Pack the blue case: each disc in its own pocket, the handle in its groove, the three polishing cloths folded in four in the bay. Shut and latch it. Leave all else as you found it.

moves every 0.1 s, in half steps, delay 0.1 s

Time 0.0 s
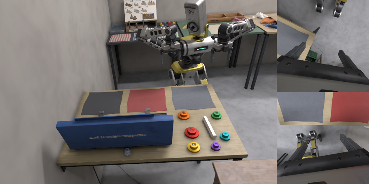C535 R542659568500600500403500477110e497627620 L624663566500600500597500523110e680622610

hold
R507500499 L504498493497502500500
R518502499 L512494483492506500500
R531504501 L519488471486510500500
R541504499 L523484461480514500500
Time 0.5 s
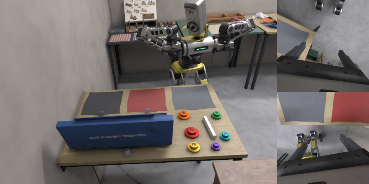C535 R545659568500600500403500477110e499625619 L627662562500600494598501519110e681622611

R545504498 L526482455476516498500
R547506500 L529482455476518498500
R547506500 L529482455476518498500
R547506500 L528484454477516500500
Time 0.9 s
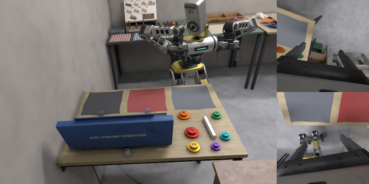C535 R556660567500600500403500477110e504619616 L633658552499597476600502505110e685622612

R547504500 L526482455477516500500
R548504498 L526480455476516498500
R548504498 L528480457475516499500e524500510
R547506500e523494475 L528482457476516501500
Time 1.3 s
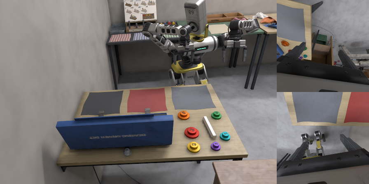C535 R566661567500600500403500477110e511615613 L639654542495591460600502492110e690623614

R538504499e515504472 L522484465480514500500
R524504499e509506480 L513490476487508498500
R511502500e503504489 L507494487494504500500
L503498494
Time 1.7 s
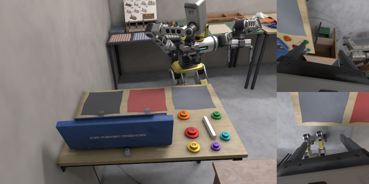C535 R572662567500600500403500477110e514615608 L642651536492587451599500485110e693624614

hold
R500500500
hold
B500500498
B500500492
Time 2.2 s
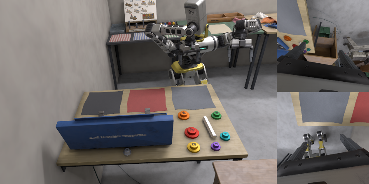C535 R572662567500600500403500477110e514615608 L642651536492587451599500485110e693624614

B500500484
B500500475
B500500467
R499500501 L497500500 B500500460
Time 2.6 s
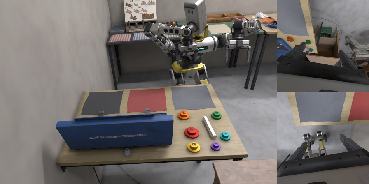C535 R567662569500600500401500483110e510615615 L635651534489587452598500479110e689624608

B500500453
B500500447
B500500441
B500500436
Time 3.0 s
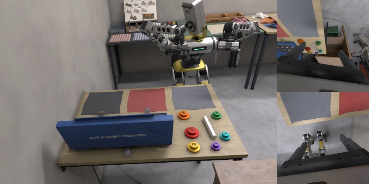C535 R552662576500600500400500498110e503615632 L614651531482587454593500464110e679624595

R497500500 B500500431
B500500427
L499500501 B500500424
B500500421
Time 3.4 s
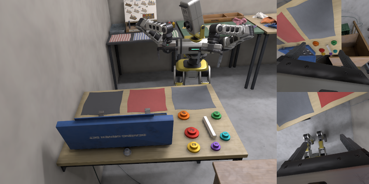C535 R534662590500600500402500520110e498616655 L585651533473587459583500445110e661624581

B500500420
B500500419
B500500419
B500500420
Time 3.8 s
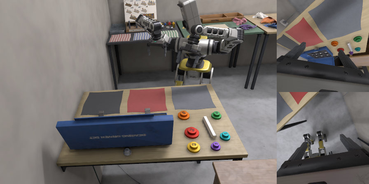C535 R518662610500600500410500544110e499616683 L553651542463587467567500426110e638624569

B500500422
B500500425
B500500428
B500500432
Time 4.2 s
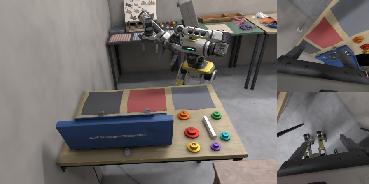C535 R507662633500600500423500564110e506616707 L525651558456587477548500412110e615624565

B500500437
B500500442
R501500499 B500500448
B500500455
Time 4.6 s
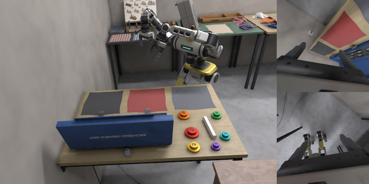C535 R503662652500600500437500577110e516616724 L506651576453587485530500405110e597624564

L500500497 B500500462
B500500470
B500500478
L501500499 B500500485
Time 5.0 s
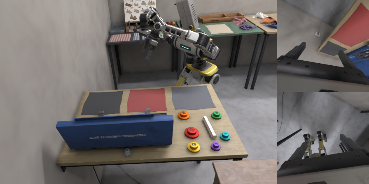C535 R502662663500600500445500584110e522616733 L497651587451587490519500402110e587624566

R500500497
B505500499
B515500500
B528500500
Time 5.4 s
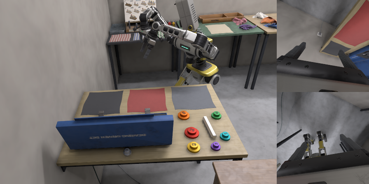C535 R502662664500600500447500585110e520615732 L495651588451587491518500402110e584624564

L497502497500500500500 B539500500
B548500500
B555500500
B560500500
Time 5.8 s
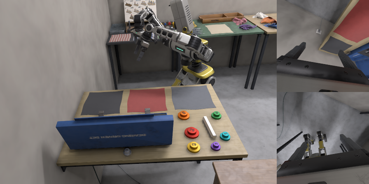C535 R486662654500600500447500585110e503615721 L480651578451587491518500402110e567624553

B563500500
B562500500
B559500500
B553500500
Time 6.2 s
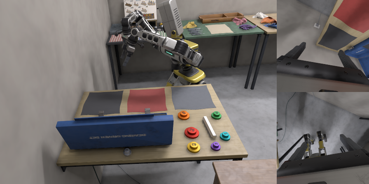C535 R462662639500600500447500585110e480615707 L456651563451587491518500402110e544624539

B545500500
B535500500
B524500500
B512500500
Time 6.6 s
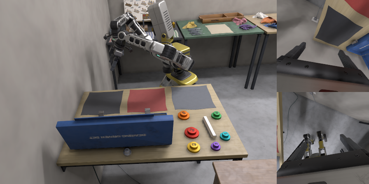C535 R446662629500600500447500585110e466615698 L440651553451587491518500402110e530624530

B505500504
B506500515
L500500500 B513500529
L499502496 B521501543
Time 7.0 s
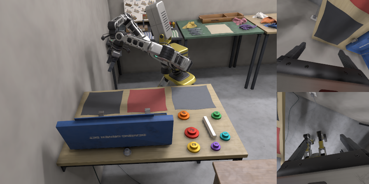C535 R444662625500600500444500583110e460615692 L440651548451587490521500402110e531624527

B528501555
R500500497 B532502563
L501502499 B533502568
R500500497500498500500 L501500499 B534502571
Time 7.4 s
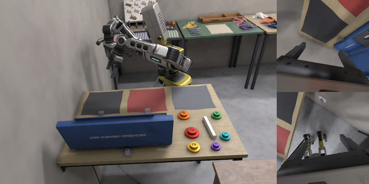C535 R436662599500600500431500572110e439615666 L445651523454587481537500407110e540624517

B533502569
R500500500 B531502564
B527502557
B522501547
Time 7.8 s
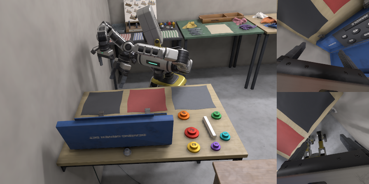C535 R433662567500600500417500556110e423615635 L458651495458587472556500417110e552624510

B516500533
B509500519
R500500503 L498500504
R500500503500502500500
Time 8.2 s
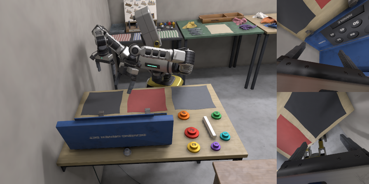C535 R434662553500600500412500548110e419615623 L466651484461587469563500422110e556624507

hold
L499500499
hold
hold
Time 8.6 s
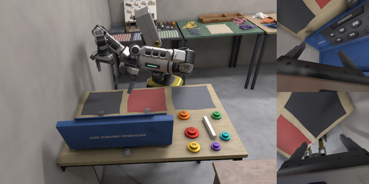C535 R434662554500600500413500549110e419615624 L465651484461587469563500422110e556624508

L507502499503492500500
L517504498504482499500
L524506496507474499500
L527506496509468497500
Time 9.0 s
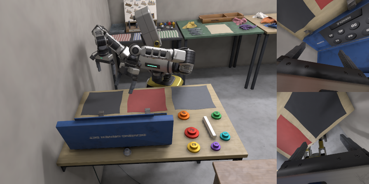C535 R434662554500600500413500549110e419615624 L468652484464588467570502428110e557623508

L530508496510466496500
L530508496511464497500
L530508496510464499500
L528508498509466497500
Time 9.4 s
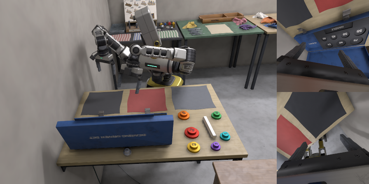C535 R434662554500600500413500549110e419615624 L474653483475591466586505450110e557622509

L530508499510466496500
L530508496511466497500
L530508496510466499500
L528508498509466497500
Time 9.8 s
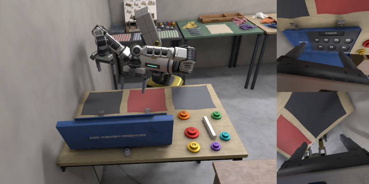C535 R434662554500600500413500549110e419615624 L481655482485594468596506474110e558622509

L530508499509466497500e504492507
L530506499509466497500
L531506498510466496500
L528508498511466497500
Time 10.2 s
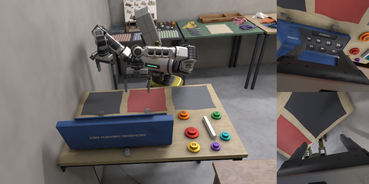C535 R434662554500600500413500549110e419616624 L487657482495596472600505501110e559620510

L528508498510466499500
L528506498509466497500
L528506498509466497500
L527506499510466499500
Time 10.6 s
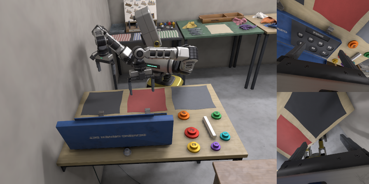C535 R434662554500600500413500549110e419615624 L494658481504598479596502528110e560621510

L530506496508466500500
L534506495504466502500
L534506495503464503500e527494502
L533506494503464503500
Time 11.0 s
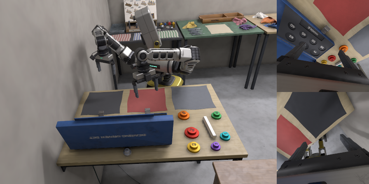C535 R434662554500600500413500549110e419615624 L501660481507599486585501552110e565621509

L533506494501466504500
L531506492501466504500
L531504492503466506500
L533504494503464506500
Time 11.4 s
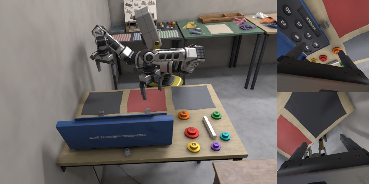C535 R434662554500600500413500549110e419615624 L508661479508599489568503573110e571621509

L534504492503464503500
L534504492503464503500
L533504491501464504500
L531504492501466504500e528500506
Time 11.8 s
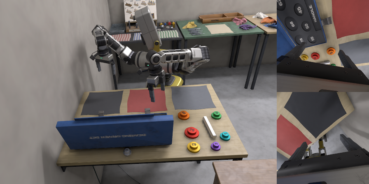C535 R434662554500600500413500549110e419615624 L515662477507600493545503589110e578622509

L531504492501466504500e527500508
L531504492503466503500e527502505
L533504494504466504500
L534506492503464506500
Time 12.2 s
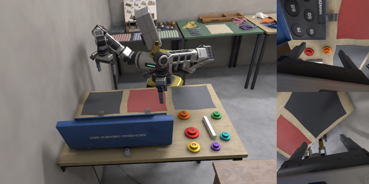C535 R434662554500600500413500549110e419615624 L522663475505600496519503598110e584623510

L533506491501464504500
L533504491501464504500
L531504492503466503500
L531504492503468503500
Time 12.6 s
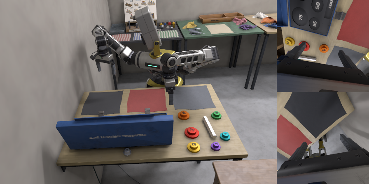C535 R434662554500600500413500549110e419615624 L530664474501600499491501600110e590624511

L521502493501474501500
L513502496500484503500
hold
L503500500
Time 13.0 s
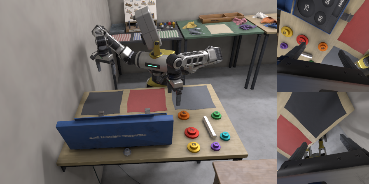C535 R434662554500600500413500549110e419615624 L534665472500600500475500597110e593625511

hold
hold
L509500495499492501500
L519502491497482503500
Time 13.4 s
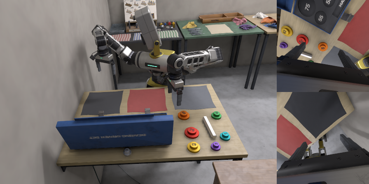C535 R434662554500600500413500549110e419615624 L535665472499600499473500596110e594626511

L529502486496474504500
L536502482494468506500
L539502480494466506500
L539504480494466506500e532522505
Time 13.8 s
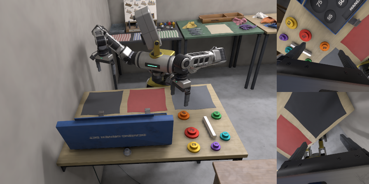C535 R434662554500600500413500549110e419615624 L542665468496600495451502587110e600628513

L539504480493468507500e534530501
L539502482493468507500e532530502
L539502482494466506500
L540502481494464506500
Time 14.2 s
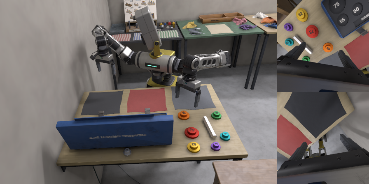C535 R434662554500600500413500549110e419616624 L551666464493599489431503572110e607634514

L539502480494466506500
L539504480494468506500e524528502
L540502481493466507500
L540504481493466507500
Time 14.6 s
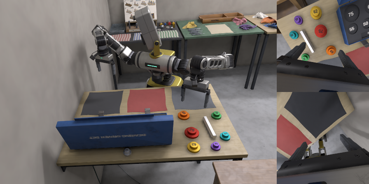C535 R434662554500600500413500549110e419615624 L560666460492598482414502551110e613639515

L540502481494466506500
L537502481494468506500
L527502485496476504500e511520500
L517500492496486501500
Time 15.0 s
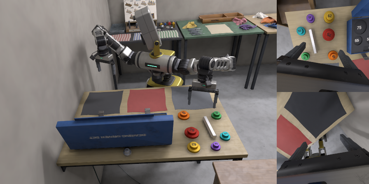C535 R434662554500600500413500549110e419615624 L567667456492597476405500530110e617644516

hold
L503500500500498500500
hold
hold
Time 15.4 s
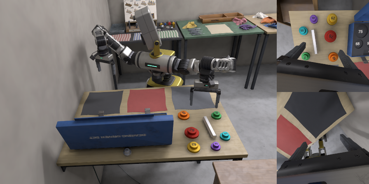C535 R434662554500600500413500549110e419615624 L569667455493597475404500527110e617644517

L487512515497500500494
L474526531496500501500
L465540545494500503494
L456550556493500501500
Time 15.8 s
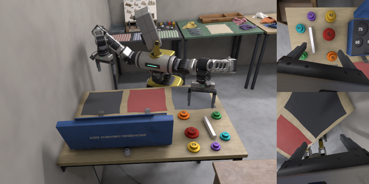C535 R434662554500600500413500549110e419615624 L564672461492596472404500526099e620648518

L453554561493500501494
L453554561491500503500
L455556560493500504494
L459558553493500504500
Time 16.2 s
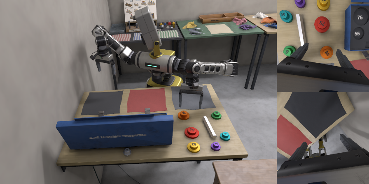C535 R434662554500600500413500549110e419615624 L553685475491593466403500526087e623653519

L472554535496500501494
L487548518
L496546507501500501494
L499544501
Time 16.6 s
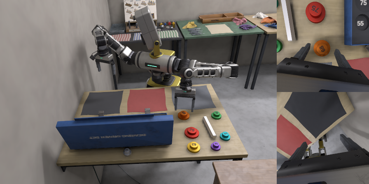C535 R434662554500600500413500549110e419615624 L549696480490593464403500526075e624656519

L501532499500500500494
L500520500
L500510500500502500494
hold
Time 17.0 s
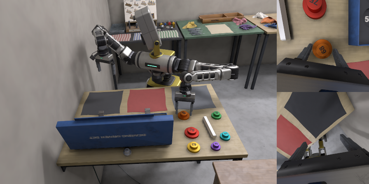C535 R434662554500600500413500549110e419615624 L549701480490593464404500526063e624658519

hold
L500502500500500500494
hold
L500502500500500500494
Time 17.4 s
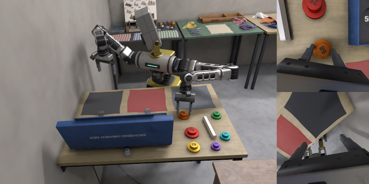C535 R434662554500600500413500549110e419615624 L549701480490593463404500527057e624658519

hold
L500502500501500499494
hold
L501502499500500500494
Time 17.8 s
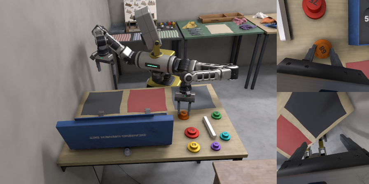C535 R434662554500600500413500549110e419615624 L549701480490593464404500527045e624658519

hold
L500502500500498500494
hold
hold
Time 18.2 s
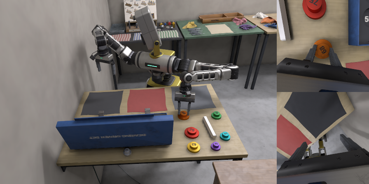C535 R434662554500600500413500549110e419615624 L549701480490593463403500526041e624658519

hold
L500486500
L500466500
L501442499
L497430497500502500500
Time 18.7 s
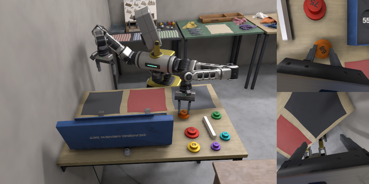C535 R434662554500600500413500549110e419615624 L549696480490593464403500526041e623656518

L482432490
L467442479500504500500
L446466466500506500500
L429490455500508500500e440450466
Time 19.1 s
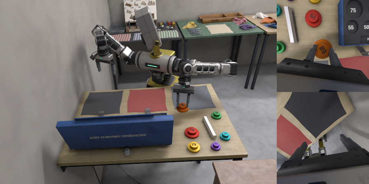C535 R434662554500600500413500549110e419615624 L544682477489593464404500528041e616647514

L422498450499508501500e433452467
L422498450499508501500
L422500450499508501500
L420500449499508501500
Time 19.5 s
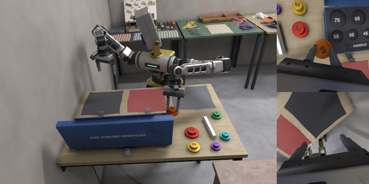C535 R434662554500600500413500549110e419615624 L527682466487593466406500534041e600638506

L420498449499508501500
L420500449497508500500
L420500449497508500500
L420498449499508501500
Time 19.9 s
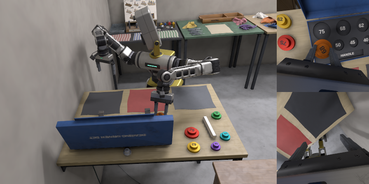C535 R434662554500600500413500549110e419615624 L509682455486593466408500540041e581636500

L420498449499508501500e410502487
L423500449499508501500e408508491
L432508455499508501500e417516494
L446518463499506501500
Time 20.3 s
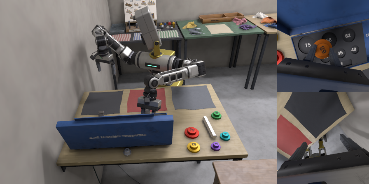C535 R434662554500600500413500549110e419615624 L492682444483593467411500545041e561639498

L469528477
L490534490
L500528497
L503516500
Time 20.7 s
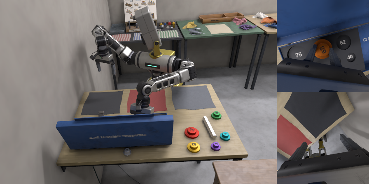C535 R434662554500600500413500549110e419615624 L486689440482593467412500547041e557642497

L501508501
hold
hold
hold
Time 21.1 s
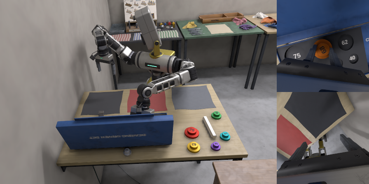C535 R434662554500600500413500549110e419615624 L486690440482593467412500547041e557643497

hold
L501500501
L500504503
L499506501
L500508500
L500506500
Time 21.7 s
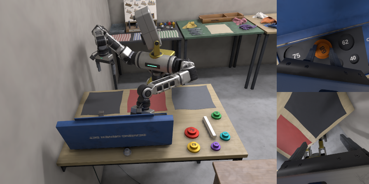C535 R434662554500600500413500549110e419615624 L486692440482593467412500547041e557643497

L501506501
L501506501
hold
hold
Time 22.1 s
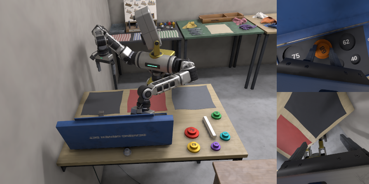C535 R434662554500600500413500549110e419615624 L486693441482593467412500547041e558643497

L500504500500500500514
hold
hold
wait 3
L500482500
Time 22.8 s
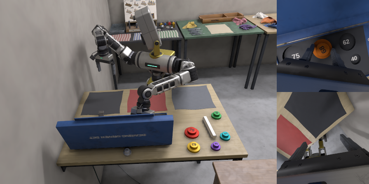C535 R434662554500600500413500549110e419615624 L486693441482592466412500547055e558643497

L504460499
L525448501500498500500
L552454505500494500500
L575472506499492501500
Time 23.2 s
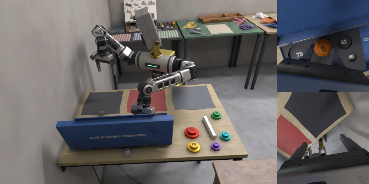C535 R434662554500600500413500549110e419615624 L490684441483593466411500546055e563639498

L588492505497490500500
L593502505497490500500
L593502505499490501500
L593502505500488500500
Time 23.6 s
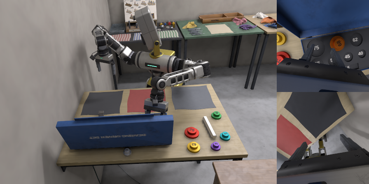C535 R434662554500600500413500549110e419615624 L510682442484592463408500539055e582639499

L595502506500488500500e577504523
L595500506499490501500
L592500503497490500500
L589506492497488500500
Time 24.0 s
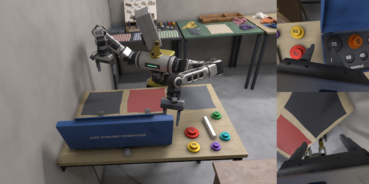C535 R434662554500600500413500549110e419616624 L531682443487591460405500531055e600642505

L581508478497488500503
L560514450497490500500
L541520425497490500500
L529526414497490500500
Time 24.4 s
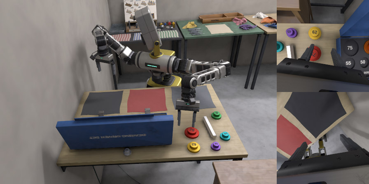C535 R434662554500600500413500549110e419615624 L546685435490590457403500523058e604646506

L524528421497492500500
L514534448497494500500e478506485
L506540475e490506493
L502544490
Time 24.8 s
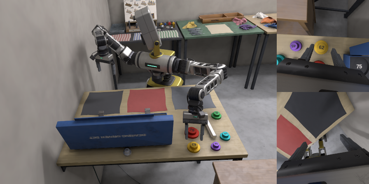C535 R434662554500600500413500549110e419615624 L551692421492589456402500518058e599648502

L500544497
L499532501
L499518501
L500510500
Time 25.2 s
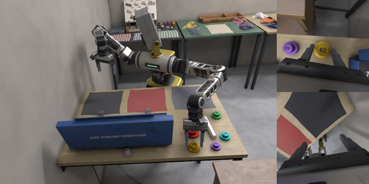C535 R434662554500600500413500549110e419615624 L551700420492589455402500518058e600650502

hold
L500502500
L500502500500500500494
hold
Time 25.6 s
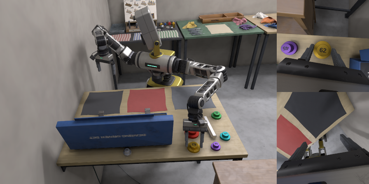C535 R434662554500600500413500549110e419615624 L551700420492589455402500518057e600650502

L500502500500500500494
hold
L500502500500500500494
hold
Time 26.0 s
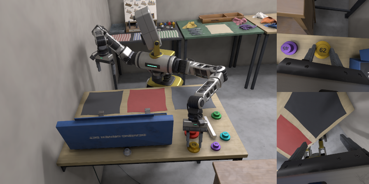C535 R434662554500600500413500549110e419615624 L551700420492589455402500518039e600650502

L500502500500500500494
hold
hold
hold
L501484499501500499494
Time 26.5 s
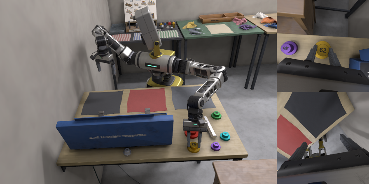C535 R434662554500600500413500549110e419615624 L551700420492589455402500518037e600650502

L501464499
L497440500
L496430504
L485432517500504500500
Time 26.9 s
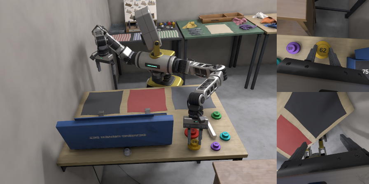C535 R434662554500600500413500549110e419615624 L551691420492589455402500518037e599647502

L475444532500508500500
L459466553500512500500
L448488570500516500500
L442498575500518500500e514490512
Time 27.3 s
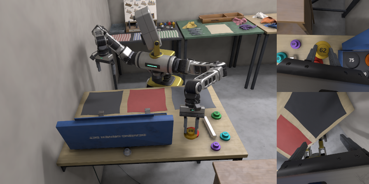C535 R434662554500600500413500549110e419615624 L544682429489589456403500525037e601644504

L438500571501518501500e504486507
L424500551501516501500
L412500526500514500500
L405502508500512500500
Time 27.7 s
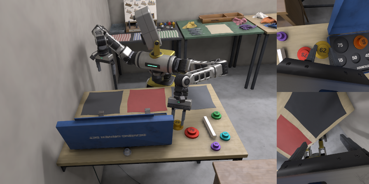C535 R434662554500600500413500549110e419615624 L528682442483589458407500537037e596641503

L404500498500512500500
L405500497500512500500
L405500497499512501500
L404498495499512501500
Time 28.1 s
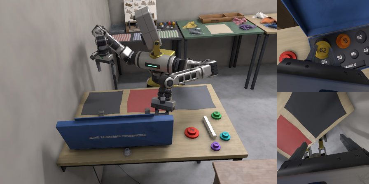C535 R434662554500600500413500549110e419615624 L507682442480589460411500545037e579639499

L404498495500510500500e411496494
L404498495500510500500e408500499
L404498495499512501500e408508502
L407498495499512501500
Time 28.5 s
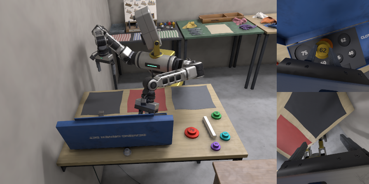C535 R434662554500600500413500549110e419615624 L486682441477589462415500553037e558639498

L408500497499510501500
L415508495499510501500
L429516496499508501500
L460526496
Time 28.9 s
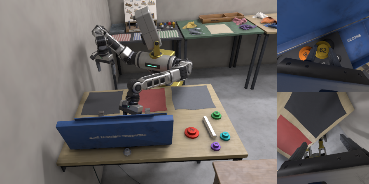C535 R434662554500600500413500549110e419615624 L466683441473589464420500560037e538645502

L487534498
L500528497
L501518499
hold
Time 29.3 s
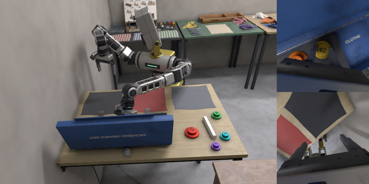C535 R434662554500600500413500549110e419615624 L463689440472589464420500560037e537648501

L501502501
hold
hold
hold
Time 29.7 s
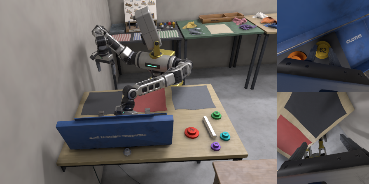C535 R434662554500600500413500549110e419615624 L463690440472589464420500560037e537648501

L503498500
L503500500
L500504500
L500508500
L500508500
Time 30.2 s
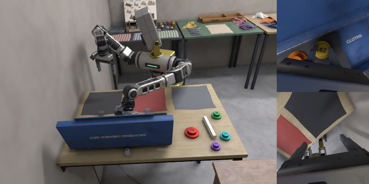C535 R434662554500600500413500549110e419615624 L463691440472589464420500560037e538648501

L501508499
L501506499
hold
hold
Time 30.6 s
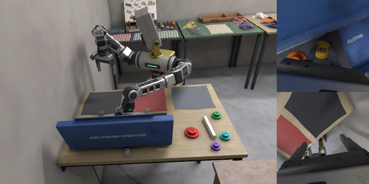C535 R434662554500600500413500549110e419615624 L463692440472589464420500560037e538649500

L501502501501500499514
hold
L500502500
hold
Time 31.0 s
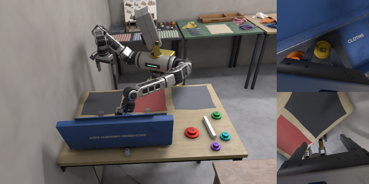C535 R434662554500600500413500549110e419615624 L463692440473589464420500560051e538649501

hold
hold
L500480500
L504458502
L527446502500498500500
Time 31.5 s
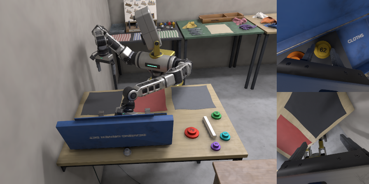C535 R434662554500600500413500549110e419615624 L463690440473589464420500560051e537647501

L552452503501492499504
L576470502503488497500
L590490505503488497500
L596498505504486499503
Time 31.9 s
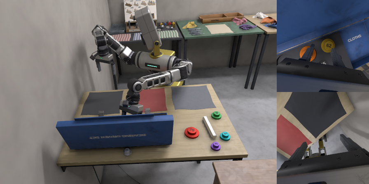C535 R434662554500600500413500549110e419615624 L476681441476590463417500555055e553640499

L596498508504486499505
L595498506506486497500e583484503
L595500506506486497503
L595500506506486497500
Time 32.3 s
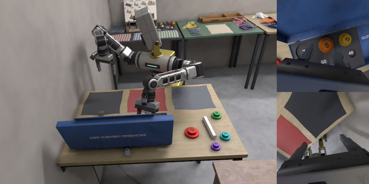C535 R434662554500600500413500549110e419615624 L497681442481591464411499546063e572637499

L595498506506486497500
L595498506506486497500
L593500505503488497504
L593504505503488497500
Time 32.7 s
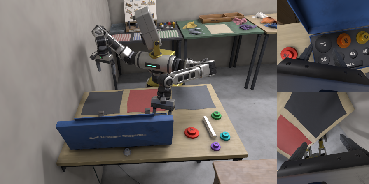C535 R434662554500600500413500549110e419615624 L519681444486593465407499536067e589639501

L593510505504486499500
L592520503504488499500
L589528503503490497500e562522524
L586534503501490499500
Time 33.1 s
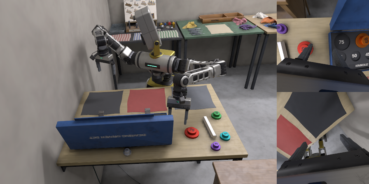C535 R434662554500600500413500549110e419615624 L539684445490594466404500527067e604643506

L581536503501490499500
L555540503501492499500
L524542502
L507544499
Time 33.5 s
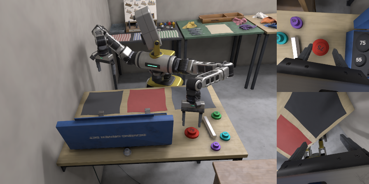C535 R434662554500600500413500549110e419615624 L554692445493594466402500521067e613650510

L501544499
L500534500
L499520501
L500508500
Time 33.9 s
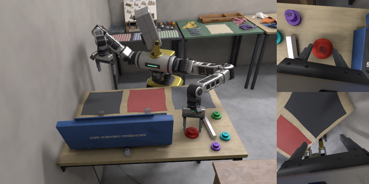C535 R434662554500600500413500549110e419615624 L554700445493594466402500521067e613652510

hold
hold
L500502500500500500494
hold
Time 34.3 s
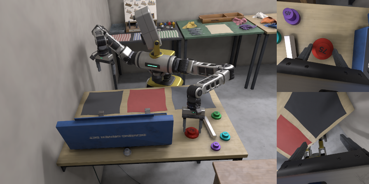C535 R434662554500600500413500549110e419615624 L554701445493594466402500521061e613653510

L500502500500500500494
hold
L500502500501500499494
hold
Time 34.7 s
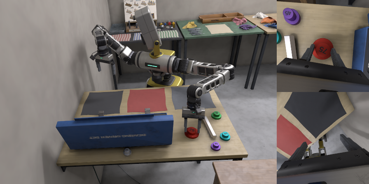C535 R434662554500600500413500549110e419615624 L554701445493594466402500521049e613652510

L500502500500500500494
hold
L501502499500500500494
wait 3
L500484500
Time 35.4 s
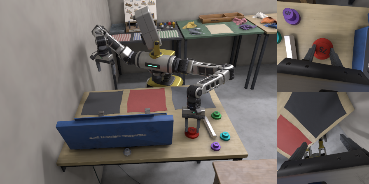C535 R434662554500600500413500549110e419615624 L554701445493594466402500521045e613652510

L500466500
L499442499
L496428498e489468503
L482430498500502500500
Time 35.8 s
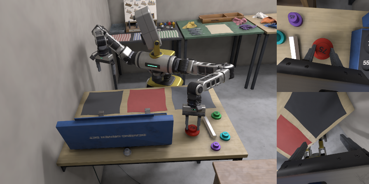C535 R434662554500600500413500549110e419615624 L554692445493594467402500521045e612649510

L460442496500504500500
L435466493500506500500
L417488491500508500500
L407498489500508500500
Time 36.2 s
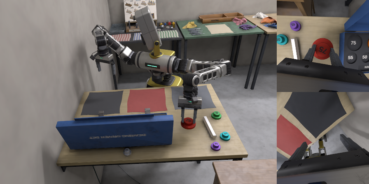C535 R434662554500600500413500549110e419615624 L543682444492594467403500525045e601642506

L407498489499508501500
L407498489499508501500
L408500491499510501500
L417508491500508500500
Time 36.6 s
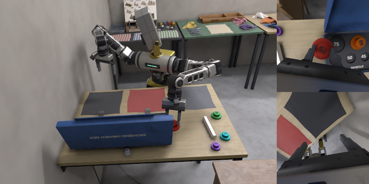C535 R434662554500600500413500549110e419615624 L522682442489594468405500531045e585639500

L434516491500506500500
L462526495
L489534500e497506497
L500528500
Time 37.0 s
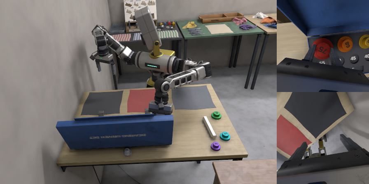C535 R434662554500600500413500549110e419615624 L510687440489594468406500534045e577640498

L501516501
L501508501
hold
hold
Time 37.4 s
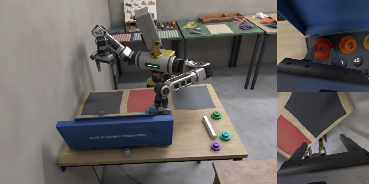C535 R434662554500600500413500549110e419615624 L511691440488594468406500534045e577641498

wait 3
L501502499
L501506499
L500508500
L500508500
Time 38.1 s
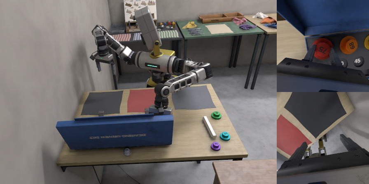C535 R434662554500600500413500549110e419615624 L511692440488594468406500534045e577641497

L500506500
L501504501
L501502501
L500502500500500500500
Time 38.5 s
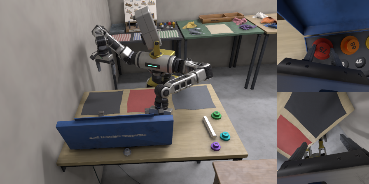C535 R434662554500600500413500549110e419615624 L511693440488594468406500535045e578642497

hold
hold
L500504500500500500514
hold
hold
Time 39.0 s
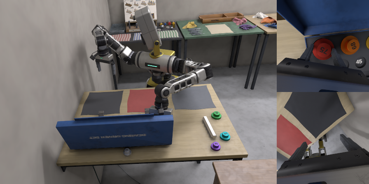C535 R434662554500600500413500549110e419615624 L511693440488594468406500534059e578642497

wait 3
L499480501
L503458500
L526448498499496501500
L552458497499492501495
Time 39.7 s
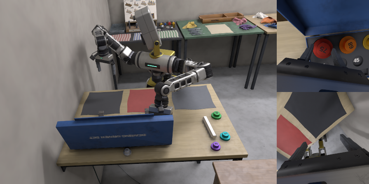C535 R434662554500600500413500549110e419615624 L512687440488594468406500534059e579640498

L578478495499490501500
L591496493497488500500
L595506492497486500500
L594506494497486500496e563510523
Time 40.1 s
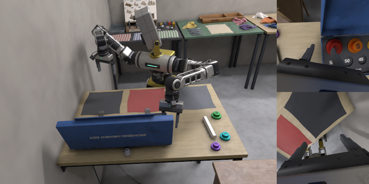C535 R434662554500600500413500549110e419615624 L529683439490593465403500526054e594641502

L592506489499486499500
L591508482500488500500
L587510469500488500500
L586510459497486500500
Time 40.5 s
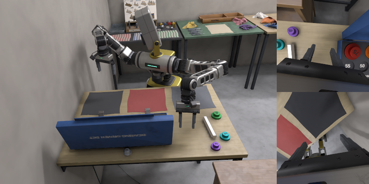C535 R434662554500600500413500549110e419616624 L550685435494593463401500516050e605645506

L582512455497486500500
L580512454500486500500
L580514454499486499500
L576520458497488500500e506506500
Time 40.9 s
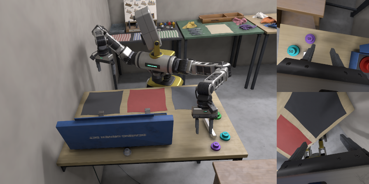C535 R434662554500600500413500549110e419616624 L568687425498592462400500506050e607649507

L553530471497492500500
L526538486499496499500
L509546495
L501544499
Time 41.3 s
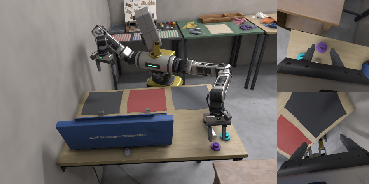C535 R434662554500600500413500549110e419615624 L578694420500592461400500501050e608651506

L499532501
L499520501
hold
L500502500
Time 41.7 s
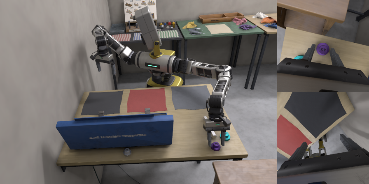C535 R434662554500600500413500549110e419615624 L578701420500592461400500500050e609653506

hold
L499500499500500500494
hold
L500500500500500500494
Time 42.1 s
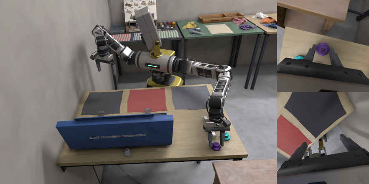C535 R434662554500600500413500549110e419615624 L578701420500592461400500500044e609653506

hold
L500500500500500500494
L500500500
L500502500500500500494
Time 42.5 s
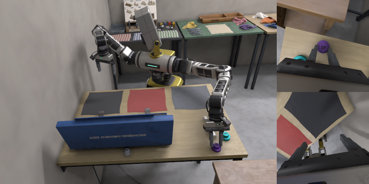C535 R434662554500600500413500549110e419615624 L578701420500592461400500500032e609653506

hold
L500502500500500500494
hold
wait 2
L500484500
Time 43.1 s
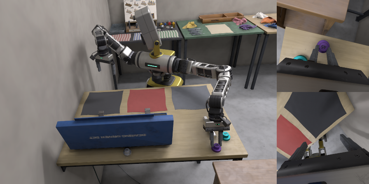C535 R434662554500600500413500549110e419615624 L578701420500592460400500500026e609653507

L500464500
L499442499
L499432501
L483434511500502500500
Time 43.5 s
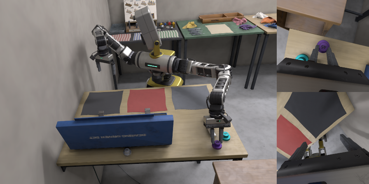C535 R434662554500600500413500549110e419615624 L578692420500592461400500500026e608649506

L463444522500506500500
L441466534500508500500
L425488544500510500500e497484506
L418500548500512500500
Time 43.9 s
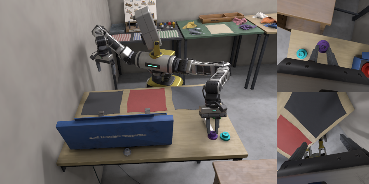C535 R434662554500600500413500549110e419615624 L568682426498592461400500505026e607645507

L417500549501512501500
L418500551501512501500
L418502551500512500500
L417500549500512500500
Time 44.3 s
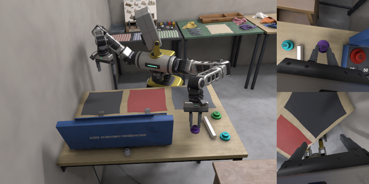C535 R434662554500600500413500549110e419616624 L550682437494592461401500514026e604643507

L417500546501514501500e470478492
L413500539501514501500
L410498531500514500500
L408500525500516500500
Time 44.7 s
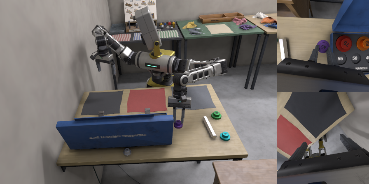C535 R434662554500600500413500549110e419616624 L530682447490592462403500524026e595639504

L408500522500516500500
L408500519500516500500
L405500519500516500500
L406498518500516500500e429488490
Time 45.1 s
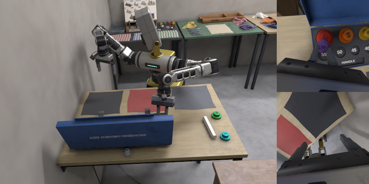C535 R434662554500600500413500549110e419616624 L510682451486592464407500536026e581636500

L406498518499516501500e429488496
L406500518499516501500
L408502519500516500500
L416508519501514501500
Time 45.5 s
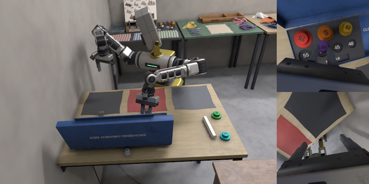C535 R434662554500600500413500549110e419615624 L489682456482592466412501547026e564635500

L430516514499512501500
L460526508
L486534503
L500530500
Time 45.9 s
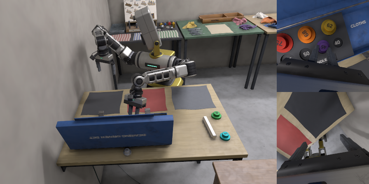C535 R434662554500600500413500549110e419615624 L476687458480592467415501553026e556638499

L501518499
L500508500
L500502500
hold
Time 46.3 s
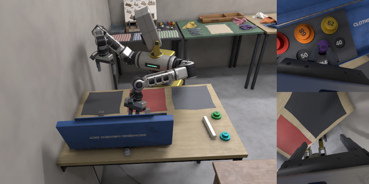C535 R434662554500600500413500549110e419615624 L476690458479592467415500553026e556639499

hold
L504498504
L505496509
L507496510
L505498509
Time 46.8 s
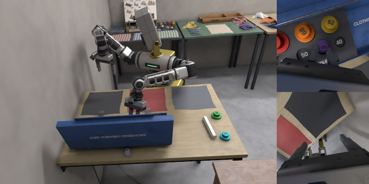C535 R434662554500600500413500549110e419615624 L477690460479592466415500553026e558638499

L503500506
hold
hold
L501500501
L503502503
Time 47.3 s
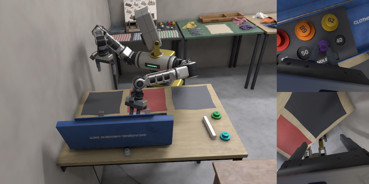C535 R434662554500600500413500549110e419615624 L478690461479592467415500553026e558638499

L501504501
L500506500
L500508500
L500508500
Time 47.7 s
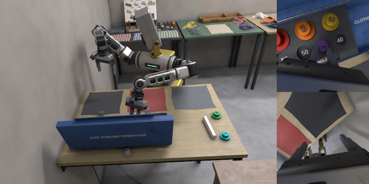C535 R434662554500600500413500549110e419615624 L478691461479592466415500553026e559638499

L501510501
L501508501
hold
L501500499
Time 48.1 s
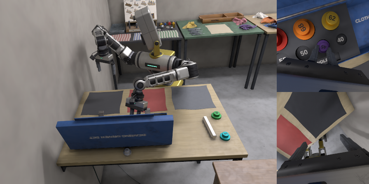C535 R434662554500600500413500549110e419615624 L478693461479592467415500553026e559639498

hold
hold
L501500499500500500514
hold
L500500500
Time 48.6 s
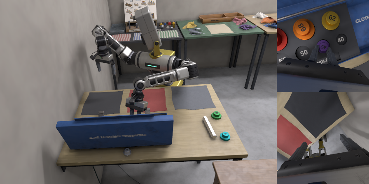C535 R434662554500600500413500549110e419615624 L478693461479592467415500553040e559639498

hold
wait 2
L500478500
L506454500
L528446495501496499500
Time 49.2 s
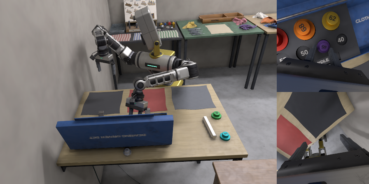C535 R434662554500600500413500549110e419615624 L478689461479592467415500553040e559637499

L557452487503490500503
L580472482504486499500e561484506
L591492482504484499503e566490506
L595498481504484499500
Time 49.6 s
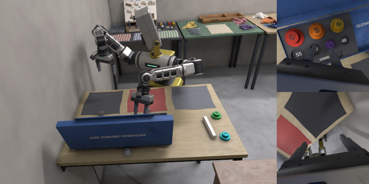C535 R434662554500600500413500549110e419615624 L492681458482593467411500546046e572634500

L597498479504484499500
L598500478504484496500
L597500479504482496504
L595498481504482499500
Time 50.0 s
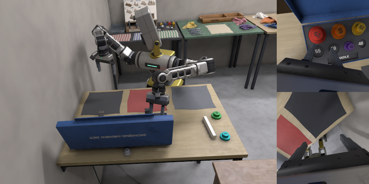C535 R434662554500600500413500549110e419615624 L514681453488594468406500535050e587636502

L595498481504484499500
L597502479503484497500
L597504479503484497500e552512520
L595506478504486499500
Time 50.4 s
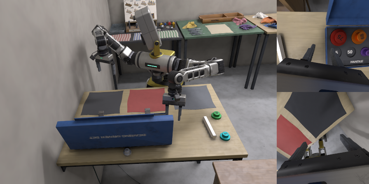C535 R434662554500600500413500549110e419615624 L535681449493595469403500522050e600640506

L594510479504488499500
L594514479501488499500
L594514479501486499500
L594512479503486500500
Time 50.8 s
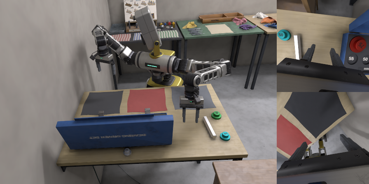C535 R434662554500600500413500549110e419615624 L556683444496596471401500513050e610646509

L595514478503488500500
L594514479501488499500
L594514479501488499500
L594514479503488500500e519512515
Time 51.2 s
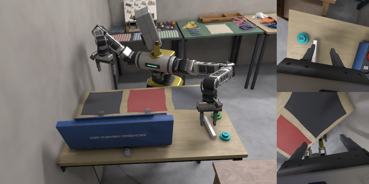C535 R434662554500600500413500549110e419615624 L577686439499596472400500503050e617652513

L588520482503488500497
L563530487501492499500
L534542492501496499496
L513546496
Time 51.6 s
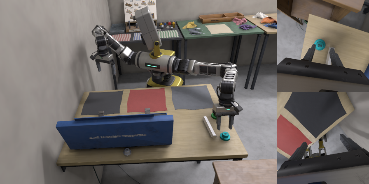C535 R434662554500600500413500549110e419616624 L593692436500597474400499496043e620655515

L503544500
L500534500
L500520500
L500510500
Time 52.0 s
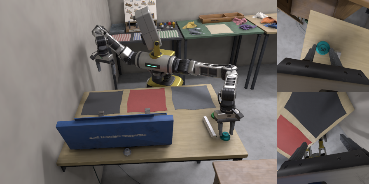C535 R434662554500600500413500549110e419616624 L594701435501597474400500496043e621658516

hold
hold
L500502500500500500496
hold
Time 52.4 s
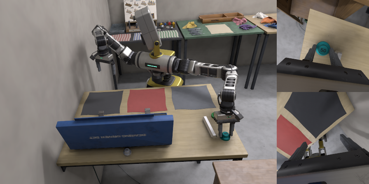C535 R434662554500600500413500549110e419616624 L594701435501597474400500496039e621658516

L500502500500500500497
hold
L500502500500500500496
hold
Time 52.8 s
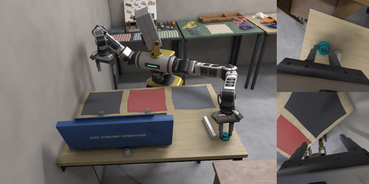C535 R434662554500600500413500549110e419616624 L594701435501597474400500496032e621658516

hold
L500502500500498500496
hold
L500502500500500500496
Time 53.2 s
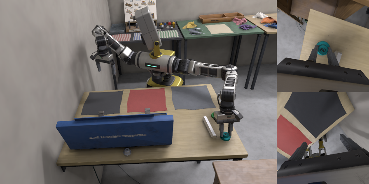C535 R434662554500600500413500549110e419616624 L594701435501596474400500495030e621658516

hold
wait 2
L500484500
L500464500
L499440499
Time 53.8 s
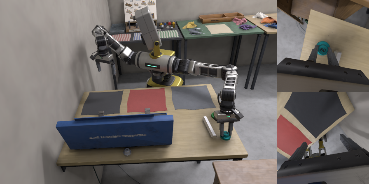C535 R434662554500600500413500549110e419616624 L594697435501597474400500495030e621657515

L494428500
L477432505500502500500
L456446512500506500500
L432470518501508499500
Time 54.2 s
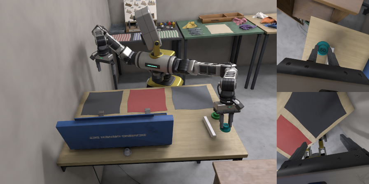C535 R434662554500600500413500549110e419616624 L589684437500597474400500497030e618652514

L413490522500510500500
L405500525500510500500
L402500525500510500500
L405500525500512500500
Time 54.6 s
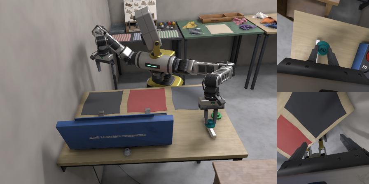C535 R434662554500600500413500549110e419616624 L569682442499597474400501505030e613649511

L405500525501512501500
L406498523501510501500
L406498523500512500500e458474482
L406500523500514500500e455474482
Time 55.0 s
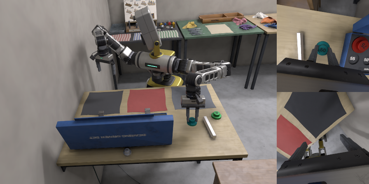C535 R434662554500600500413500549110e419615624 L548682447497597475401501513030e604644506

L405500522499514501500e448476480
L405500519499514501500
L405498519500516500500
L402498519501518501500
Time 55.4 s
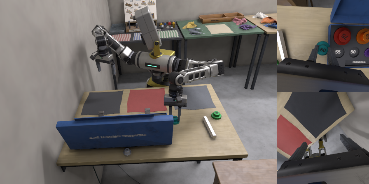C535 R434662554500600500413500549110e419615624 L527682452494597475403501525030e592639502

L402500519501518501500
L405500519500516500500
L408500519499516501500
L413506516499514501500
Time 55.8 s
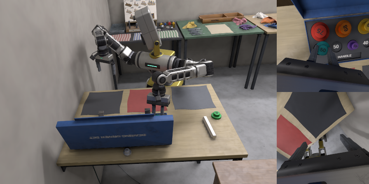C535 R434662554500600500413500549110e419615624 L505682457491597476407500537030e576638499

L426516515499512501500
L456528509500508500500e468504498
L486534503
L500530500
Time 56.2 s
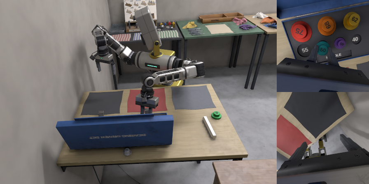C535 R434662554500600500413500549110e419616624 L495688459489597477410500543030e568639498

L501520499
L500508500
hold
hold
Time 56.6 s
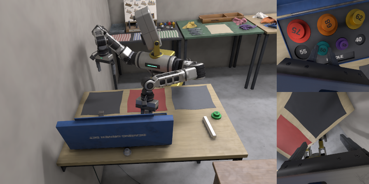C535 R434662554500600500413500549110e419615624 L495691459489597477409500543030e568640497

hold
L500500500
hold
L499504501
L499506501
L500508500
L501508501
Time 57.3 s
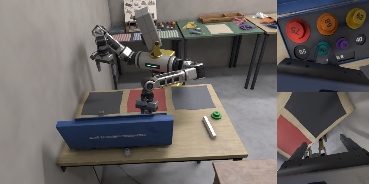C535 R434662554500600500413500549110e419616624 L494692459489597477409500543030e568640497

L501508501
L500508500
hold
hold
L500504500500500500514
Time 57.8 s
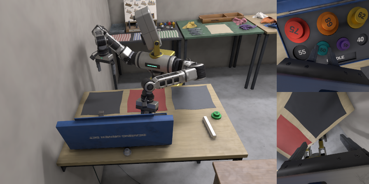C535 R434662554500600500413500549110e419615624 L495693459489597477409500542030e568641497

hold
hold
hold
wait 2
L501482499
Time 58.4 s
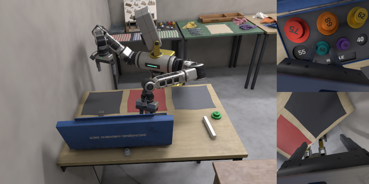C535 R434662554500600500413500549110e419616624 L494693459489597476409500542044e568641497

L506460500500500500503
L527446505500496500500
L554450507503492500504
L573470510504488499500
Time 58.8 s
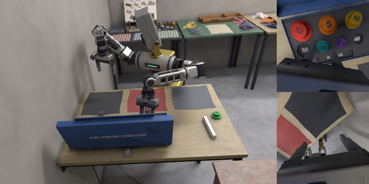C535 R434662554500600500413500549110e419616624 L499684460489597476409500541048e573637499

L587488513504484499503
L593496513504484499500
L594498515506484497500e577504520
L594498515506484497500
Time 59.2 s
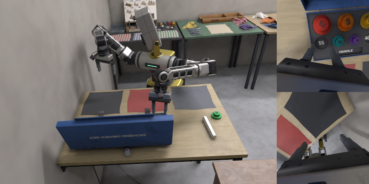C535 R434662554500600500413500549110e419615624 L518681462492597478405499530051e590638502

L594498515504484499504
L594500515504484499500
L593502513506486497500
L592508515506488497500
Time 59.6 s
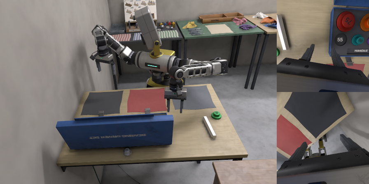C535 R434662554500600500413500549110e419615624 L539681465496598481402499518055e607643508

L590512516504488499500
L590514519504488499500
L590514519504488499500
L590512516504488499500
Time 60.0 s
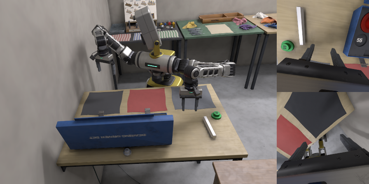C535 R434662554500600500413500549110e419615624 L560684469498599484400499509055e620653516

L590514516504488499500
L592514518504486499500
L589514518504488499500
L568512513504490499500
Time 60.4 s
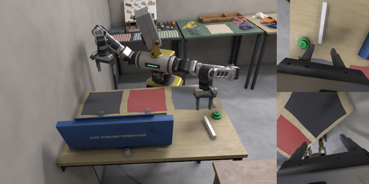C535 R434662554500600500413500549110e419615624 L580687473499599487400499499055e629665525

L545510507
L535508505501496499500
L534508506503494500500
L532510508503494500496
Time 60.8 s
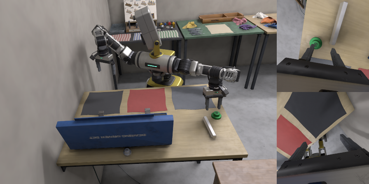C535 R434662554500600500413500549110e419615624 L590689475500599489400500494055e632670529

Re501500499 L527524505501496499500e511514520
L520538503501498499495
L510544502
L501542501
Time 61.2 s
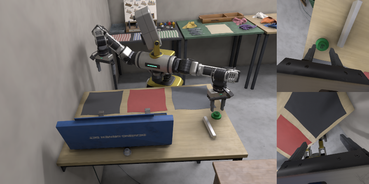C535 R434662554500600500413500549110e419615624 L596695476501600490400500492046e634674533

L500534500
L500520500
L500508500
hold
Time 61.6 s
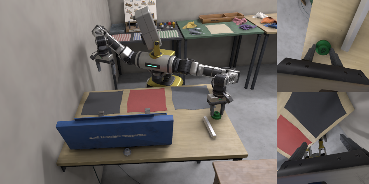C535 R434662554500600500413500549110e419615624 L596701476501600490400500492046e635675535

L499502499500500500496
hold
L500502500
L500502500500500500497
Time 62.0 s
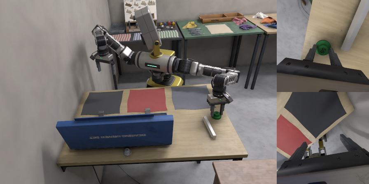C535 R434662554500600500413500549110e419615624 L596701476501600490400500492042e635675535

hold
L500502500500500500496
hold
hold
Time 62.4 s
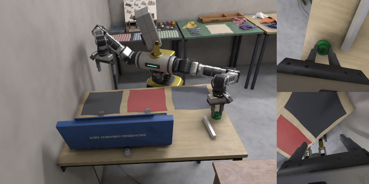C535 R434662554500600500413500549110e419615624 L596701476501599490400500492034e635675535

L500502500500500500496
hold
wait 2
L500502500500500500496
Le504490504
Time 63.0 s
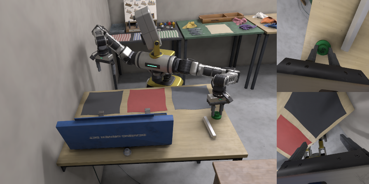C535 R434662554500600500413500549110e419615624 L596701476501599490400500492033e635675535

hold
Le506488506
hold
Le506486506
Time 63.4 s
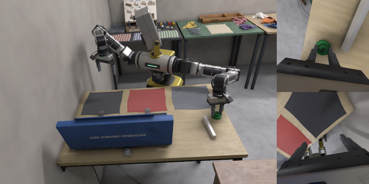C535 R434662554500600500413500549110e419615624 L596701476501599490400500492033e635672536

hold
Re500500500 Le504484507
hold
Le503484509
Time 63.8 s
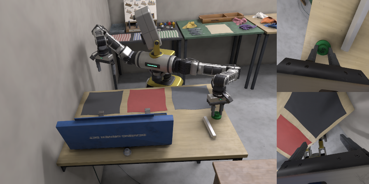C535 R434662554500600500413500549110e419615624 L596701476501599490400500492033e636669537

Le503484509
Le503484509
Le503484509
Le503484509
Re500502500 Le505446517
Le502436517
Le501436516
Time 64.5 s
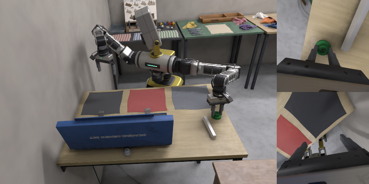C535 R434662554500600500413500549110e419615624 L596701476501599490400500491033e636665538

Le498440513
L499502499e498452513
Le497464508
Le496462510
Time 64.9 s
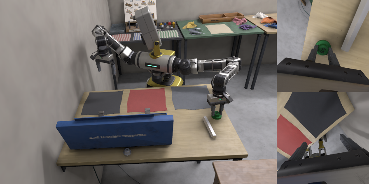C535 R434662554500600500413500549110e419615624 L596701476501599490400500492033e636655541

Le494458511
Le491458508
L500500500e489456508
L500484500e493470507
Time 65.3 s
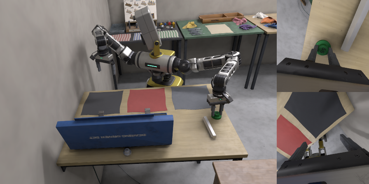C535 R434662554500600500413500549110e419615624 L596701476501599490400500492033e634645542

L500466500
L500446500
L497434500e493482501
L483432497500502500500e486476491
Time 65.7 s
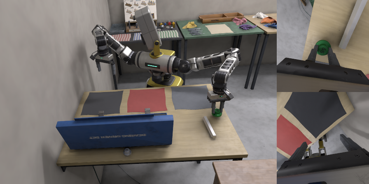C535 R434662554500600500413500549110e419615624 L595693476501599490400500492033e633642543

L465442492500506500500
L439468486500510500500
L420490483500512500500
L411498480499514501500
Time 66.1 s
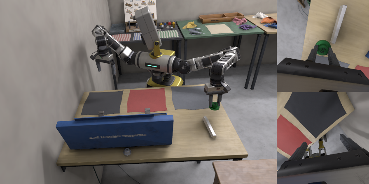C535 R434662554500600500413500549110e419615624 L585683474501600490400500497033e627637535

L409498480499514501500
L410498481499514501500
L410500481499514501500
L409500480499514501500
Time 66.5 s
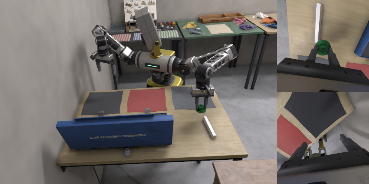C535 R434662554500600500413500549110e419615624 L565683470500600490400501508033e614627526

L407498478499514501500
L409498480499514501500
L410498481499514501500e431486463
L410498481499514501500e439506456
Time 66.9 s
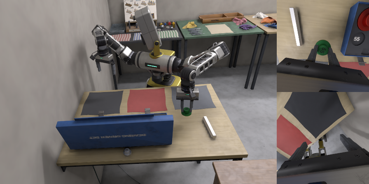C535 R434662554500600500413500549110e419615624 L545683466499600490402501519033e598622517

L409498480499514501500e442520451
L410498478499514501500e440528449
L414500480499512501500e437530455
L423508483499510501500e438522468
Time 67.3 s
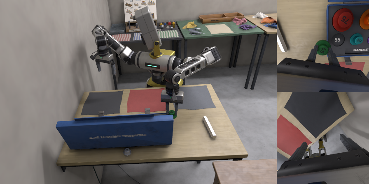C535 R434662554500600500413500549110e419615624 L525683461497599490404500529033e584627507

L435518487499510501500
L462528492
L487534495500502500500
L500528500
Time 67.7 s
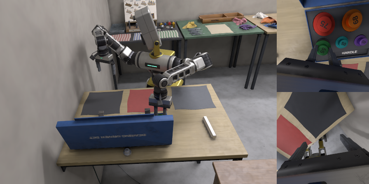C535 R434662554500600500413500549110e419615624 L513688459496599490406500534033e576630503

L500516500
L501506499
hold
L501500501
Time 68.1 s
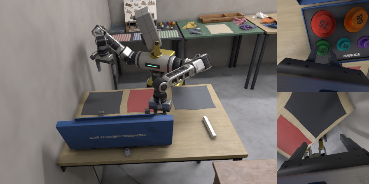C535 R434662554500600500413500549110e419615624 L513691459496599490406500535033e576631503

hold
hold
L500500500
L499502501
L499504501
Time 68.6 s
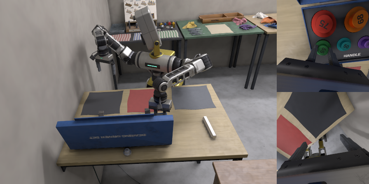C535 R434662554500600500413500549110e419615624 L514691459496599490406500535033e576631503

L500506500
L500508500
L500508500
L500508500
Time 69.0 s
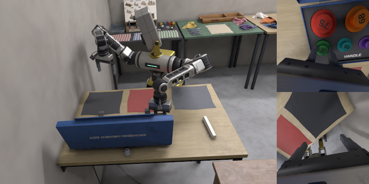C535 R434662554500600500413500549110e419615624 L513693459497599490406500535033e576631502

L500506500
hold
hold
L500504500500500500514
hold
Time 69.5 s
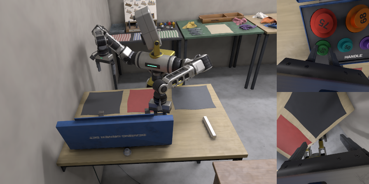C535 R434662554500600500413500549110e419615624 L513693459496599490406500535036e576631502

hold
hold
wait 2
L501488499
L503470500
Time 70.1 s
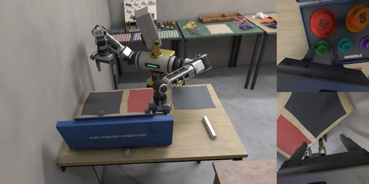C535 R434662554500600500413500549110e419615624 L513693459497599490406500535047e576631503

L506448503
L514438503500498500503e511486512
L530444505500494500500
L547456508500490500500
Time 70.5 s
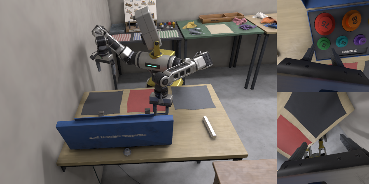C535 R434662554500600500413500549110e419615624 L517681460496599490405500533050e579628505

L555460511500490500500
L555464511500490500500
L542474509500492500500
L525484506501496499503
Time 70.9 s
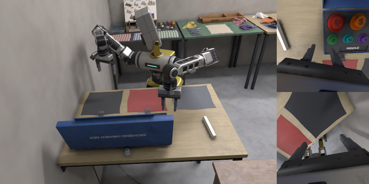C535 R434662554500600500413500549110e419615624 L528673462497599490403499526050e588625509

L510494502501498499500
L503498500
L500500500
hold
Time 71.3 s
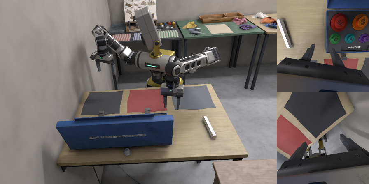C535 R434662554500600500413500549110e419615624 L529672462497599490403500525053e589625510

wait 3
L501498499
L506496497499498499500
L513494496497496500500
L518490496497494500500
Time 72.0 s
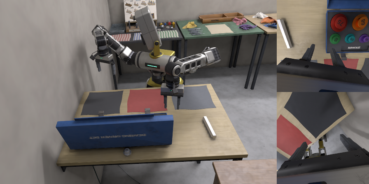C535 R434662554500600500413500549110e419615624 L530671462498599489403500524053e590625510

L526486492497494500500
L530482491494492500500
L537480489494490500500e519490517
L543478490494488500500e521486522
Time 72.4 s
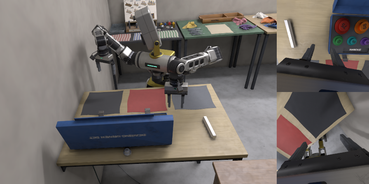C535 R434662554500600500413500549110e419615624 L536668460498599486402501518053e594624513

L548474490493486501500e525488523
L557474490493484501500e529492525
L564472491493484501500e532494528
L567472494494482503500e533494529
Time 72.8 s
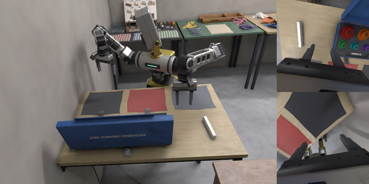C535 R434662554500600500413500549110e419615624 L548663458499598481400500507053e600622519

L571472496494482503500e536496532
L575476497493480504500e537500533
L578478500494480506500e540504536
L581480503496478507500e542506535
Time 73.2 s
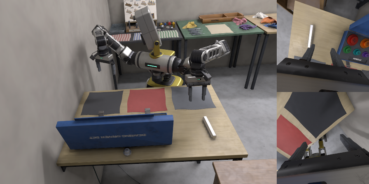C535 R434662554500600500413500549110e419616624 L564657457499597476400497492053e609622526

L583484506497478508500e543510536
L583492512497480508500e543516536
L582498513498480510500e543522536
L577502514500480511500e540524536
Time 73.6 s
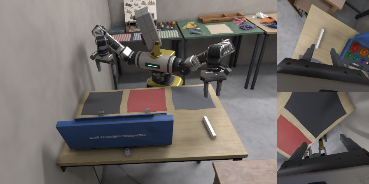C535 R434662554500600500413500549110e419615624 L582654459496596473403489477053e619626534

L575510517500480514500e540528533
L569516517500482514500e540534531
L563524517503484514500e536538526
L555530517504486516500e532542522
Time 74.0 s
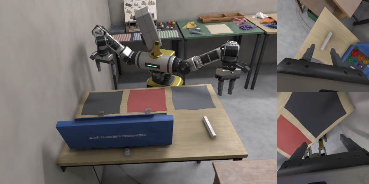C535 R434662554500600500413500549110e419615624 L599657462489595472409478463053e628634541

L548534515505488517500
L538538514505490517500
L527542510505492517500e524548508
L515544507507494516500e520552500
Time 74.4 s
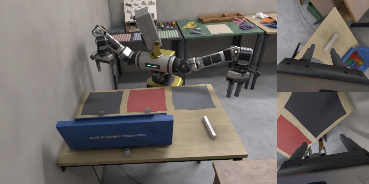C535 R434662554500600500413500549110e419615624 L608665465478594474417468455053e634644544

L507544504507496516500e516552496
L499544501507498516500e511548495
L490540498505502514500e507546490
L480536497505504511500e503544483
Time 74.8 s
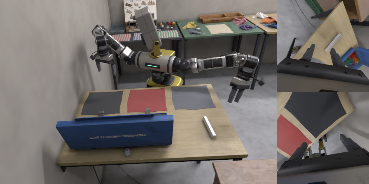C535 R434662554500600500413500549110e419615624 L609674466467592478422460451053e637655543

L473532495505506511500e499540476
L468528492505508511500e496536476
L463526491504510507500e494532473
L459522489504510504500e491528467
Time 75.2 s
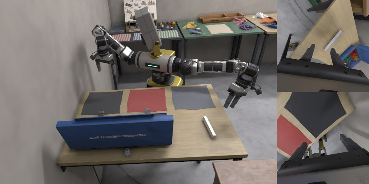C535 R434662554500600500413500549110e419615624 L603681465458589483424455454053e636664538

L458518488503512503500e489522466
L456516486503516500500e484512466
L455514488503518494500e482508464
L456510489502518490500
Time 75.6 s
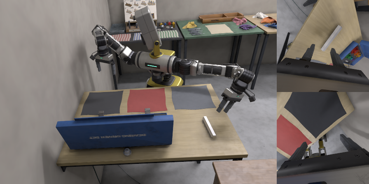C535 R434662554500600500413500549110e419615624 L593685462456589490419456461053e633667530

L459506486500518489500
L463502488499518487500e475496463
Re497498500 L466498488499518484500e478484468
L471494489498516483500e475478471
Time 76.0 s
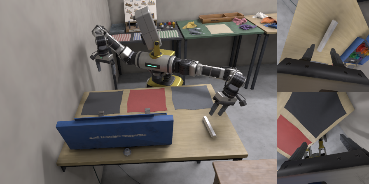C535 R434662554500600500413500549110e419615624 L585686459463593496411463473053e628666522

L473486490495516480500e474474470
L478484491493514479500e476470475
L486484491495512480500e481470483
L490482493496510482500e481474483
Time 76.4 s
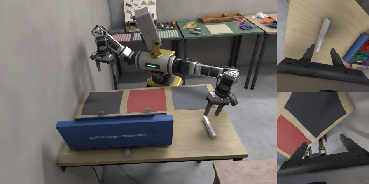C535 R434662554500600500413500549110e419616624 L579684457477597496404476484053e623660517

L493482493495508483500e483478485
L497482494495506483500e486476491
L499480496495506486500e487476493
L499480496496504487500e489480494
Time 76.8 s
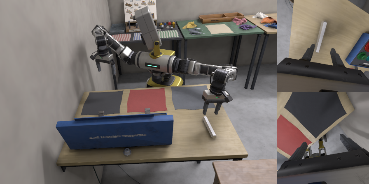C535 R434662554500600500413500549110e419616624 L578680456490599493401489490053e619655514

L502484496497504489500e490480496
L503486497496502490500e493480498
L503486497497500491500e494486500
L501490499497502494500e496486501
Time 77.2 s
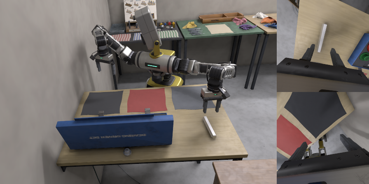C535 R434662554500600500413500549110e419615624 L579676455498600491400497493053e617651514

L501494499499502496500e497494500
Le497500497
L500498500
L500500500499500499500
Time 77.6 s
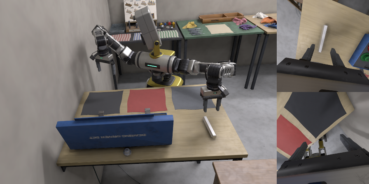C535 R434662554500600500413500549110e419616624 L579675455500599490400500494053e617650514

hold
hold
L501520499504500502500
L500542497507500502497
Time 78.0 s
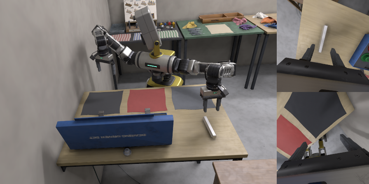C535 R434662554500600500413500549110e419616624 L579675455501599489400500494053e617651514

L500562494508500500500
L500574494511500500500
L500574494511500500500
L500568494507500502500
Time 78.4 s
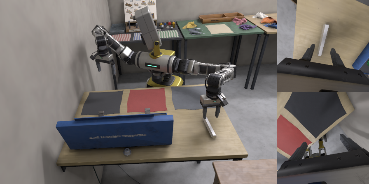C535 R434662554500600500413500549110e419616624 L579689454500600498400500494050e617655513

L500558497504500502496
L501548499e504508502
L500532500500500500496e506502506
L500518500
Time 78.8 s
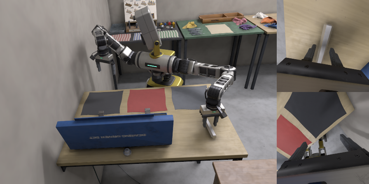C535 R434662554500600500413500549110e419615624 L579702453500600501400500494042e618657513

L500508500
hold
hold
L500500500500500500496
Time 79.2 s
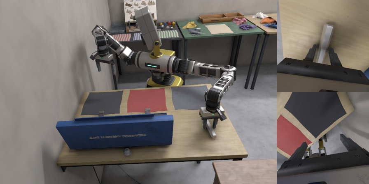C535 R434662554500600500413500549110e419616624 L579703453500600500400500494042e618657513

hold
L500500500500500500496
hold
L500500500500500500496
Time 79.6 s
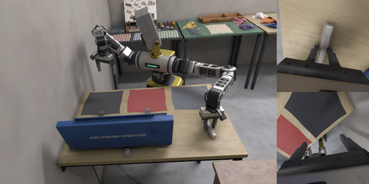C535 R434662554500600500413500549110e419616624 L579703453500600500400500494034e618657513

hold
L500500500500500500496
hold
L500500500500500500496
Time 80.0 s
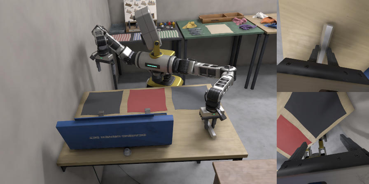C535 R434662554500600500413500549110e419616624 L579703453500600500400500494027e618657513

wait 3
L500480500500496500500
L500460500500494500500
L499438499499492499500
L497426500500488500500
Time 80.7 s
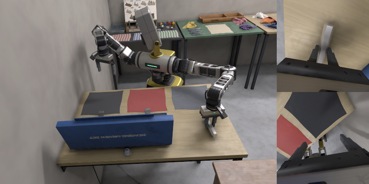C535 R434662554500600500413500549110e419616624 L579698453500600500400500491027e617655512

L484430504500482500500
L466444508500478500500
L449466510500474500500
L436486514500472500500
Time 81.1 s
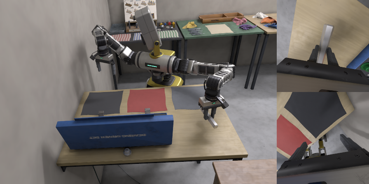C535 R434662554500600500413500549110e419616624 L574684454500600500403500476027e613650510

L429498515500470500500e473478487
L426500515500468500500
L425498514500468500500
L426500515500468500500
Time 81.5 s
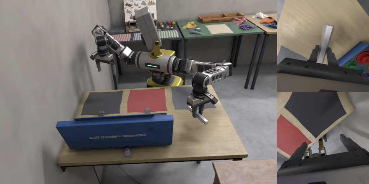C535 R434662554500600500413500549110e419615624 L558683458500600500411500454027e606646507

L426500515499468501500
L426500515499468501500
L423498515501468501500
L423498515501468501500
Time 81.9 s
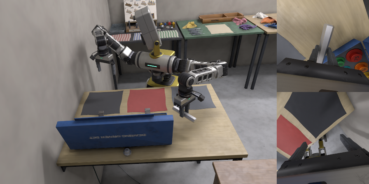C535 R434662554500600500413500549110e419615624 L541683461500600500425500433027e597642503

L423500515500468500500e448476489
L426500515500468500500
L426498515500468500500
L426498515500468500500
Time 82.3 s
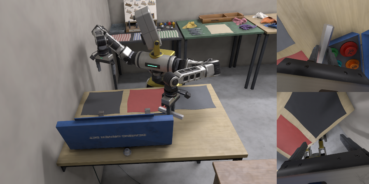C535 R434662554500600500413500549110e419615624 L525684465500600500444500417027e584638500

L426500515499468501500
L426500515499470501500
L426498515500470500500
L426498515500468500500
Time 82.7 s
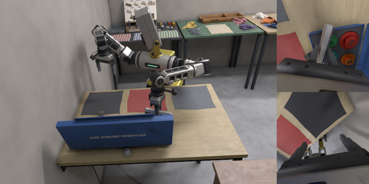C535 R434662554500600500413500549110e419615624 L508684468500600500466500406027e571635499

L426500515500468500500
L429500515500470500500
L437508513499474501500
L449520510499478501500
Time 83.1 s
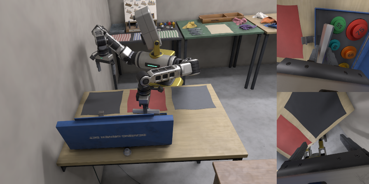C535 R434662554500600500413500549110e419615624 L492684472501600500489500401027e556635501

L466530505500486500500
L482534501500492500500
L492528500
L496518501
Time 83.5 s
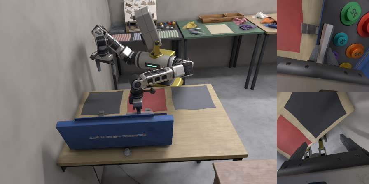C535 R434662554500600500413500549110e419615624 L485691472500600500499500400027e552638500

L497508500500500500500
hold
hold
hold
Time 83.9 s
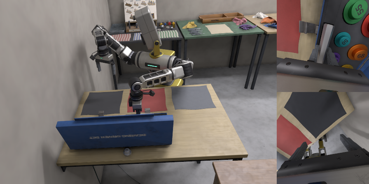C535 R434662554500600500413500549110e419615624 L485693472500600500499500400027e551638500

L500502500
L499504501
L499506501
L500506500
hold
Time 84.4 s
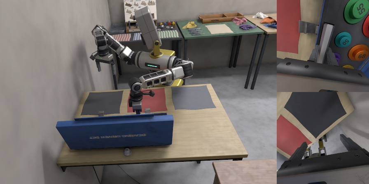C535 R434662554500600500413500549110e419615624 L485693472500600500499500400027e551639500

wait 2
L500506500500500500510
L500506500500500500504
L500506500500500500509
hold
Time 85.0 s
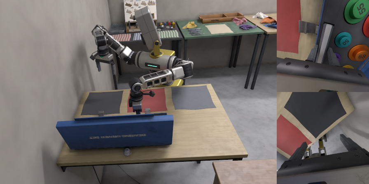C535 R434662554500600500413500549110e419615624 L485693473500600500499500400031e551639500

hold
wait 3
L500492500
L500476500500500500503
L501456504
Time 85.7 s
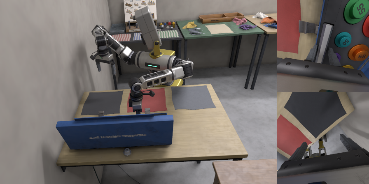C535 R434662554500600500413500549110e419615624 L485692472500600500499500400038e551638500

L505448509500502500503
L508460514499512499500
L512478519499524499503e515482507
L514490523500530500500e523486503
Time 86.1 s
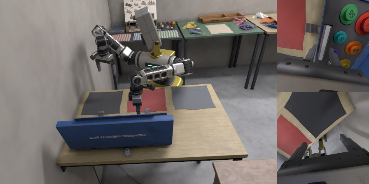C535 R434662554500600500413500549110e419616624 L486683475500600500493500400045e553633502

L515492527501530501503
L518494527500528500500
L518494527500528500503
L516494529500530500500
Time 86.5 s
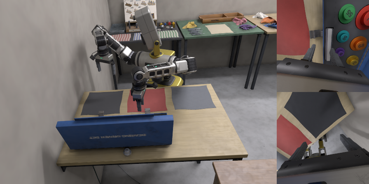C535 R434662554500600500413500549110e419615624 L490681481500600499470499404051e559632502

L516496529501530499500
L516494529501530499500
L516494529500530500505
L516494529500528500500
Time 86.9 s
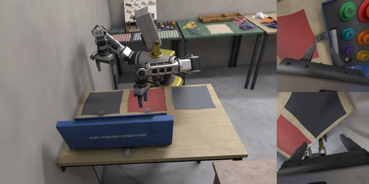C535 R434662554500600500413500549110e419615624 L493680487500600500449500414056e564631502

L516496529500528500503
L516496529500530500500
L516494526501528499500
L512494519501520499500
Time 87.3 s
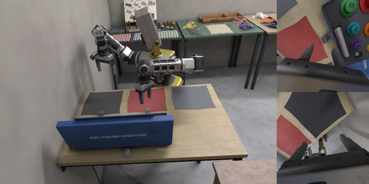C535 R434662554500600500413500549110e419615624 L497679493500600499431499428059e569631502

L507498513500512500500
hold
L501500501
hold
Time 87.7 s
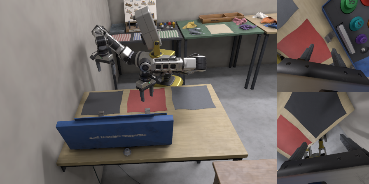C535 R434662554500600500413500549110e419615624 L498678496500600500426500433059e570631502

hold
B499500501
B492500511
B481500526
B473499538
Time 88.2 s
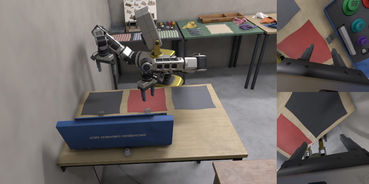C535 R438663554500600501411500546110e420615623 L504679498500600500428500430059e576631507

R503498500 L504498502 B473499538
B482499525
R499502499 L499502499 B494500510
R497502500 L496502498 B501500508
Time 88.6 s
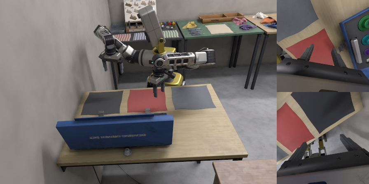C535 R446662555500600500408500538110e422615622 L517678504500600499434499425059e587631519

B502500518
B501500530
B500500540
R500500497 B499500549
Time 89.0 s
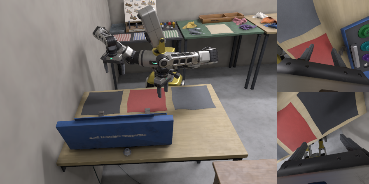C535 R451662547500600500405500530110e422615612 L526678503500600500441500420059e595631523

B499500557
L503500500 B500500564
B500500569
B500500573
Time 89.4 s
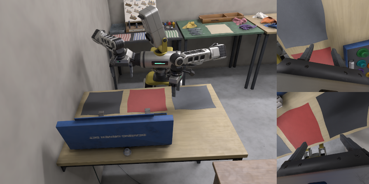C535 R466662533500600500401500511110e424615592 L548678504500600500457500410059e611631538

R501500501 B500500576
B500500578
B500500577
B500500575
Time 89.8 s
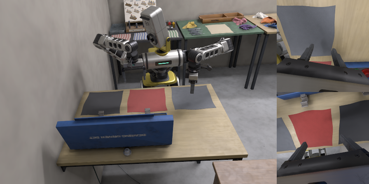C535 R487662520500600500401500487110e433615567 L573678512500600500480500402059e627631559

R500500500 B500500572
B500500567
B500500560
B500500553
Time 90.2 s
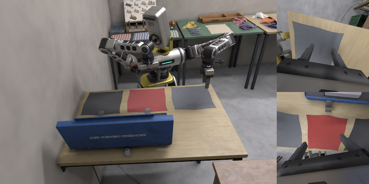C535 R507662513500600500406500467110e445615548 L594678523500600500501500400059e636631581

B500500545
B500500536
R497500500 L499500499 B500500525
B500500515
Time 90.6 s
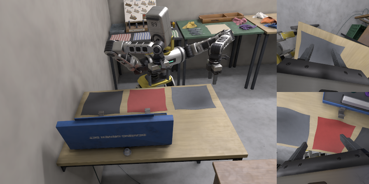C535 R519662512500600500410500457110e453615539 L604678531500600500512500401059e639631593

R497500500
L499500499
hold
hold
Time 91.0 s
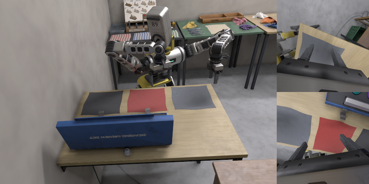C535 R520662511500600500410500456110e453615538 L604678531500600500513500401059e639631594

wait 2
R499500499500502500500
R494498497500504500500
R487496495499508499500
R483494494497512497500
R479492492497516497500e481500515
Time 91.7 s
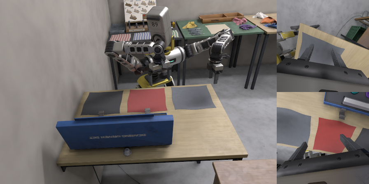C535 R518662511501600500408500460110e451616539 L604678531500600500513500401059e639631594

R473490490499520496500e480500519
R469490491497524494500e474506519
R465490489497528494500e470508521
R461490488499530493500e467510523
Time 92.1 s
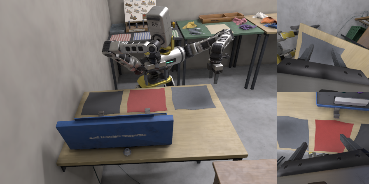C535 R512660509504600497403503476110e445617543 L604678531500600500513500401059e639631594

R456490489499532490500e463514525
R452492490500536489500e461518526
R451494492502538487500e460522527
R452496493502538487500e458526526
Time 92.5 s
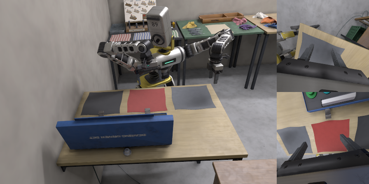C535 R501658506511599495401511502110e436621549 L604678531500600500513500401059e639631594

R451500495503540486500e460530525
R452504496507540485500e460536525
R456508498509540483500e461542520
R460512499510540482500e461546518
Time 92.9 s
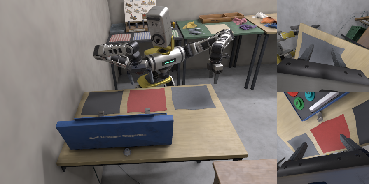C535 R491658505522597494408522532110e427630555 L604679531500600500513500401059e639631594

R463516499512538480500e464550515
R470520501516536479500e469552511
R479524501519534479500e473556504
R487524501520532481500e477558497
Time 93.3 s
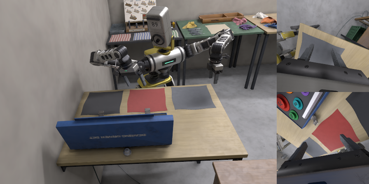C535 R484662505536593496426531560110e420642557 L604678531500600500513500401059e639631594

R496526501522530482500e482558493
R506528503522526482500e488560484
R514526503522522485500e493556479
R523524503524520488500e499550473
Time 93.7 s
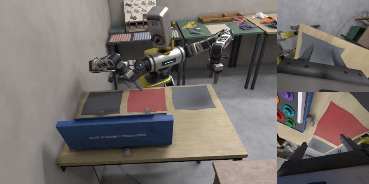C535 R484668506549587502446529579110e417655554 L604678531500600500513500401059e639631594

R531522504524516491500e505550465
R538518505523512492500e511546456
R544514508523512495500e515536455
R548510510521510499500
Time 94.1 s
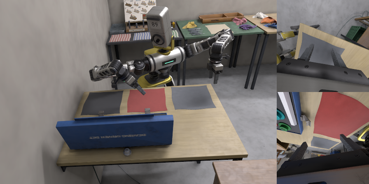C535 R491672507556582511458517589110e419664545 L604678531500600500513500401059e639631594

R549508511520508503500
R549506511518506505500e528510454 Le500500500
R549502514515506507500e531498460
R552498517514506512500e532488455 Le500500500
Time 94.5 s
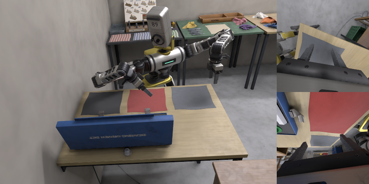C535 R501674509555582519463503593110e425667535 L604678531500600500513500401059e639631594

R549498517510506516500e535482458
R541496516507508519500e535474464
R536496518505508520500e535470467
R532496516502508520500e532468472
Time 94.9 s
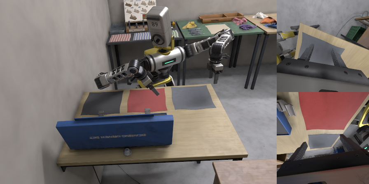C535 R512673513545587523469491595110e433662526 L604679531500600500513500401059e639631594

R527496516500508520500e527464479
R521496513497508520500e529458484
R517496512495508521500e527456488
R513498510494510522500e526456492
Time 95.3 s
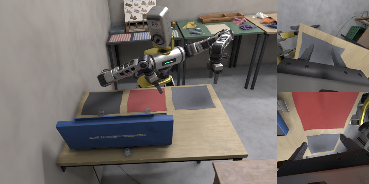C535 R517672516531593520476487596110e439653522 L604678531500600500513500401059e639631594

R508496509492510521500e521458496
R504496507493510518500e520458500
R503496506491510517500e517460503
R500496503491510517500e517462506
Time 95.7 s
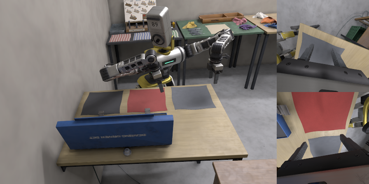C535 R519671518518598513486490598110e444644522 L604678531500600500513500401059e639631594

R499496501491510517500
R496496501491510514500e513468507
R496496501491510511500
R497494500493508510500e507474510
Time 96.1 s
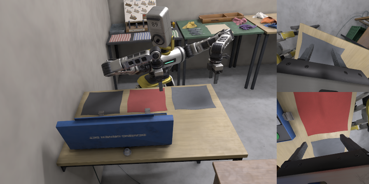C535 R518671518507600505495495600110e446637524 L604678531500600500513500401059e639631594

R496496498494506508500
R496496498496506507500e505482509
R497498500497504506500
hold
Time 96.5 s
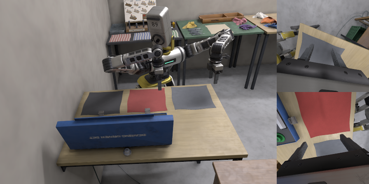C535 R517670518501600501500499600110e448633525 L604678531500600500513500401059e639631594

R499500499
hold
R500500500500502500500
hold
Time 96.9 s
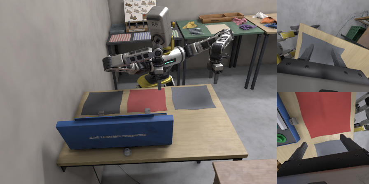C535 R517670518500600500501500600110e448633525 L604678531500600500513500401059e639631594

hold
R517512506500500500493 L494510497500502500500
R534528512500500500482 L489520494500504500500
R552542517e537484487 L486528491500506500500
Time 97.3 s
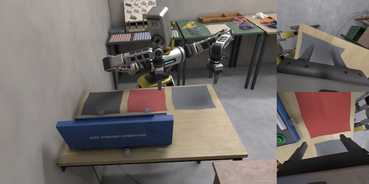C535 R520672519500600500501500600093e451632524 L603680531500600500512500401059e639632593

R563548520500500500488 L482532490500508500503
R567552521 L480536491500510500500
R567554521499500499488 L479538490500510500500
R566554523 L480538488500508500500
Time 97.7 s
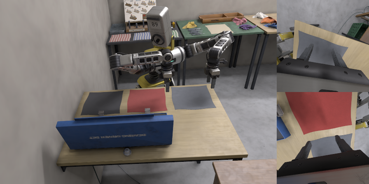C535 R534683523499600500501500600068e464629520 L599687529500600500505500400062e638634589

R565554521501500499494 L482536490500508500500
R552550517e560498487 L485536493500508500500
R537546512 L489536494
R520540506 L493534498500502500500
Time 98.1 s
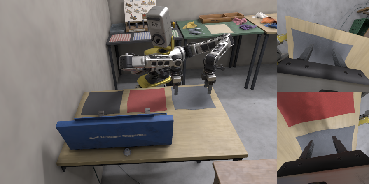C535 R546694527499600500501500600062e477629516 L596695527501600500500500400062e637637585

R507538502 L499532499
R500534500 L500530500
R500532500 L500528500
R500522500 L500520500
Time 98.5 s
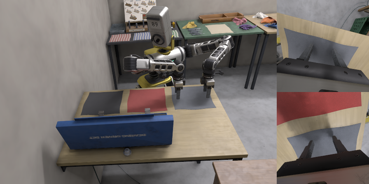C535 R548702528500600500501500600062e479631514 L595703527501600500499500400062e638640584

R500514500 L500514500
R500506500
R500506500 L500506500501500501500
hold
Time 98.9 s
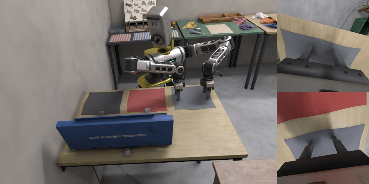C535 R548704528500600500501500600062e479632514 L595704526501600500499500400062e638640583

hold
R500506500500498500493 L500506500500500500493
hold
R499506499500500500500
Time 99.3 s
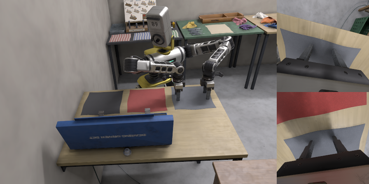C535 R548704528500600500501500600055e479632514 L595704526500600500499500400055e638640584

hold
hold
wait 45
R499506499500500500493 L500506500501500501493
hold
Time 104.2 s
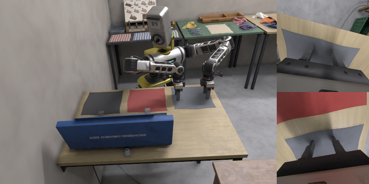C535 R548704528501600500501500600054e479632514 L595704526500600500499500400051e638641584

L500506500500500500497
hold
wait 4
L500506500501500501503
hold
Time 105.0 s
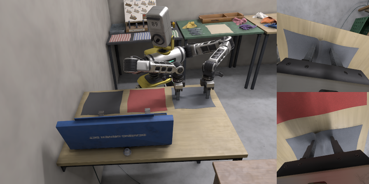C535 R548704528501600500501500600048e479632514 L595704526500600500499500400046e638641584

hold
L500506500500500500497
hold
hold
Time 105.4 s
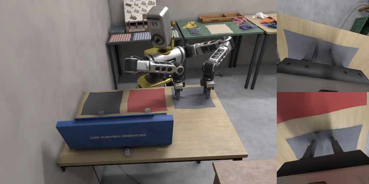C535 R548704528501600500501500600048e479632514 L595704526500600500499500400046e638641584

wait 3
L500506500500500500503
hold
hold
L500506500501500501497
hold
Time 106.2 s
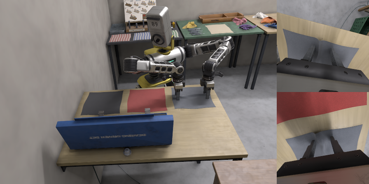C535 R548704528501600500501500600048e479632514 L595704526500600500499500400048e638641584

hold
L500506500500500500496
L500506500500500500509
hold
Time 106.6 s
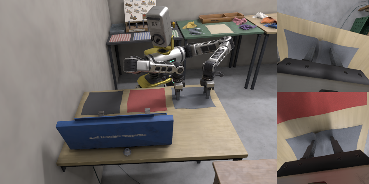C535 R548704528501600500501500600048e479632514 L595704526500600500499500400047e638641584

hold
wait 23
R500506500500500503493 L500506500500500500494
hold
R499506499500500500500
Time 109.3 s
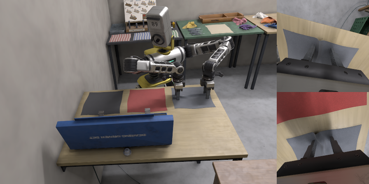C535 R548704528500600500501500600041e480632514 L595704526500600499499499400041e638641584

hold
hold
hold
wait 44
R499506499500500500493 L501506501501500501493
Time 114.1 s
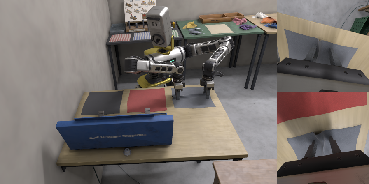C535 R548704528500600500501500600041e479632514 L595704526500600499499499400041e638641584

hold
L500506500
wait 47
R500506500500500500493 L500506500500500500493
hold
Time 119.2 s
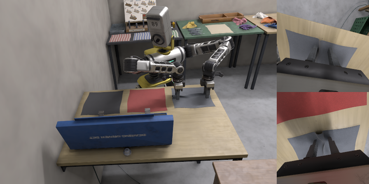C535 R548704528501600500501500600030e479632514 L595704526500600500499500400034e638641584

R499506499499500501497
R499506499500500503490 L500506500500500500497
R499506499501500501500
R500506500500500500509
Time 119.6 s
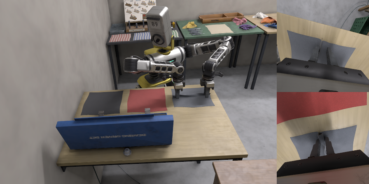C535 R548704528500600500501500600017e479632514 L595704526500600499499499400025e638641584

hold
hold
R499506499500500500494 L500506500501500501495
hold
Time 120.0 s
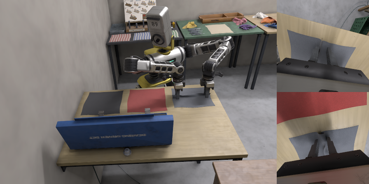C535 R548704528500600500501500600026e479632514 L595704526500600499499499400020e638641584

hold
R499506499501500501497
hold
hold
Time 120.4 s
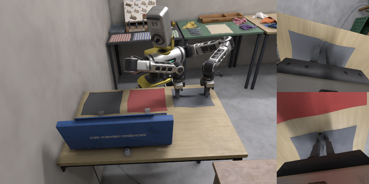C535 R548704528500600500501500600018e479632514 L595704526500600500499500400020e638641584

R500506500500500500495 L500506500500500500493
hold
hold
hold
R499506499501500501493 L501506499501500501493
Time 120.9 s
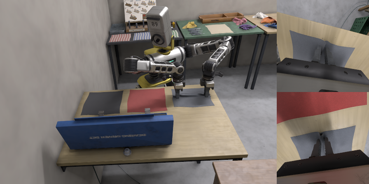C535 R548704528501600500501500600013e479632514 L595704527500600499499499400014e638641584

R499506499501500501493 L501506499501500501493
R497506500499500501495 L503506500501500499495
hold
R497506500501500501500
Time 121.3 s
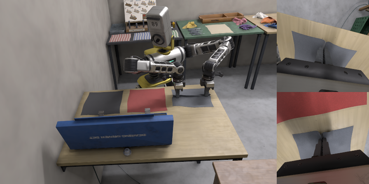C535 R548704528501600499501501600002e479632514 L595704527500600500499500400002e638641583

L501506499500500500500
hold
hold
R497494506 L503494506
R498480513 L503478511
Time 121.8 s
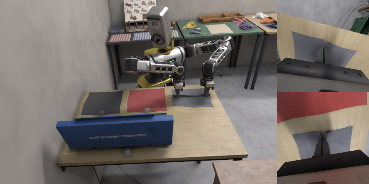C535 R548704528500600500501500600002e479632514 L595704527500600500499500400002e638640584

R500460520 L501460518
R499448525e497472520 L501450524
R499448528e498470521 L499448531
R499452534 L501450535
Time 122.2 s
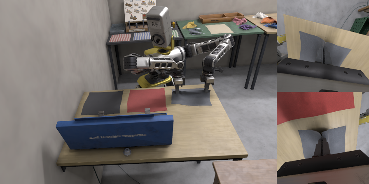C535 R548695533500600500501500600002e478627518 L595695531500600500499500400002e640636589

R501458541 L501456541
R500462544 L500462544
R502462545 L499464545
R500462547 L499464545
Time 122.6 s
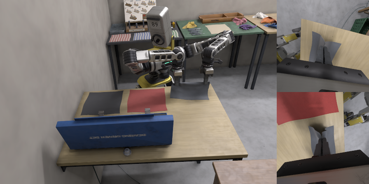C535 R548686542500600500501500600002e480621521 L595686540500600500499500400002e642632597

R500464547 L500462547
R500466544 L500464544e505482537
R501474533 L501474533
R500484520 L500486520
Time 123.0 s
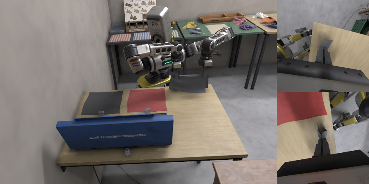C535 R548678552500600500500500600002e481617525 L595678550500600500499500400002e643629604

R500494508 L500494508
L500498503
hold
hold
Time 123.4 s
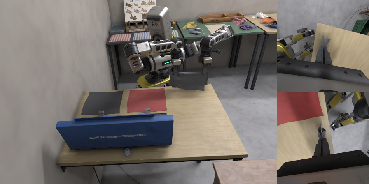C535 R548676553500600500501500600002e482616526 L595676552500600500499500400002e644629605

hold
hold
hold
hold
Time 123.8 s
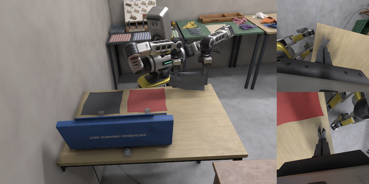C535 R548676553500600500501500600002e482616526 L595676552500600500499500400002e644629605

hold
hold
hold
hold
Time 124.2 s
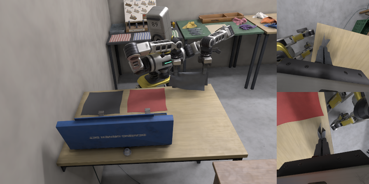C535 R548676553500600500501500600002e482616526 L595676552500600500499500400002e644629605

hold
hold
hold
hold
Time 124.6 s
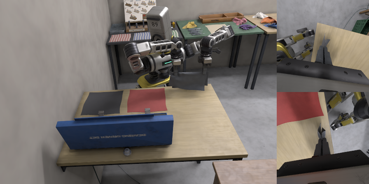C535 R548676553500600500501500600002e482616526 L595676552500600500499500400002e644629605

hold
hold
hold
hold
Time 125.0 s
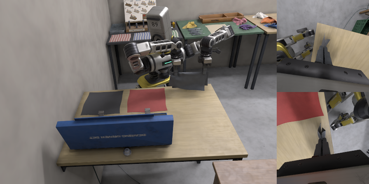C535 R548676553500600500501500600002e482616526 L595676552500600500499500400002e644629605

R500494508 L500492508
R500492514 L500486514
R500500503503500500500 L501490504503500500500
R500510486508500500500 L500502486508500500500
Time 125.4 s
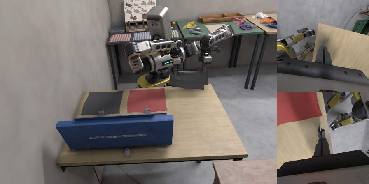C535 R548676555500600501500499600002e482616526 L595674554500600500499500400002e644628606

R501518472510502499500e489518483 L499512473511500500500
R499524467508502500500e488522481 L499518467510500499500
R499526465508500500500e489526477 L499522465508500500500
R499526462511500500500e489528477 L501524463508500500500
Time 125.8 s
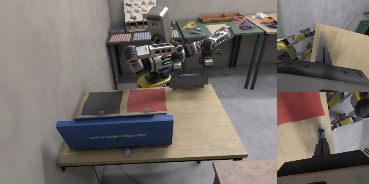C535 R548680548500600508501492600002e479621522 L595678547500600509499509400002e640629598

R499524462511500500500 L501522463511500500500
R499522465511500500500 L499522462513500499500
R499522465511500500500 L499522462513500499500
R499522462513500499500 L501522463511500500500
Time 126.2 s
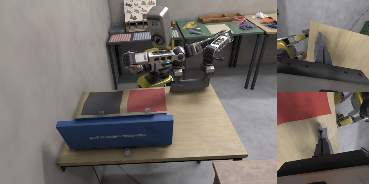C535 R548686540500598518501482598002e477628517 L595683538500598518499518402002e636632588

R499524462513500499500 L499524465511500500500
R499524465511500500500 L499526465511500500500
R501524466511500500500 L501528466513500499500
R501524469513500499500 L501528469513500499500
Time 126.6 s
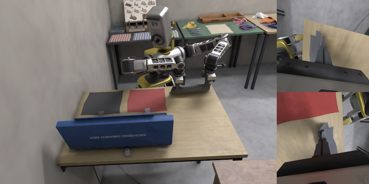C535 R548691532500596527501473596002e476635513 L595689530500596527499527404002e630636578

R501526469514500500500 L498528469511500500500
R501526469514500500500 L499530470513500499500
R499526470511500500500 L501532469513500499500
R499526470511500500500 L501532469511500500500
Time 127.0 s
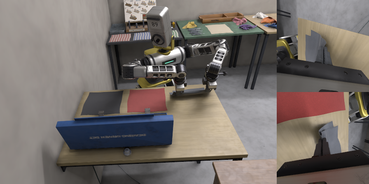C535 R548697525500593537501463593002e476641510 L595695524500593537499537407002e623642570

R499526470510500499500 L501532472508500500500
R499524473508500500500 L501532472508500500500
R500518480506500500500 L499524479507500499500
R502512487506500500500 L499514487504500499500
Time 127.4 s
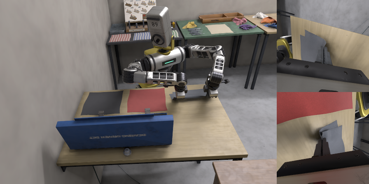C535 R548702519500590543501457590002e477646508 L595702518500590543499543410002e616649563

L502506496
hold
L500500500
hold
L500500500500500500511
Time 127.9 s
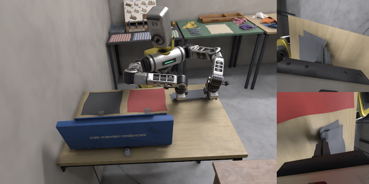C535 R548702518500590544501456590002e477647508 L595702517500590544500544410002e615649562

L501498504
L500496508500500500517
L498494510
L500494508
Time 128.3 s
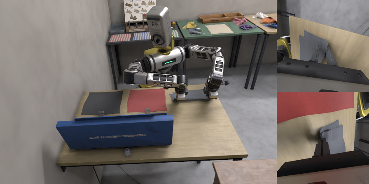C535 R548702518500590544501456590002e477647508 L595702518501590543500543410022e616648563

L500496506
L500500500
L499500490494500500500
L500502480486500500500
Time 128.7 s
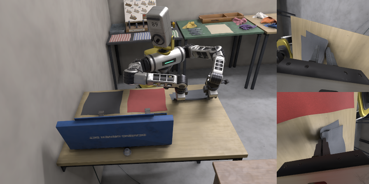C535 R548702518500590544501456590002e477647508 L595701519501590543500543410022e617648564

L501502469479500501500
L499500462473500501500
R499502499 L499488465470500501500
L501474472472500499500
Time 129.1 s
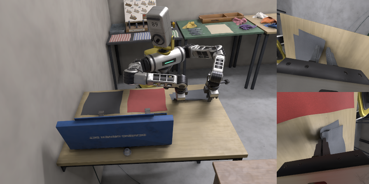C535 R548702518500590544501456590002e477647508 L595701512500596527499527404022e619645566

L502456487475500499500
R500500500 L506448506477500500492
L512466536484500501500
L518494563490500501494
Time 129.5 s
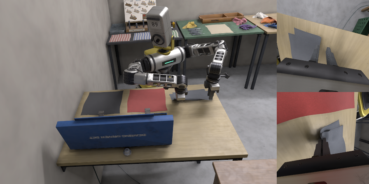C535 R548702518500590544501456590002e477647508 L596692511501600508499508400014e626638574

L521506574493500501500
L521508577494500500493
L521508577496500501500
L520508573496500501500e542494567
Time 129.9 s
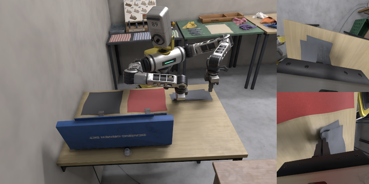C535 R548702518500590544501456590002e477647508 L600693527500600502499502400000e640637589

L516506554497500500500
L509504533
L505502514500500500500
hold
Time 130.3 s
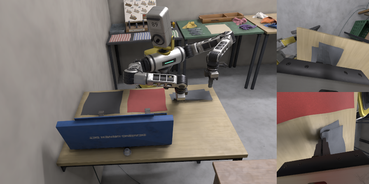C535 R548702518500590544501456590002e477647508 L603694538500600500499500400000e644636597

L500500500
hold
L500502500
L500510503
L501522507
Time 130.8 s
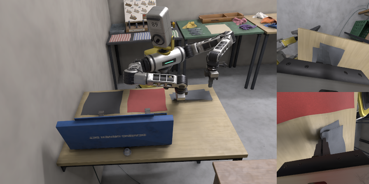C535 R548702518500590544501456590002e477647508 L603695538500600500499500400000e645636597

L503534511
L503540514
L501534507
L500524503
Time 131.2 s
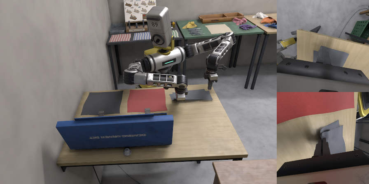C535 R548702518500590544501456590002e477647508 L604702540500600500499500400000e647640598

L500514500
L500508500
L500506500
hold
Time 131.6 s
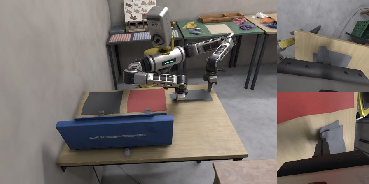C535 R548702518500590544501456590002e477647508 L604704540500600499499499400000e647640598

L498506504
L494506508
L490506513
L488506514
L488506514
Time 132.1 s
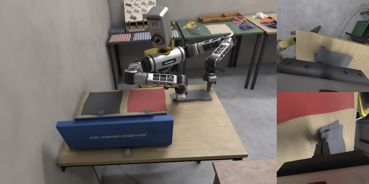C535 R548702518500590544501456590002e477647508 L602704542500600499499499400000e647640598

L487506512
L486506514
L487506515
L488506514
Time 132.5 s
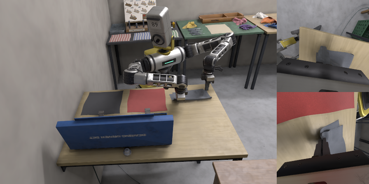C535 R548702518500590544501456590002e477647508 L600704544500600499499499400000e647639599

L491506511
L494506506
hold
hold
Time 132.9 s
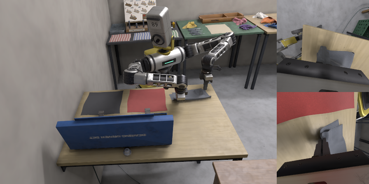C535 R548702518500590544501456590002e477647508 L598704546500600499499499400000e647639599

R501498504500500500511
R500496508500500500520
R500496511
R500496508e500490503
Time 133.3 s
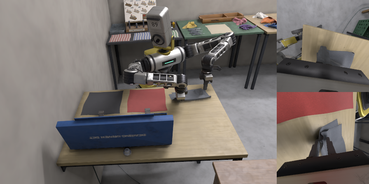C535 R548702520500590544501456590022e477647508 L598704546500600499499499400000e647639599

R501496504
hold
R500502492493500501500
R500502480486500500500
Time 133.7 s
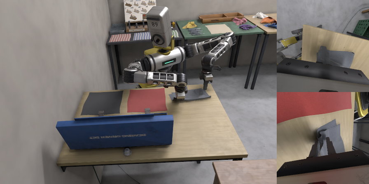C535 R548701520500591542501458591022e477645508 L598704546500600499499499400000e647639599

R499502470480500500500
R499500462475500499500
R501492463472500499500
R501482469472500499500
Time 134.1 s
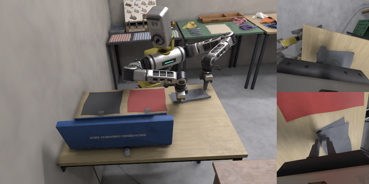C535 R548701513500597525501475597022e476642510 L598704546500600499499499400000e647639599

R499460482473500501500
R497446500479500501493
R492462532484500501500
R487490562489500500494e485472517
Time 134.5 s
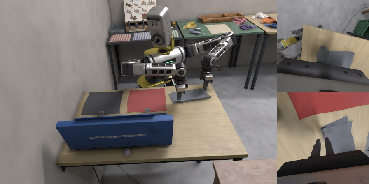C535 R547692513500600508501492600015e475635513 L598704546500600499499499400000e647639599

R484504576492500500500e485474517
R483506577494500500497
R486508577494500500500
R486508575494500500495
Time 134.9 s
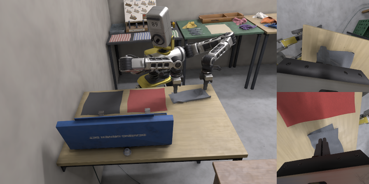C535 R543693530500600502501498600002e473630516 L598704546500600499499499400000e647639599

R487506556
R494504534499500501500
R498500516
hold
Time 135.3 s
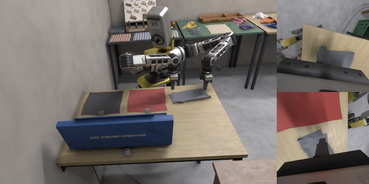C535 R542694539500600499501501600000e474627518 L598704546500600499499499400000e647639599

hold
hold
hold
R498512504
R497524511
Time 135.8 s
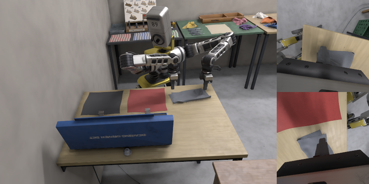C535 R542695540500600500501500600000e474628517 L598704546500600499499499400000e647639599

R497534517e510500499
R495540518e511500497
R498534513
R500524506
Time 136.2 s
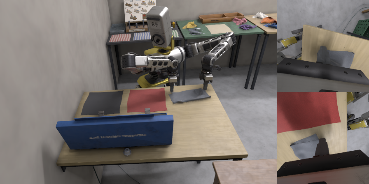C535 R541703543500600500501500600000e477628517 L598704546500600499499499400000e647639599

R499516501
R500510500
hold
R499506499
R497506497
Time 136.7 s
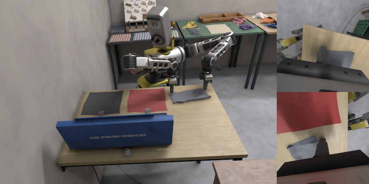C535 R541704543500600499501501600000e477629516 L598704546500600499499499400000e647639599

R493506496
R487506493
R485506493
R485506493
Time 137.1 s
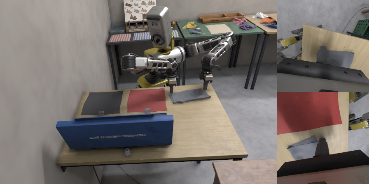C535 R540704542501600500501500600000e475630516 L598704546500600499499499400000e647639599

R485506493
R485506493
R486506491
R486506491
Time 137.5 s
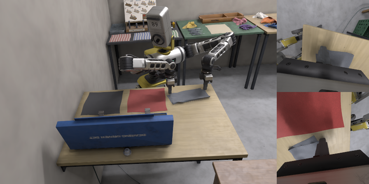C535 R537704541501600500501500600000e471631516 L598704546500600499499499400000e647639599

R487506493
hold
hold
hold
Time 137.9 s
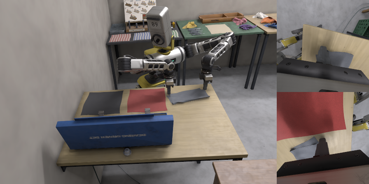C535 R536704540501600500500500600000e470631516 L598704546500600499499499400000e647639599

L500496503
L497486503
L487480507
L474482514
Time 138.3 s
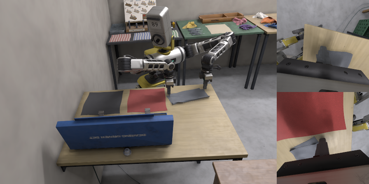C535 R536704540501600500501500600000e470631516 L597702547500600500499500400000e646638599

L464492520
L461506523
L474516516
L489520505
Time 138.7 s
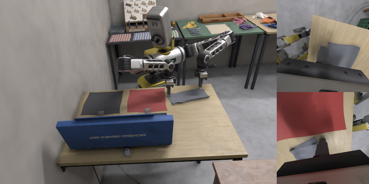C535 R535704540501600500501500600000e470631516 L590702551500600500499500400000e645636597

L499518501
L500512500
L501506499
R497506500
L504506499
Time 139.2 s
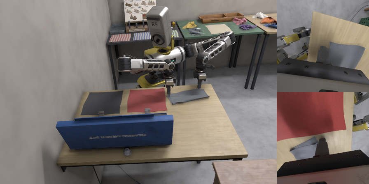C535 R535704540501600500501500600000e470631516 L589704551500600500499500400000e645637596

L509506497
L513506496
L516506496
L517506495
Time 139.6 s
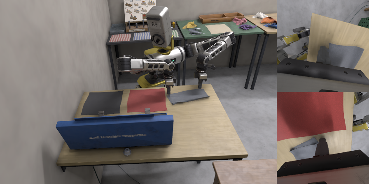C535 R535704540501600500501500600000e470631516 L591704551499600499499499400000e646638598

L519506493
L517506495
L517506498
L516506496
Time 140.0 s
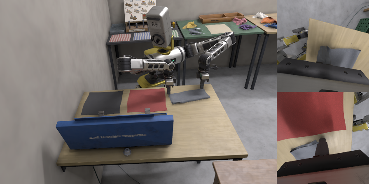C535 R535704540501600500501500600000e470631516 L594704550499600499499499400000e647638599

L513506496
hold
hold
hold
R497492500 L503494500
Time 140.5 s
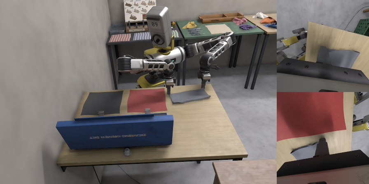C535 R535704540501600500501500600000e470631516 L596704549500600499499499400000e647639599

R499478499 L503478500e494484506
R504466499500502500500 L504462499
R509460497500508500510 L509456497500500500510
R514470495500518500509 L511466495500500500508
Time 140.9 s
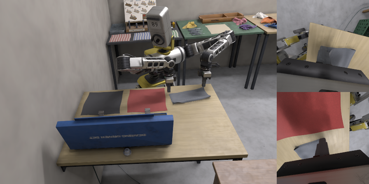C535 R536698540500600500503500600010e469629518 L597697549500600500499500400009e646636601

R520484495500526500503e515480510 L513478493
R524490493500530500500 L514484492500502500506
R526492492500532500506 L516484490500502500511
R524494491500532500500 L516486490
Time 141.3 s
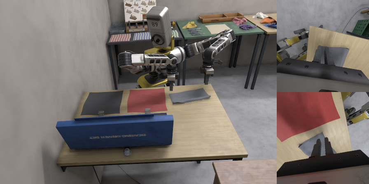C535 R541695538500600500525500597019e473625519 L600693547500600500498500400017e647635603

R526496492500530500506 L516486490500500500506
R527494494500532500500 L517486492
R526494492500532500506 L517486489500500500505
R526494492500532500500 L516486490
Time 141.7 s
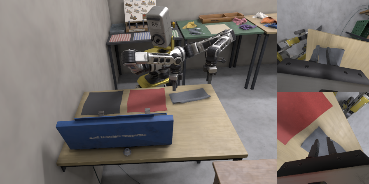C535 R547693536500600500548500588031e478623520 L604690545499600500498500400028e647635603

R526494492500532500506 L516486490501502499505
R526494492500530500500 L519484491
R526496492499530499506 L519484491499500499506
R526496492499532499500e522484512 L516486490
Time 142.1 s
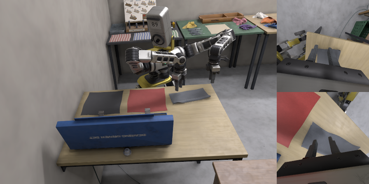C535 R552692535500600500568500574043e484621522 L607686543500600500498500400039e647635603

R526494492500532500506 L516486490500502500505
R526492492500530500500 L516486490
R526494492500530500506 L517486492500500500506
R526494492500532500500 L517486492500500500500
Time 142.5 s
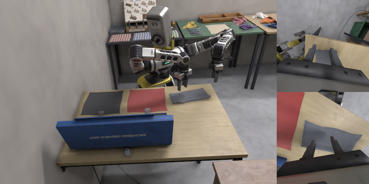C535 R558691533500600500583500555055e489618524 L611683541500600500497500400050e647634603

R526494492500532500506 L516486490500502500505
R526494492500530500500 L516486490
R526494492499530499506 L516486490500500500505
R526494492499530499500 L516486490
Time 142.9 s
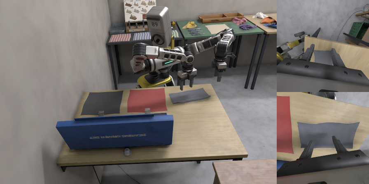C535 R564689531500600500594500533067e494617526 L615680539500600500496500400060e646634603

R524496493500528500500 L516486490
R519496493500522500500 L513490493
R510498496500514500500 L509494497
R504498499
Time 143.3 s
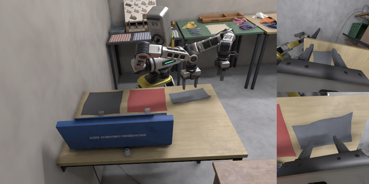C535 R568688530500600500599500517067e498616527 L617677537500600500496500400060e646634603

R503500500500502500503 L500498500500502500503
L500500500
L500500500500500500500
hold
hold
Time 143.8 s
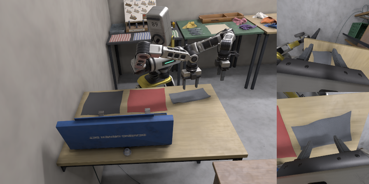C535 R568688530500600500599500516070e499616527 L617677537500600500495500400063e646634603

R499518499
R497538497501502499500
R496554496e507510493
R496560496500502500500e511512492
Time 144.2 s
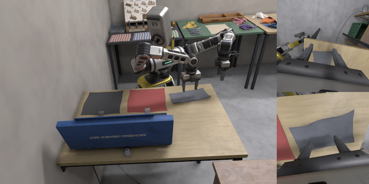C535 R568696529500600501599500515070e499618526 L617677537500600500496500400063e646634603

R497550497 L500500500
R499536499
R500522500
R500514500
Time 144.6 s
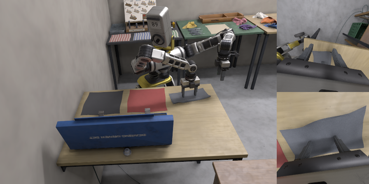C535 R567704529500600500599500514070e502620524 L617677537500600500496500400063e646634603

R500508500500500500497
R500508500500500500509
hold
hold
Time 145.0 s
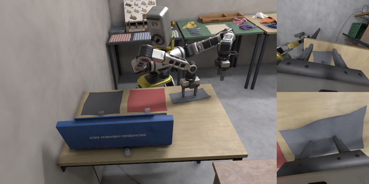C535 R568704529500600500599500514069e502620524 L617677537500600500496500400063e646634603

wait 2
R500508500500500500494
hold
R497508500500500500494
R497508500500500500497
hold
R500508500501500501490
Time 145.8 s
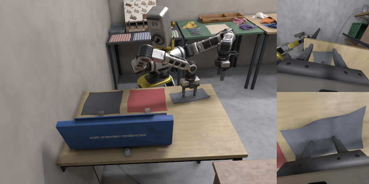C535 R568704529500600499599500514063e502620524 L617677537500600500496500400063e646634603

R500508500501500501490
R497508500500500500497
R497508500
R497508500500500500496
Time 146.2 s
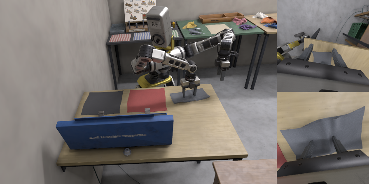C535 R568704529500600499599500514060e502620524 L617677537500600500496500400063e646634603

hold
R497508500501500501497
hold
R500508500
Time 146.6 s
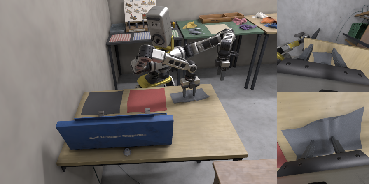C535 R567704529500600500599500514054e502620524 L617677537500600500496500400063e646634603

R500508500500500500495
hold
R500508500500500500497
hold
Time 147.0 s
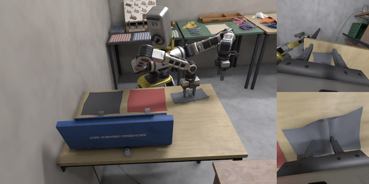C535 R567704529500600500599500514046e502620524 L617677537500600500496500400063e646634603

R500508500500500500495
hold
hold
hold
R499508501501500501493
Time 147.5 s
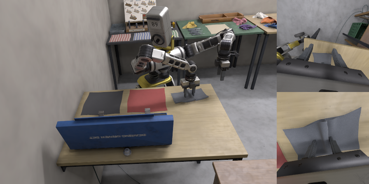C535 R568704529500600499599500514042e502620524 L617677537500600500496500400063e646634603

hold
R500508500500500500497
hold
R497508500500500500495
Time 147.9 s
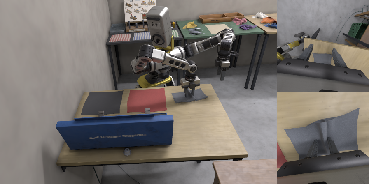C535 R568704529500600499599500514032e502620524 L617677537500600500496500400063e646634603

hold
hold
hold
R500508500501500501493
hold
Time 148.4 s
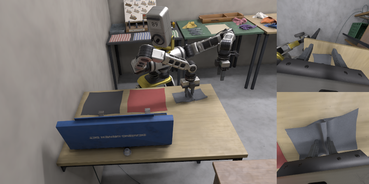C535 R567704529500600499599500514021e502620524 L617677537500600500496500400063e646634603

R499508501500500500497
hold
R497508500501500501494
hold
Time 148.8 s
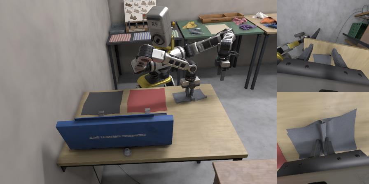C535 R568704529500600499599500514013e502620524 L617677537500600500496500400063e646634603

hold
hold
R497508500500500500493
R497508500500500500493
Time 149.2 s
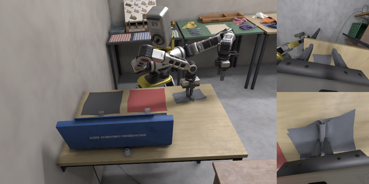C535 R568704529501600500599499514004e501620524 L617677537500600500496500400063e646634603

hold
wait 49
R497496500
R497482500
R500464500500500500495
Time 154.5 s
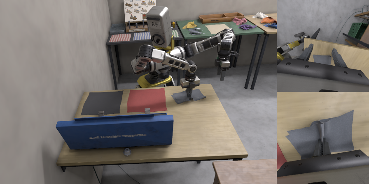C535 R567703529500600500599500514004e501620525 L617677537500600500496500400063e646634603

R500452500 L500500500
R500446500
R500448500
R500448500
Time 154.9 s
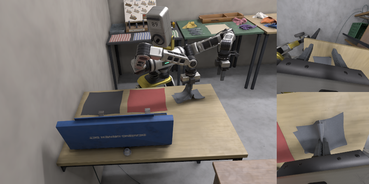C535 R567693529500600500599500514003e498617527 L617677537500600500496500400063e646634603

R499448499
R497446497500498500500
R493446496500494500500
R486440494500488500500
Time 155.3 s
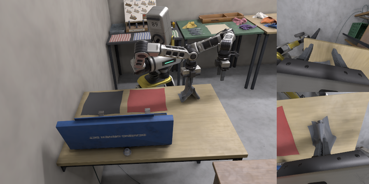C535 R567681528500600500599500515003e495614529 L617677537500600500496500400063e646634603

R479434490500482500500
R476432490501480501500e476490509
R476438490501482501500e477490511
R482454493500486500500
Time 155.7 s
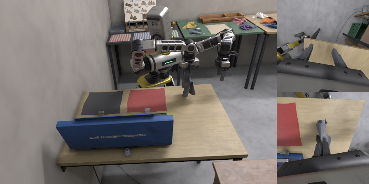C535 R562666526500600500596500528003e489612530 L617677537500600500496500400063e646634603

R489472494500490500500
R494488497
hold
R500500500
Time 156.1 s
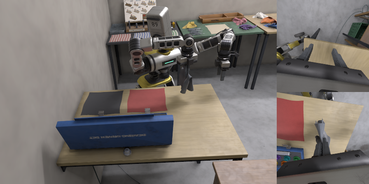C535 R560661525500600500594500533003e488612531 L617677537500600500496500400063e646634603

hold
hold
hold
hold
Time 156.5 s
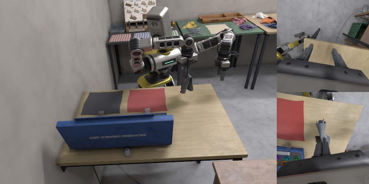C535 R560661525500600500594500533003e488612531 L617677537500600500496500400063e646634603

hold
hold
hold
hold
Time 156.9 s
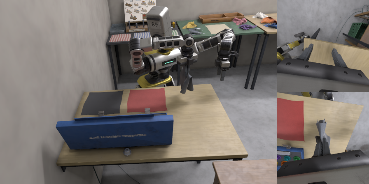C535 R560661525500600500594500533003e488612531 L617677537500600500496500400063e646634603

hold
hold
hold
hold
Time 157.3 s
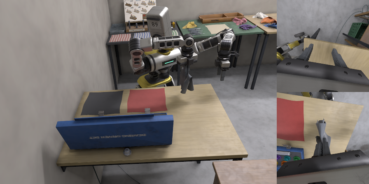C535 R560661525500600500594500533003e488612531 L617677537500600500496500400063e646634603

hold
hold
hold
hold
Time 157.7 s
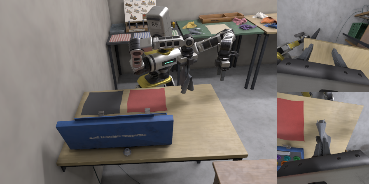C535 R560661525500600500594500533003e488612531 L617677537500600500496500400063e646634603

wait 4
B501500496
B504500483
B509500466
L497500497 B513499451
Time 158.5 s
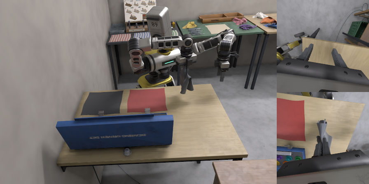C535 R556661522500600500596500528003e485612531 L614677531500600500490500400063e646634595

R499500499 B514499444
L499500499 B514499444
B512500452
B508500467
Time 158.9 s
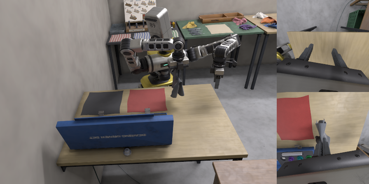C535 R542661513500600500599500512003e474612534 L601677512500600500474500403063e643634570

L501500501 B503500486
R501500501 L503500503
L503500503
hold
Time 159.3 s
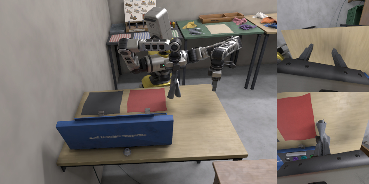C535 R540661513500600500600500510003e472612535 L599677510500600500472500404063e643634567

hold
hold
hold
hold
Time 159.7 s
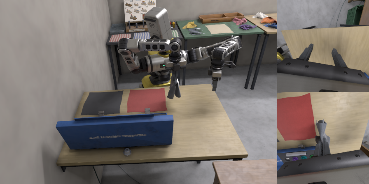C535 R540661513500600500600500510003e472612535 L599677510500600500472500404063e643634567

hold
hold
hold
hold
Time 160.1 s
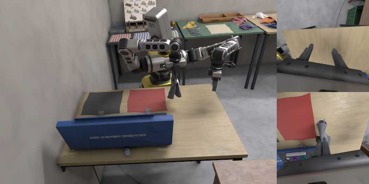C535 R540661513500600500600500510003e472612535 L599677510500600500472500404063e643634567

hold
hold
hold
hold
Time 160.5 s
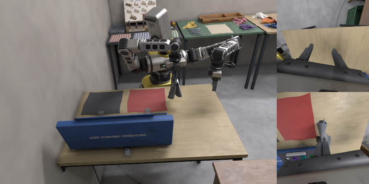C535 R540661513500600500600500510003e472612535 L599677510500600500472500404063e643634567

hold
hold
hold
hold
R480500494499492501500
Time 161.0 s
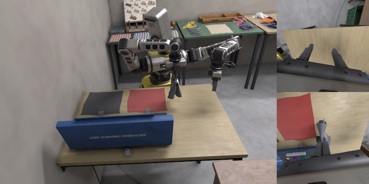C535 R540661513500600500600500510003e472612535 L599677510500600500472500404063e643634567

R456500486496484501500
R437498480493478501500
R424496476491474503500
R420498474491470505500
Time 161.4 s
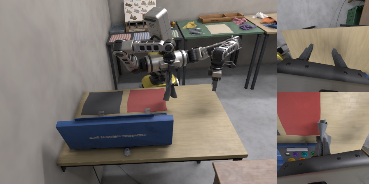C535 R527661508499600495597502526003e461615535 L599677510500600500472500404063e643634567

R420498474491470505500
R418498476491470505500e435522516
R417498474490470504500e436524520
R419498473490470504500
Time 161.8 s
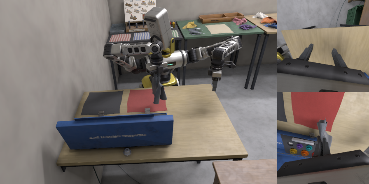C535 R509660503498599488588508547003e446620538 L599677510500600500472500404063e643634567

R420498474491470505500
R420498474491470505500
R420498474491470505500
R420498474491470505500
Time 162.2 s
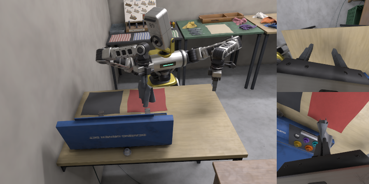C535 R491660497498598481575514565003e433629542 L599677510500600500472500404063e643634567

R421498473491470505500e454536524
R422498467491472505500e460534522
R426500460490472507500e467534518
R428504450489474508500
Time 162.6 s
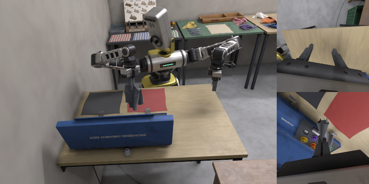C535 R474660490499597474558522579003e424637546 L599677510500600500472500404063e643634567

R429504443489476508500
R432506438490478510500
R433506436488478511500
R435506435488478511500
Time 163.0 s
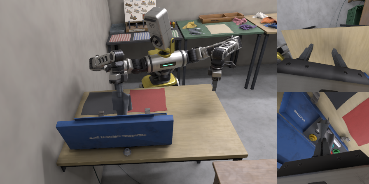C535 R458661477498594466542531585003e421643547 L599677510500600500472500404063e643634567

R435504435488478511500
R434504433488478511500e500504497
R434506433487476510500e502502496
R434504433487476510500
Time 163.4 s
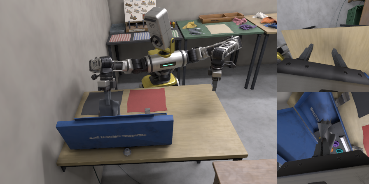C535 R443662462498591458524541588003e421644546 L599677510500600500472500404063e643634567

R435506435488478511500
R436504434488478511500
R438504432487478510500
R448510425487484507500
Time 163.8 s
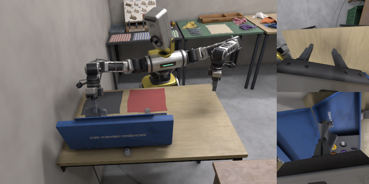C535 R428664448499587451506549587003e424645541 L599677510500600500472500404063e643634567

R462514423490490504500
R480512439491496503500
R492508460
R499502479
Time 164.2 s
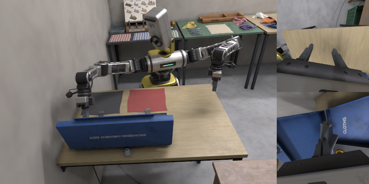C535 R422667435499584446501554584003e431645532 L599677510500600500472500404063e643634567

R503500492497500500500
hold
hold
hold
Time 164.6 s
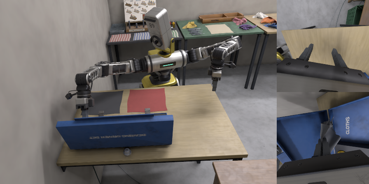C535 R422667434499584445501555584003e432645532 L599677510500600500472500404063e643634567

hold
hold
hold
R500500500
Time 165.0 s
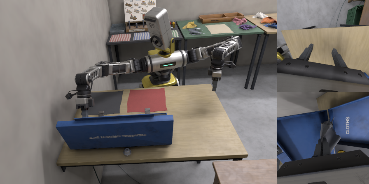C535 R423667434499584445501555584003e432645532 L599677510500600500472500404063e643634567

hold
hold
hold
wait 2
R500510500
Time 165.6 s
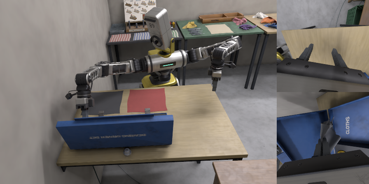C535 R423667434499584445501555584003e432645532 L599677510500600500472500404063e643634567

R500522500
R500534500
R500542503
R500542508
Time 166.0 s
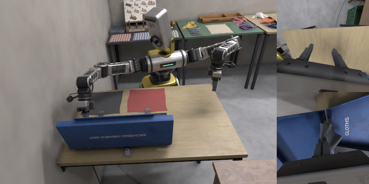C535 R423674434499584445501555584003e429648534 L599677510500600500472500404063e643634567

R500540514501498499500
R501534524504498499500
R501530533
R499526537504500502500e472508532
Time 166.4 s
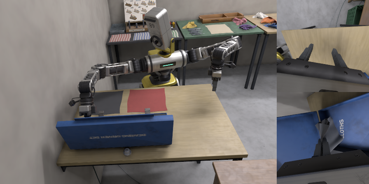C535 R423682439500585447501553585003e423652539 L599677510500600500472500404063e643634567

R499526537506500500500
R501526535507500499500
R499528537507500499500
R501526538506500500500
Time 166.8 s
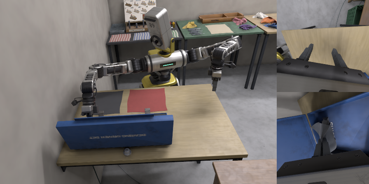C535 R423687448500587451501549587003e418655545 L599677510500600500472500404063e643634567

R501526538506500500500
R501526538508498500500
R499526537
R501524535506500500500
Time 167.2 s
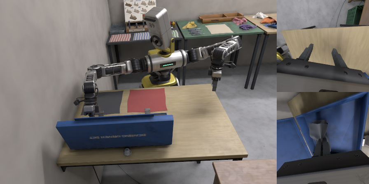C535 R423693456500589454501546589003e414659551 L599677510500600500472500404063e643634567

R501526538507500499500
R501528535508500500500
R499530531510500502500
R500526523508500500500
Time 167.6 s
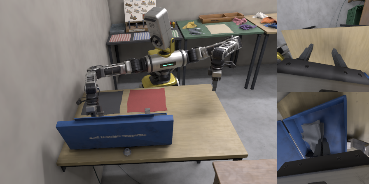C535 R423699464499592460501540592003e412663556 L599677510500600500472500404063e643634567

R500516514507500499500
R501508507
hold
hold
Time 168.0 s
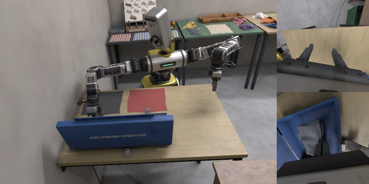C535 R423701466500593462501538593003e411664556 L599677510500600500472500404063e643634567

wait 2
R499488493497500500500
R498470483494500500500
R498454474493500501500
R499442470490500501500
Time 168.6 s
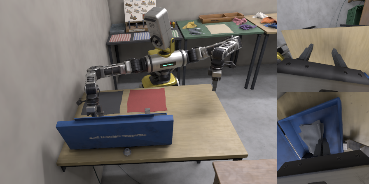C535 R423697463500592460501540592003e412662554 L599677510500600500472500404063e643634567

R498438469489500500500
R496438467489500500500
R498438466487500501500
R501438466484500501500e512472489
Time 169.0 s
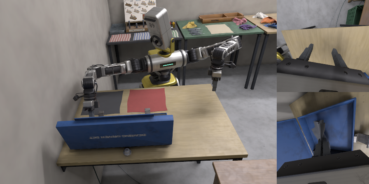C535 R422684456500588453501547588003e415657550 L599677510500600500472500404063e643634567

R499440467486500500500
R498440466486500500500
R499446459484500501500
R500452450484500501500
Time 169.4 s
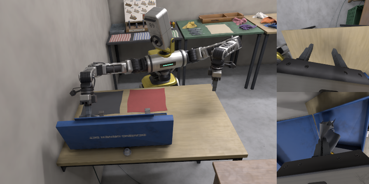C535 R422670448500583444501556583003e419651546 L599677510500600500472500404063e643634567

R500468442484500501500
R500482434484500501500
R500490431484500501500
R500496434484500501500
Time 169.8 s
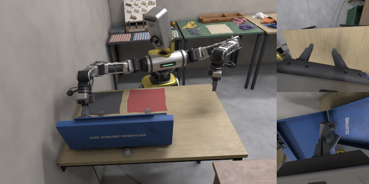C535 R422664435499576435501565576003e426647537 L599677510500600500472500404063e643634567

R498498452489500500500
R499500470492500500500
R499500487
hold
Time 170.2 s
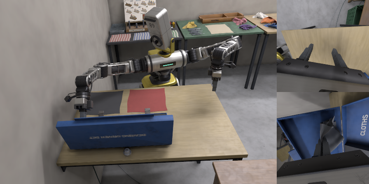C535 R422664426499571429501571571003e430647533 L599677510500600500472500404063e643634567

R500500500
hold
hold
hold
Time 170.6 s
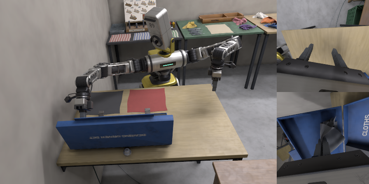C535 R422664426499571429501571571003e430647533 L599677510500600500472500404063e643634567

hold
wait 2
R499506493497500500500
R499516487
R500528486496500498500
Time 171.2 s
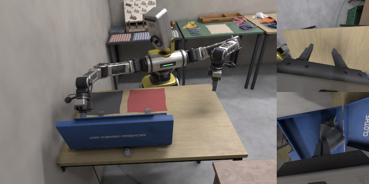C535 R422665424499570429501571570003e430648532 L599677510500600500472500404063e643634567

R502536493
R500540506500500500500
R501538518503500500500
R499532531506500500500
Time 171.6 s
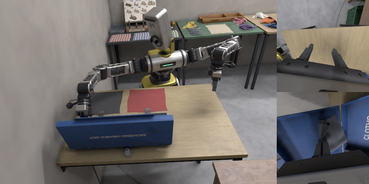C535 R422674425499570428501572570003e426652535 L599677510500600500472500404063e643634567

R499524540506500500500
R501522541508500500500
R501522538508500500500
R501524538508500500500
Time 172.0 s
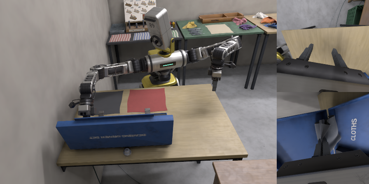C535 R422679434499574432501568574003e420655541 L599677510500600500472500404063e643634567

R499524540510500499500e482506525
R499526540511498500500
R501528538511498500500
R499530537511500500500
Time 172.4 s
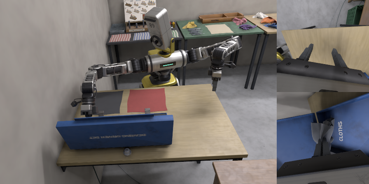C535 R422685442500579438501562579003e417657547 L599677510500600500472500404063e643634567

R499528537513500499500
R501528538513500499500
R501528538514500500500
R501528538514500500500
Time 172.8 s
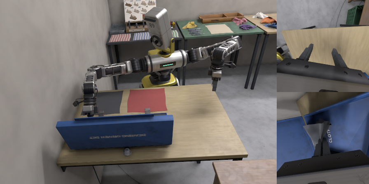C535 R422691451500584446501554584003e414660551 L599677510500600500472500404063e643634567

R501528538516500499500
R499528540516500499500
R502526540514500500500
R502526540514500500500
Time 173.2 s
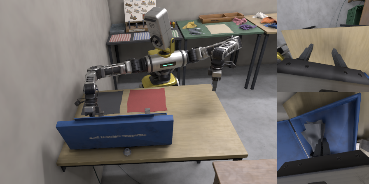C535 R422697460500589455501545589003e412663554 L599677510500600500472500404063e643634567

R501524538513500499500
R499520528510500499500
R500512517506500500500
R500508508504500502500
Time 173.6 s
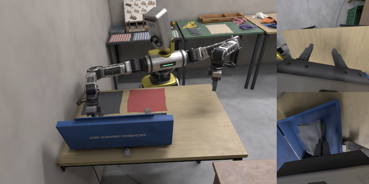C535 R422701466500592461501539592003e411665557 L599677510500600500472500404063e643634567

hold
R500502503
hold
R500500500501500499500
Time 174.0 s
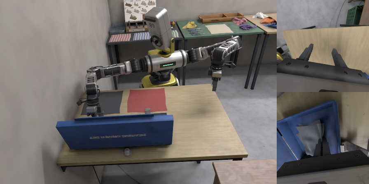C535 R422701466499592462501538592003e411665557 L599677510500600500472500404063e643634567

R500500500501500499510
R500500497
R500498492500500500505
R502496490
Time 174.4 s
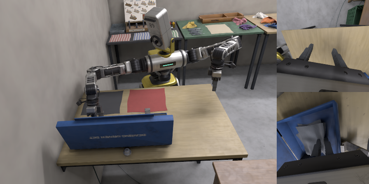C535 R422701466500593462501538593018e411665556 L599677510500600500472500404063e643634567

R500496492
hold
R500498500501500501500
R498498507507500502500
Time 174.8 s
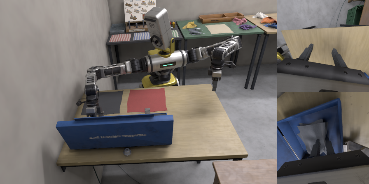C535 R422701465500593463501537593018e412664555 L599677510500600500472500404063e643634567

R500496514514500500500
R501494524521500499500
R501490530527500499500
R501478527527500499500
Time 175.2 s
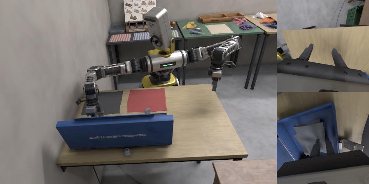C535 R422699469500597477501523597018e413661552 L599677510500600500472500404063e643634567

R501466521521500499500e513472482
R504454516514500500500
R511444509508500500500
R537442504506500500500
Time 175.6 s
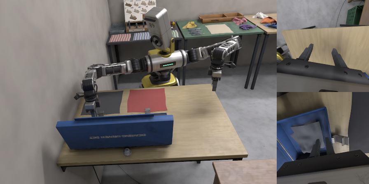C535 R423690473500599489501511599018e416655548 L599677510500600500472500404063e643634567

R559446501
R571448502
R566452503503500500500
R551462501
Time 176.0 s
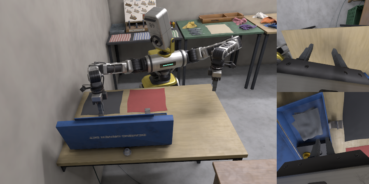C535 R437678473500600491501509600018e420649543 L599677510500600500472500404063e643634567

R531478501
R514490500
hold
hold
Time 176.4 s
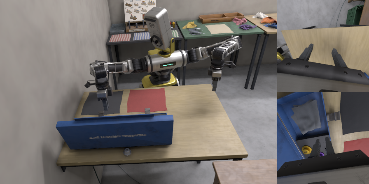C535 R442675473500600491501509600018e422648542 L599677510500600500472500404063e643634567

hold
R492506491500494503500
R482510481500486506503e507492493
R472516471500480508500
R467518465500476511500
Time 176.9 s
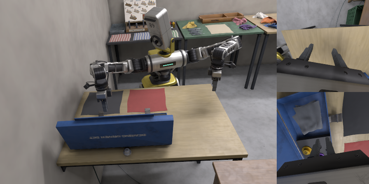C535 R439676471498600491494509599021e423647540 L599677510500600500472500404063e643634567

R464520462500472511500
R465520464500472511504
R465520464500474511500
R467518462500474511500
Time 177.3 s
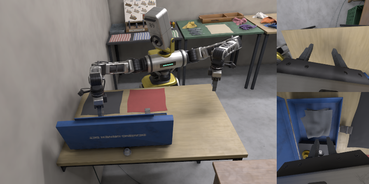C535 R431681463491599490473507596025e427647536 L599677510500600500472500404063e643634567

R465518461500474511500
R463520461500472511503
R464520462500472511500
R467518462498474513500
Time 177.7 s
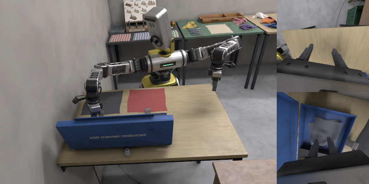C535 R423685454486598488453504588028e432647530 L599677510500600500472500404063e643634567

R467518462498474513500
R465518461500474511504
R464518460500472511500
R467518462498474510500
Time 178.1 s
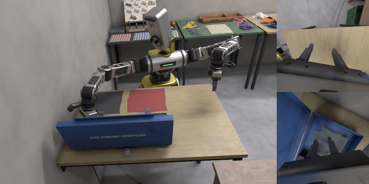C535 R416689446480597485436499577032e440650523 L599677510500600500472500404063e643634567

R475512471500482508500
R486508483500488506500
hold
R496500498
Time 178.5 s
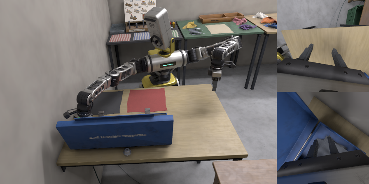C535 R411692440477596482427496568032e448653517 L599677510500600500472500404063e643634567

hold
hold
R500508500
R499518499
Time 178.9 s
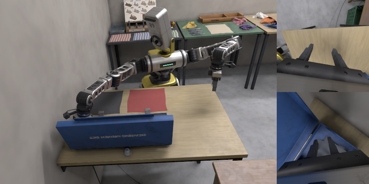C535 R411692440477596482427496568032e449653517 L599677510500600500472500404063e643634567

R499528499
R499534499
R496536498
R497534497
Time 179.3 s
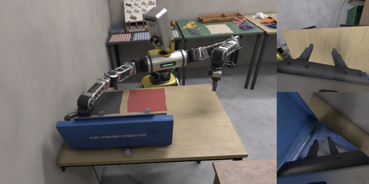C535 R410698440477596482427495568032e445656518 L599677510500600500472500404063e643634567

R500526497
R500516500500500500496
R499508501
R496508504500500500490
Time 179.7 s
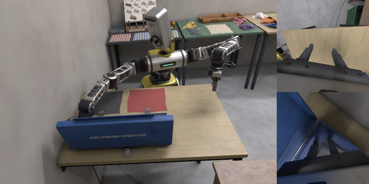C535 R410702440477596481427496568032e443657519 L599677510500600500472500404063e643634567

R494506506
R493506507503500500490
R494506506501500499496
R491506505500500500490
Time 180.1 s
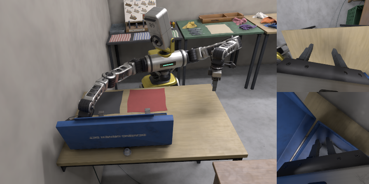C535 R410702440477595481427496568022e441657520 L599677510500600500472500404063e643634567

R490506507
hold
R494506506
R494506506503500500500
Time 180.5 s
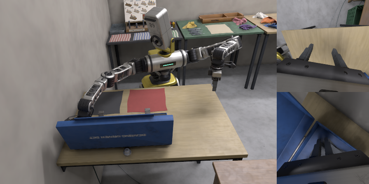C535 R409702441477595480427496568012e440657521 L600677510500600500472500404063e643634567

hold
hold
hold
R497492503
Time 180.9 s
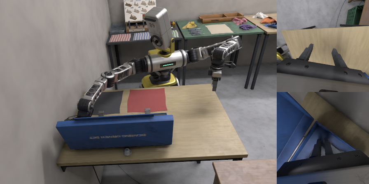C535 R409702441477595481426496568012e440657521 L599677510500600500472500404063e643634567

R500476506
R504456507
R510444513500502500506 L499500501
R528448526502510496500 L483504502500498500500
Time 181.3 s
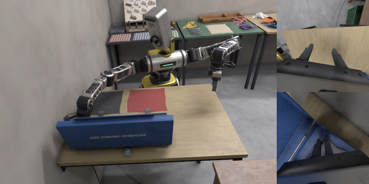C535 R409695443477596481427496568012e439653522 L599677510500600500472500404063e643634567

R543456542502518493506 L467506504500496500500
R554464551503522492500e461472543 L457508505500494500500
R561472555504524490507 L455508505500494500500
R564474558506526489500 L456508506500494500500
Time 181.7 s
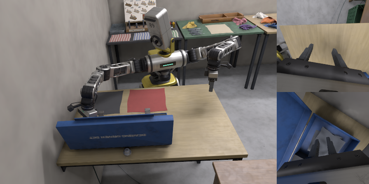C535 R419686452480597486436498577032e431647531 L592679511500600500475500403063e639633564

R564474558506526489507 L455508505500494500500
R567476558503526489500 L455508505500494500500
R567478558503526489504 L455510505500492500500
R567486558504522490500 L453510506499492501500
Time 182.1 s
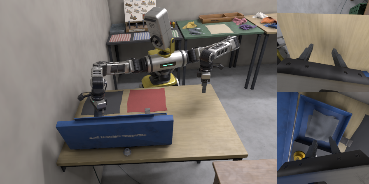C535 R434681465485598491453500588043e426646538 L582680512500600500480500402063e634631560

R570496555506516492503 L452510505499492501500
R570506552504510493500 L452508505500490500500
R571512551503508494503 L450508506500490500500
R572514553502510493500e491500511 L453508506500490500500
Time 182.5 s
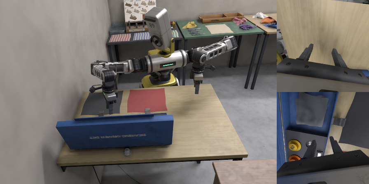C535 R449680476489599495462500593048e423647541 L571683514500600500487500401063e628629556

R572512553502510493503e496498507 L453510506500490500500
R572514553503508494500e498498504 L450510506500490500500
R574516554504508493503e501496501 L449510505500490500500
R574514554504508493500 L452508505500490500500
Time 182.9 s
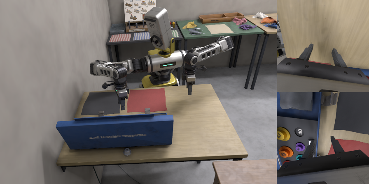C535 R464683488492600497469501595054e422647542 L560685515501600500495500400063e620627552

R572512553502508493503 L453508506499492501500
R572512553502510493500 L452510505500492503500
R571512551503510494503 L450510506501490501500
R571514551503508494500 L452510505500490500500
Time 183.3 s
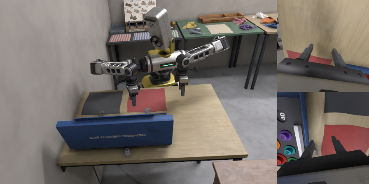C535 R480686500496600498476501597060e424645540 L550687516500600500502500400063e612627549

R568514548503508494500e520478486 L455508505500492500500
R552510536503506494500 L466506505500494500500
R531504523 L480504502500496500500
R514502512 L492502500
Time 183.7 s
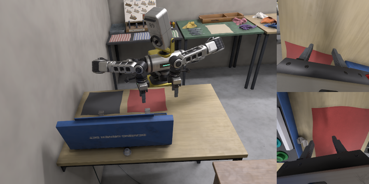C535 R493688509499600500481500598060e428642538 L541688517500600500508500400063e605626547

L497500500
hold
hold
B498500495
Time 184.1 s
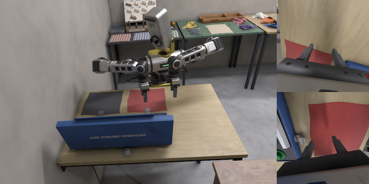C535 R494688510500600500481500598060e428641538 L540688517500600500508500400063e605626547

B494500481
B488500463
R499500501500502500500 B484501450
R499500501 B482501447
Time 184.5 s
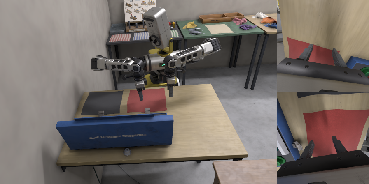C535 R484688518500600500491500600060e421641553 L530688522500600500498500400063e598626545

L500500500 B484501453
B489500467
B496500486
R503500497
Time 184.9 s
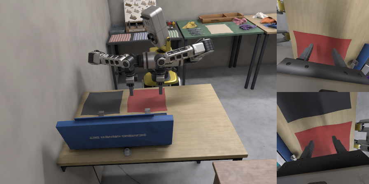C535 R474688529500600500502500600060e415642570 L521688528501600500488500401063e590626543

hold
R500500500
hold
hold
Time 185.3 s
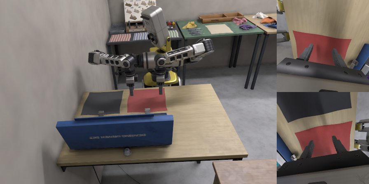C535 R474688528500600500501500600060e415641569 L521688527500600500488500401063e591626543

hold
R499514501 L500514500500498500500
R497530500 L497530500500494500500
R494544500500502500500 L494544500500492500500
R494552503 L496552498500492500500
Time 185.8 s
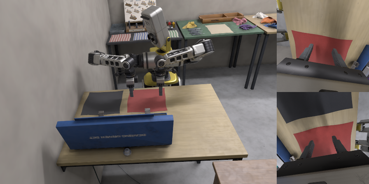C535 R474693529500600500502500600060e414644569 L521693527500600500491500400063e590628542

R496550501500502500500 L497550500500492500500
R497542500 L497542500500492500500
R497530500 L499530501
R499520501 L500520500
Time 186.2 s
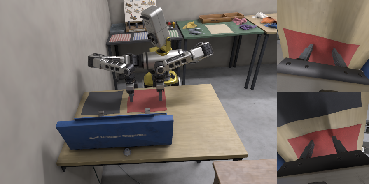C535 R473703529500600501503499600060e413648569 L520703527500600500497501400063e588631540

R500510500 L500512500
R500508500 L500510500500500500497
R500510500
hold
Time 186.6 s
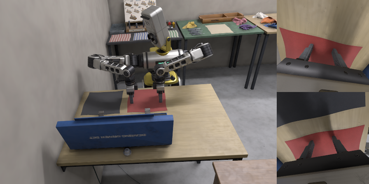C535 R473704529500600500503500600060e413648569 L520704527500600500497500400060e588631540

hold
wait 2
R500510500499502499494 L500510500500500500494
hold
R500510500500500500500
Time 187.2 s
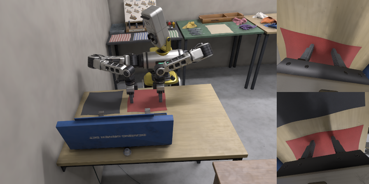C535 R473704529500600500504500600054e413648569 L520704527500600500497500400054e588631540

hold
R500510500500500500494 L501510499500500500494
hold
hold
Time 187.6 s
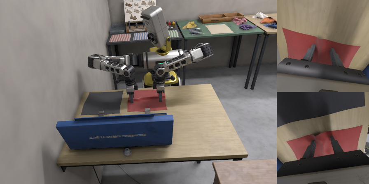C535 R473704529499600500503500600049e413648569 L520704527500600500497500400048e588631540

hold
R499510499500500500494 L501510499500500500494
hold
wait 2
R499510499500500500494 L501510499501502499494
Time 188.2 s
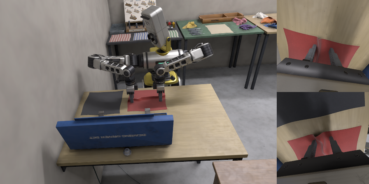C535 R473704529499600500503500600043e413648569 L520704527500600500497500400043e589631540

hold
L499510499500500500500
hold
hold
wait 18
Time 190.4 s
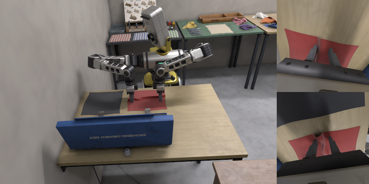C535 R473704529499600500503500600037e413648569 L520704527500600500497500400037e588631540

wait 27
R499510499501500499494 L501510499500500500494
hold
hold
R500510500500500500500
hold
hold
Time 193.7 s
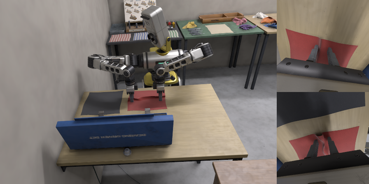C535 R473704529500600500503500600031e413648569 L520704527500600500497500400031e589631540

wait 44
R499510499500500500494 L499510499500500500494
hold
hold
R500510500501500499497 L501510499
hold
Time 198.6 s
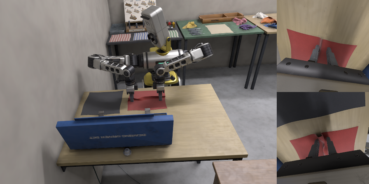C535 R473704529500600500503500600023e413648569 L520704527500600500497500400025e589631540

hold
R499510499500500500496 L501510499501500499494
hold
L501510499500502500497
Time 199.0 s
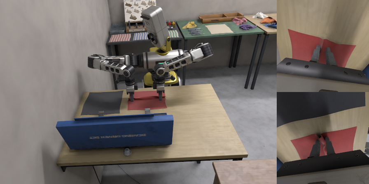C535 R473704529500600500503500600019e413648569 L520704527500600500497500400020e588631540

hold
R499510499500500500494 L501510499500500500495
hold
L501510499501500499500
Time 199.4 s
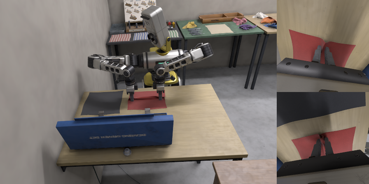C535 R473704529500600499503501600014e413648569 L520704527499600499497499400013e589631540

hold
R499510499501500501493 L501510499501500499493
R499510499501500501493 L501510499500500500493
R497510500500502500495
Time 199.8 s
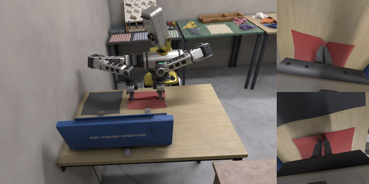C535 R473704529500600500503500600009e413648569 L520704527500600500497500400004e589631540

R497510500500502500495
hold
hold
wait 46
R498498504 L501498504
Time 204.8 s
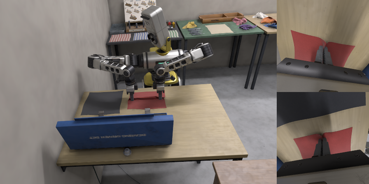C535 R473704529500600499504501600003e413648569 L520704527499600500497500400004e589631540

R498484510e500488508 L501484510
R498466518 L501464516500500500495
R500452523 L501452521
R499450525 L501450527
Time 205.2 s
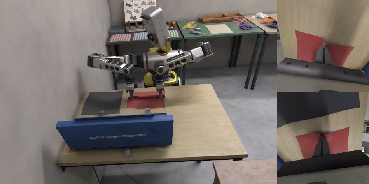C535 R473699532500600500504500600003e412646572 L520699530500600500497500400002e590628542

R501452530 L499452531e502466523
R502454540 L499454540e498454535
R500456550 L500456550e498448544
R499458551 L500458552e498450547
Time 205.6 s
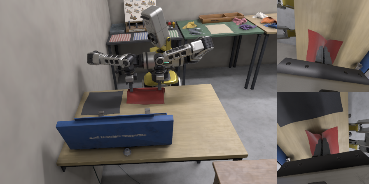C535 R473688540500600499504501600003e411644576 L520688538500600500497500400002e590618550

R499460551 L502460551e498454547
R502460551 L500460550501500499500e499460548
R500460550 L500460550e499466545
R500464544503500500500 L500464544e502474537
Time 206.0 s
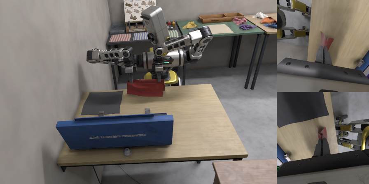C535 R473679551500600499504501600003e410642581 L520679549500600500497500400002e590609560

R499472531 L501472530503500500500e502482526
R500494500508500500500 L501494501508500500500e496494510
R501516472511500500500 L499514473511500500500e490504493
R499526459511500500500 L498526460511500500500e489514477
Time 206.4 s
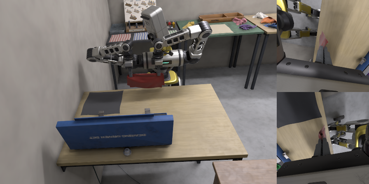C535 R473675555500600503504497600003e411641580 L520675553500600504497504400002e590607563

R499526459511500500500 L499526459508500500500
R499524462511500500500 L501524460510500499500
R499524462511500500500 L501524460511500500500
R499524462511500500500 L501526460511500500500
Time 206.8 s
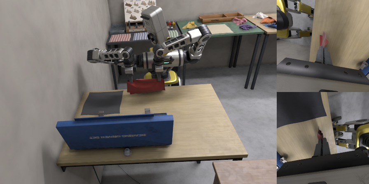C535 R473681546500599512503488599003e413641574 L520681544500599512496512401002e588612556

R501524460513500499500 L499524462511500500500
R501524460513500499500 L499524462513500499500
R499526462511500500500e518496472 L499524462514500500500
R499528465511500500500 L499528462514498500500
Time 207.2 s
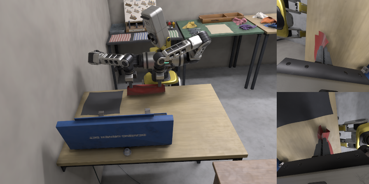C535 R473686537500597522503478597003e416641567 L520686535501598522496522403002e585620548

R501528466514500500500 L499530465513498499500
R501530466514500500500 L499530467513500499500
R499530467513500499500 L499530467514500500500
R499532467513500499500 L499530467513500502500
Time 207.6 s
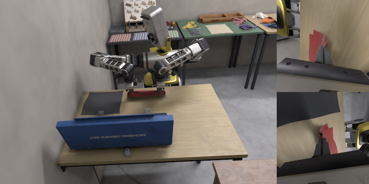C535 R473692529500595533503467594003e421643560 L520692527501595532497532405002e582628542

R499532467511500500500 L499532467511500500500
R499532467511500500500 L501534469511500500500
R499532470508500500500 L501532472511500500500
R499524479506500500500 L500524477507500499500
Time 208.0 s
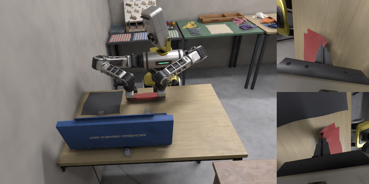C535 R473700522501591541503459591003e426646553 L520700520500591541497541409002e578638537

R499514487506500500500 L500516486503500500500
R500506494503500500500 L500508494
L500502497
R500500500
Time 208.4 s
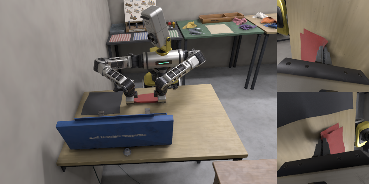C535 R473702519500590544503456590003e427647551 L520703517500590543497543410002e577640536

L500498500501500499500
L500500500
hold
R500500500500500500510 L499500501500500500511
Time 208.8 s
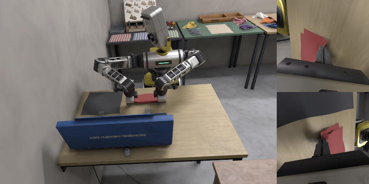C535 R473702519501590544503456590003e427647551 L520702517501590544497544410002e576640536

R501498504 L500498506
R500496508500500500509 L500496508500500500514
R500494511 L501494510
R501496510 L500494508
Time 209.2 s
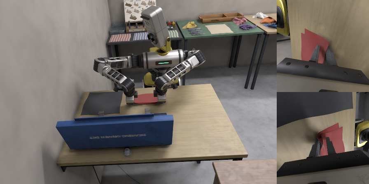C535 R473702521501590544503456590022e426646552 L520702519501590544497544410022e577639536

L500498506
R500500500 L500500500
R499500490493500501500e501490504 L502500490493500501500
R500500480486500500500 L500502480484500501500
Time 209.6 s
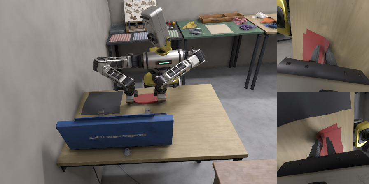C535 R473701521501590543503457590022e426646552 L520701519500590543497543410022e578638537

R501500472477500500500 L499502470477500500500
R498500463473500501500 L499500462475500499500
R498492463472500499500 L499488465472500499500
R501478469472500499500 L499474470472500499500
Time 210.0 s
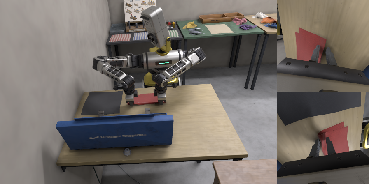C535 R473701514500596527503473596022e425644554 L520701512500596527497527404022e578634539

R500458486475500499500 L500456489476502501500
R498446504479500501500 L503446509479502501500
R498462538487500501500 L505462543
R496486571e468498545 L504488574496502501500
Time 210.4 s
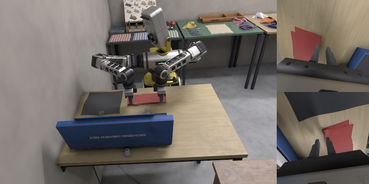C535 R473692513500600509503491600022e421642560 L520692512500600509496509401022e581624545

R493498582e465504547 L507502585500504500500
R495500585e466512546 L507502585500504500500
R495502585e468518545 L507500585
R495502579e471520542 L507500582501502501500
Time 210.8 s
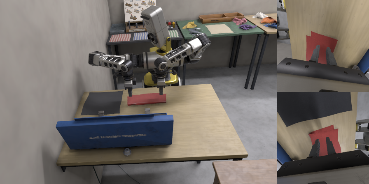C535 R472692531500600508503492600022e413644571 L522692530500600508494508401022e587617551

R496502559e480516531 L504500562501504501500
R496502537e488508520 L502502537
R500500517 L501502516
L501500504501500499500
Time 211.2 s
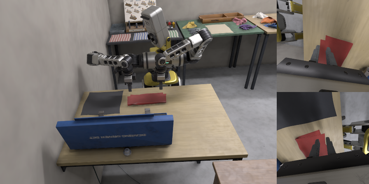C535 R471692543500600508503492600022e410646576 L523692542500600508492508401022e589614554

L500500500
hold
R500502500 L500502500
R500510506 L501510504e496496507
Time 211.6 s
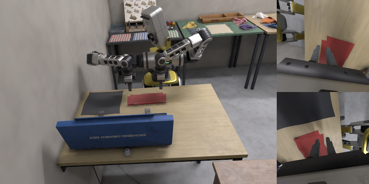C535 R471692543500600509503491600022e410646576 L523692542500600509492509401022e589614554

R501522510 L501522510e491492511
R504532516 L501532516e486490511
R504538518 L501538518e484492507
R501536516 L501534516e483492508
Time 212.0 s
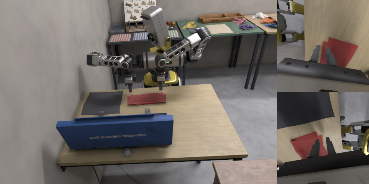C535 R471697545500600509503491600022e409649577 L523697545500600509492509401022e586612556

R501530510 L501528510e481490512
R501522504 L501522504e486494508
R500516500 L501518501
R500510500 L501512501
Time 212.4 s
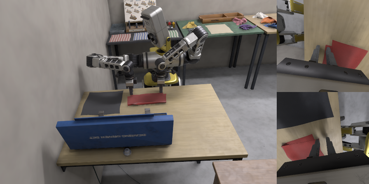C535 R472703547500600509503491600022e408651577 L523703547500600509492509401022e583611557

R500506500 L500506500
R499508501
R497508500 L503506500
R494506500 L507506499
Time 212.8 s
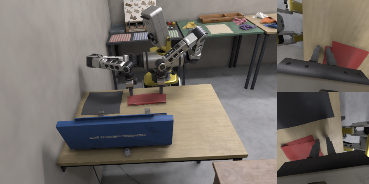C535 R472704547500600508504492600022e408651577 L523704547500600508492508401022e583611557

R490506498 L510506499
R487506498 L511506497
R487506498 L514506497
R487506498 L514506497
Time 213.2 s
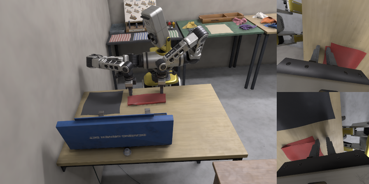C535 R470704547501600508503492600022e407653579 L524704546499600508492508401022e584611557

R487506498 L513506499
L510506499
hold
hold
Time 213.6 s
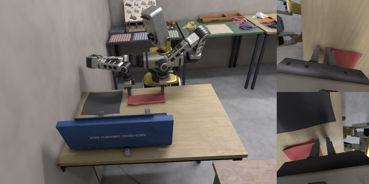C535 R469704547501600508503492600022e407653580 L526704546499600508491508401022e585611557

R497496500 L507496502
R499484501 L507484502
R503470500500502500500 L504468502
R506464497499504501505 L504462502500500500504
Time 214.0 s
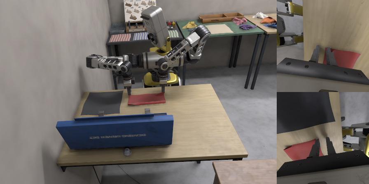C535 R469700547500600509504491600022e407652580 L527700546500600509492509401022e587610559

R509470492499516501500 L509468497497502500500
R513480488499526501503 L513476490497502500503
R516486485496530501500 L516482488497504500500
R519488482496532501505e513474488 L517484486497504500503
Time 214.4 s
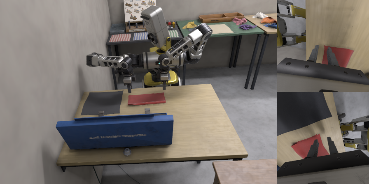C535 R471695544500600506520494598030e409648577 L529694545500600507490507401029e591608561

R519488482496532501500 L517486486494502500500
R517488483496532501504 L517486483494502500504
R520488483496532501500 L519484485496504498500
R519488482496532501504 L517484486497504500503
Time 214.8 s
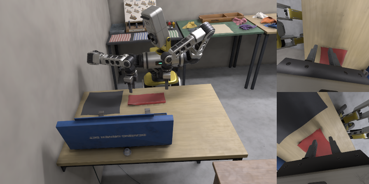C535 R476692540501600503544497590039e413643574 L533691541500600503488503401036e595608563

R519490482496532501500 L517484486496504501500
R520490483496530501504 L519486485496504501503
R519492485497530500500 L519488485497502500500
R520496486497532500503e517478489 L519488485499500499503
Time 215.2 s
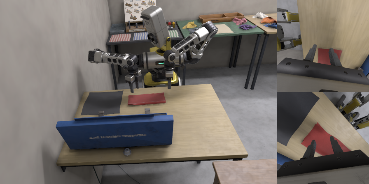C535 R480690537500600500564500576047e416639570 L537688538500600501485501401042e600607564

R519502488500532500500e519478488 L517490486499500499500
R520504489500532500504 L519492485500500500504
R521504491500532500500 L519494485500500500500
R521504491500532500504 L519494485500500500503
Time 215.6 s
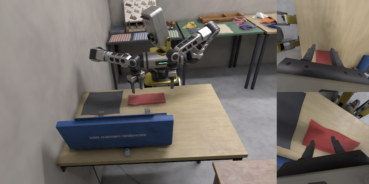C535 R484691534500600500581500558054e420635567 L541686535500600500485500401049e603608564

R521504491500532500500 L519494485
R521506491500530500503 L519494485500500500503
R521506491500530500500 L520494486
R521506491499532499504 L520494486500500500503
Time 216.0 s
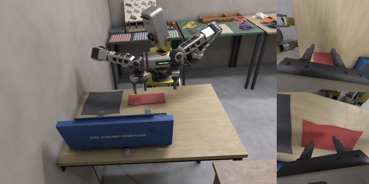C535 R489692532500600500593500537061e425632563 L546684532500600500485500401055e607609564

R520504489499532499500e521482491 L519494485
R520504489500530500503 L519494485500500500503
R521504491500530500500 L520494486
R521506491500530500500 L520494486
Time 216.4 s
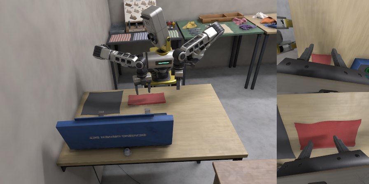C535 R494693530500600500599500513068e429628561 L550683528500600500485500401061e610610564

R516504493500522500500 L514496489
R510502496500514500500 L507498493
hold
hold
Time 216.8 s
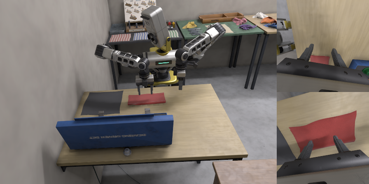C535 R496693529500600500600500501068e432627559 L552682527500600500485500401061e611610564

L500500500
hold
R500502500
R501510501
R501520504
R501530504
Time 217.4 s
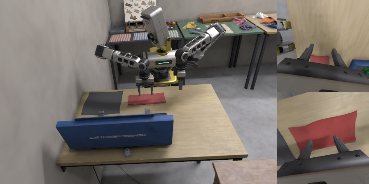C535 R496696529500600500600500501068e432627559 L552682527500600500485500401061e611610564

R501538504
R501534504
R503526503
R501520501
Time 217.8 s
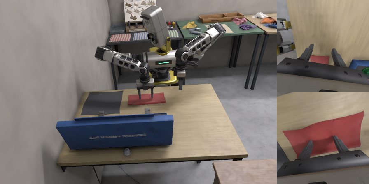C535 R497703530500600500600500501068e432630556 L552682527500600500485500401061e611610564

R500514500
R500510500
hold
R500510500
R500510500500500500493
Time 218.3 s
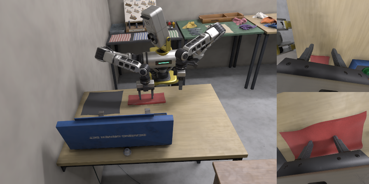C535 R497704530500600500600500501068e432630556 L552682527500600500485500401061e611610564

hold
R499510499500500500490
R500510497
R499510496500500500490
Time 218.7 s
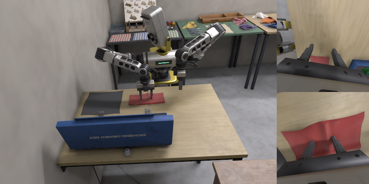C535 R497704530500600499600500501057e432630556 L552682527500600500485500401061e611610564

hold
R499510496500500500493
hold
R499510496500500500493
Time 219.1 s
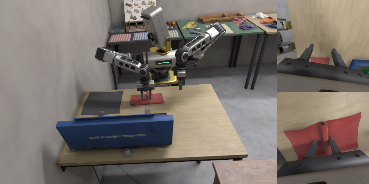C535 R497704529500600500600500501040e433630556 L552682527500600500485500401061e611610564

hold
R499510496500500500493
R499510493
R500510494500500500493
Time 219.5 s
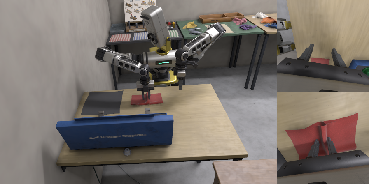C535 R497704529500600500600500501027e433630555 L552682527500600500485500401061e611610564

R499510496
R499510496500500500493
Re506496500
R499510496500500500493
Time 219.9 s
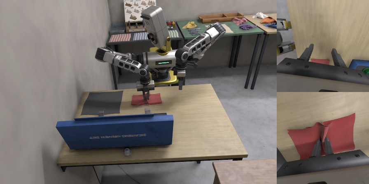C535 R497704528500600500600500501014e433630556 L552682527500600500485500401061e611611564

R499510496500500500493
hold
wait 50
R499500499
R499488496
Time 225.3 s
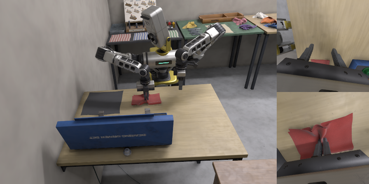C535 R497704528500600500600500501004e433630556 L552682527500600500485500401061e611611564

R500472494500500500495
R500460494
R500456494
R499458493
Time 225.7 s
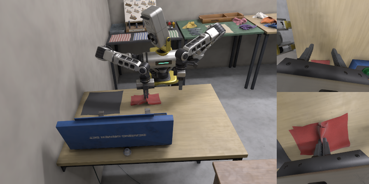C535 R497698527500600500600500501003e433628558 L552682527500600500485500401061e611611564

R499458493
R500456492
R497452489500496500500
R496446487500492500500
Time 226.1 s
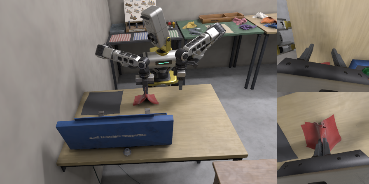C535 R497688525500600500600500502003e433626559 L552682527500600500485500401061e611611564

R495440483500490500500
R495440480501488501500e511482506
R493442479500488500500
R491442479499488501500
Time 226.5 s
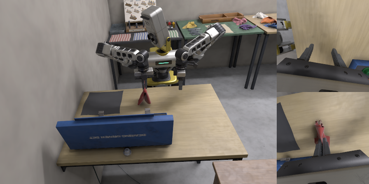C535 R495674521500600500600500510003e435623560 L552682527500600500485500401061e611610564

R484450477499484501500
R475462471496480501500
R467476468491476503500
R464488465489474505500
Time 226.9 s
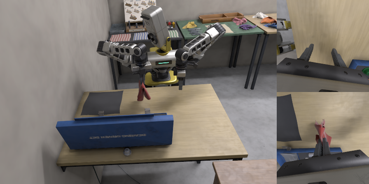C535 R491664515500600498597501523003e435623561 L552682527500600500485500401061e611610564

R461494465489472505500
R460496464489472505500
R460496464489472505500
R460496464489472505500
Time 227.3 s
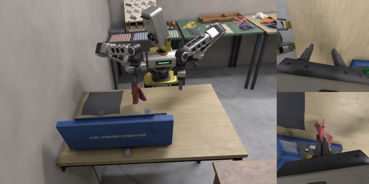C535 R482663507497599489590508543003e432626561 L552682527500600500485500401061e611610564

R460496464489472505500
R460496464490472504500
R460496464489472505500e486510508
R458496462489470505500
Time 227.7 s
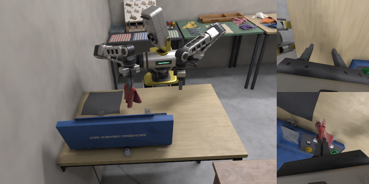C535 R473662499497598480579514560003e428629562 L552682527500600500485500401061e611611564

R458494465489470505500
R458494462489472505500
R458498459489472505500
R456500454487474507500
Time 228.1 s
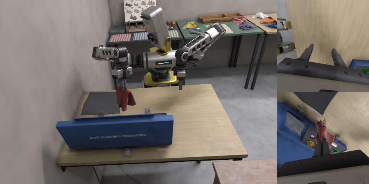C535 R464661491499596471563523574003e425632562 L552682527500600500485500401061e611611564

R450502445486476511500
R446504438486476514500
R443506435486476514500
R443506435484476512500
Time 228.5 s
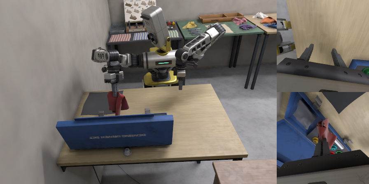C535 R452662478497592462546535582003e424636560 L552682527500600500485500401061e611611564

R445504437484476512500
R445504437483476514500
R446506435483476514500e506510486
R445506434486476514500
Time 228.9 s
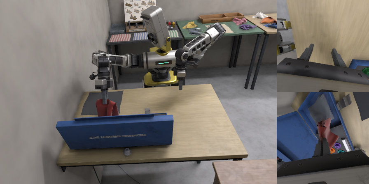C535 R440663464497587450526549583003e425639557 L552682527500600500485500401061e611611564

R446504435486476514500
R449506435484476512500
R455508438483480511500
R464514443483486508500
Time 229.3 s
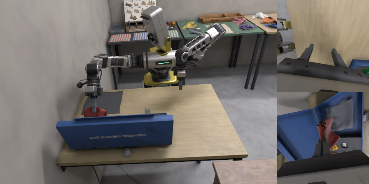C535 R428664450499581441506559581003e430643550 L552682527500600500485500401061e611611564

R477520447483494505500
R485522453484498501500
R489516466489500500500
R493510479492500500500
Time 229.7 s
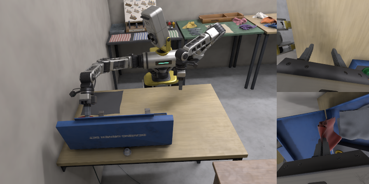C535 R423669439499574432501568574003e433647545 L552682527500600500485500401061e611611564

R499504490
hold
hold
hold
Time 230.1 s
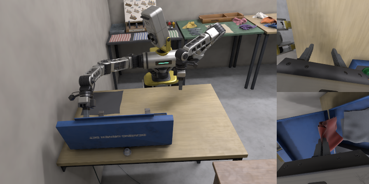C535 R422670437499572430501570572003e433648545 L552682527500600500485500401061e611611564

hold
hold
R501498499
hold
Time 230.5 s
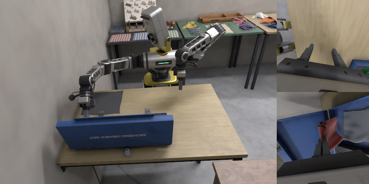C535 R422670437499572430501570572003e434648545 L552682527500600500485500401061e611611564

hold
hold
hold
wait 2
R499506493
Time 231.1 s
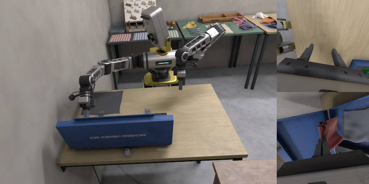C535 R422669437499572430501570572003e434648545 L552682527500600500485500401061e611611564

R500514486497500500500
R500524480494500500500
R499530482
R499534496
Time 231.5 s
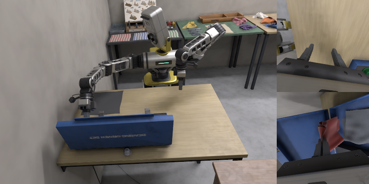C535 R422673434499570429501571570003e436651542 L552682527500600500485500401061e611611564

R500534511504500502500
R498530527507500502500
R502524534508500500500
R501520538510500499500
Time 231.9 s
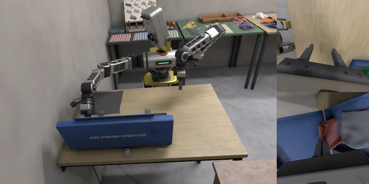C535 R422680437499573431501569573003e429652547 L552682527500600500485500401061e611611564

R501522538513500499500
R499522537513498499500
R499520537513498499500
R501522538514500500500
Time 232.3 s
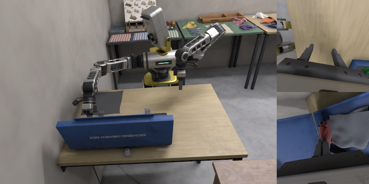C535 R422685446500578438501562578003e424652552 L552682527500600500485500401061e611611564

R501524538514500500500
R499524537514500500500
R499524537517500500500
R502524537517500500500e493496510
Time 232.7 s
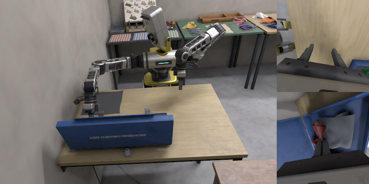C535 R422690454499585447501553585003e421653555 L552682527500600500485500401061e611611564

R502524537517500500500e494492508
R499526537517500500500
R499524534516500499500
R501520527513500499500
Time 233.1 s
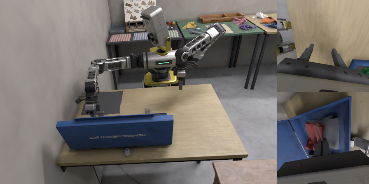C535 R422696462499591458501542591003e419652557 L552682527500600500485500401061e611611564

R501512516508500500500
R501506507
hold
hold
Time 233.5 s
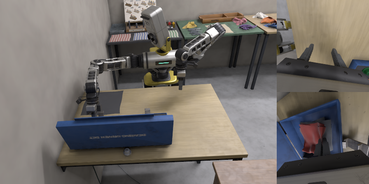C535 R423698465499593462501538593003e419652558 L552682527500600500485500401061e611611564

R500500500501500499500
hold
R500500500
R500500500500500500510
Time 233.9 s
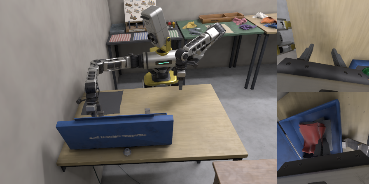C535 R423698465500593463502537593003e419652558 L552682527500600500485500401061e611611564

R500498497
R499498493500500500515
R500496492
R500496492
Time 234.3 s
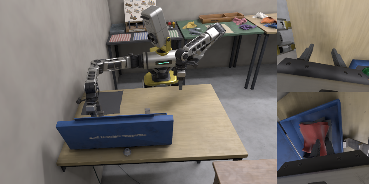C535 R422698464500593462502538593018e420652557 L552682527500600500485500401061e611611564

hold
R500500500501500501500
R500498508507500502500
R500496517514500500500
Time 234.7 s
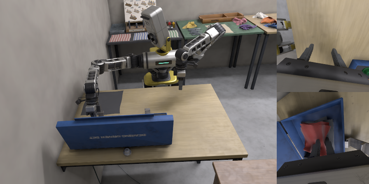C535 R423697464499593464501536593018e421652555 L552682527500600500485500401061e611611564

R501494527524500499500
R501490533528500501500
R501478530525500501500
R501464524521500499500
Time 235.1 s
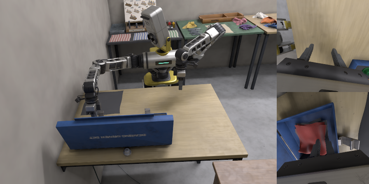C535 R423695470499598480501520598018e425649552 L552682527500600500485500401061e611611564

R508450514513500499500
R520444509506500500500
R544448505500500500500
R565456501497500500500
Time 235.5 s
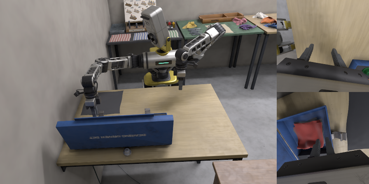C535 R426684473500599488501512599018e429645550 L552682527500600500485500401061e611611564

R557470501497500500500
R537482501497500500500
R517492500
hold
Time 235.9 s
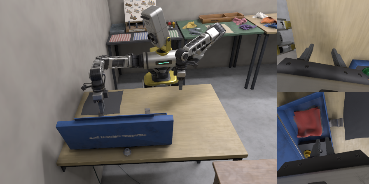C535 R437678473500599486501514599018e430642550 L552682527500600500485500401061e611611564

hold
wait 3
R497502500
hold
hold
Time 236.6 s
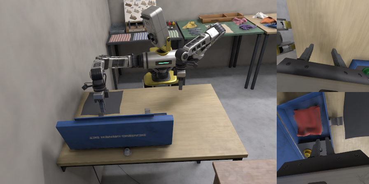C535 R436678473500599486501514599018e430642550 L552682527500600500485500401061e611611564

hold
R505502523503500503508
R510504545506500506523
R513506568508502509500e465490542
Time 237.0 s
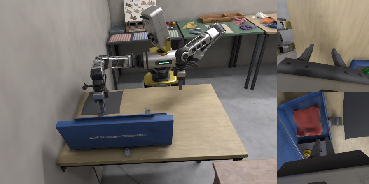C535 R437679476498599488501512599032e427642553 L552682527500600500485500401061e611611564

R515508582513502510514
R518506588514502509500
R516508587514502509513
R515516585510502510500
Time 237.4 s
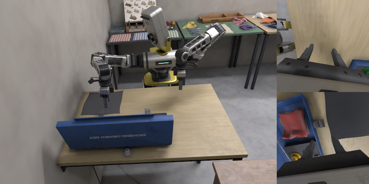C535 R441680494491599496502504600068e419641563 L552682527500600500485500401061e611611564

R515526582507502510513
R515532580505502509500
R514536575503502509512
R514536572501500510500e478514535
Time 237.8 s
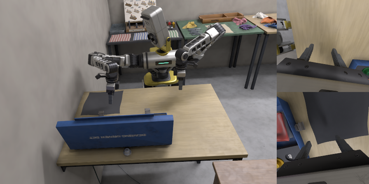C535 R444686512483599500503501600093e412646572 L552682527500600500485500401061e611611564

R515538571503500509507
R513540560501500507500
R507544545503500506500
R505546526
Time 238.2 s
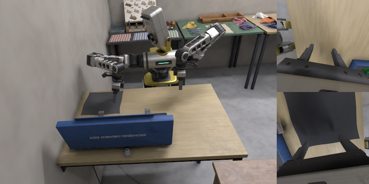C535 R447695526476597500503501600100e409650577 L552682527500600500485500401061e611611564

R503542509
R500532500500500500500
R500520500
R500512500
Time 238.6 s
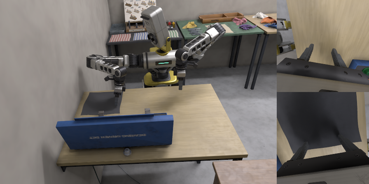C535 R447703528476597501503500600100e408652577 L552682527500600500485500401061e611611564

R500508500
hold
hold
R513506499 L507500499
R528506498500502497500 L517502498
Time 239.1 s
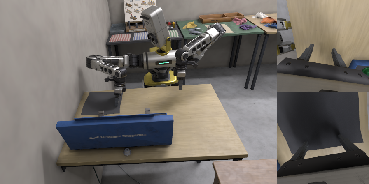C535 R448704528476597501503500600100e408652576 L552682527500600500485500401061e612611565

R544506500 L527504496
R552506500499500496500e520476469 L531504498e532512502
R557506498500500494500e523474469 L534504498e540520498
R557506498500500494500 L534504498e535520502
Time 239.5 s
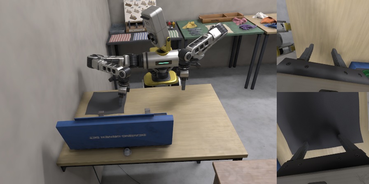C535 R457704528478597501504500600100e413647570 L558683526500600500485500401061e618614565

R558506500500500494500 L534502498e530512508
R558506500 L534502498e528510509
R558506500500500494500 L533504496e532518505
R558506500 L534506498e534526501
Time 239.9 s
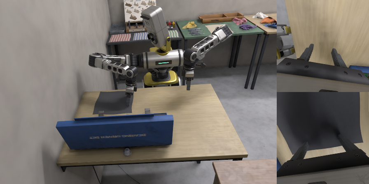C535 R470704528480598501504500600100e419642562 L566684526500600500485500401061e625617566

R557506498500500494500 L534504498e532524505
R557506498 L533504496
R557506498500500494500 L526502498
R558506500 L520502498
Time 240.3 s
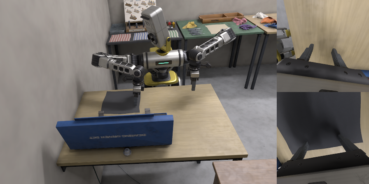C535 R482704527483599501504500600100e427639555 L573685525500600500485500401061e631621568

R558506500499500496500 L513500499
R559506498 L510500499
R557506498502500496500 L508500500
R557506498500500494500e544488474 L508500500
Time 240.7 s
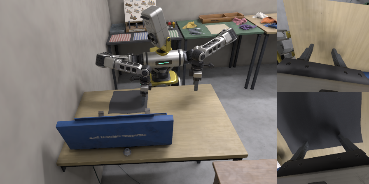C535 R494704527485599501504500600100e436637548 L576685525500600500485500401061e633622569

R558506500 L507500499
R558506500500498497500 L507500499e510512499
R558506497499500496500 L507502499e513518496
R557506498500500494500 L507500499e511514497
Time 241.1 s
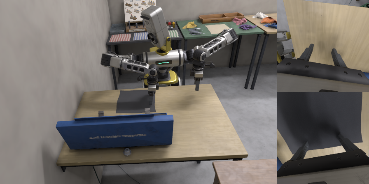C535 R506704527488599500503500600100e446635543 L578685525500600500485500401061e635624569

R558506500 L508500500e508508500
R555506500500500497500 L506500500e506504503
R544506500500500497500 L506500500e504502502
R527506499
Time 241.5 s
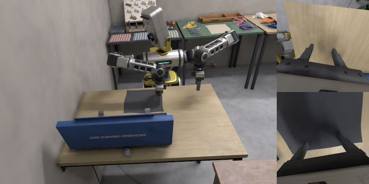C535 R518704526490600500504500600100e455635540 L579685525500600500485500401061e637625569

R513506499
hold
hold
R501496501
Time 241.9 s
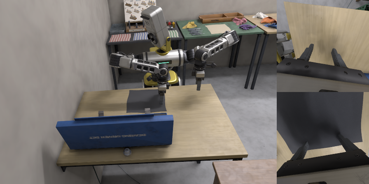C535 R520704526491600500504500600100e456635539 L580685525500600500485500401061e637625569

R501484501
R497470500 L499500499
R487462498499500499489 L492502500
R460462499500500494500 L463506502500498500500
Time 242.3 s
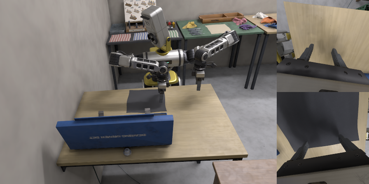C535 R519698526492600500503500600095e454633541 L579685525500600500485500401061e636625569

R435466501500500492485 L434510500499496499500
R421472501500500489500 L419512500499496499500
R421478501500500489496 L419512500500496500500
R428490503e430516545 L418514501501496501500
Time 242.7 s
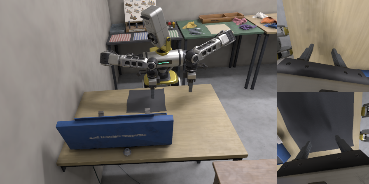C535 R503692527500600500504500600076e435635550 L563687525501600500488500401061e624621561

R436500503500500500495 L415514501500496503500
R439504503 L415514501499496501500
R439508503500500500497 L412514501
R439510503 L412516501500498500500
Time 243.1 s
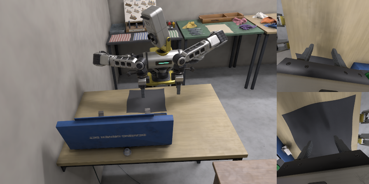C535 R489693527501600500504500600068e424640558 L544690526501600500491500400061e608618553

R439508503501500501495 L412516501501496501500
R440508504 L412516501
R442508503 L416516502499498501500
R458506502e477514531 L438512501
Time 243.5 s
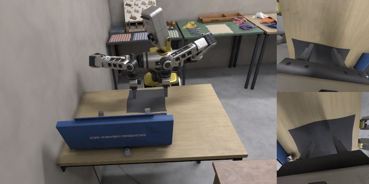C535 R476694528500600500503500600063e415646566 L524694526500600500493500400061e590620548

R474502502 L463506499
R489500500 L486502500
hold
L500500500
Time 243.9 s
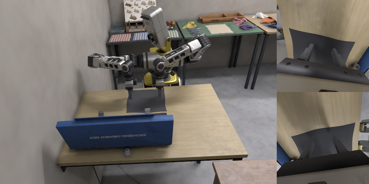C535 R472695528500600500503500600063e413647569 L519695526500600500493500400061e585621548

L500500500500498500500
hold
hold
R499512501 L499512499
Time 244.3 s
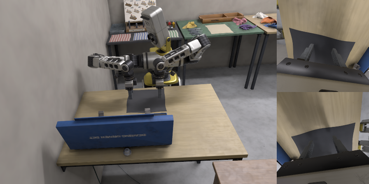C535 R472695528500600500504500600063e413647569 L519695526500600500494500400061e585620548

R497526503500502500500 L496526498
R494536503 L494536500
R493540504500502500500 L496540501
R497534503 L497534500
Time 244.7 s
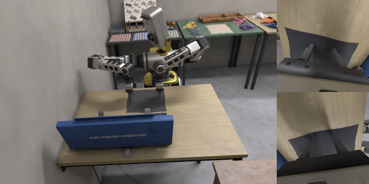C535 R471702529500600500505500600063e412650570 L518702526500600500494500400061e583623546

R499522501 L497522500
R500512500 L500512500500498500500
R500510500500500500497 L500510500
R501510499500500500496 L501510499
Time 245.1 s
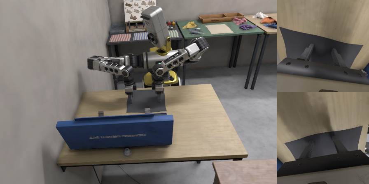C535 R471704529500600500505500600060e412651570 L518704526500600500495500400061e583624545

R501510499500502500494 L503510500500500500493e499496501
R501510499
R503510500500500500493 L503510500500500500490
R504510499 L504510499500500500494
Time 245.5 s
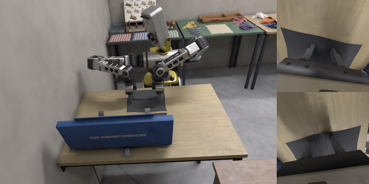C535 R471704529499600500506500600047e412651569 L518704526500600500495500400051e583623545

R504510499500500500493 L504510499501500499490
L506510497
R503510500500500497493 L507510499500500500493
R504510499
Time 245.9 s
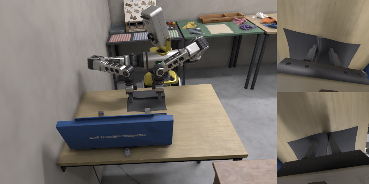C535 R472704529500600500506500600034e412651569 L519704526499600500495500400034e583623545

R504510499500500500493 L506510500501500499493
R504510499
R503510500500500500493 L506510500501500499493
R504510499 L507510499
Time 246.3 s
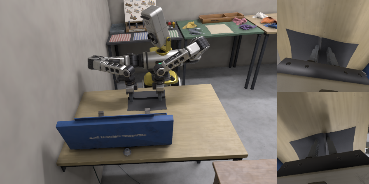C535 R473704529499600500506500600020e412650568 L519704526499600500495500400021e584623545

R504510499500500497493 L507510499500500497492
hold
R501510499500500500493 L506510500501500499493
R503510500500500500493 L506510500501500499493
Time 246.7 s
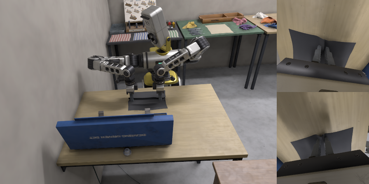C535 R473704529500600499505501600005e413650568 L520704526499600500495500400003e584623546

R500510500500500500495 L506510500501500499495
hold
hold
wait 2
R498498504 L506498506
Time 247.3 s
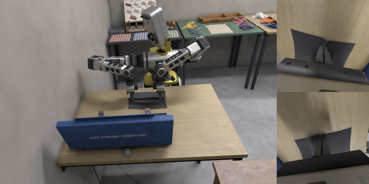C535 R474704529500600499505501600003e413650568 L520704526499600500495500400002e584623546

R500486511 L505484511
R500468517 L504466516
R498454521501500501500 L502454520
R498452524 L502452523
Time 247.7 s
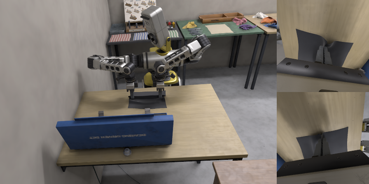C535 R474698532500600499505501600002e412649570 L520698529500600500495500400002e586619548

R499454528e500478517 L502454528
R499454537e497482520 L502456537e506470530
R499456545e494490520 L503458544e500460544
R499460548e494492520 L502460548e503464544
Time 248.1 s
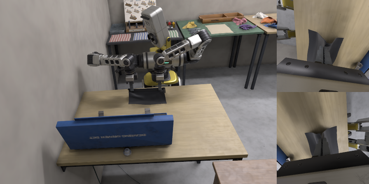C535 R474688540500600499505501600002e411646574 L520688537500600500495500400002e587613555

R500460550e494492520 L502460548
R499460551e495490521 L503460550
R499462551 L500462550
R499464548 L502464548
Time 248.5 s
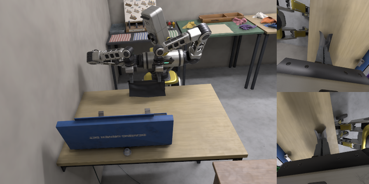C535 R474679551500600499505501600002e410644579 L520679548500600500495500400002e589607562

R498466538 L502466540
R498482516506500500500 L501482516504500499500
R500500492510500502500 L502502490507500499500
R499516473511500500500 L501516472510500499500
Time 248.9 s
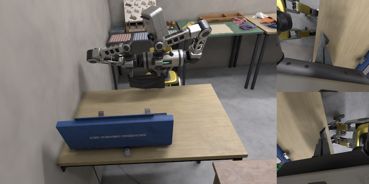C535 R474675555500600503505497600002e411643579 L520675552500600503495503400002e590606564

R498522466510500502500 L502522465511500500500
R497524462510500502500 L501524460511500500500
R498524460511500500500 L501526460510500499500
R499524462511500500500 L501526460510502499500
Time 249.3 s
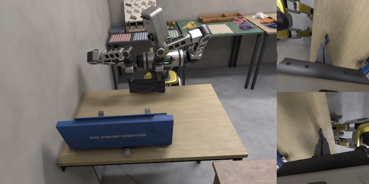C535 R474680547500599511506489599002e412644574 L520680544500599511495511401002e589612557

R499524462511500500500e513496476 L502524462513502499500
R499524462511500500500 L502524462513500499500
R498522463511500500500 L501524463513500499500
R498524463513500502500 L501524463513500499500
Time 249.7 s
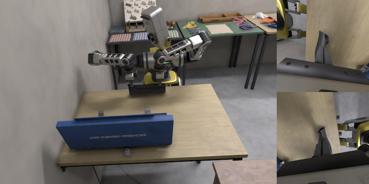C535 R474685539501598520506480598002e415643568 L520685536500598521494520402002e587618549

R499526462513500502500 L501526463513500499500
R498526463511500500500 L501528463513500499500
R498528466511500500500 L501528463511500500500
R499528465513500502500 L501528466511500500500
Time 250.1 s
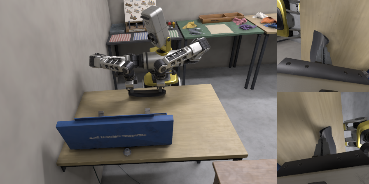C535 R474691531501596529506471595002e419645561 L520691528500595530494530405002e584626543

R499528465513498502500 L501528466513500499500
R499530467511498500500 L501530466513500499500
R498530469511500500500 L499530467511500500500
R498530469511500500500 L501530469508500500500
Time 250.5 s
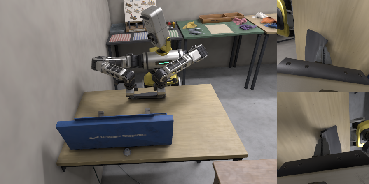C535 R474697523500592538505462592002e424647554 L520697520500592539495539408002e579635538

R501530472510500499500e522508474 L501530472508500500500
R499524479506500500500e516504482 L500524480507500499500
R499514487503500500500e509506489 L499516487504500499500
R500506494e506502494 L500506494
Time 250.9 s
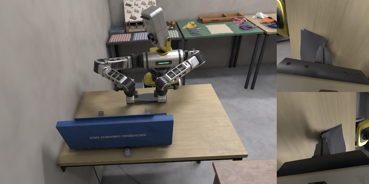C535 R474702519500590543505457590002e427649550 L520702515501590544495544410002e576642536

hold
hold
hold
R498498504500500500510 L500500503500500500511
R500496508501500501519 L501498507500500500520
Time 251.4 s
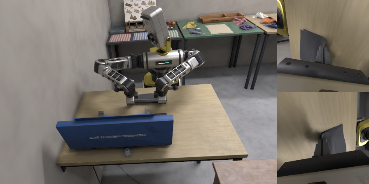C535 R474702518501590543505457590002e427648550 L520702515501590544495544410002e576642536

R501496510 L501496510
R501496510500500500500 L501494510
R500496506 L500496506
R500498500
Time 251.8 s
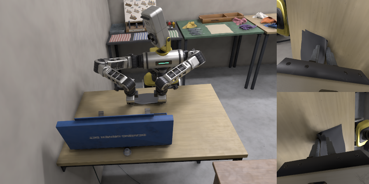C535 R474701520500590544505456590021e426648551 L520701517500590544495544410022e577640536

R500500489492500500500 L500500492494500500500
R500502477483500500500 L500502480486500500500
R499502467477500500500 L499502470479500501500
R498498460472500499500 L498500463473500501500
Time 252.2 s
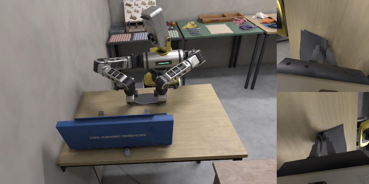C535 R474702517500593536505464593021e426648552 L520702514501593537495537407022e577639537

R499482465469500499500 L498490463472500499500
R501464475470500501503 L499478470472500499500
R505454487476494501500 L502460482475500499500
R507454499483488500506 L510446493479502501504
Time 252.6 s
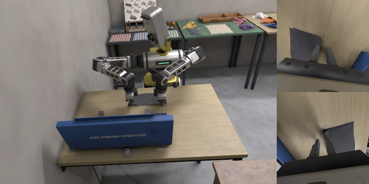C535 R474696510500599514505486599021e424645555 L520698507500599517495517402022e578632540

R510470507490480498500 L534452509482506501500
R513488510493472498510e498490507 L560468523484510501508
R517496512496468498500 L572478528489512503500
R518498513496468498504 L573478527492512500500
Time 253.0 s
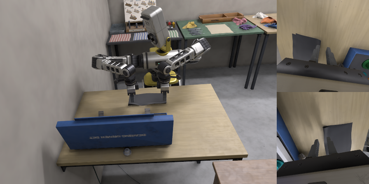C535 R476691512499600506487494599031e423643557 L529689510500600503489503401022e592622547

R517500515496468498500 L575476520494512500500
R515498513497468497503 L577474514499514499500
R517498512499468499500 L579472510501514499500
R515498513497468500504 L572474509501512499500
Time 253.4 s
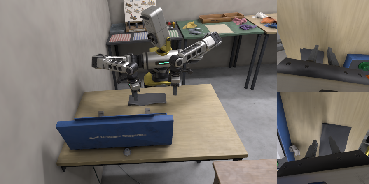C535 R480690515500600504463496593038e423643556 L546684514500600500479500402030e609619553

R517498515496468498500 L554480507500510500500
R517498515496470498504 L534488504
R517500512499470499500 L516494502501502499500
R520502512499468499504e506494497
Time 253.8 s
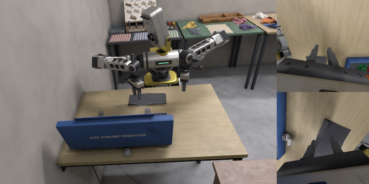C535 R484690518499600500442499581046e424643556 L557680515500600500473500404030e616619557

R518504513499468499500
R518502513500468500503 L500500500
R518504510500468500500
R518506510500468500504
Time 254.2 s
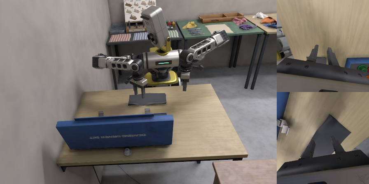C535 R488690520500600500423500564053e425643555 L557680515500600500473500404030e616619557

R520506512500468500500
R520504512500468500504
R518504510500468500500
R520506512500468500503
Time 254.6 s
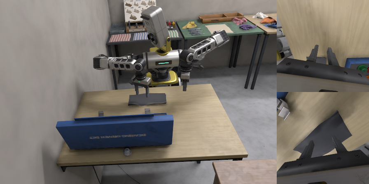C535 R492692523500600500410500543061e427643553 L557680515500600500473500404030e616619557

R520506512500468500500
R518504510500470500504e511496492
R518504510500470500500e511494492
R518504510500470500500e510498490
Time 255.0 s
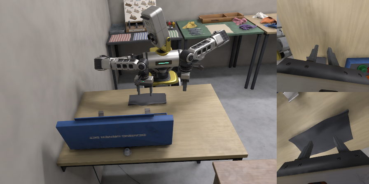C535 R496693525500600500402500520068e429643550 L557680515500600500473500404030e616619557

R514504509501476499500e509502492
R508504506501486499500
R504502502500494500500
hold
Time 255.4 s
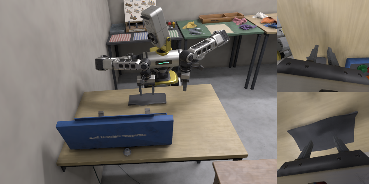C535 R499694527500600500400500505068e430643549 L557680515500600500473500404030e616619557

hold
hold
R500510500500500500500
R499520501
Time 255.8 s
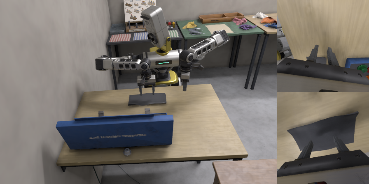C535 R499694527500600500400500504068e430644549 L557680515500600500473500404030e616619557

R497532500500498500500
R499538499
R500534500500498500500
R500526500
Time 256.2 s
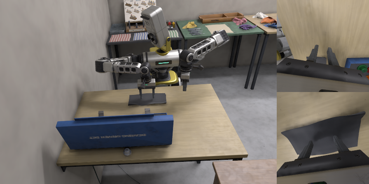C535 R499702527500600500400500503068e430647548 L557680515500600500473500404030e616619557

R500520500
R500514500
R500508500
R500510500
R499510501
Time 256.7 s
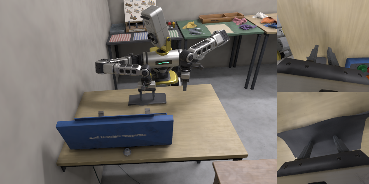C535 R499704527500600500400500503068e430648548 L557680516500600500473500404030e616619557

R500510503500500500495
hold
R498510504503500500494
R500510506
R500510506500500500495
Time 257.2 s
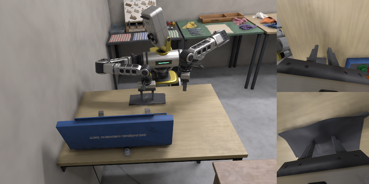C535 R499704527500600500400500503058e430648548 L557680515500600500473500404030e616619556

R498510507500498500500
R500510506503498500495
R500510506503500500500
R500510506503500500495
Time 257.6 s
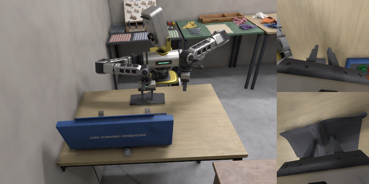C535 R499704528500600499400500503048e429648548 L557680515500600500473500404030e616619557

hold
R498510504500500500495
R498510507
R498510507503500500495
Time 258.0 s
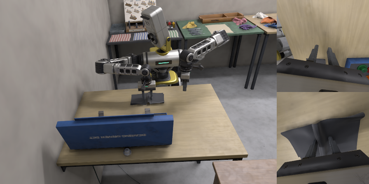C535 R499704528500600499400500503038e429648548 L557680515500600500473500404030e616619557

hold
R500510506503500500494
R498510507
R498510507501500501495
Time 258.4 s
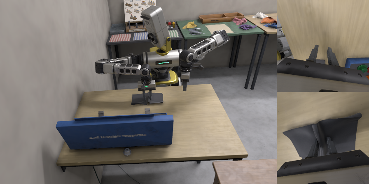C535 R499704529500600499400500503028e429648548 L557680515500600500473500404030e616619557

hold
R500510506501500499495
hold
R498510507503500500494
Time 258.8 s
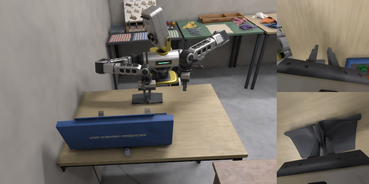C535 R499704529501600499400501503019e429648548 L557680515500600500473500404030e616619557

hold
R497510506501498501493
R498510504501498501493
hold
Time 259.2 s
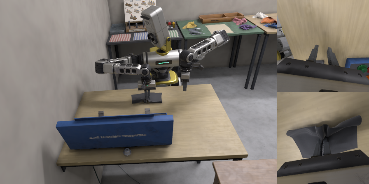C535 R499704530500600499400500503005e429648548 L557680515500600500473500404030e616619557

hold
hold
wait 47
R499500501e500492503
R497488500
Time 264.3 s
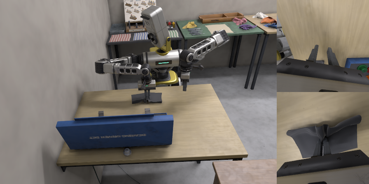C535 R499704530500600500400500502004e429648548 L557680515500600500473500404030e616619557

R499472496500500500495
R499460493
R500456492
R500456492
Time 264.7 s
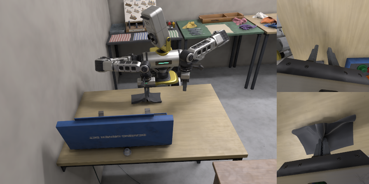C535 R499696529500600500400500503003e430645549 L557680515500600500473500404030e616619557

R500458492
R499456490500502500500
R496450487500506500500
R495444483500508500500e508476506
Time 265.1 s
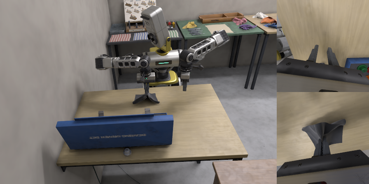C535 R498686526500600500400500505003e431641550 L557680515500600500473500404030e616619557

R495442480500510500500e511472506 L500500500
R495442477500510500500e513474505
R493440476500510500500
R491442476500512500500
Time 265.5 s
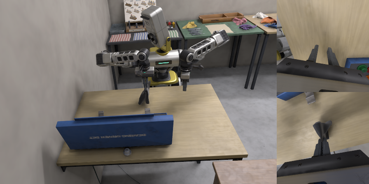C535 R497673521500600500401500512003e433636551 L557680515500600500473500404030e616619557

R485448473497514500500
R478456468496518498500e504478513
R470470465494524497500e494476522
R464482462490528496500e487488521
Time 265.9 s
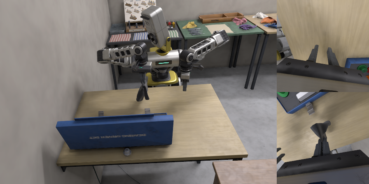C535 R492663515501600498403502526003e434631554 L557680515500600500473500404030e616619557

R460490461487528495500e483500517
R458494459489528497500
R457494458489530497500
R456494459487530495500
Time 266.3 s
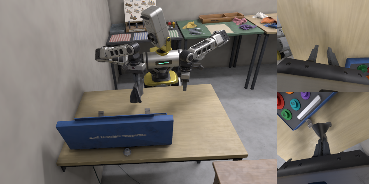C535 R483661506503599489412508546003e431632557 L557680515500600500473500404030e616619557

R456494459487528495500
R457494461489528497500
R458496459490530496500
R457494461489530494500
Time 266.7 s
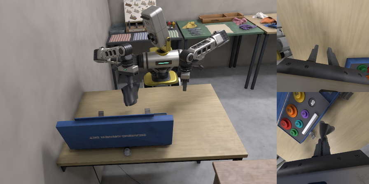C535 R473660497503598480424515564003e428633558 L557680515500600500473500404030e616619557

R456494459487528495500
R456494459487528495500
R454496455487528495500
R452496452489528494500e497500503
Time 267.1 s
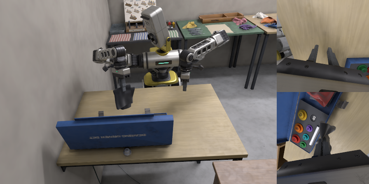C535 R463658488501595470440524576003e426635559 L557680515500600500473500404030e616619557

R449500447486526491500
R446500441483524488500
R443502438485524487500
R443502438485526487500
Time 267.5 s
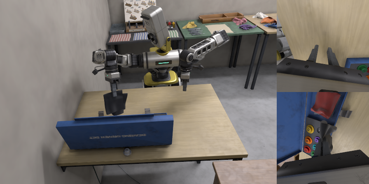C535 R451659475502592460459537583003e425637558 L557680515500600500473500404030e616619557

R446502438483526488500
R446502438483524488500
R443502438483524488500
R443502438483524488500
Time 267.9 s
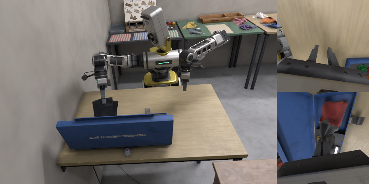C535 R438659461502586449479550584003e427640555 L557680515500600500473500404030e616619557

R443502438483524488500
R446502438483522488500
R455508441482518490500
R464514443482514493500
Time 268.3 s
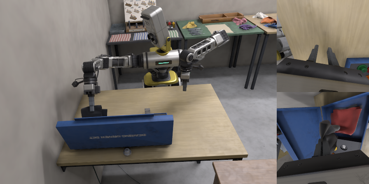C535 R426660448500579439498561579003e431643549 L557680515500600500473500404030e616619557

R474518447480508497500
R484520452480502500500
R489518466484500501500
R495512480492500500500
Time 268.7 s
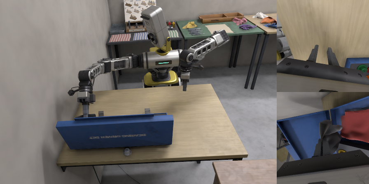C535 R422665438499571429501571571003e434647545 L557680515500600500473500404030e616619557

R499504490
hold
R501500499499500501500
hold
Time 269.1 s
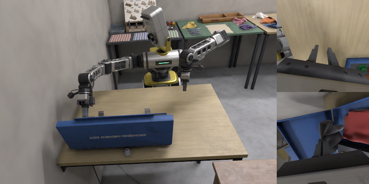C535 R422665437499570428501572570003e434648544 L557680515500600500473500404030e616619557

R499498501
hold
hold
hold
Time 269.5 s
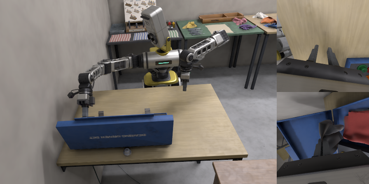C535 R422665437499569428501572569003e434648544 L557680515500600500473500404030e616619557

hold
hold
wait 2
R499506493499500499500
R495514486496500498500
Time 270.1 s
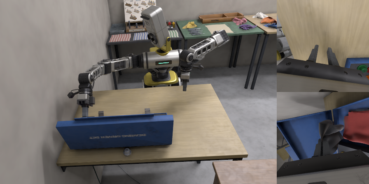C535 R421665437499569428501572569003e434648544 L557680515500600500473500404030e616619557

R493522481
R493530484
R496534498503500500500
R498534516507500502500
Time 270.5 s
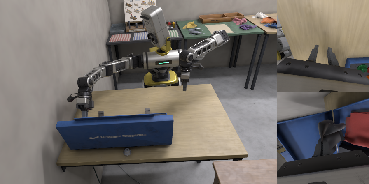C535 R420671433499569427501573569003e436651542 L557680515500600500473500404030e616619557

R498530530508500500500
R501524535513500499500
R501522538513500499500
R501522538513500499500
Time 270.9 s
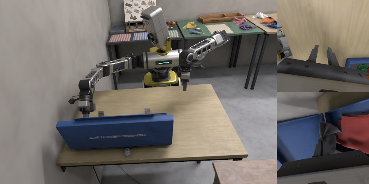C535 R420677440499574433501567574003e428652548 L557680515500600500473500404030e616619557

R498524538513500499500
R501522538514500500500
R502522537514500500500
R501524535514500500500
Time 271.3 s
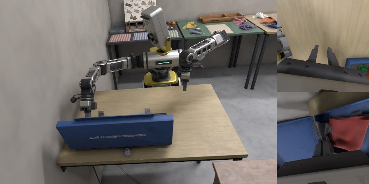C535 R420682448499580440501560580003e423652552 L557680515500600500473500404030e616619557

R499528537516500499500
R501526538516500499500
R501526535516500499500
R501526535517500500500
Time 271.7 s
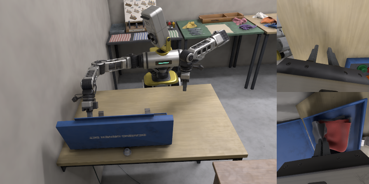C535 R420688457499586449501551586003e420653555 L557680515500600500473500404030e616619557

R501528535518500499500
R499526534516500499500
R499522525511500500500
R501514516508500500500
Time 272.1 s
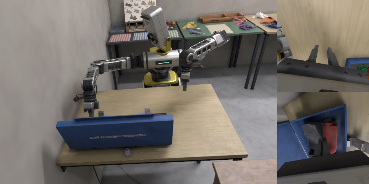C535 R420694464499592460501540592003e418654557 L557680515500600500473500404030e616619557

R501506507
hold
hold
hold
R502498496500500500510
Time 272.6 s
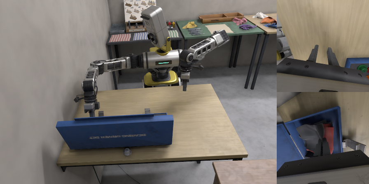C535 R420695465499593462501538593003e418654557 L557680515500600500473500404030e616619557

R500496492500500500515
R500496492
R499498493
hold
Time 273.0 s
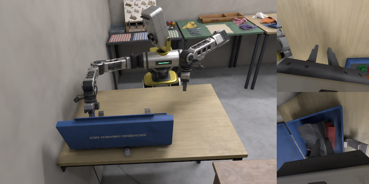C535 R420694464500593462501538593018e420654556 L557680515500600500473500404030e616619557

hold
R501498507506500500500
R501496516514500500500
R501492524520500500500
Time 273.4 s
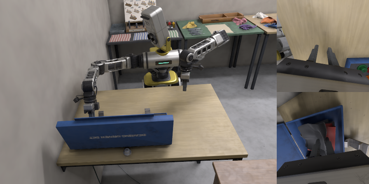C535 R420694465500594465501535594018e421653554 L557680515500600500473500404030e616619557

R499492531524500499500
R499488531524500499500
R501482527523500500500
R501468518517500500500
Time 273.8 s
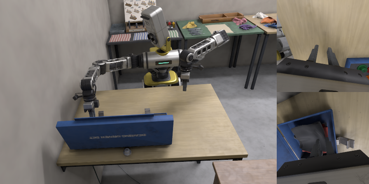C535 R420691471500598482501518598018e425651551 L557680515500600500473500404030e616619557

R504454510508500500500
R516448502
R531448495497500500500
R548450490492500500500
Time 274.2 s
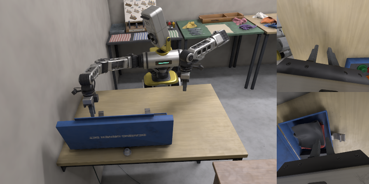C535 R423681473500599487501513599018e430646548 L557680515500600500473500404030e616619557

R555454488487500501500e504474510
R544466491490500501500
R527480494494500500500
R513492496
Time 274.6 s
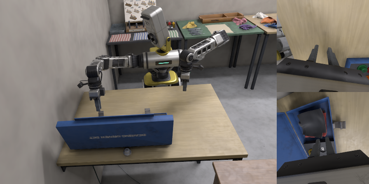C535 R433673470499598480501520598018e431642550 L557680515500600500473500404030e616619557

R504498499499500499500
R500500500
hold
hold
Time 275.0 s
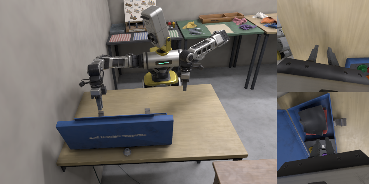C535 R434672470500598479501521598018e431642550 L557680515500600500473500404030e616619557

R500496500 L500494500e498490504
R500486500e500484500 L500486500e498480504
R500476500e500474500 L500476500e499474501
R500466500e500466500 L500468500e500466500
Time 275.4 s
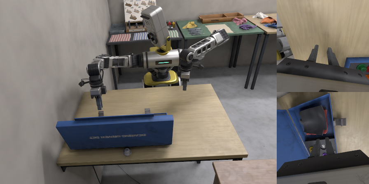C535 R434670470500598479501521598018e431638550 L557677515500600500473500404030e615615557

R500458500e500460500 L500458500e501460501
R500450500e504456499 L500450500e501456501
R500450500e504454499 L500450500e500456503
R500456500e503456500 L500456500e501458501
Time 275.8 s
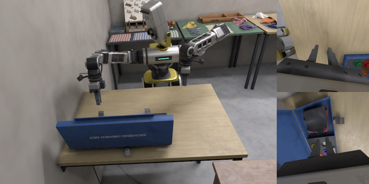C535 R434660470500598479501521598018e432629549 L557667515500600500473500404030e615606557

R500458500e500458500 L500458500e501460501
R500460500e500460500 L500462500e500460500
R500460500e500462500 L500460500e500460500
R500460500e500460500 L500458500e500460500
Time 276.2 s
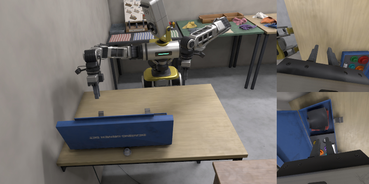C535 R434650470500598479501521598018e432620549 L557658515500600500473500404030e615597557

R500462500e500460500 L500460500e500460500
R500462500e499462501 L500464500e500462500
R500460500e500462500 L500462500e500462500
R500462500e500462500 L500462500e500462500
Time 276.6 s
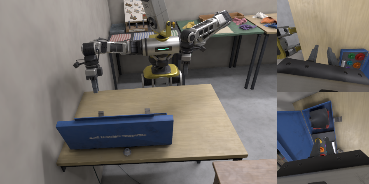C535 R434642470500598479501521598018e432611549 L557649515500600500473500404030e615588557

R500462500e500460500 L500460500e500462500
R500464500e499462501 L500464500e500462500
R500462500e500462500 L500464500e500462500
R500462500e500462500 L500462500e500462500
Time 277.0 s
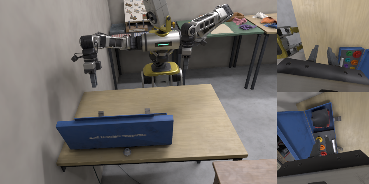C535 R434633470500598479501521598018e432602549 L557641515500600500473500404030e615580557

R500462500e500462500 L500462500e500462500
R500462500e500462500 L500462500e500462500
R500464500e500462500 L500464500e500462500
R500464500e499464501 L500464500e500462500
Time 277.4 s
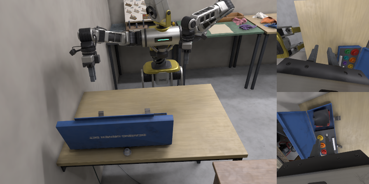C535 R434625470500598479501521598018e432594549 L557632515500600500473500404030e615571557

R500462500e497464500 L500464500e501462499
R500466500e496462501 L500466500e501462499
R500476500e494468503 L500476500e501466499
R500486500e496482501 L500486500e501480499
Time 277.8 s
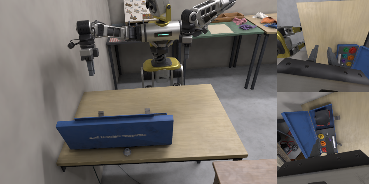C535 R434617470500598479501521598018e431586550 L557624515500600500473500404030e615563557

hold
hold
hold
hold
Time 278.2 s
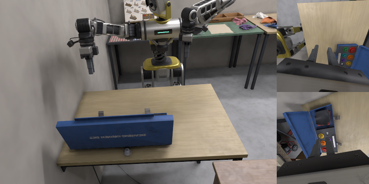C535 R434616470500598479501521598018e431585550 L557624515500600500473500404030e615562557

R513504485493500501503
R530512468484500501509
R546520453477500500500
R555522442473500501505
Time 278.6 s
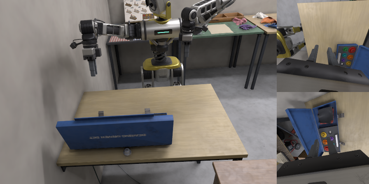C535 R440619464500595469501531595027e431587549 L557623515500600500473500404030e615562557

R559522438472500499500
R561522439470500498505
R558522439469500499500
R555524439470500501500
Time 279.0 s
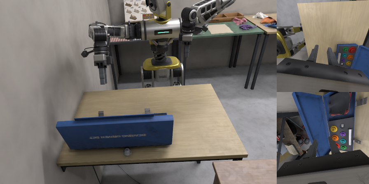C535 R453624450499586449501551586037e433590546 L557623515500600500473500404030e615562557

R547526442476500501500
R539526446480500500500
R532526450483500500500
R528526454486500500500
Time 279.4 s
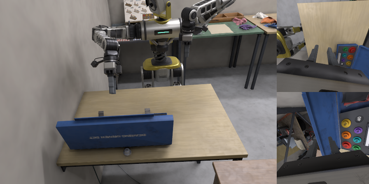C535 R462630438499577436501564577037e438594540 L557623515500600500473500404030e615562557

R528528454487500501500
R527528452487500501500
R527528452486500500500
R525526454486500500500
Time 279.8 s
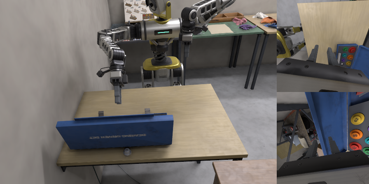C535 R468636427499570429501571570037e446599535 L557623515500600500473500404030e615562557

R519520465492500500500
R510512479494500500500
R504504490 L500500500
hold
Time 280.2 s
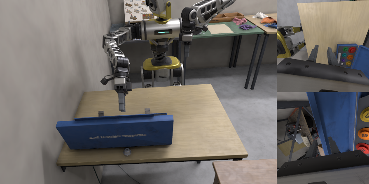C535 R471639422499567426501574567037e452603532 L557623515500600500473500404030e615562557

hold
hold
R499506496
R500510489
R502516482
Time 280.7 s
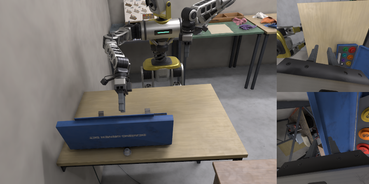C535 R471640421499567426501574567037e454604531 L557623515500600500473500404030e615562557

R500520477
R501522475
R501518475
R499514482
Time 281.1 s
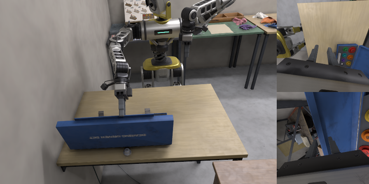C535 R471644416499567426501574567037e466609528 L557623515500600500473500404030e615562557

R499508493e557514496
R499500499499500501500e494500500
R498498507e440486504
R497496517e421480510
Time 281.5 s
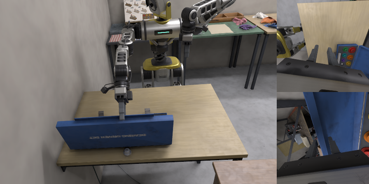C535 R471645414499566425500575566037e467609528 L557623515500600500473500404030e615562557

R499498525e426478515
R501494530
R501496535500500500497
R499496540
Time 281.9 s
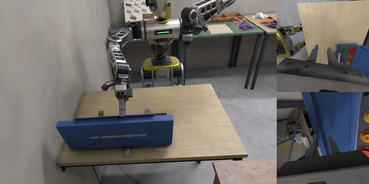C535 R471644420499566425501575566036e452604532 L557623515500600500473500404030e615562557

R501502541503500500497
R501504541
R499508542501498499500
R500510544500498500497
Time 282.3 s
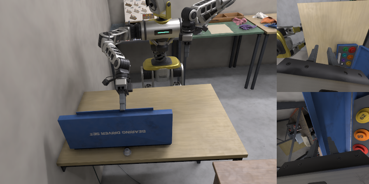C535 R471643429499566425501575566032e442600537 L557623515500600500473500404030e615562557

R500512544501500501495
R501514541
R499514540501500499500
R499512540500500500500
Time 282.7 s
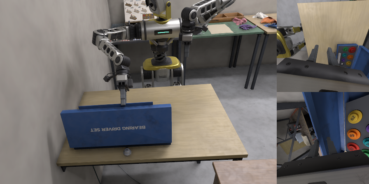C535 R471644439499565424501576565027e434598542 L557623515500600500473500404030e615562557

R499510540499500501496e475492521
R501512538
R502514537499500499500
R501512535497500500500
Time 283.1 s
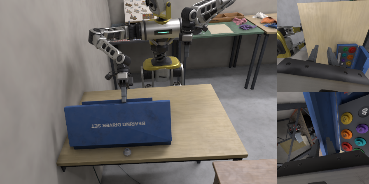C535 R471647448499564423501577564023e428598547 L557623515500600500473500404030e615562557

R499512534497500500497
R499512528
R501510521497500500500
R501508516
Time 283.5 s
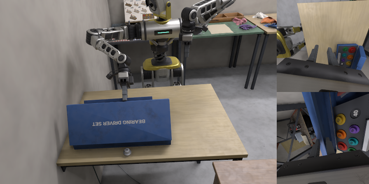C535 R471650454499563422501578563020e424600550 L557623515500600500473500404030e615562557

R501506513
hold
hold
R500500500
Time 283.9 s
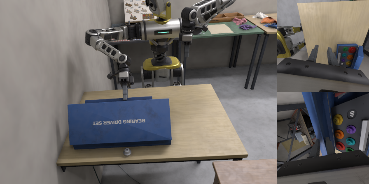C535 R471651457499562422501578562020e424600551 L557623515500600500473500404030e615562557

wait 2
L500502500
L500506500
Re500504503 L500512500e501510501
R500498500e500508503 L500516500e501518501
Re500512503 L500518500e501522501
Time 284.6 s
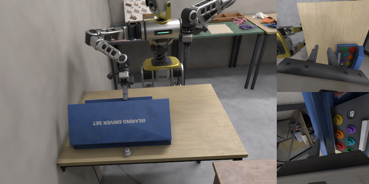C535 R471651457499562422501578562020e424601551 L557625515500600500473500404030e615565557

Re500512503 L500522500e501524501
Re500516503 L500528500e501526501
Re500518503 L500530500e500530500
R499498499e500520506 L500534500e500534500
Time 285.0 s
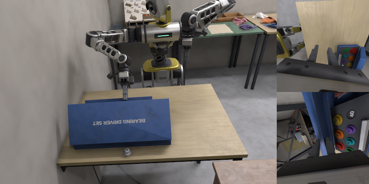C535 R471651457499562422501578562020e423605552 L557631515500600500473500404030e615570557

Re501522504 L500536500e501538501
Re501524504 L500538500e501538501
Re501524504 L500540500e500538500
Re503524503 L500542500e500540500
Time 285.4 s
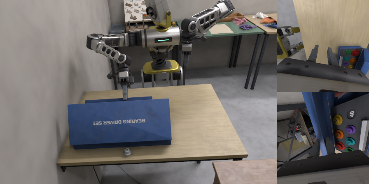C535 R471651457499562422501578562020e424610553 L557639515500600500473500404030e615579557

Re503524503 L500544500e500542500
Re503526503 L500544500e500542500
Re503526503 L500544500e500542500
Re503526503 L500542500e500542500
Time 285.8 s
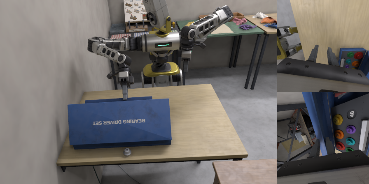C535 R471651457499562422501578562020e424615554 L557649516500600500473500404030e615588557

Re504526502 L500542500e500542500
Re506526503 L500540500e500540500
Re506526503 L501538499e500540500
Re507526502 L500536497e501540501
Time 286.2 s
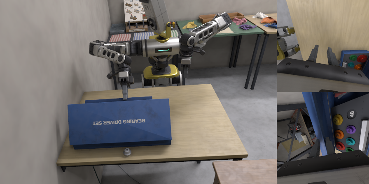C535 R471651457499562422501578562020e425621555 L557659516500600500473500404030e615597557

Re507528502 L500534500e500540503
R501500499e506524500 L499530501e500534503
Re506520500 L500526500e500528500
Re504516502 L500524500e500524500
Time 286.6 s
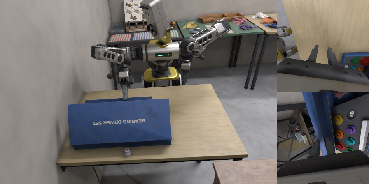C535 R471651457499562422501578562020e426627555 L557666515500600500473500404030e615605557

L500520500e500520500
R500502500 L500516500e500514500
L500512500e500510500
hold
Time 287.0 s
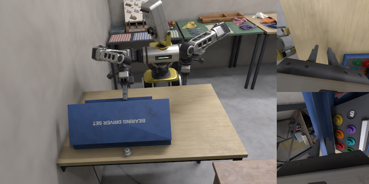C535 R471651457499562422501578562020e427629555 L557670515500600500473500404030e615609557

hold
hold
L500502500
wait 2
L496498490494504506500
L489496477489508508504
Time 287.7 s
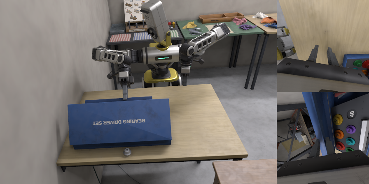C535 R471651457499562422501578562020e427629555 L557670515500600500473500404030e616609557

L482494467484512512500
L478492460483516517500
L480490459481516518500
L480490459480514517505
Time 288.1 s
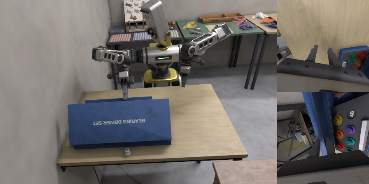C535 R471651457499562422501578562020e427629555 L553668508488599488464485408034e618611556

L478490460478514518500
L478488460478516518500
L480490459480516517500
L478490460481514518505
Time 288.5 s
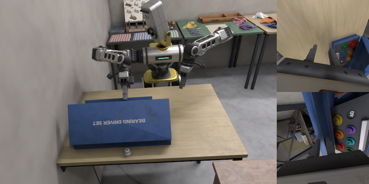C535 R471651457499562422501578562020e427629555 L548666499474593475457466416039e621615555

L478488460481514518500
L478488460480516517500
L478488460480516517500
L480488461480514517505
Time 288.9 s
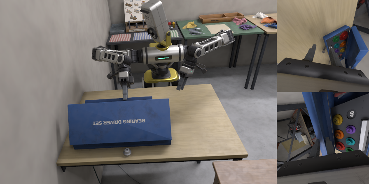C535 R471651457499562422501578562020e427629555 L543663490458584466453448428044e623620552

L480488461478514518500
L480486461480516519500
L480486461481516518500
L478488463480514517505
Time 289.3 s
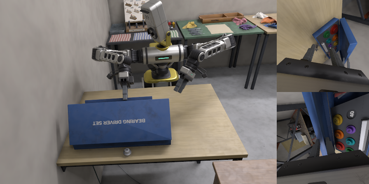C535 R471651457499562422501578562020e427629555 L539660481443572460454432443049e625626549

L477488464480516517500
L478486463481516518500
L480486464481516518500
L480486464480514517505
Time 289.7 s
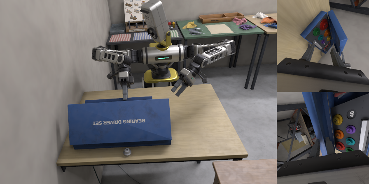C535 R471651457499562422501578562020e427629555 L534657473430558458458419459054e624635544

L480486464480514517500
L480486464478516518500
L480486464480516519500
L482488467483514517503
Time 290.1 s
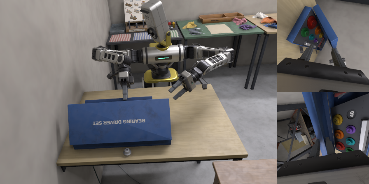C535 R471651457499562422501578562020e427629555 L529654465418541460465409477059e621646539

L488490476486510511500
L492494486491506508500
L496498493496502504500
hold
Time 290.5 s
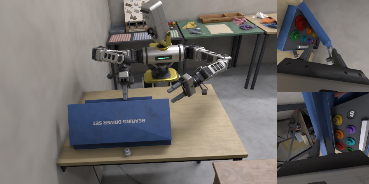C535 R471651457499562422501578562020e427629555 L527653460413531462472405488062e618651536

hold
hold
L493500496
L483502491
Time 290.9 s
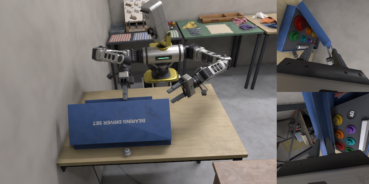C535 R471651457499562422501578562020e427629555 L526653460413531462472405488062e617651536

L475506485
L472508482
L472508482
L473506484
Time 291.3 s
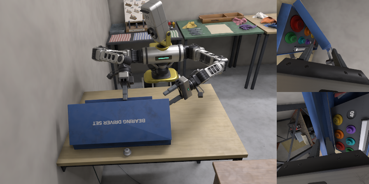C535 R471651457499562422501578562020e427629555 L520654456413531462472405488062e611652533

L476506487
L480504488
L489502488
L495498491
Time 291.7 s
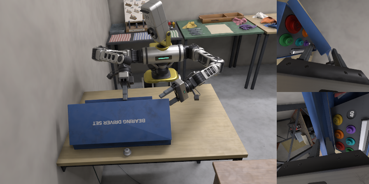C535 R471651457499562422501578562020e427629555 L516655454413531462472405488062e605652532

L497494491
L499492493
L502496493500498500500
L502498496
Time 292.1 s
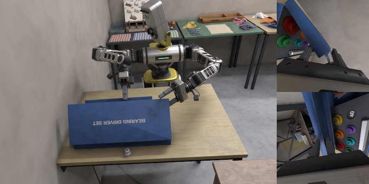C535 R471651457499562422501578562020e427629555 L515654452413531462472405488062e603652531

L500498497
hold
hold
R501494507
R501488516
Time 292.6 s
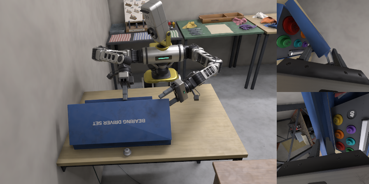C535 R471651457499562422501578562020e427629555 L515654452413531462472405487062e603651531

R499480525
R499478531
R502484531503496506500
R505494528507492510500
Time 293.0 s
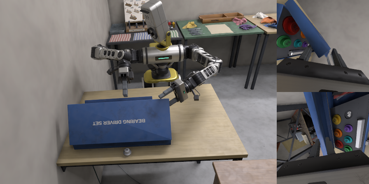C535 R471647464499563422499578563020e425628559 L515653452413531461472405488062e603651531

R507504524511486514500
R505510520514482517504
R505516520515482519500
R507516521515482519500
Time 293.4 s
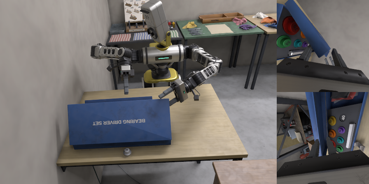C535 R473648469500570428481571568024e425627559 L515653452413531461472405488062e603651531

R508518520515482519500
R507516519514482517503
R504518518514482520500
R505518520514482520500
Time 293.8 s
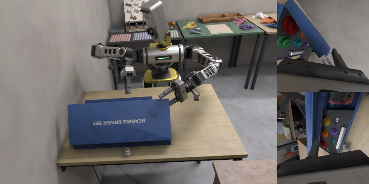C535 R474652473499577436462559571027e426626559 L515653452413531461472405488062e603651531

R505516520515482519500
R505516520515482519503
R505516520515482519500
R505516520514482517500
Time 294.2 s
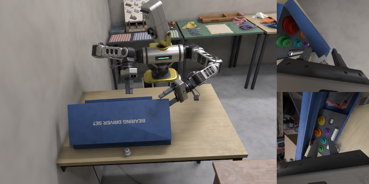C535 R475656477495583445444544571030e428625557 L515653452413531461472405488062e603651531

R504516518515482519500
R505516520515482519504
R505516520514482520500e513488496
R504516518514482520500
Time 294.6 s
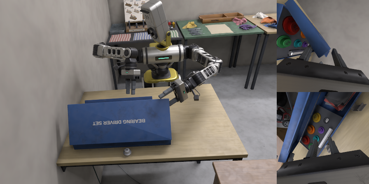C535 R476659482490588453429527565034e430623556 L515653452413531461472405488062e603651531

R504514518515482519500
R504514518515482519503
R505514520515482519500
R504514518514482517500
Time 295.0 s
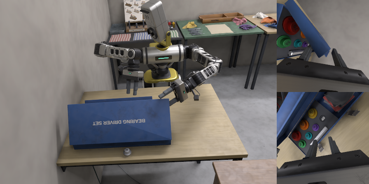C535 R477663486483591462418508557037e433622554 L515653452413531462472405488062e603651531

R503510514510488513500
R501508510505492509500
hold
hold
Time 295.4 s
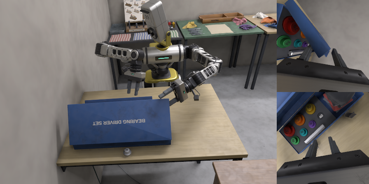C535 R478664488479591465414500551037e434622554 L515653452413531461472405488062e603651531

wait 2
R499500501 L499500499 B500500501
R497500503 L496500501 B501500503
R496500504500502500500 L494500503500502500500 B502500506
R494500506 L493500504 B502500508
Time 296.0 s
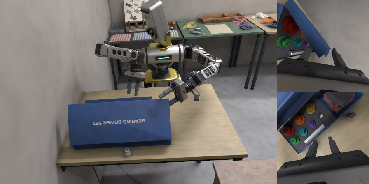C535 R478664488479591465414500551037e434622553 L516653452413531461472405487062e603651532

R491500508500502500500 L491500503500502500500 B502500510
R486498511500504500500 L486498505 B503500512
R483500514500504500500 L481498507499502499500 B503500514
R481500515500504500500 L476500509499506499500 B503500516
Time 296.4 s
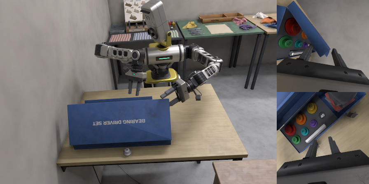C535 R480664487480591464413500549037e434622550 L518653451414531460472405487062e604651533

R476500518500506500500 L471500511500506500500 B504500517
R471500519500506500500 L469500511500506500500 B505500518
R470500521501506501500 L464500512500506500500 B505500520
R468500522501508501500 L460500513500508500500 B505500521
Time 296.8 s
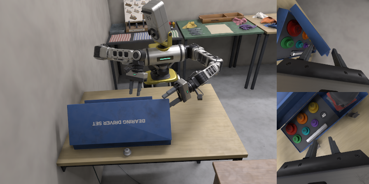C535 R481664487480591464412500548037e432624546 L520654451414531459472405487062e604651534

R467500523500508500500 L457500513500508500500 B505500522
R463500525500508500500 L454500513500508500500 B505500522
R463500527500508500500e471506528 L453500515500508500500 B505500523
R463500527500510500500 L450500514500508500500 B505501523
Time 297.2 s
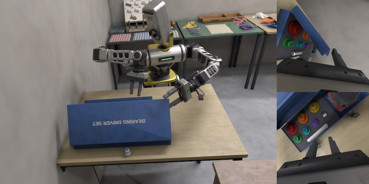C535 R482664486481591464412500548037e431626542 L521654451414531459472405486062e603652535

R461500526500510500500 L450498514499508499500 B505501523
R458500526500508500500 L447498514499508499500 B506500523
R456500526501508501500 L445500514500510500500 B506500523
R457500525501510501500 L442500514499510501500 B505500522
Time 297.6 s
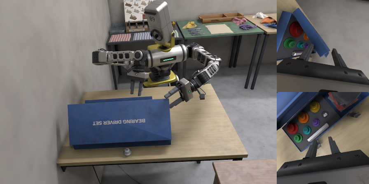C535 R482664486481591464412500547037e430629538 L522654451415531458472405486062e602651536

R461500526500510500500 L442500514499510501500 B504500521
R461500526500510500500 L443498516500510500500 B504500520
R461500523500508500500 L445498514500508500500 B505500518
R464500520500508500500 L447500512500508503500 B504500517
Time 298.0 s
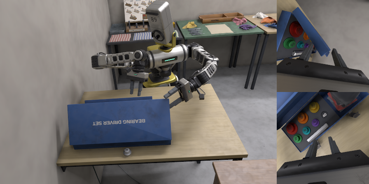C535 R482664487480591464412500548037e429634534 L521653451415532458471405487062e599651538

R466500519501508499500 L450500512500508503500 B504500516
R468500519500506500500 L456500512500508500500 B503500514
R474500516501506501500 L463500508500506500500 B503500512
R476500515501506501500 L466500508499506501500 B502500510
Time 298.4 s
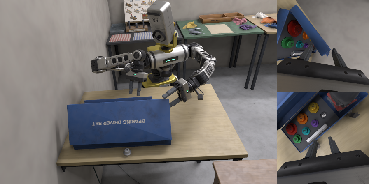C535 R480664487480591464413500549037e428638531 L519653451414531459472405486062e595651538

R479500512500506500500 L472500505499506501500 B502500508
R483500511 L476500504500504500500 B501500506
R487500507500502500500 L480500502500502500500 B501500504
R489500505500502500500 L486498503500502500500
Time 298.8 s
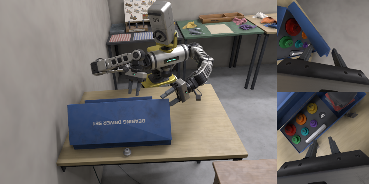C535 R479664488480591464413500550037e427641531 L517654451414531460472405487062e591651539

R491500503500502500500 L489500503
R494500503500502500500 L490500501499502501500
R497500503
hold
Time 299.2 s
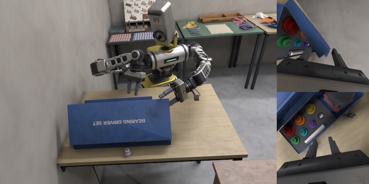C535 R478664488479591464414500551037e427642531 L515653452413531462472405488062e589651539

hold
hold
L500502503
L500506506501502499500
L501510510
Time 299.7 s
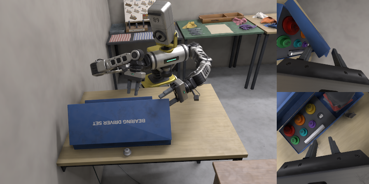C535 R478664488479591464414500551037e427642531 L515654452413531462472405488062e590651539

L501512513500502500500
L502516517499504501500
L501520521499506499500
L501524521499506499500
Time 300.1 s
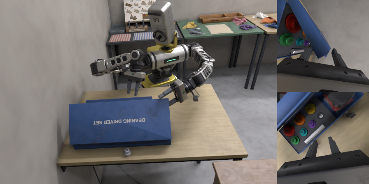C535 R478664488479591464414500551037e427642531 L515657456412531464472405488062e597654539

L500526523500506500500
L500526523500506500500
L500528523500506500500
L500530523500508500500
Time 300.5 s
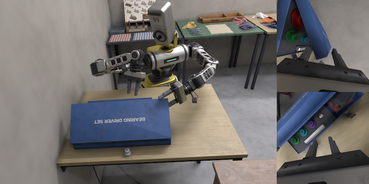C535 R478664488479591465414500551037e427642531 L515663461410531468471405489062e602658539

L500530520500508500500
L501530518499506501500
L500532517497506500500
L498532516499506499500
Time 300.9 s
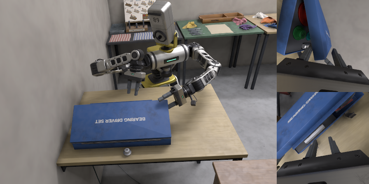C535 R478664488479591465414500551037e427642531 L515670466409531473471405491062e606663540

R500500497 L498530513500506500500
R496500482500496500500 L500528511500506500500
R492502460501492499500 L498526510500506500500
R490504440504490499500 L500522508499506501500
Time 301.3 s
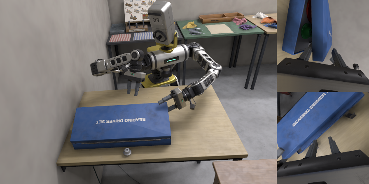C535 R477664485480591464413500549037e427642531 L515677469408531477470405492063e607667541

R487504426504488499500 L498520507499506501500
R488504421504486499500 L498518504
R486502419504486499500 L498514504499504499500
R486504419504486499500 L498512504
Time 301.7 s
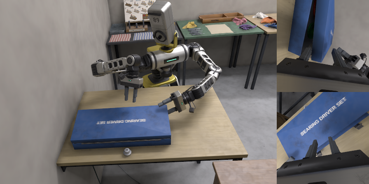C535 R474665469485593467409500541037e430641527 L515682470407531479470405493063e607670541

R489508419503486497500 L497508503500502500500
R490512421503486497500e526482478 L499504501
R490516423504486499500 L499500501
R492520425503488500500
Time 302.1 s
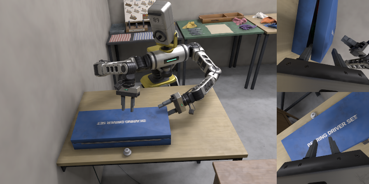C535 R472667451490594469405500531037e436638522 L515684470407531481469405493063e606671541

R493526423504488499500
R496528424504488499500
R496530424504488499500 L499498501
R495528425504490499500
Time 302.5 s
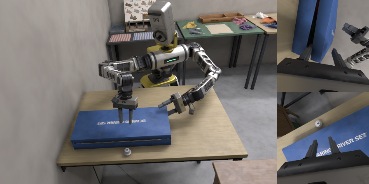C535 R470673434493596472402500522037e447637513 L515684470407531481469405493063e606671541

R495526428503490497500
R498520446501492499500
R499514467500494500500
R500504486
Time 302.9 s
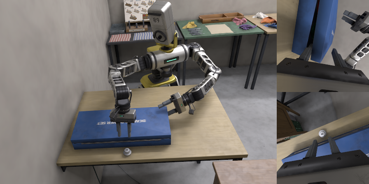C535 R469678421496597475401500516037e460639505 L515684470407531481469405493063e606671541

R500500494
hold
hold
hold
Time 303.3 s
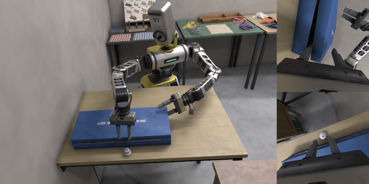C535 R469679420496597474401500515037e461639504 L515684470407531481469405493063e606671541

hold
R499498501
hold
R499498501
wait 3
R500512500
R501526499
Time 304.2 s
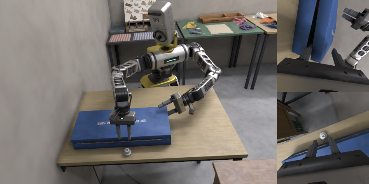C535 R469679420496597474401500515037e461640504 L515684470407531481469405493063e606671541

R502538496
R500546494
R500552494
R502550496
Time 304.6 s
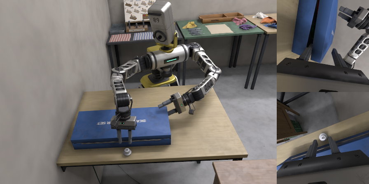C535 R469688419496597474401500515037e459644504 L515684470407531481469405493063e606671541

R501540499
R500532500
R500530500
R500528500
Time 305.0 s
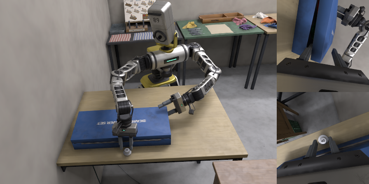C535 R469697418496597474401500515037e458647503 L515684470407531481469405493063e606671541

R500520500
R500512500
hold
hold
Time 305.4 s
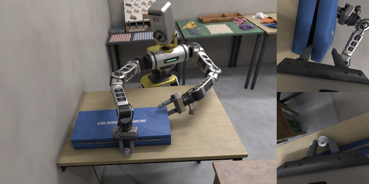C535 R469701418496597474401500515037e458649503 L515684470407531481469405493063e606671541

R499500501500500500496
hold
R500500500500500500496
R500500500
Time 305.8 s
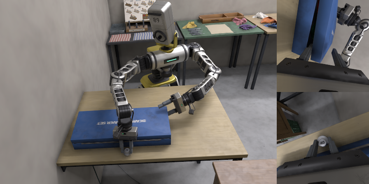C535 R469701418496597474401500515029e458649503 L515684470407531481469405494063e606671541

hold
R500500500500500500496
hold
R500500500500500500496
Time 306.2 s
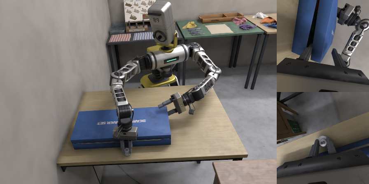C535 R469701418496597474401500515025e458649503 L515684470407531481469405494063e606671541

hold
R499500501500500500496
hold
R500500500500500500496
R500500500500500500505
hold
R500498500
R500488500
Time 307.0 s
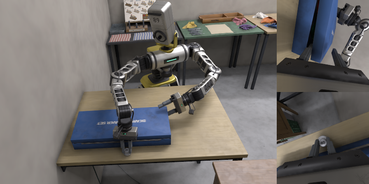C535 R469701418496597474401500515023e458649503 L515684470407531481469405494063e606671541

R500474500
R501458501
R501448501
R500446500
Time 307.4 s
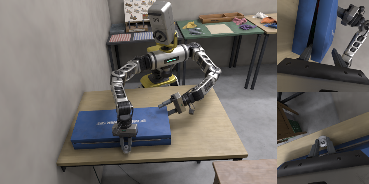C535 R469693418496597474401500515023e459645503 L515684470407531481469405493063e606671541

R499446501
R500446506
R500448511e501470507
R501452530
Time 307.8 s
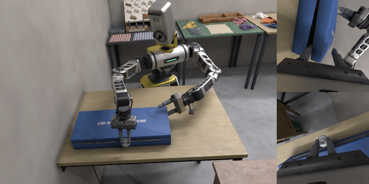C535 R469681419496597474401500515023e461640504 L515684470407531481469405493063e606671541

R503452550
R502456559
R503460564
R504466568500502500500
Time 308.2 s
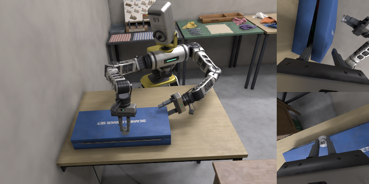C535 R470672431496596474401500515023e449636512 L515684470407531481469405494063e606671541

R505472572500504500500
R505484578497506500500
R505494581496508501500
R505498584496510501500
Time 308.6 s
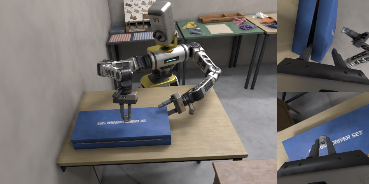C535 R471668448494596471402500519023e436638521 L515684470407531481469405494063e606671541

R507498585497510500500
R507496585497510500500
R507496585496510501500
R505498584496510501500
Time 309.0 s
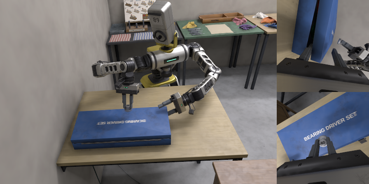C535 R473667467491594468404500527023e428644528 L515684470407531481469405494063e606671541

R505498584497510500500
R505498584497508500500
R507498579496508501500
R504498560499508501500
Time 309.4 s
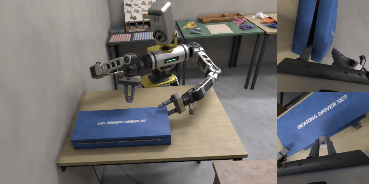C535 R474667485488593465406500533023e424649534 L515684470407531481469405494063e606671541

R503498538500506500500
R501500518500502500500
R500500506
hold
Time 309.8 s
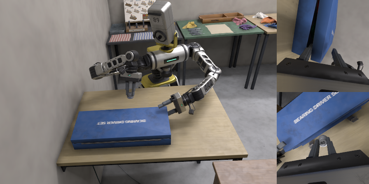C535 R474666490487593465406500535023e423649534 L515684470407531481469405493063e606671541

hold
L500498500
R503500500 L503498500 B500500498
R506500497 L504498499 B499500495
R506498494500498500500 L506498497 B499500493
R506498494 L506498497499498501500 B499500491
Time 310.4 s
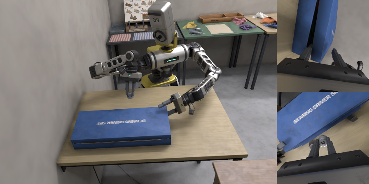C535 R474666490486593465407500536023e423649535 L515684470407531482469405494063e606671540

R511500492500498500500e503488497 L509498497 B498500489
R516500490500496500500e506480497 L511498495500498500500 B498500487
R517498489499494499500e507486493 L514496495500496500500 B498500485
R520500486e509488489 L519498493499494501500 B498500484
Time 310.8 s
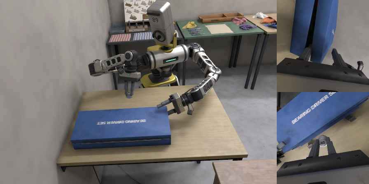C535 R472666491486593465407500537023e421646539 L513684471407531483469405494063e606671539

R523500484500494500500e513478488 L523500492499494501500 B497500482
R527498482500492500500e516476485 L527498491500494500500 B497500481
R529498481500492500500 L530496491500494500500 B497500480
R530502479500492500500 L533498491500494500500 B497500479
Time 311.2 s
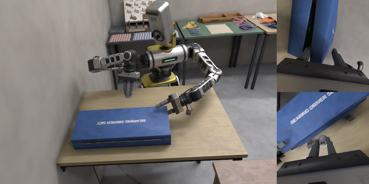C535 R471666491486593466407500538023e420641544 L511684471406531484469405494063e607672537

R532500478500492500500 L537498489500492500500 B497500477
R533498477499492499500 L538498488500492500500 B497500477
R536500477499492499500 L538498488499492501500 B496500477
R537500475500492500500 L540498487499492501500 B496500477
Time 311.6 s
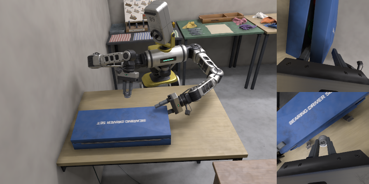C535 R470666492486593465408500539023e420636548 L511684471406531484470405495063e608672535

R539498474500490500500 L541498488500492500500 B497500477
R539498474500490500500 L541498488499492499500 B497500477
R537500475500492500500 L543500487499490499500 B497500478
R536500477499492499500 L543498487500490500500 B497500479
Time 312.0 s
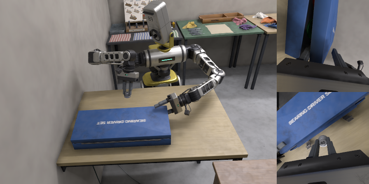C535 R470666492485593466408500539023e421632551 L510684471406531484469405495063e610672533

R536500477499490499500 L541498488500492500500 B497500480
R534498478499490501500 L541498488500492500500 B497500481
R533498480499492501500 L541498488500492500500 B497500482
R533500480500492500500e523482481 L538498488500492500500 B497500484
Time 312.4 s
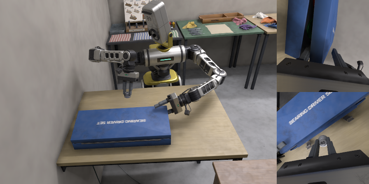C535 R470666492485593465408500538023e422629554 L510684471406531484470405495063e612672532

R532500481499494499500 L537500489499492499500 B498500486
R529498484499494499500 L536500491499494499500 B498500488
R523500486500494500500 L531498492500494500500 B499501489
R520500489500494500500 L528496492500494500500 B499501491
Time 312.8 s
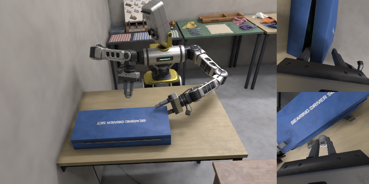C535 R472667491486593465407500537023e424626556 L512684471406530483470405494063e614672531

R519498491500496500500 L523498495499496499500 B499500494
R514498492500496500500 L518500496500496497500 B499499497
R511500495 L514498497
R509500497 L511496500499498499500
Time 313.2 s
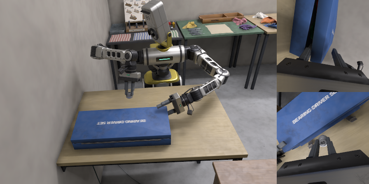C535 R473666490487593465407500536023e426626555 L514684471407531482470405493063e616671532

R506498497 L510496499
R504498499500498500500 L506498500
L503498500
R500500500500500500500 L501498501500500500500
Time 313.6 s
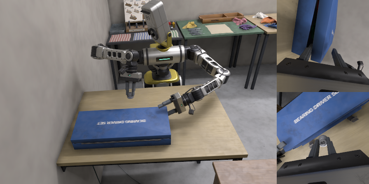C535 R475666490487593465406500535023e426625554 L515684470407531481470405494063e617671532

hold
L500498500
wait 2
L500496500
L499490499
L500484497500498500500
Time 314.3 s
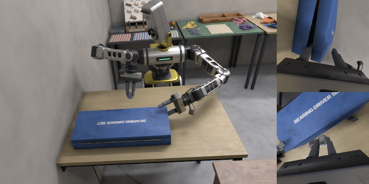C535 R475666490487593465406500535023e426625554 L515683470407531481470405493063e617671532

L499480496500496500500
L500478494
L499472493497496500500
L499470490499494501500
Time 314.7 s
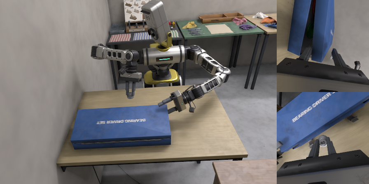C535 R475666490487593465406500535023e426625554 L515679469407531478470405493063e617668532

L500468489500494500500
L500466486500494500500
L499464484500494500500
L500466483499494499500
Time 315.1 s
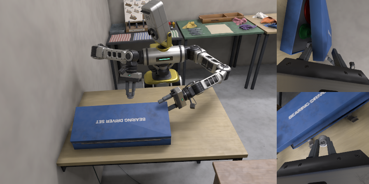C535 R475666490487593465406500535023e426625554 L515671466408531474470405491063e617663531

L500466480499494499500
L500466480500492500500
L500466477499492501500
L501466475499494501500
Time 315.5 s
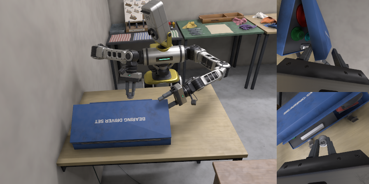C535 R474666490487593465406500535023e426625554 L515664462410531469471405490063e615658530

L502466473500494500500
L501468472500492500500
R499500499 L501470472499492499500
R490508490503494500500 L501472472499494499500
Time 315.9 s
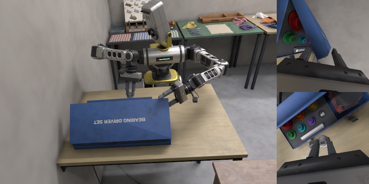C535 R474666489487593465406500535023e426625554 L515657456412531465471405488063e610653529

R479516481504488499500 L502476470500494500500
R470524471509482497500 L502478470500492500500
R463530464510478499500 L502480473
R457532461510476499500 L502484473500494500500
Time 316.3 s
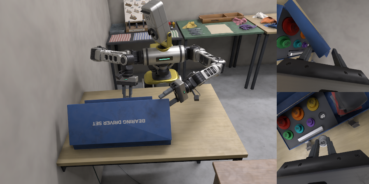C535 R468672483492595469403500523023e424630553 L515652449413531461472405487062e605651528

R458530459509476497500 L502486476500494500500
R467528457507482499500 L502488479
R477528453504488499500 L502488482500496500500
R487526449 L502492484
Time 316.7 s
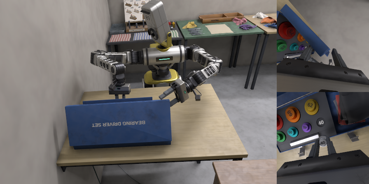C535 R460678474498597474400500508023e425635550 L516649445415531458472405486062e600649527

R491524447 L502494487
R495524449 L502496490499498499500
R495524455 L502498493
R497522465499500501500
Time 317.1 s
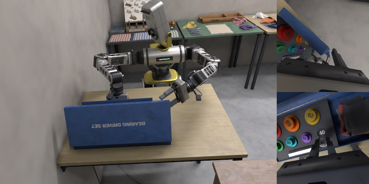C535 R459684463499597474400501508023e431637543 L516648442416531457472405486062e598648527

R499520476
R500520486 L500500500
R500520492
R499516496
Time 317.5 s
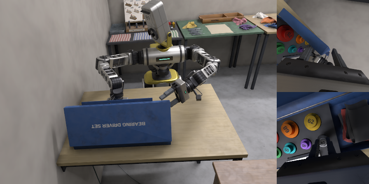C535 R459689459498597474400500508023e433640540 L516648442416531457472405486062e598648527

R499508499
R500502500
hold
hold
R501502501
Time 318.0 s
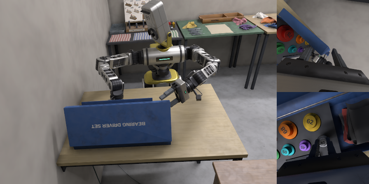C535 R459690459498597474400500508023e433640540 L516648442416531457472405486062e598648527

R504506502e503492500
Re503494500
R503502500
R500506500
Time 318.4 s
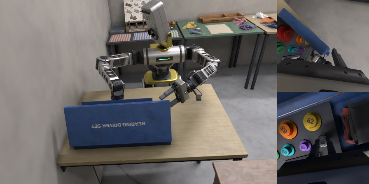C535 R459691459498597474400500508023e434639540 L516648442416531457472405486062e598648527

R500506500
R500506500
R500508500
R500508500
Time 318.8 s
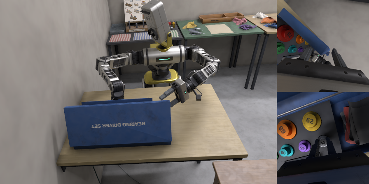C535 R459693459498597474400500508023e433640540 L516648442416531457472405486062e598648527

R500506500
hold
hold
R500502500500500500517
R500500500
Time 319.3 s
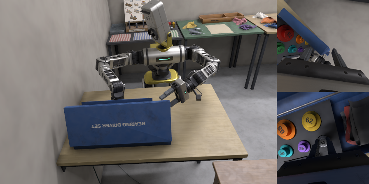C535 R459693459498596474400500508041e433640540 L516648442416531457472405486062e598648527

R500488503
R498472507
R498460518
R495456532497502500500
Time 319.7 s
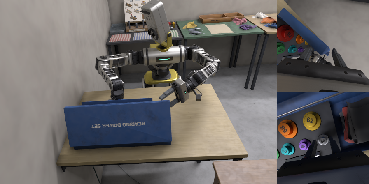C535 R459688461498596474400500508040e432638542 L516648442416531457472405486062e598648527

R491462542494504500500
R488472551493504501500
R486476552493502501500
R488478551493502501500
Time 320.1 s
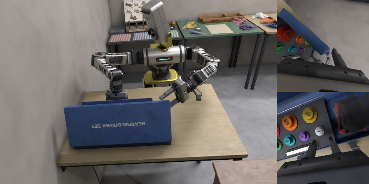C535 R456681471497595468401500510040e423636551 L516648442416531457472405486062e598648527

R491482539
R495488524497502500500
R498496510
R500500503
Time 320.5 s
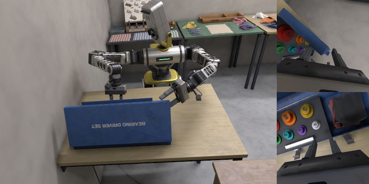C535 R455678477496594465401500512040e419637557 L516648442416531457472405486062e598648527

hold
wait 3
R501502499
hold
hold
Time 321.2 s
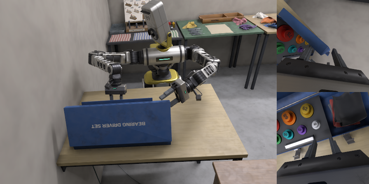C535 R455678477496594466401500512040e419637556 L516648442416531457472405486062e598648527

hold
R505500509498500504500 L500502503
R514500520496498507500 L500504508
R522502532491498511500e493492515 L501508516500502500500
R525502537488498514500e491492517 L501510521500504500500
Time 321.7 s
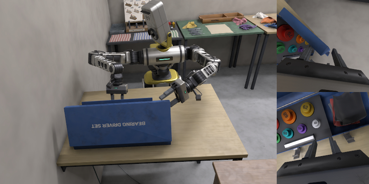C535 R457678480493593463401496511040e418636558 L516649444416531457472405486062e600649527

R527502540488496514500e494492514 L499516528500506500500
R526502539488496514500 L499520531500508500500
R521502530491498511500 L499522534500508500500
R512502519496500507500 L499524531500506500500
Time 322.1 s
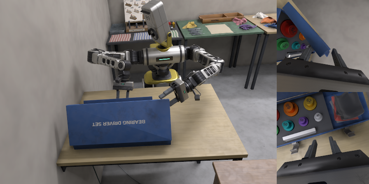C535 R463679489484588455401487509040e417634561 L516653450413531461471405487062e607651528

R505502509 L501526530500506500500
L499526528500508500500
L499526528500508500500
L499528528500508500500
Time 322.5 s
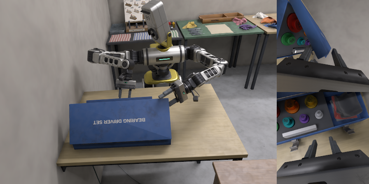C535 R464679491482587454402485510040e417634560 L516658457412531465471405489062e612655529

L499530525499508501500
L500530523499506501500
L498532521500506500500
L498532521500508500500
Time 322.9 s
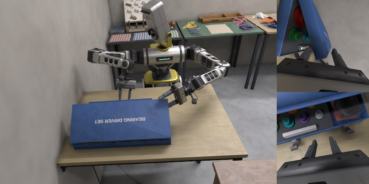C535 R464679490482587454402485510040e417634560 L516665463410531470470405490062e616659530

L498532518500508500500
L500532517499508501500
L498532516499508501500
L498534513500506500500
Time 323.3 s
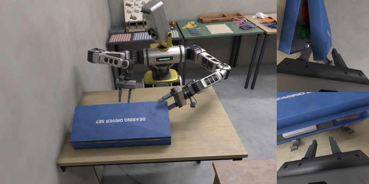C535 R464679490482587454402485510040e417634560 L516674467408531475470405492063e617665531

L498530510500506500500
L497528508499506501500
L498522507497506500500
L498516504
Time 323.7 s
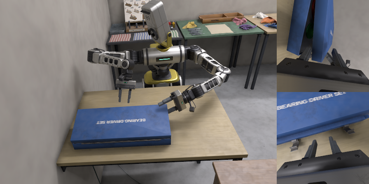C535 R464679490482587454402485510040e417634560 L516681470407531479470405493063e617670532

L497510503499502501500
L497508503
L499502501500502500500
hold
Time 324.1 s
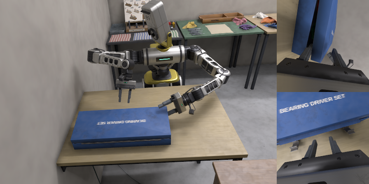C535 R464679490482587454402485510040e417634560 L516684470407531481470405494063e617672532

L497496500
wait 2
L501496501
L508496503
L513496505
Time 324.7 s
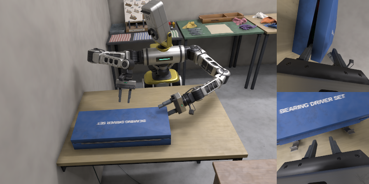C535 R464679490482587454402485510040e417634560 L516684470407531481469405494063e618672532

L515498505
L518498505
L520498503
L521494505
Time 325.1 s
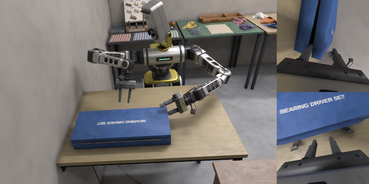C535 R464679490482587454402485510040e417634560 L519684471407531481470405494063e620672534

L521494505
L525494506
L530496508
L530496508
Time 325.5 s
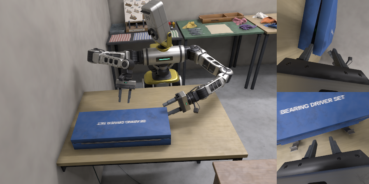C535 R464679490482587454402485510040e417634560 L523683472407531481470405494062e625672536

L521500508
R500500500 L510502504
L504502502
hold
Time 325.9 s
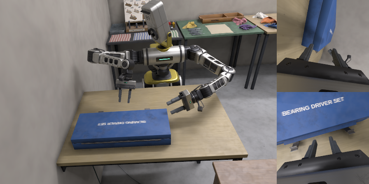C535 R464679491482587454402485510040e417634560 L527682474407531481470405494062e627672537

hold
R517506506499498499494
R537512512496496496483
R553520518493494493500
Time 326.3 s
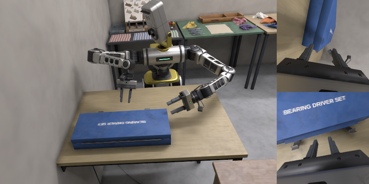C535 R468680492484586452401486508023e418634560 L528682474407531481470405494062e627672537

R566524523490494490490
R570526524490494490500
R570526524490494490493
R570526524492494489500e523492475
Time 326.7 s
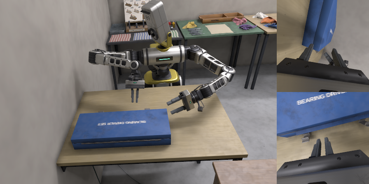C535 R483686497492583445400494505003e421634555 L528682474407531481469405494062e627672537

R569530520492494489495
R555540500493494493500
R540550481
R525542476499500499500
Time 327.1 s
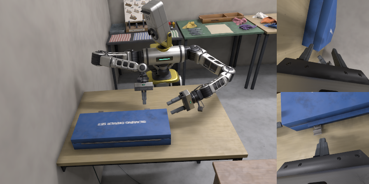C535 R495695497499581442400499501000e428635547 L528682474407531481469405494062e627672537

R513526485
R504510493
R500502497
hold
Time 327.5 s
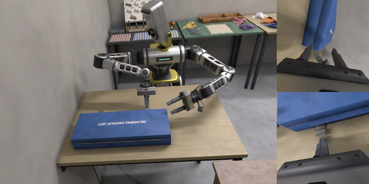C535 R497698495499581441400500502000e430636544 L528682474407531481469405494062e627672537

hold
R500500500
hold
R500502489
R499504479
R499496479
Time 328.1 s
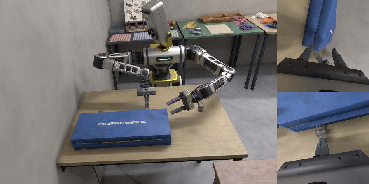C535 R497698493499581441400500502000e430637544 L528682474407531481470405494062e627672537

R500486486
R500480486
R500482486
R500486486
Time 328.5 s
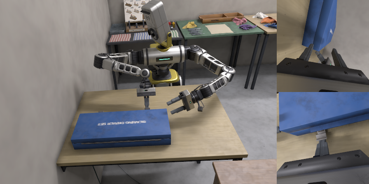C535 R497696490499581441400500502000e431636544 L528682474407531481470405494062e627672537

R499488484
R499492484
R500494486
R500496489
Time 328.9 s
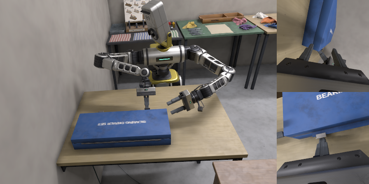C535 R497693487499581441400500502000e431635544 L528682474407531481469405494062e627672537

R500498489
hold
hold
hold
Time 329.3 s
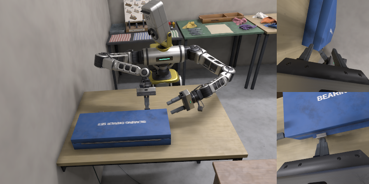C535 R497693487499582442400500501000e432635543 L528682474407531481470405494062e627672537

R499496501e498492504
R495494515
R487496532
R472494538500502503500
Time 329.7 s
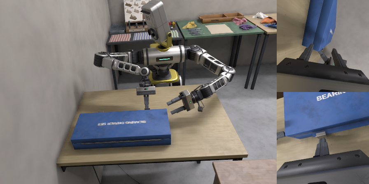C535 R496692490499581441400500502000e430634546 L528682473407531481470405494062e627672537

R457492527
R447494517501502504500
R445494514500504506500
R449494513500504506500
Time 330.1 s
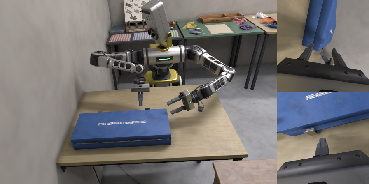C535 R485690495495581441400497504000e421636553 L528682474407531481470405494062e627672537

R459496509
R474498505500502503500
R489498503
hold
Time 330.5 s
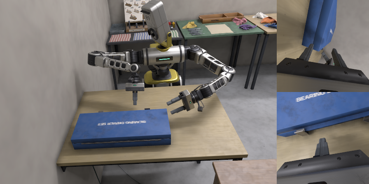C535 R479690496493581441400495505000e418638558 L528682474407531481470405494062e627672537

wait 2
R500500497
R500500494 B498500500
R502500493 B496500500
R500500492 B495500500
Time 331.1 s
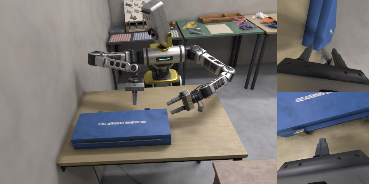C535 R479690496492581441400495505000e418638558 L528682474407531481469405494062e627672538

R500500489 B494500500
R502500484e507494493 B493500500
R500500483e510490493 B491500500
R500500480e507494493 B490500500
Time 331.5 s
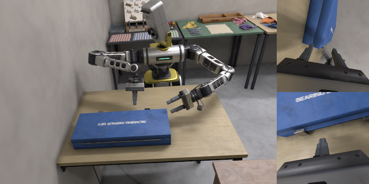C535 R479690496492581441400494505000e419636560 L527682477407531481470405494062e627672541

R500500477 B489500500
R500500477 B488500500
R501500475 B487500500
R501498472 B486500500
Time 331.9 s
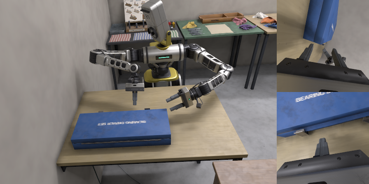C535 R479690496492581441400494505000e421636563 L527682482407531481469405494062e627672547

R501500472 B486500500
R501500472 B485500500
R501500469 B484500500
R502498468 B484500500
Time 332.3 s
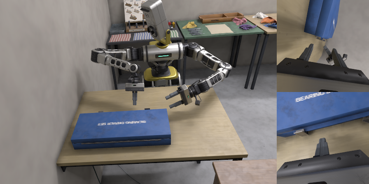C535 R479690496492581442400494505000e423636567 L527682489407531481469405494062e627672553

R502498468 B484500501
R501500469 B484500501
R501500469 B484500500
R501500466 B484500500
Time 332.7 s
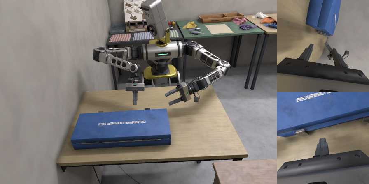C535 R479690496493581441400494505000e426636571 L527682496407531481470405494062e626672561

R501500466 B484500500
R501500469 B484500500
R501500472 B484500500
R501500472 B485500500
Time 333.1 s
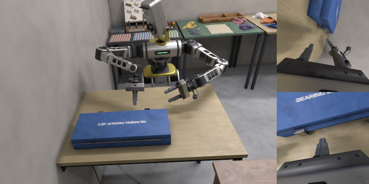C535 R479690496493581441400495505000e429637575 L527682503407531481470405494062e626672568

R501500472 B486500500
R501500472 B487500500
R501500475 B487500500
R502500479e516494490 B488500500
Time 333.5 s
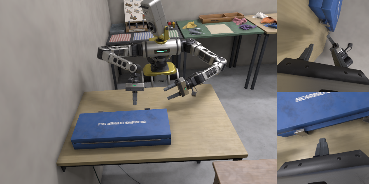C535 R479690496493581441400494505000e431638578 L527682509407531481469405494062e626672574

R500500480 B490500500
R500498480 B491500500
R500500483 B492500500
R500500489 B493500500
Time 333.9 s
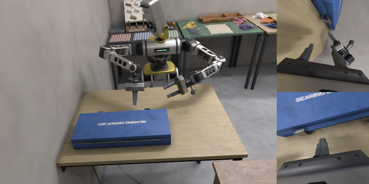C535 R479690496493581441400495505000e434637580 L527682514407531481469405494062e626672578

R502500490 B495500500
R500502492 B496500500
R500500494 B497500500
hold
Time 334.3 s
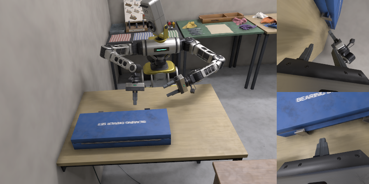C535 R479690496493581441400495505000e435637582 L527682516407531481470405494062e626672580

hold
R499502499
hold
hold
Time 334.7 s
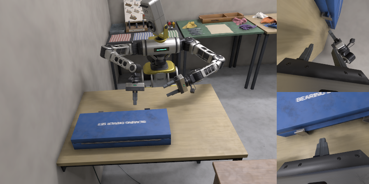C535 R479690496493581441400495505000e435637582 L527682516407531481470405494062e626672580

R497500500
R479502501
R457502505500502503500
R436502506500504506500
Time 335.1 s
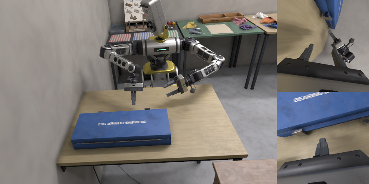C535 R474690497492581441400494506000e432638583 L527682516407531481470405494062e626672580

R422504505500504506500
R416504505500504506500
R415504507500504506500
R416504505501504507500
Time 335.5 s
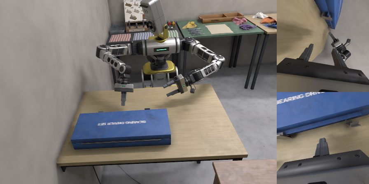C535 R456691498486580442401489509000e424640590 L527682516407531481470405494062e626672580

R416504505501506507500
R415504507500506506500e475504526
R416506505500504506500
R424516493500502506500
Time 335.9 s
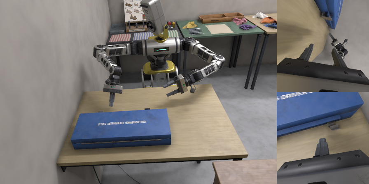C535 R438692499481579442402485512000e418642596 L527682516407531481470405494062e626672580

R434530483500502503500
R455530482
R475520485
R492508491
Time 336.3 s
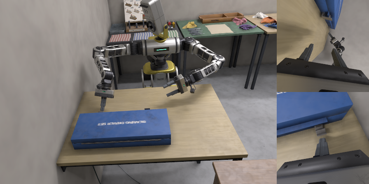C535 R427698496479579443402484513000e417645596 L527682516407531481469405494062e626672580

hold
R500500500
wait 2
R499502490
R500502480
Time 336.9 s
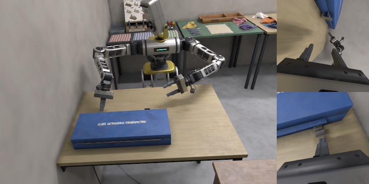C535 R427698495479579443402484513000e418646595 L527682516407531481470405494062e626672580

R502494479
R502484484
R499482487
R500482486
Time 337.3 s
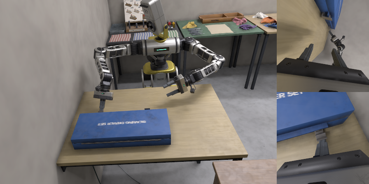C535 R427696491479579443402484513000e420645592 L527682516407531481469405494062e626672580

R500486486
R500488486
R500492486
R500494486
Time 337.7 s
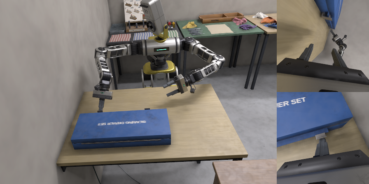C535 R427693488479579443402484513000e423644590 L527682516407531481469405494062e626672580

R499496487
R500498489
hold
hold
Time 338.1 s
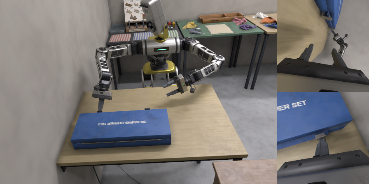C535 R426693487479580444402483513000e424644589 L527682516407531481470405494062e626672580

R504492507497500500510 L504494502
R509484524497500500526 L510488504500500500507
R517478544500500500500 L513480507
R530470552504498499526 L513474510500500500520
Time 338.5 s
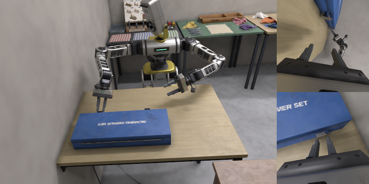C535 R428690491479579443402483513026e421643593 L528680517407531481469405494062e628670581

R541466552509498497500 L514476509
R550464546510498496524e497474517 L514480509500500500531
R553464544510498496500 L513478507
R553466544510498496525 L513478510500500500512
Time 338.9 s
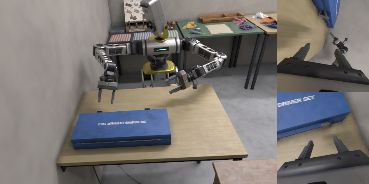C535 R438683501481583447402485511076e419638597 L531675519407531481469405494093e631668582

R551466545510498496500 L513478510
R549466542510498496508 L513480507500500500504
R538474531507498496500 L510484504
R524484519 L506490503
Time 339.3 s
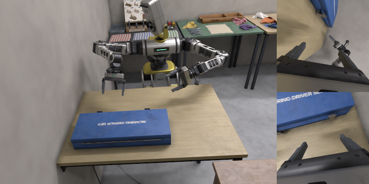C535 R449675511485587452401487508110e420634598 L534671521407531481470405494110e633666584

R511494509503500500500
hold
hold
hold
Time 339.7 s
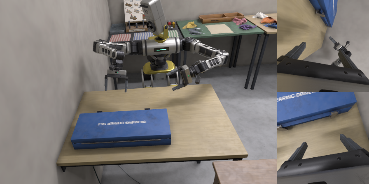C535 R451674512485587454401487508110e420634598 L534670521407531481470405494110e633666584

hold
hold
hold
hold
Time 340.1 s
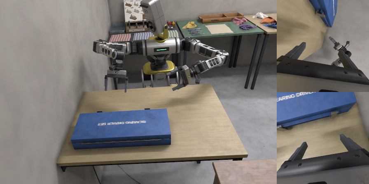C535 R451674512485587454401487508110e420634598 L534670521407531481470405494110e633666584

hold
hold
hold
hold
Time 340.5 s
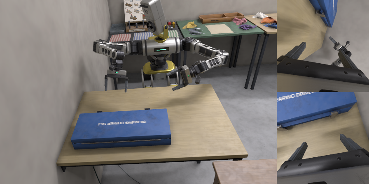C535 R451674512485587454401487508110e420634598 L534670521407531481470405494110e633666584

done
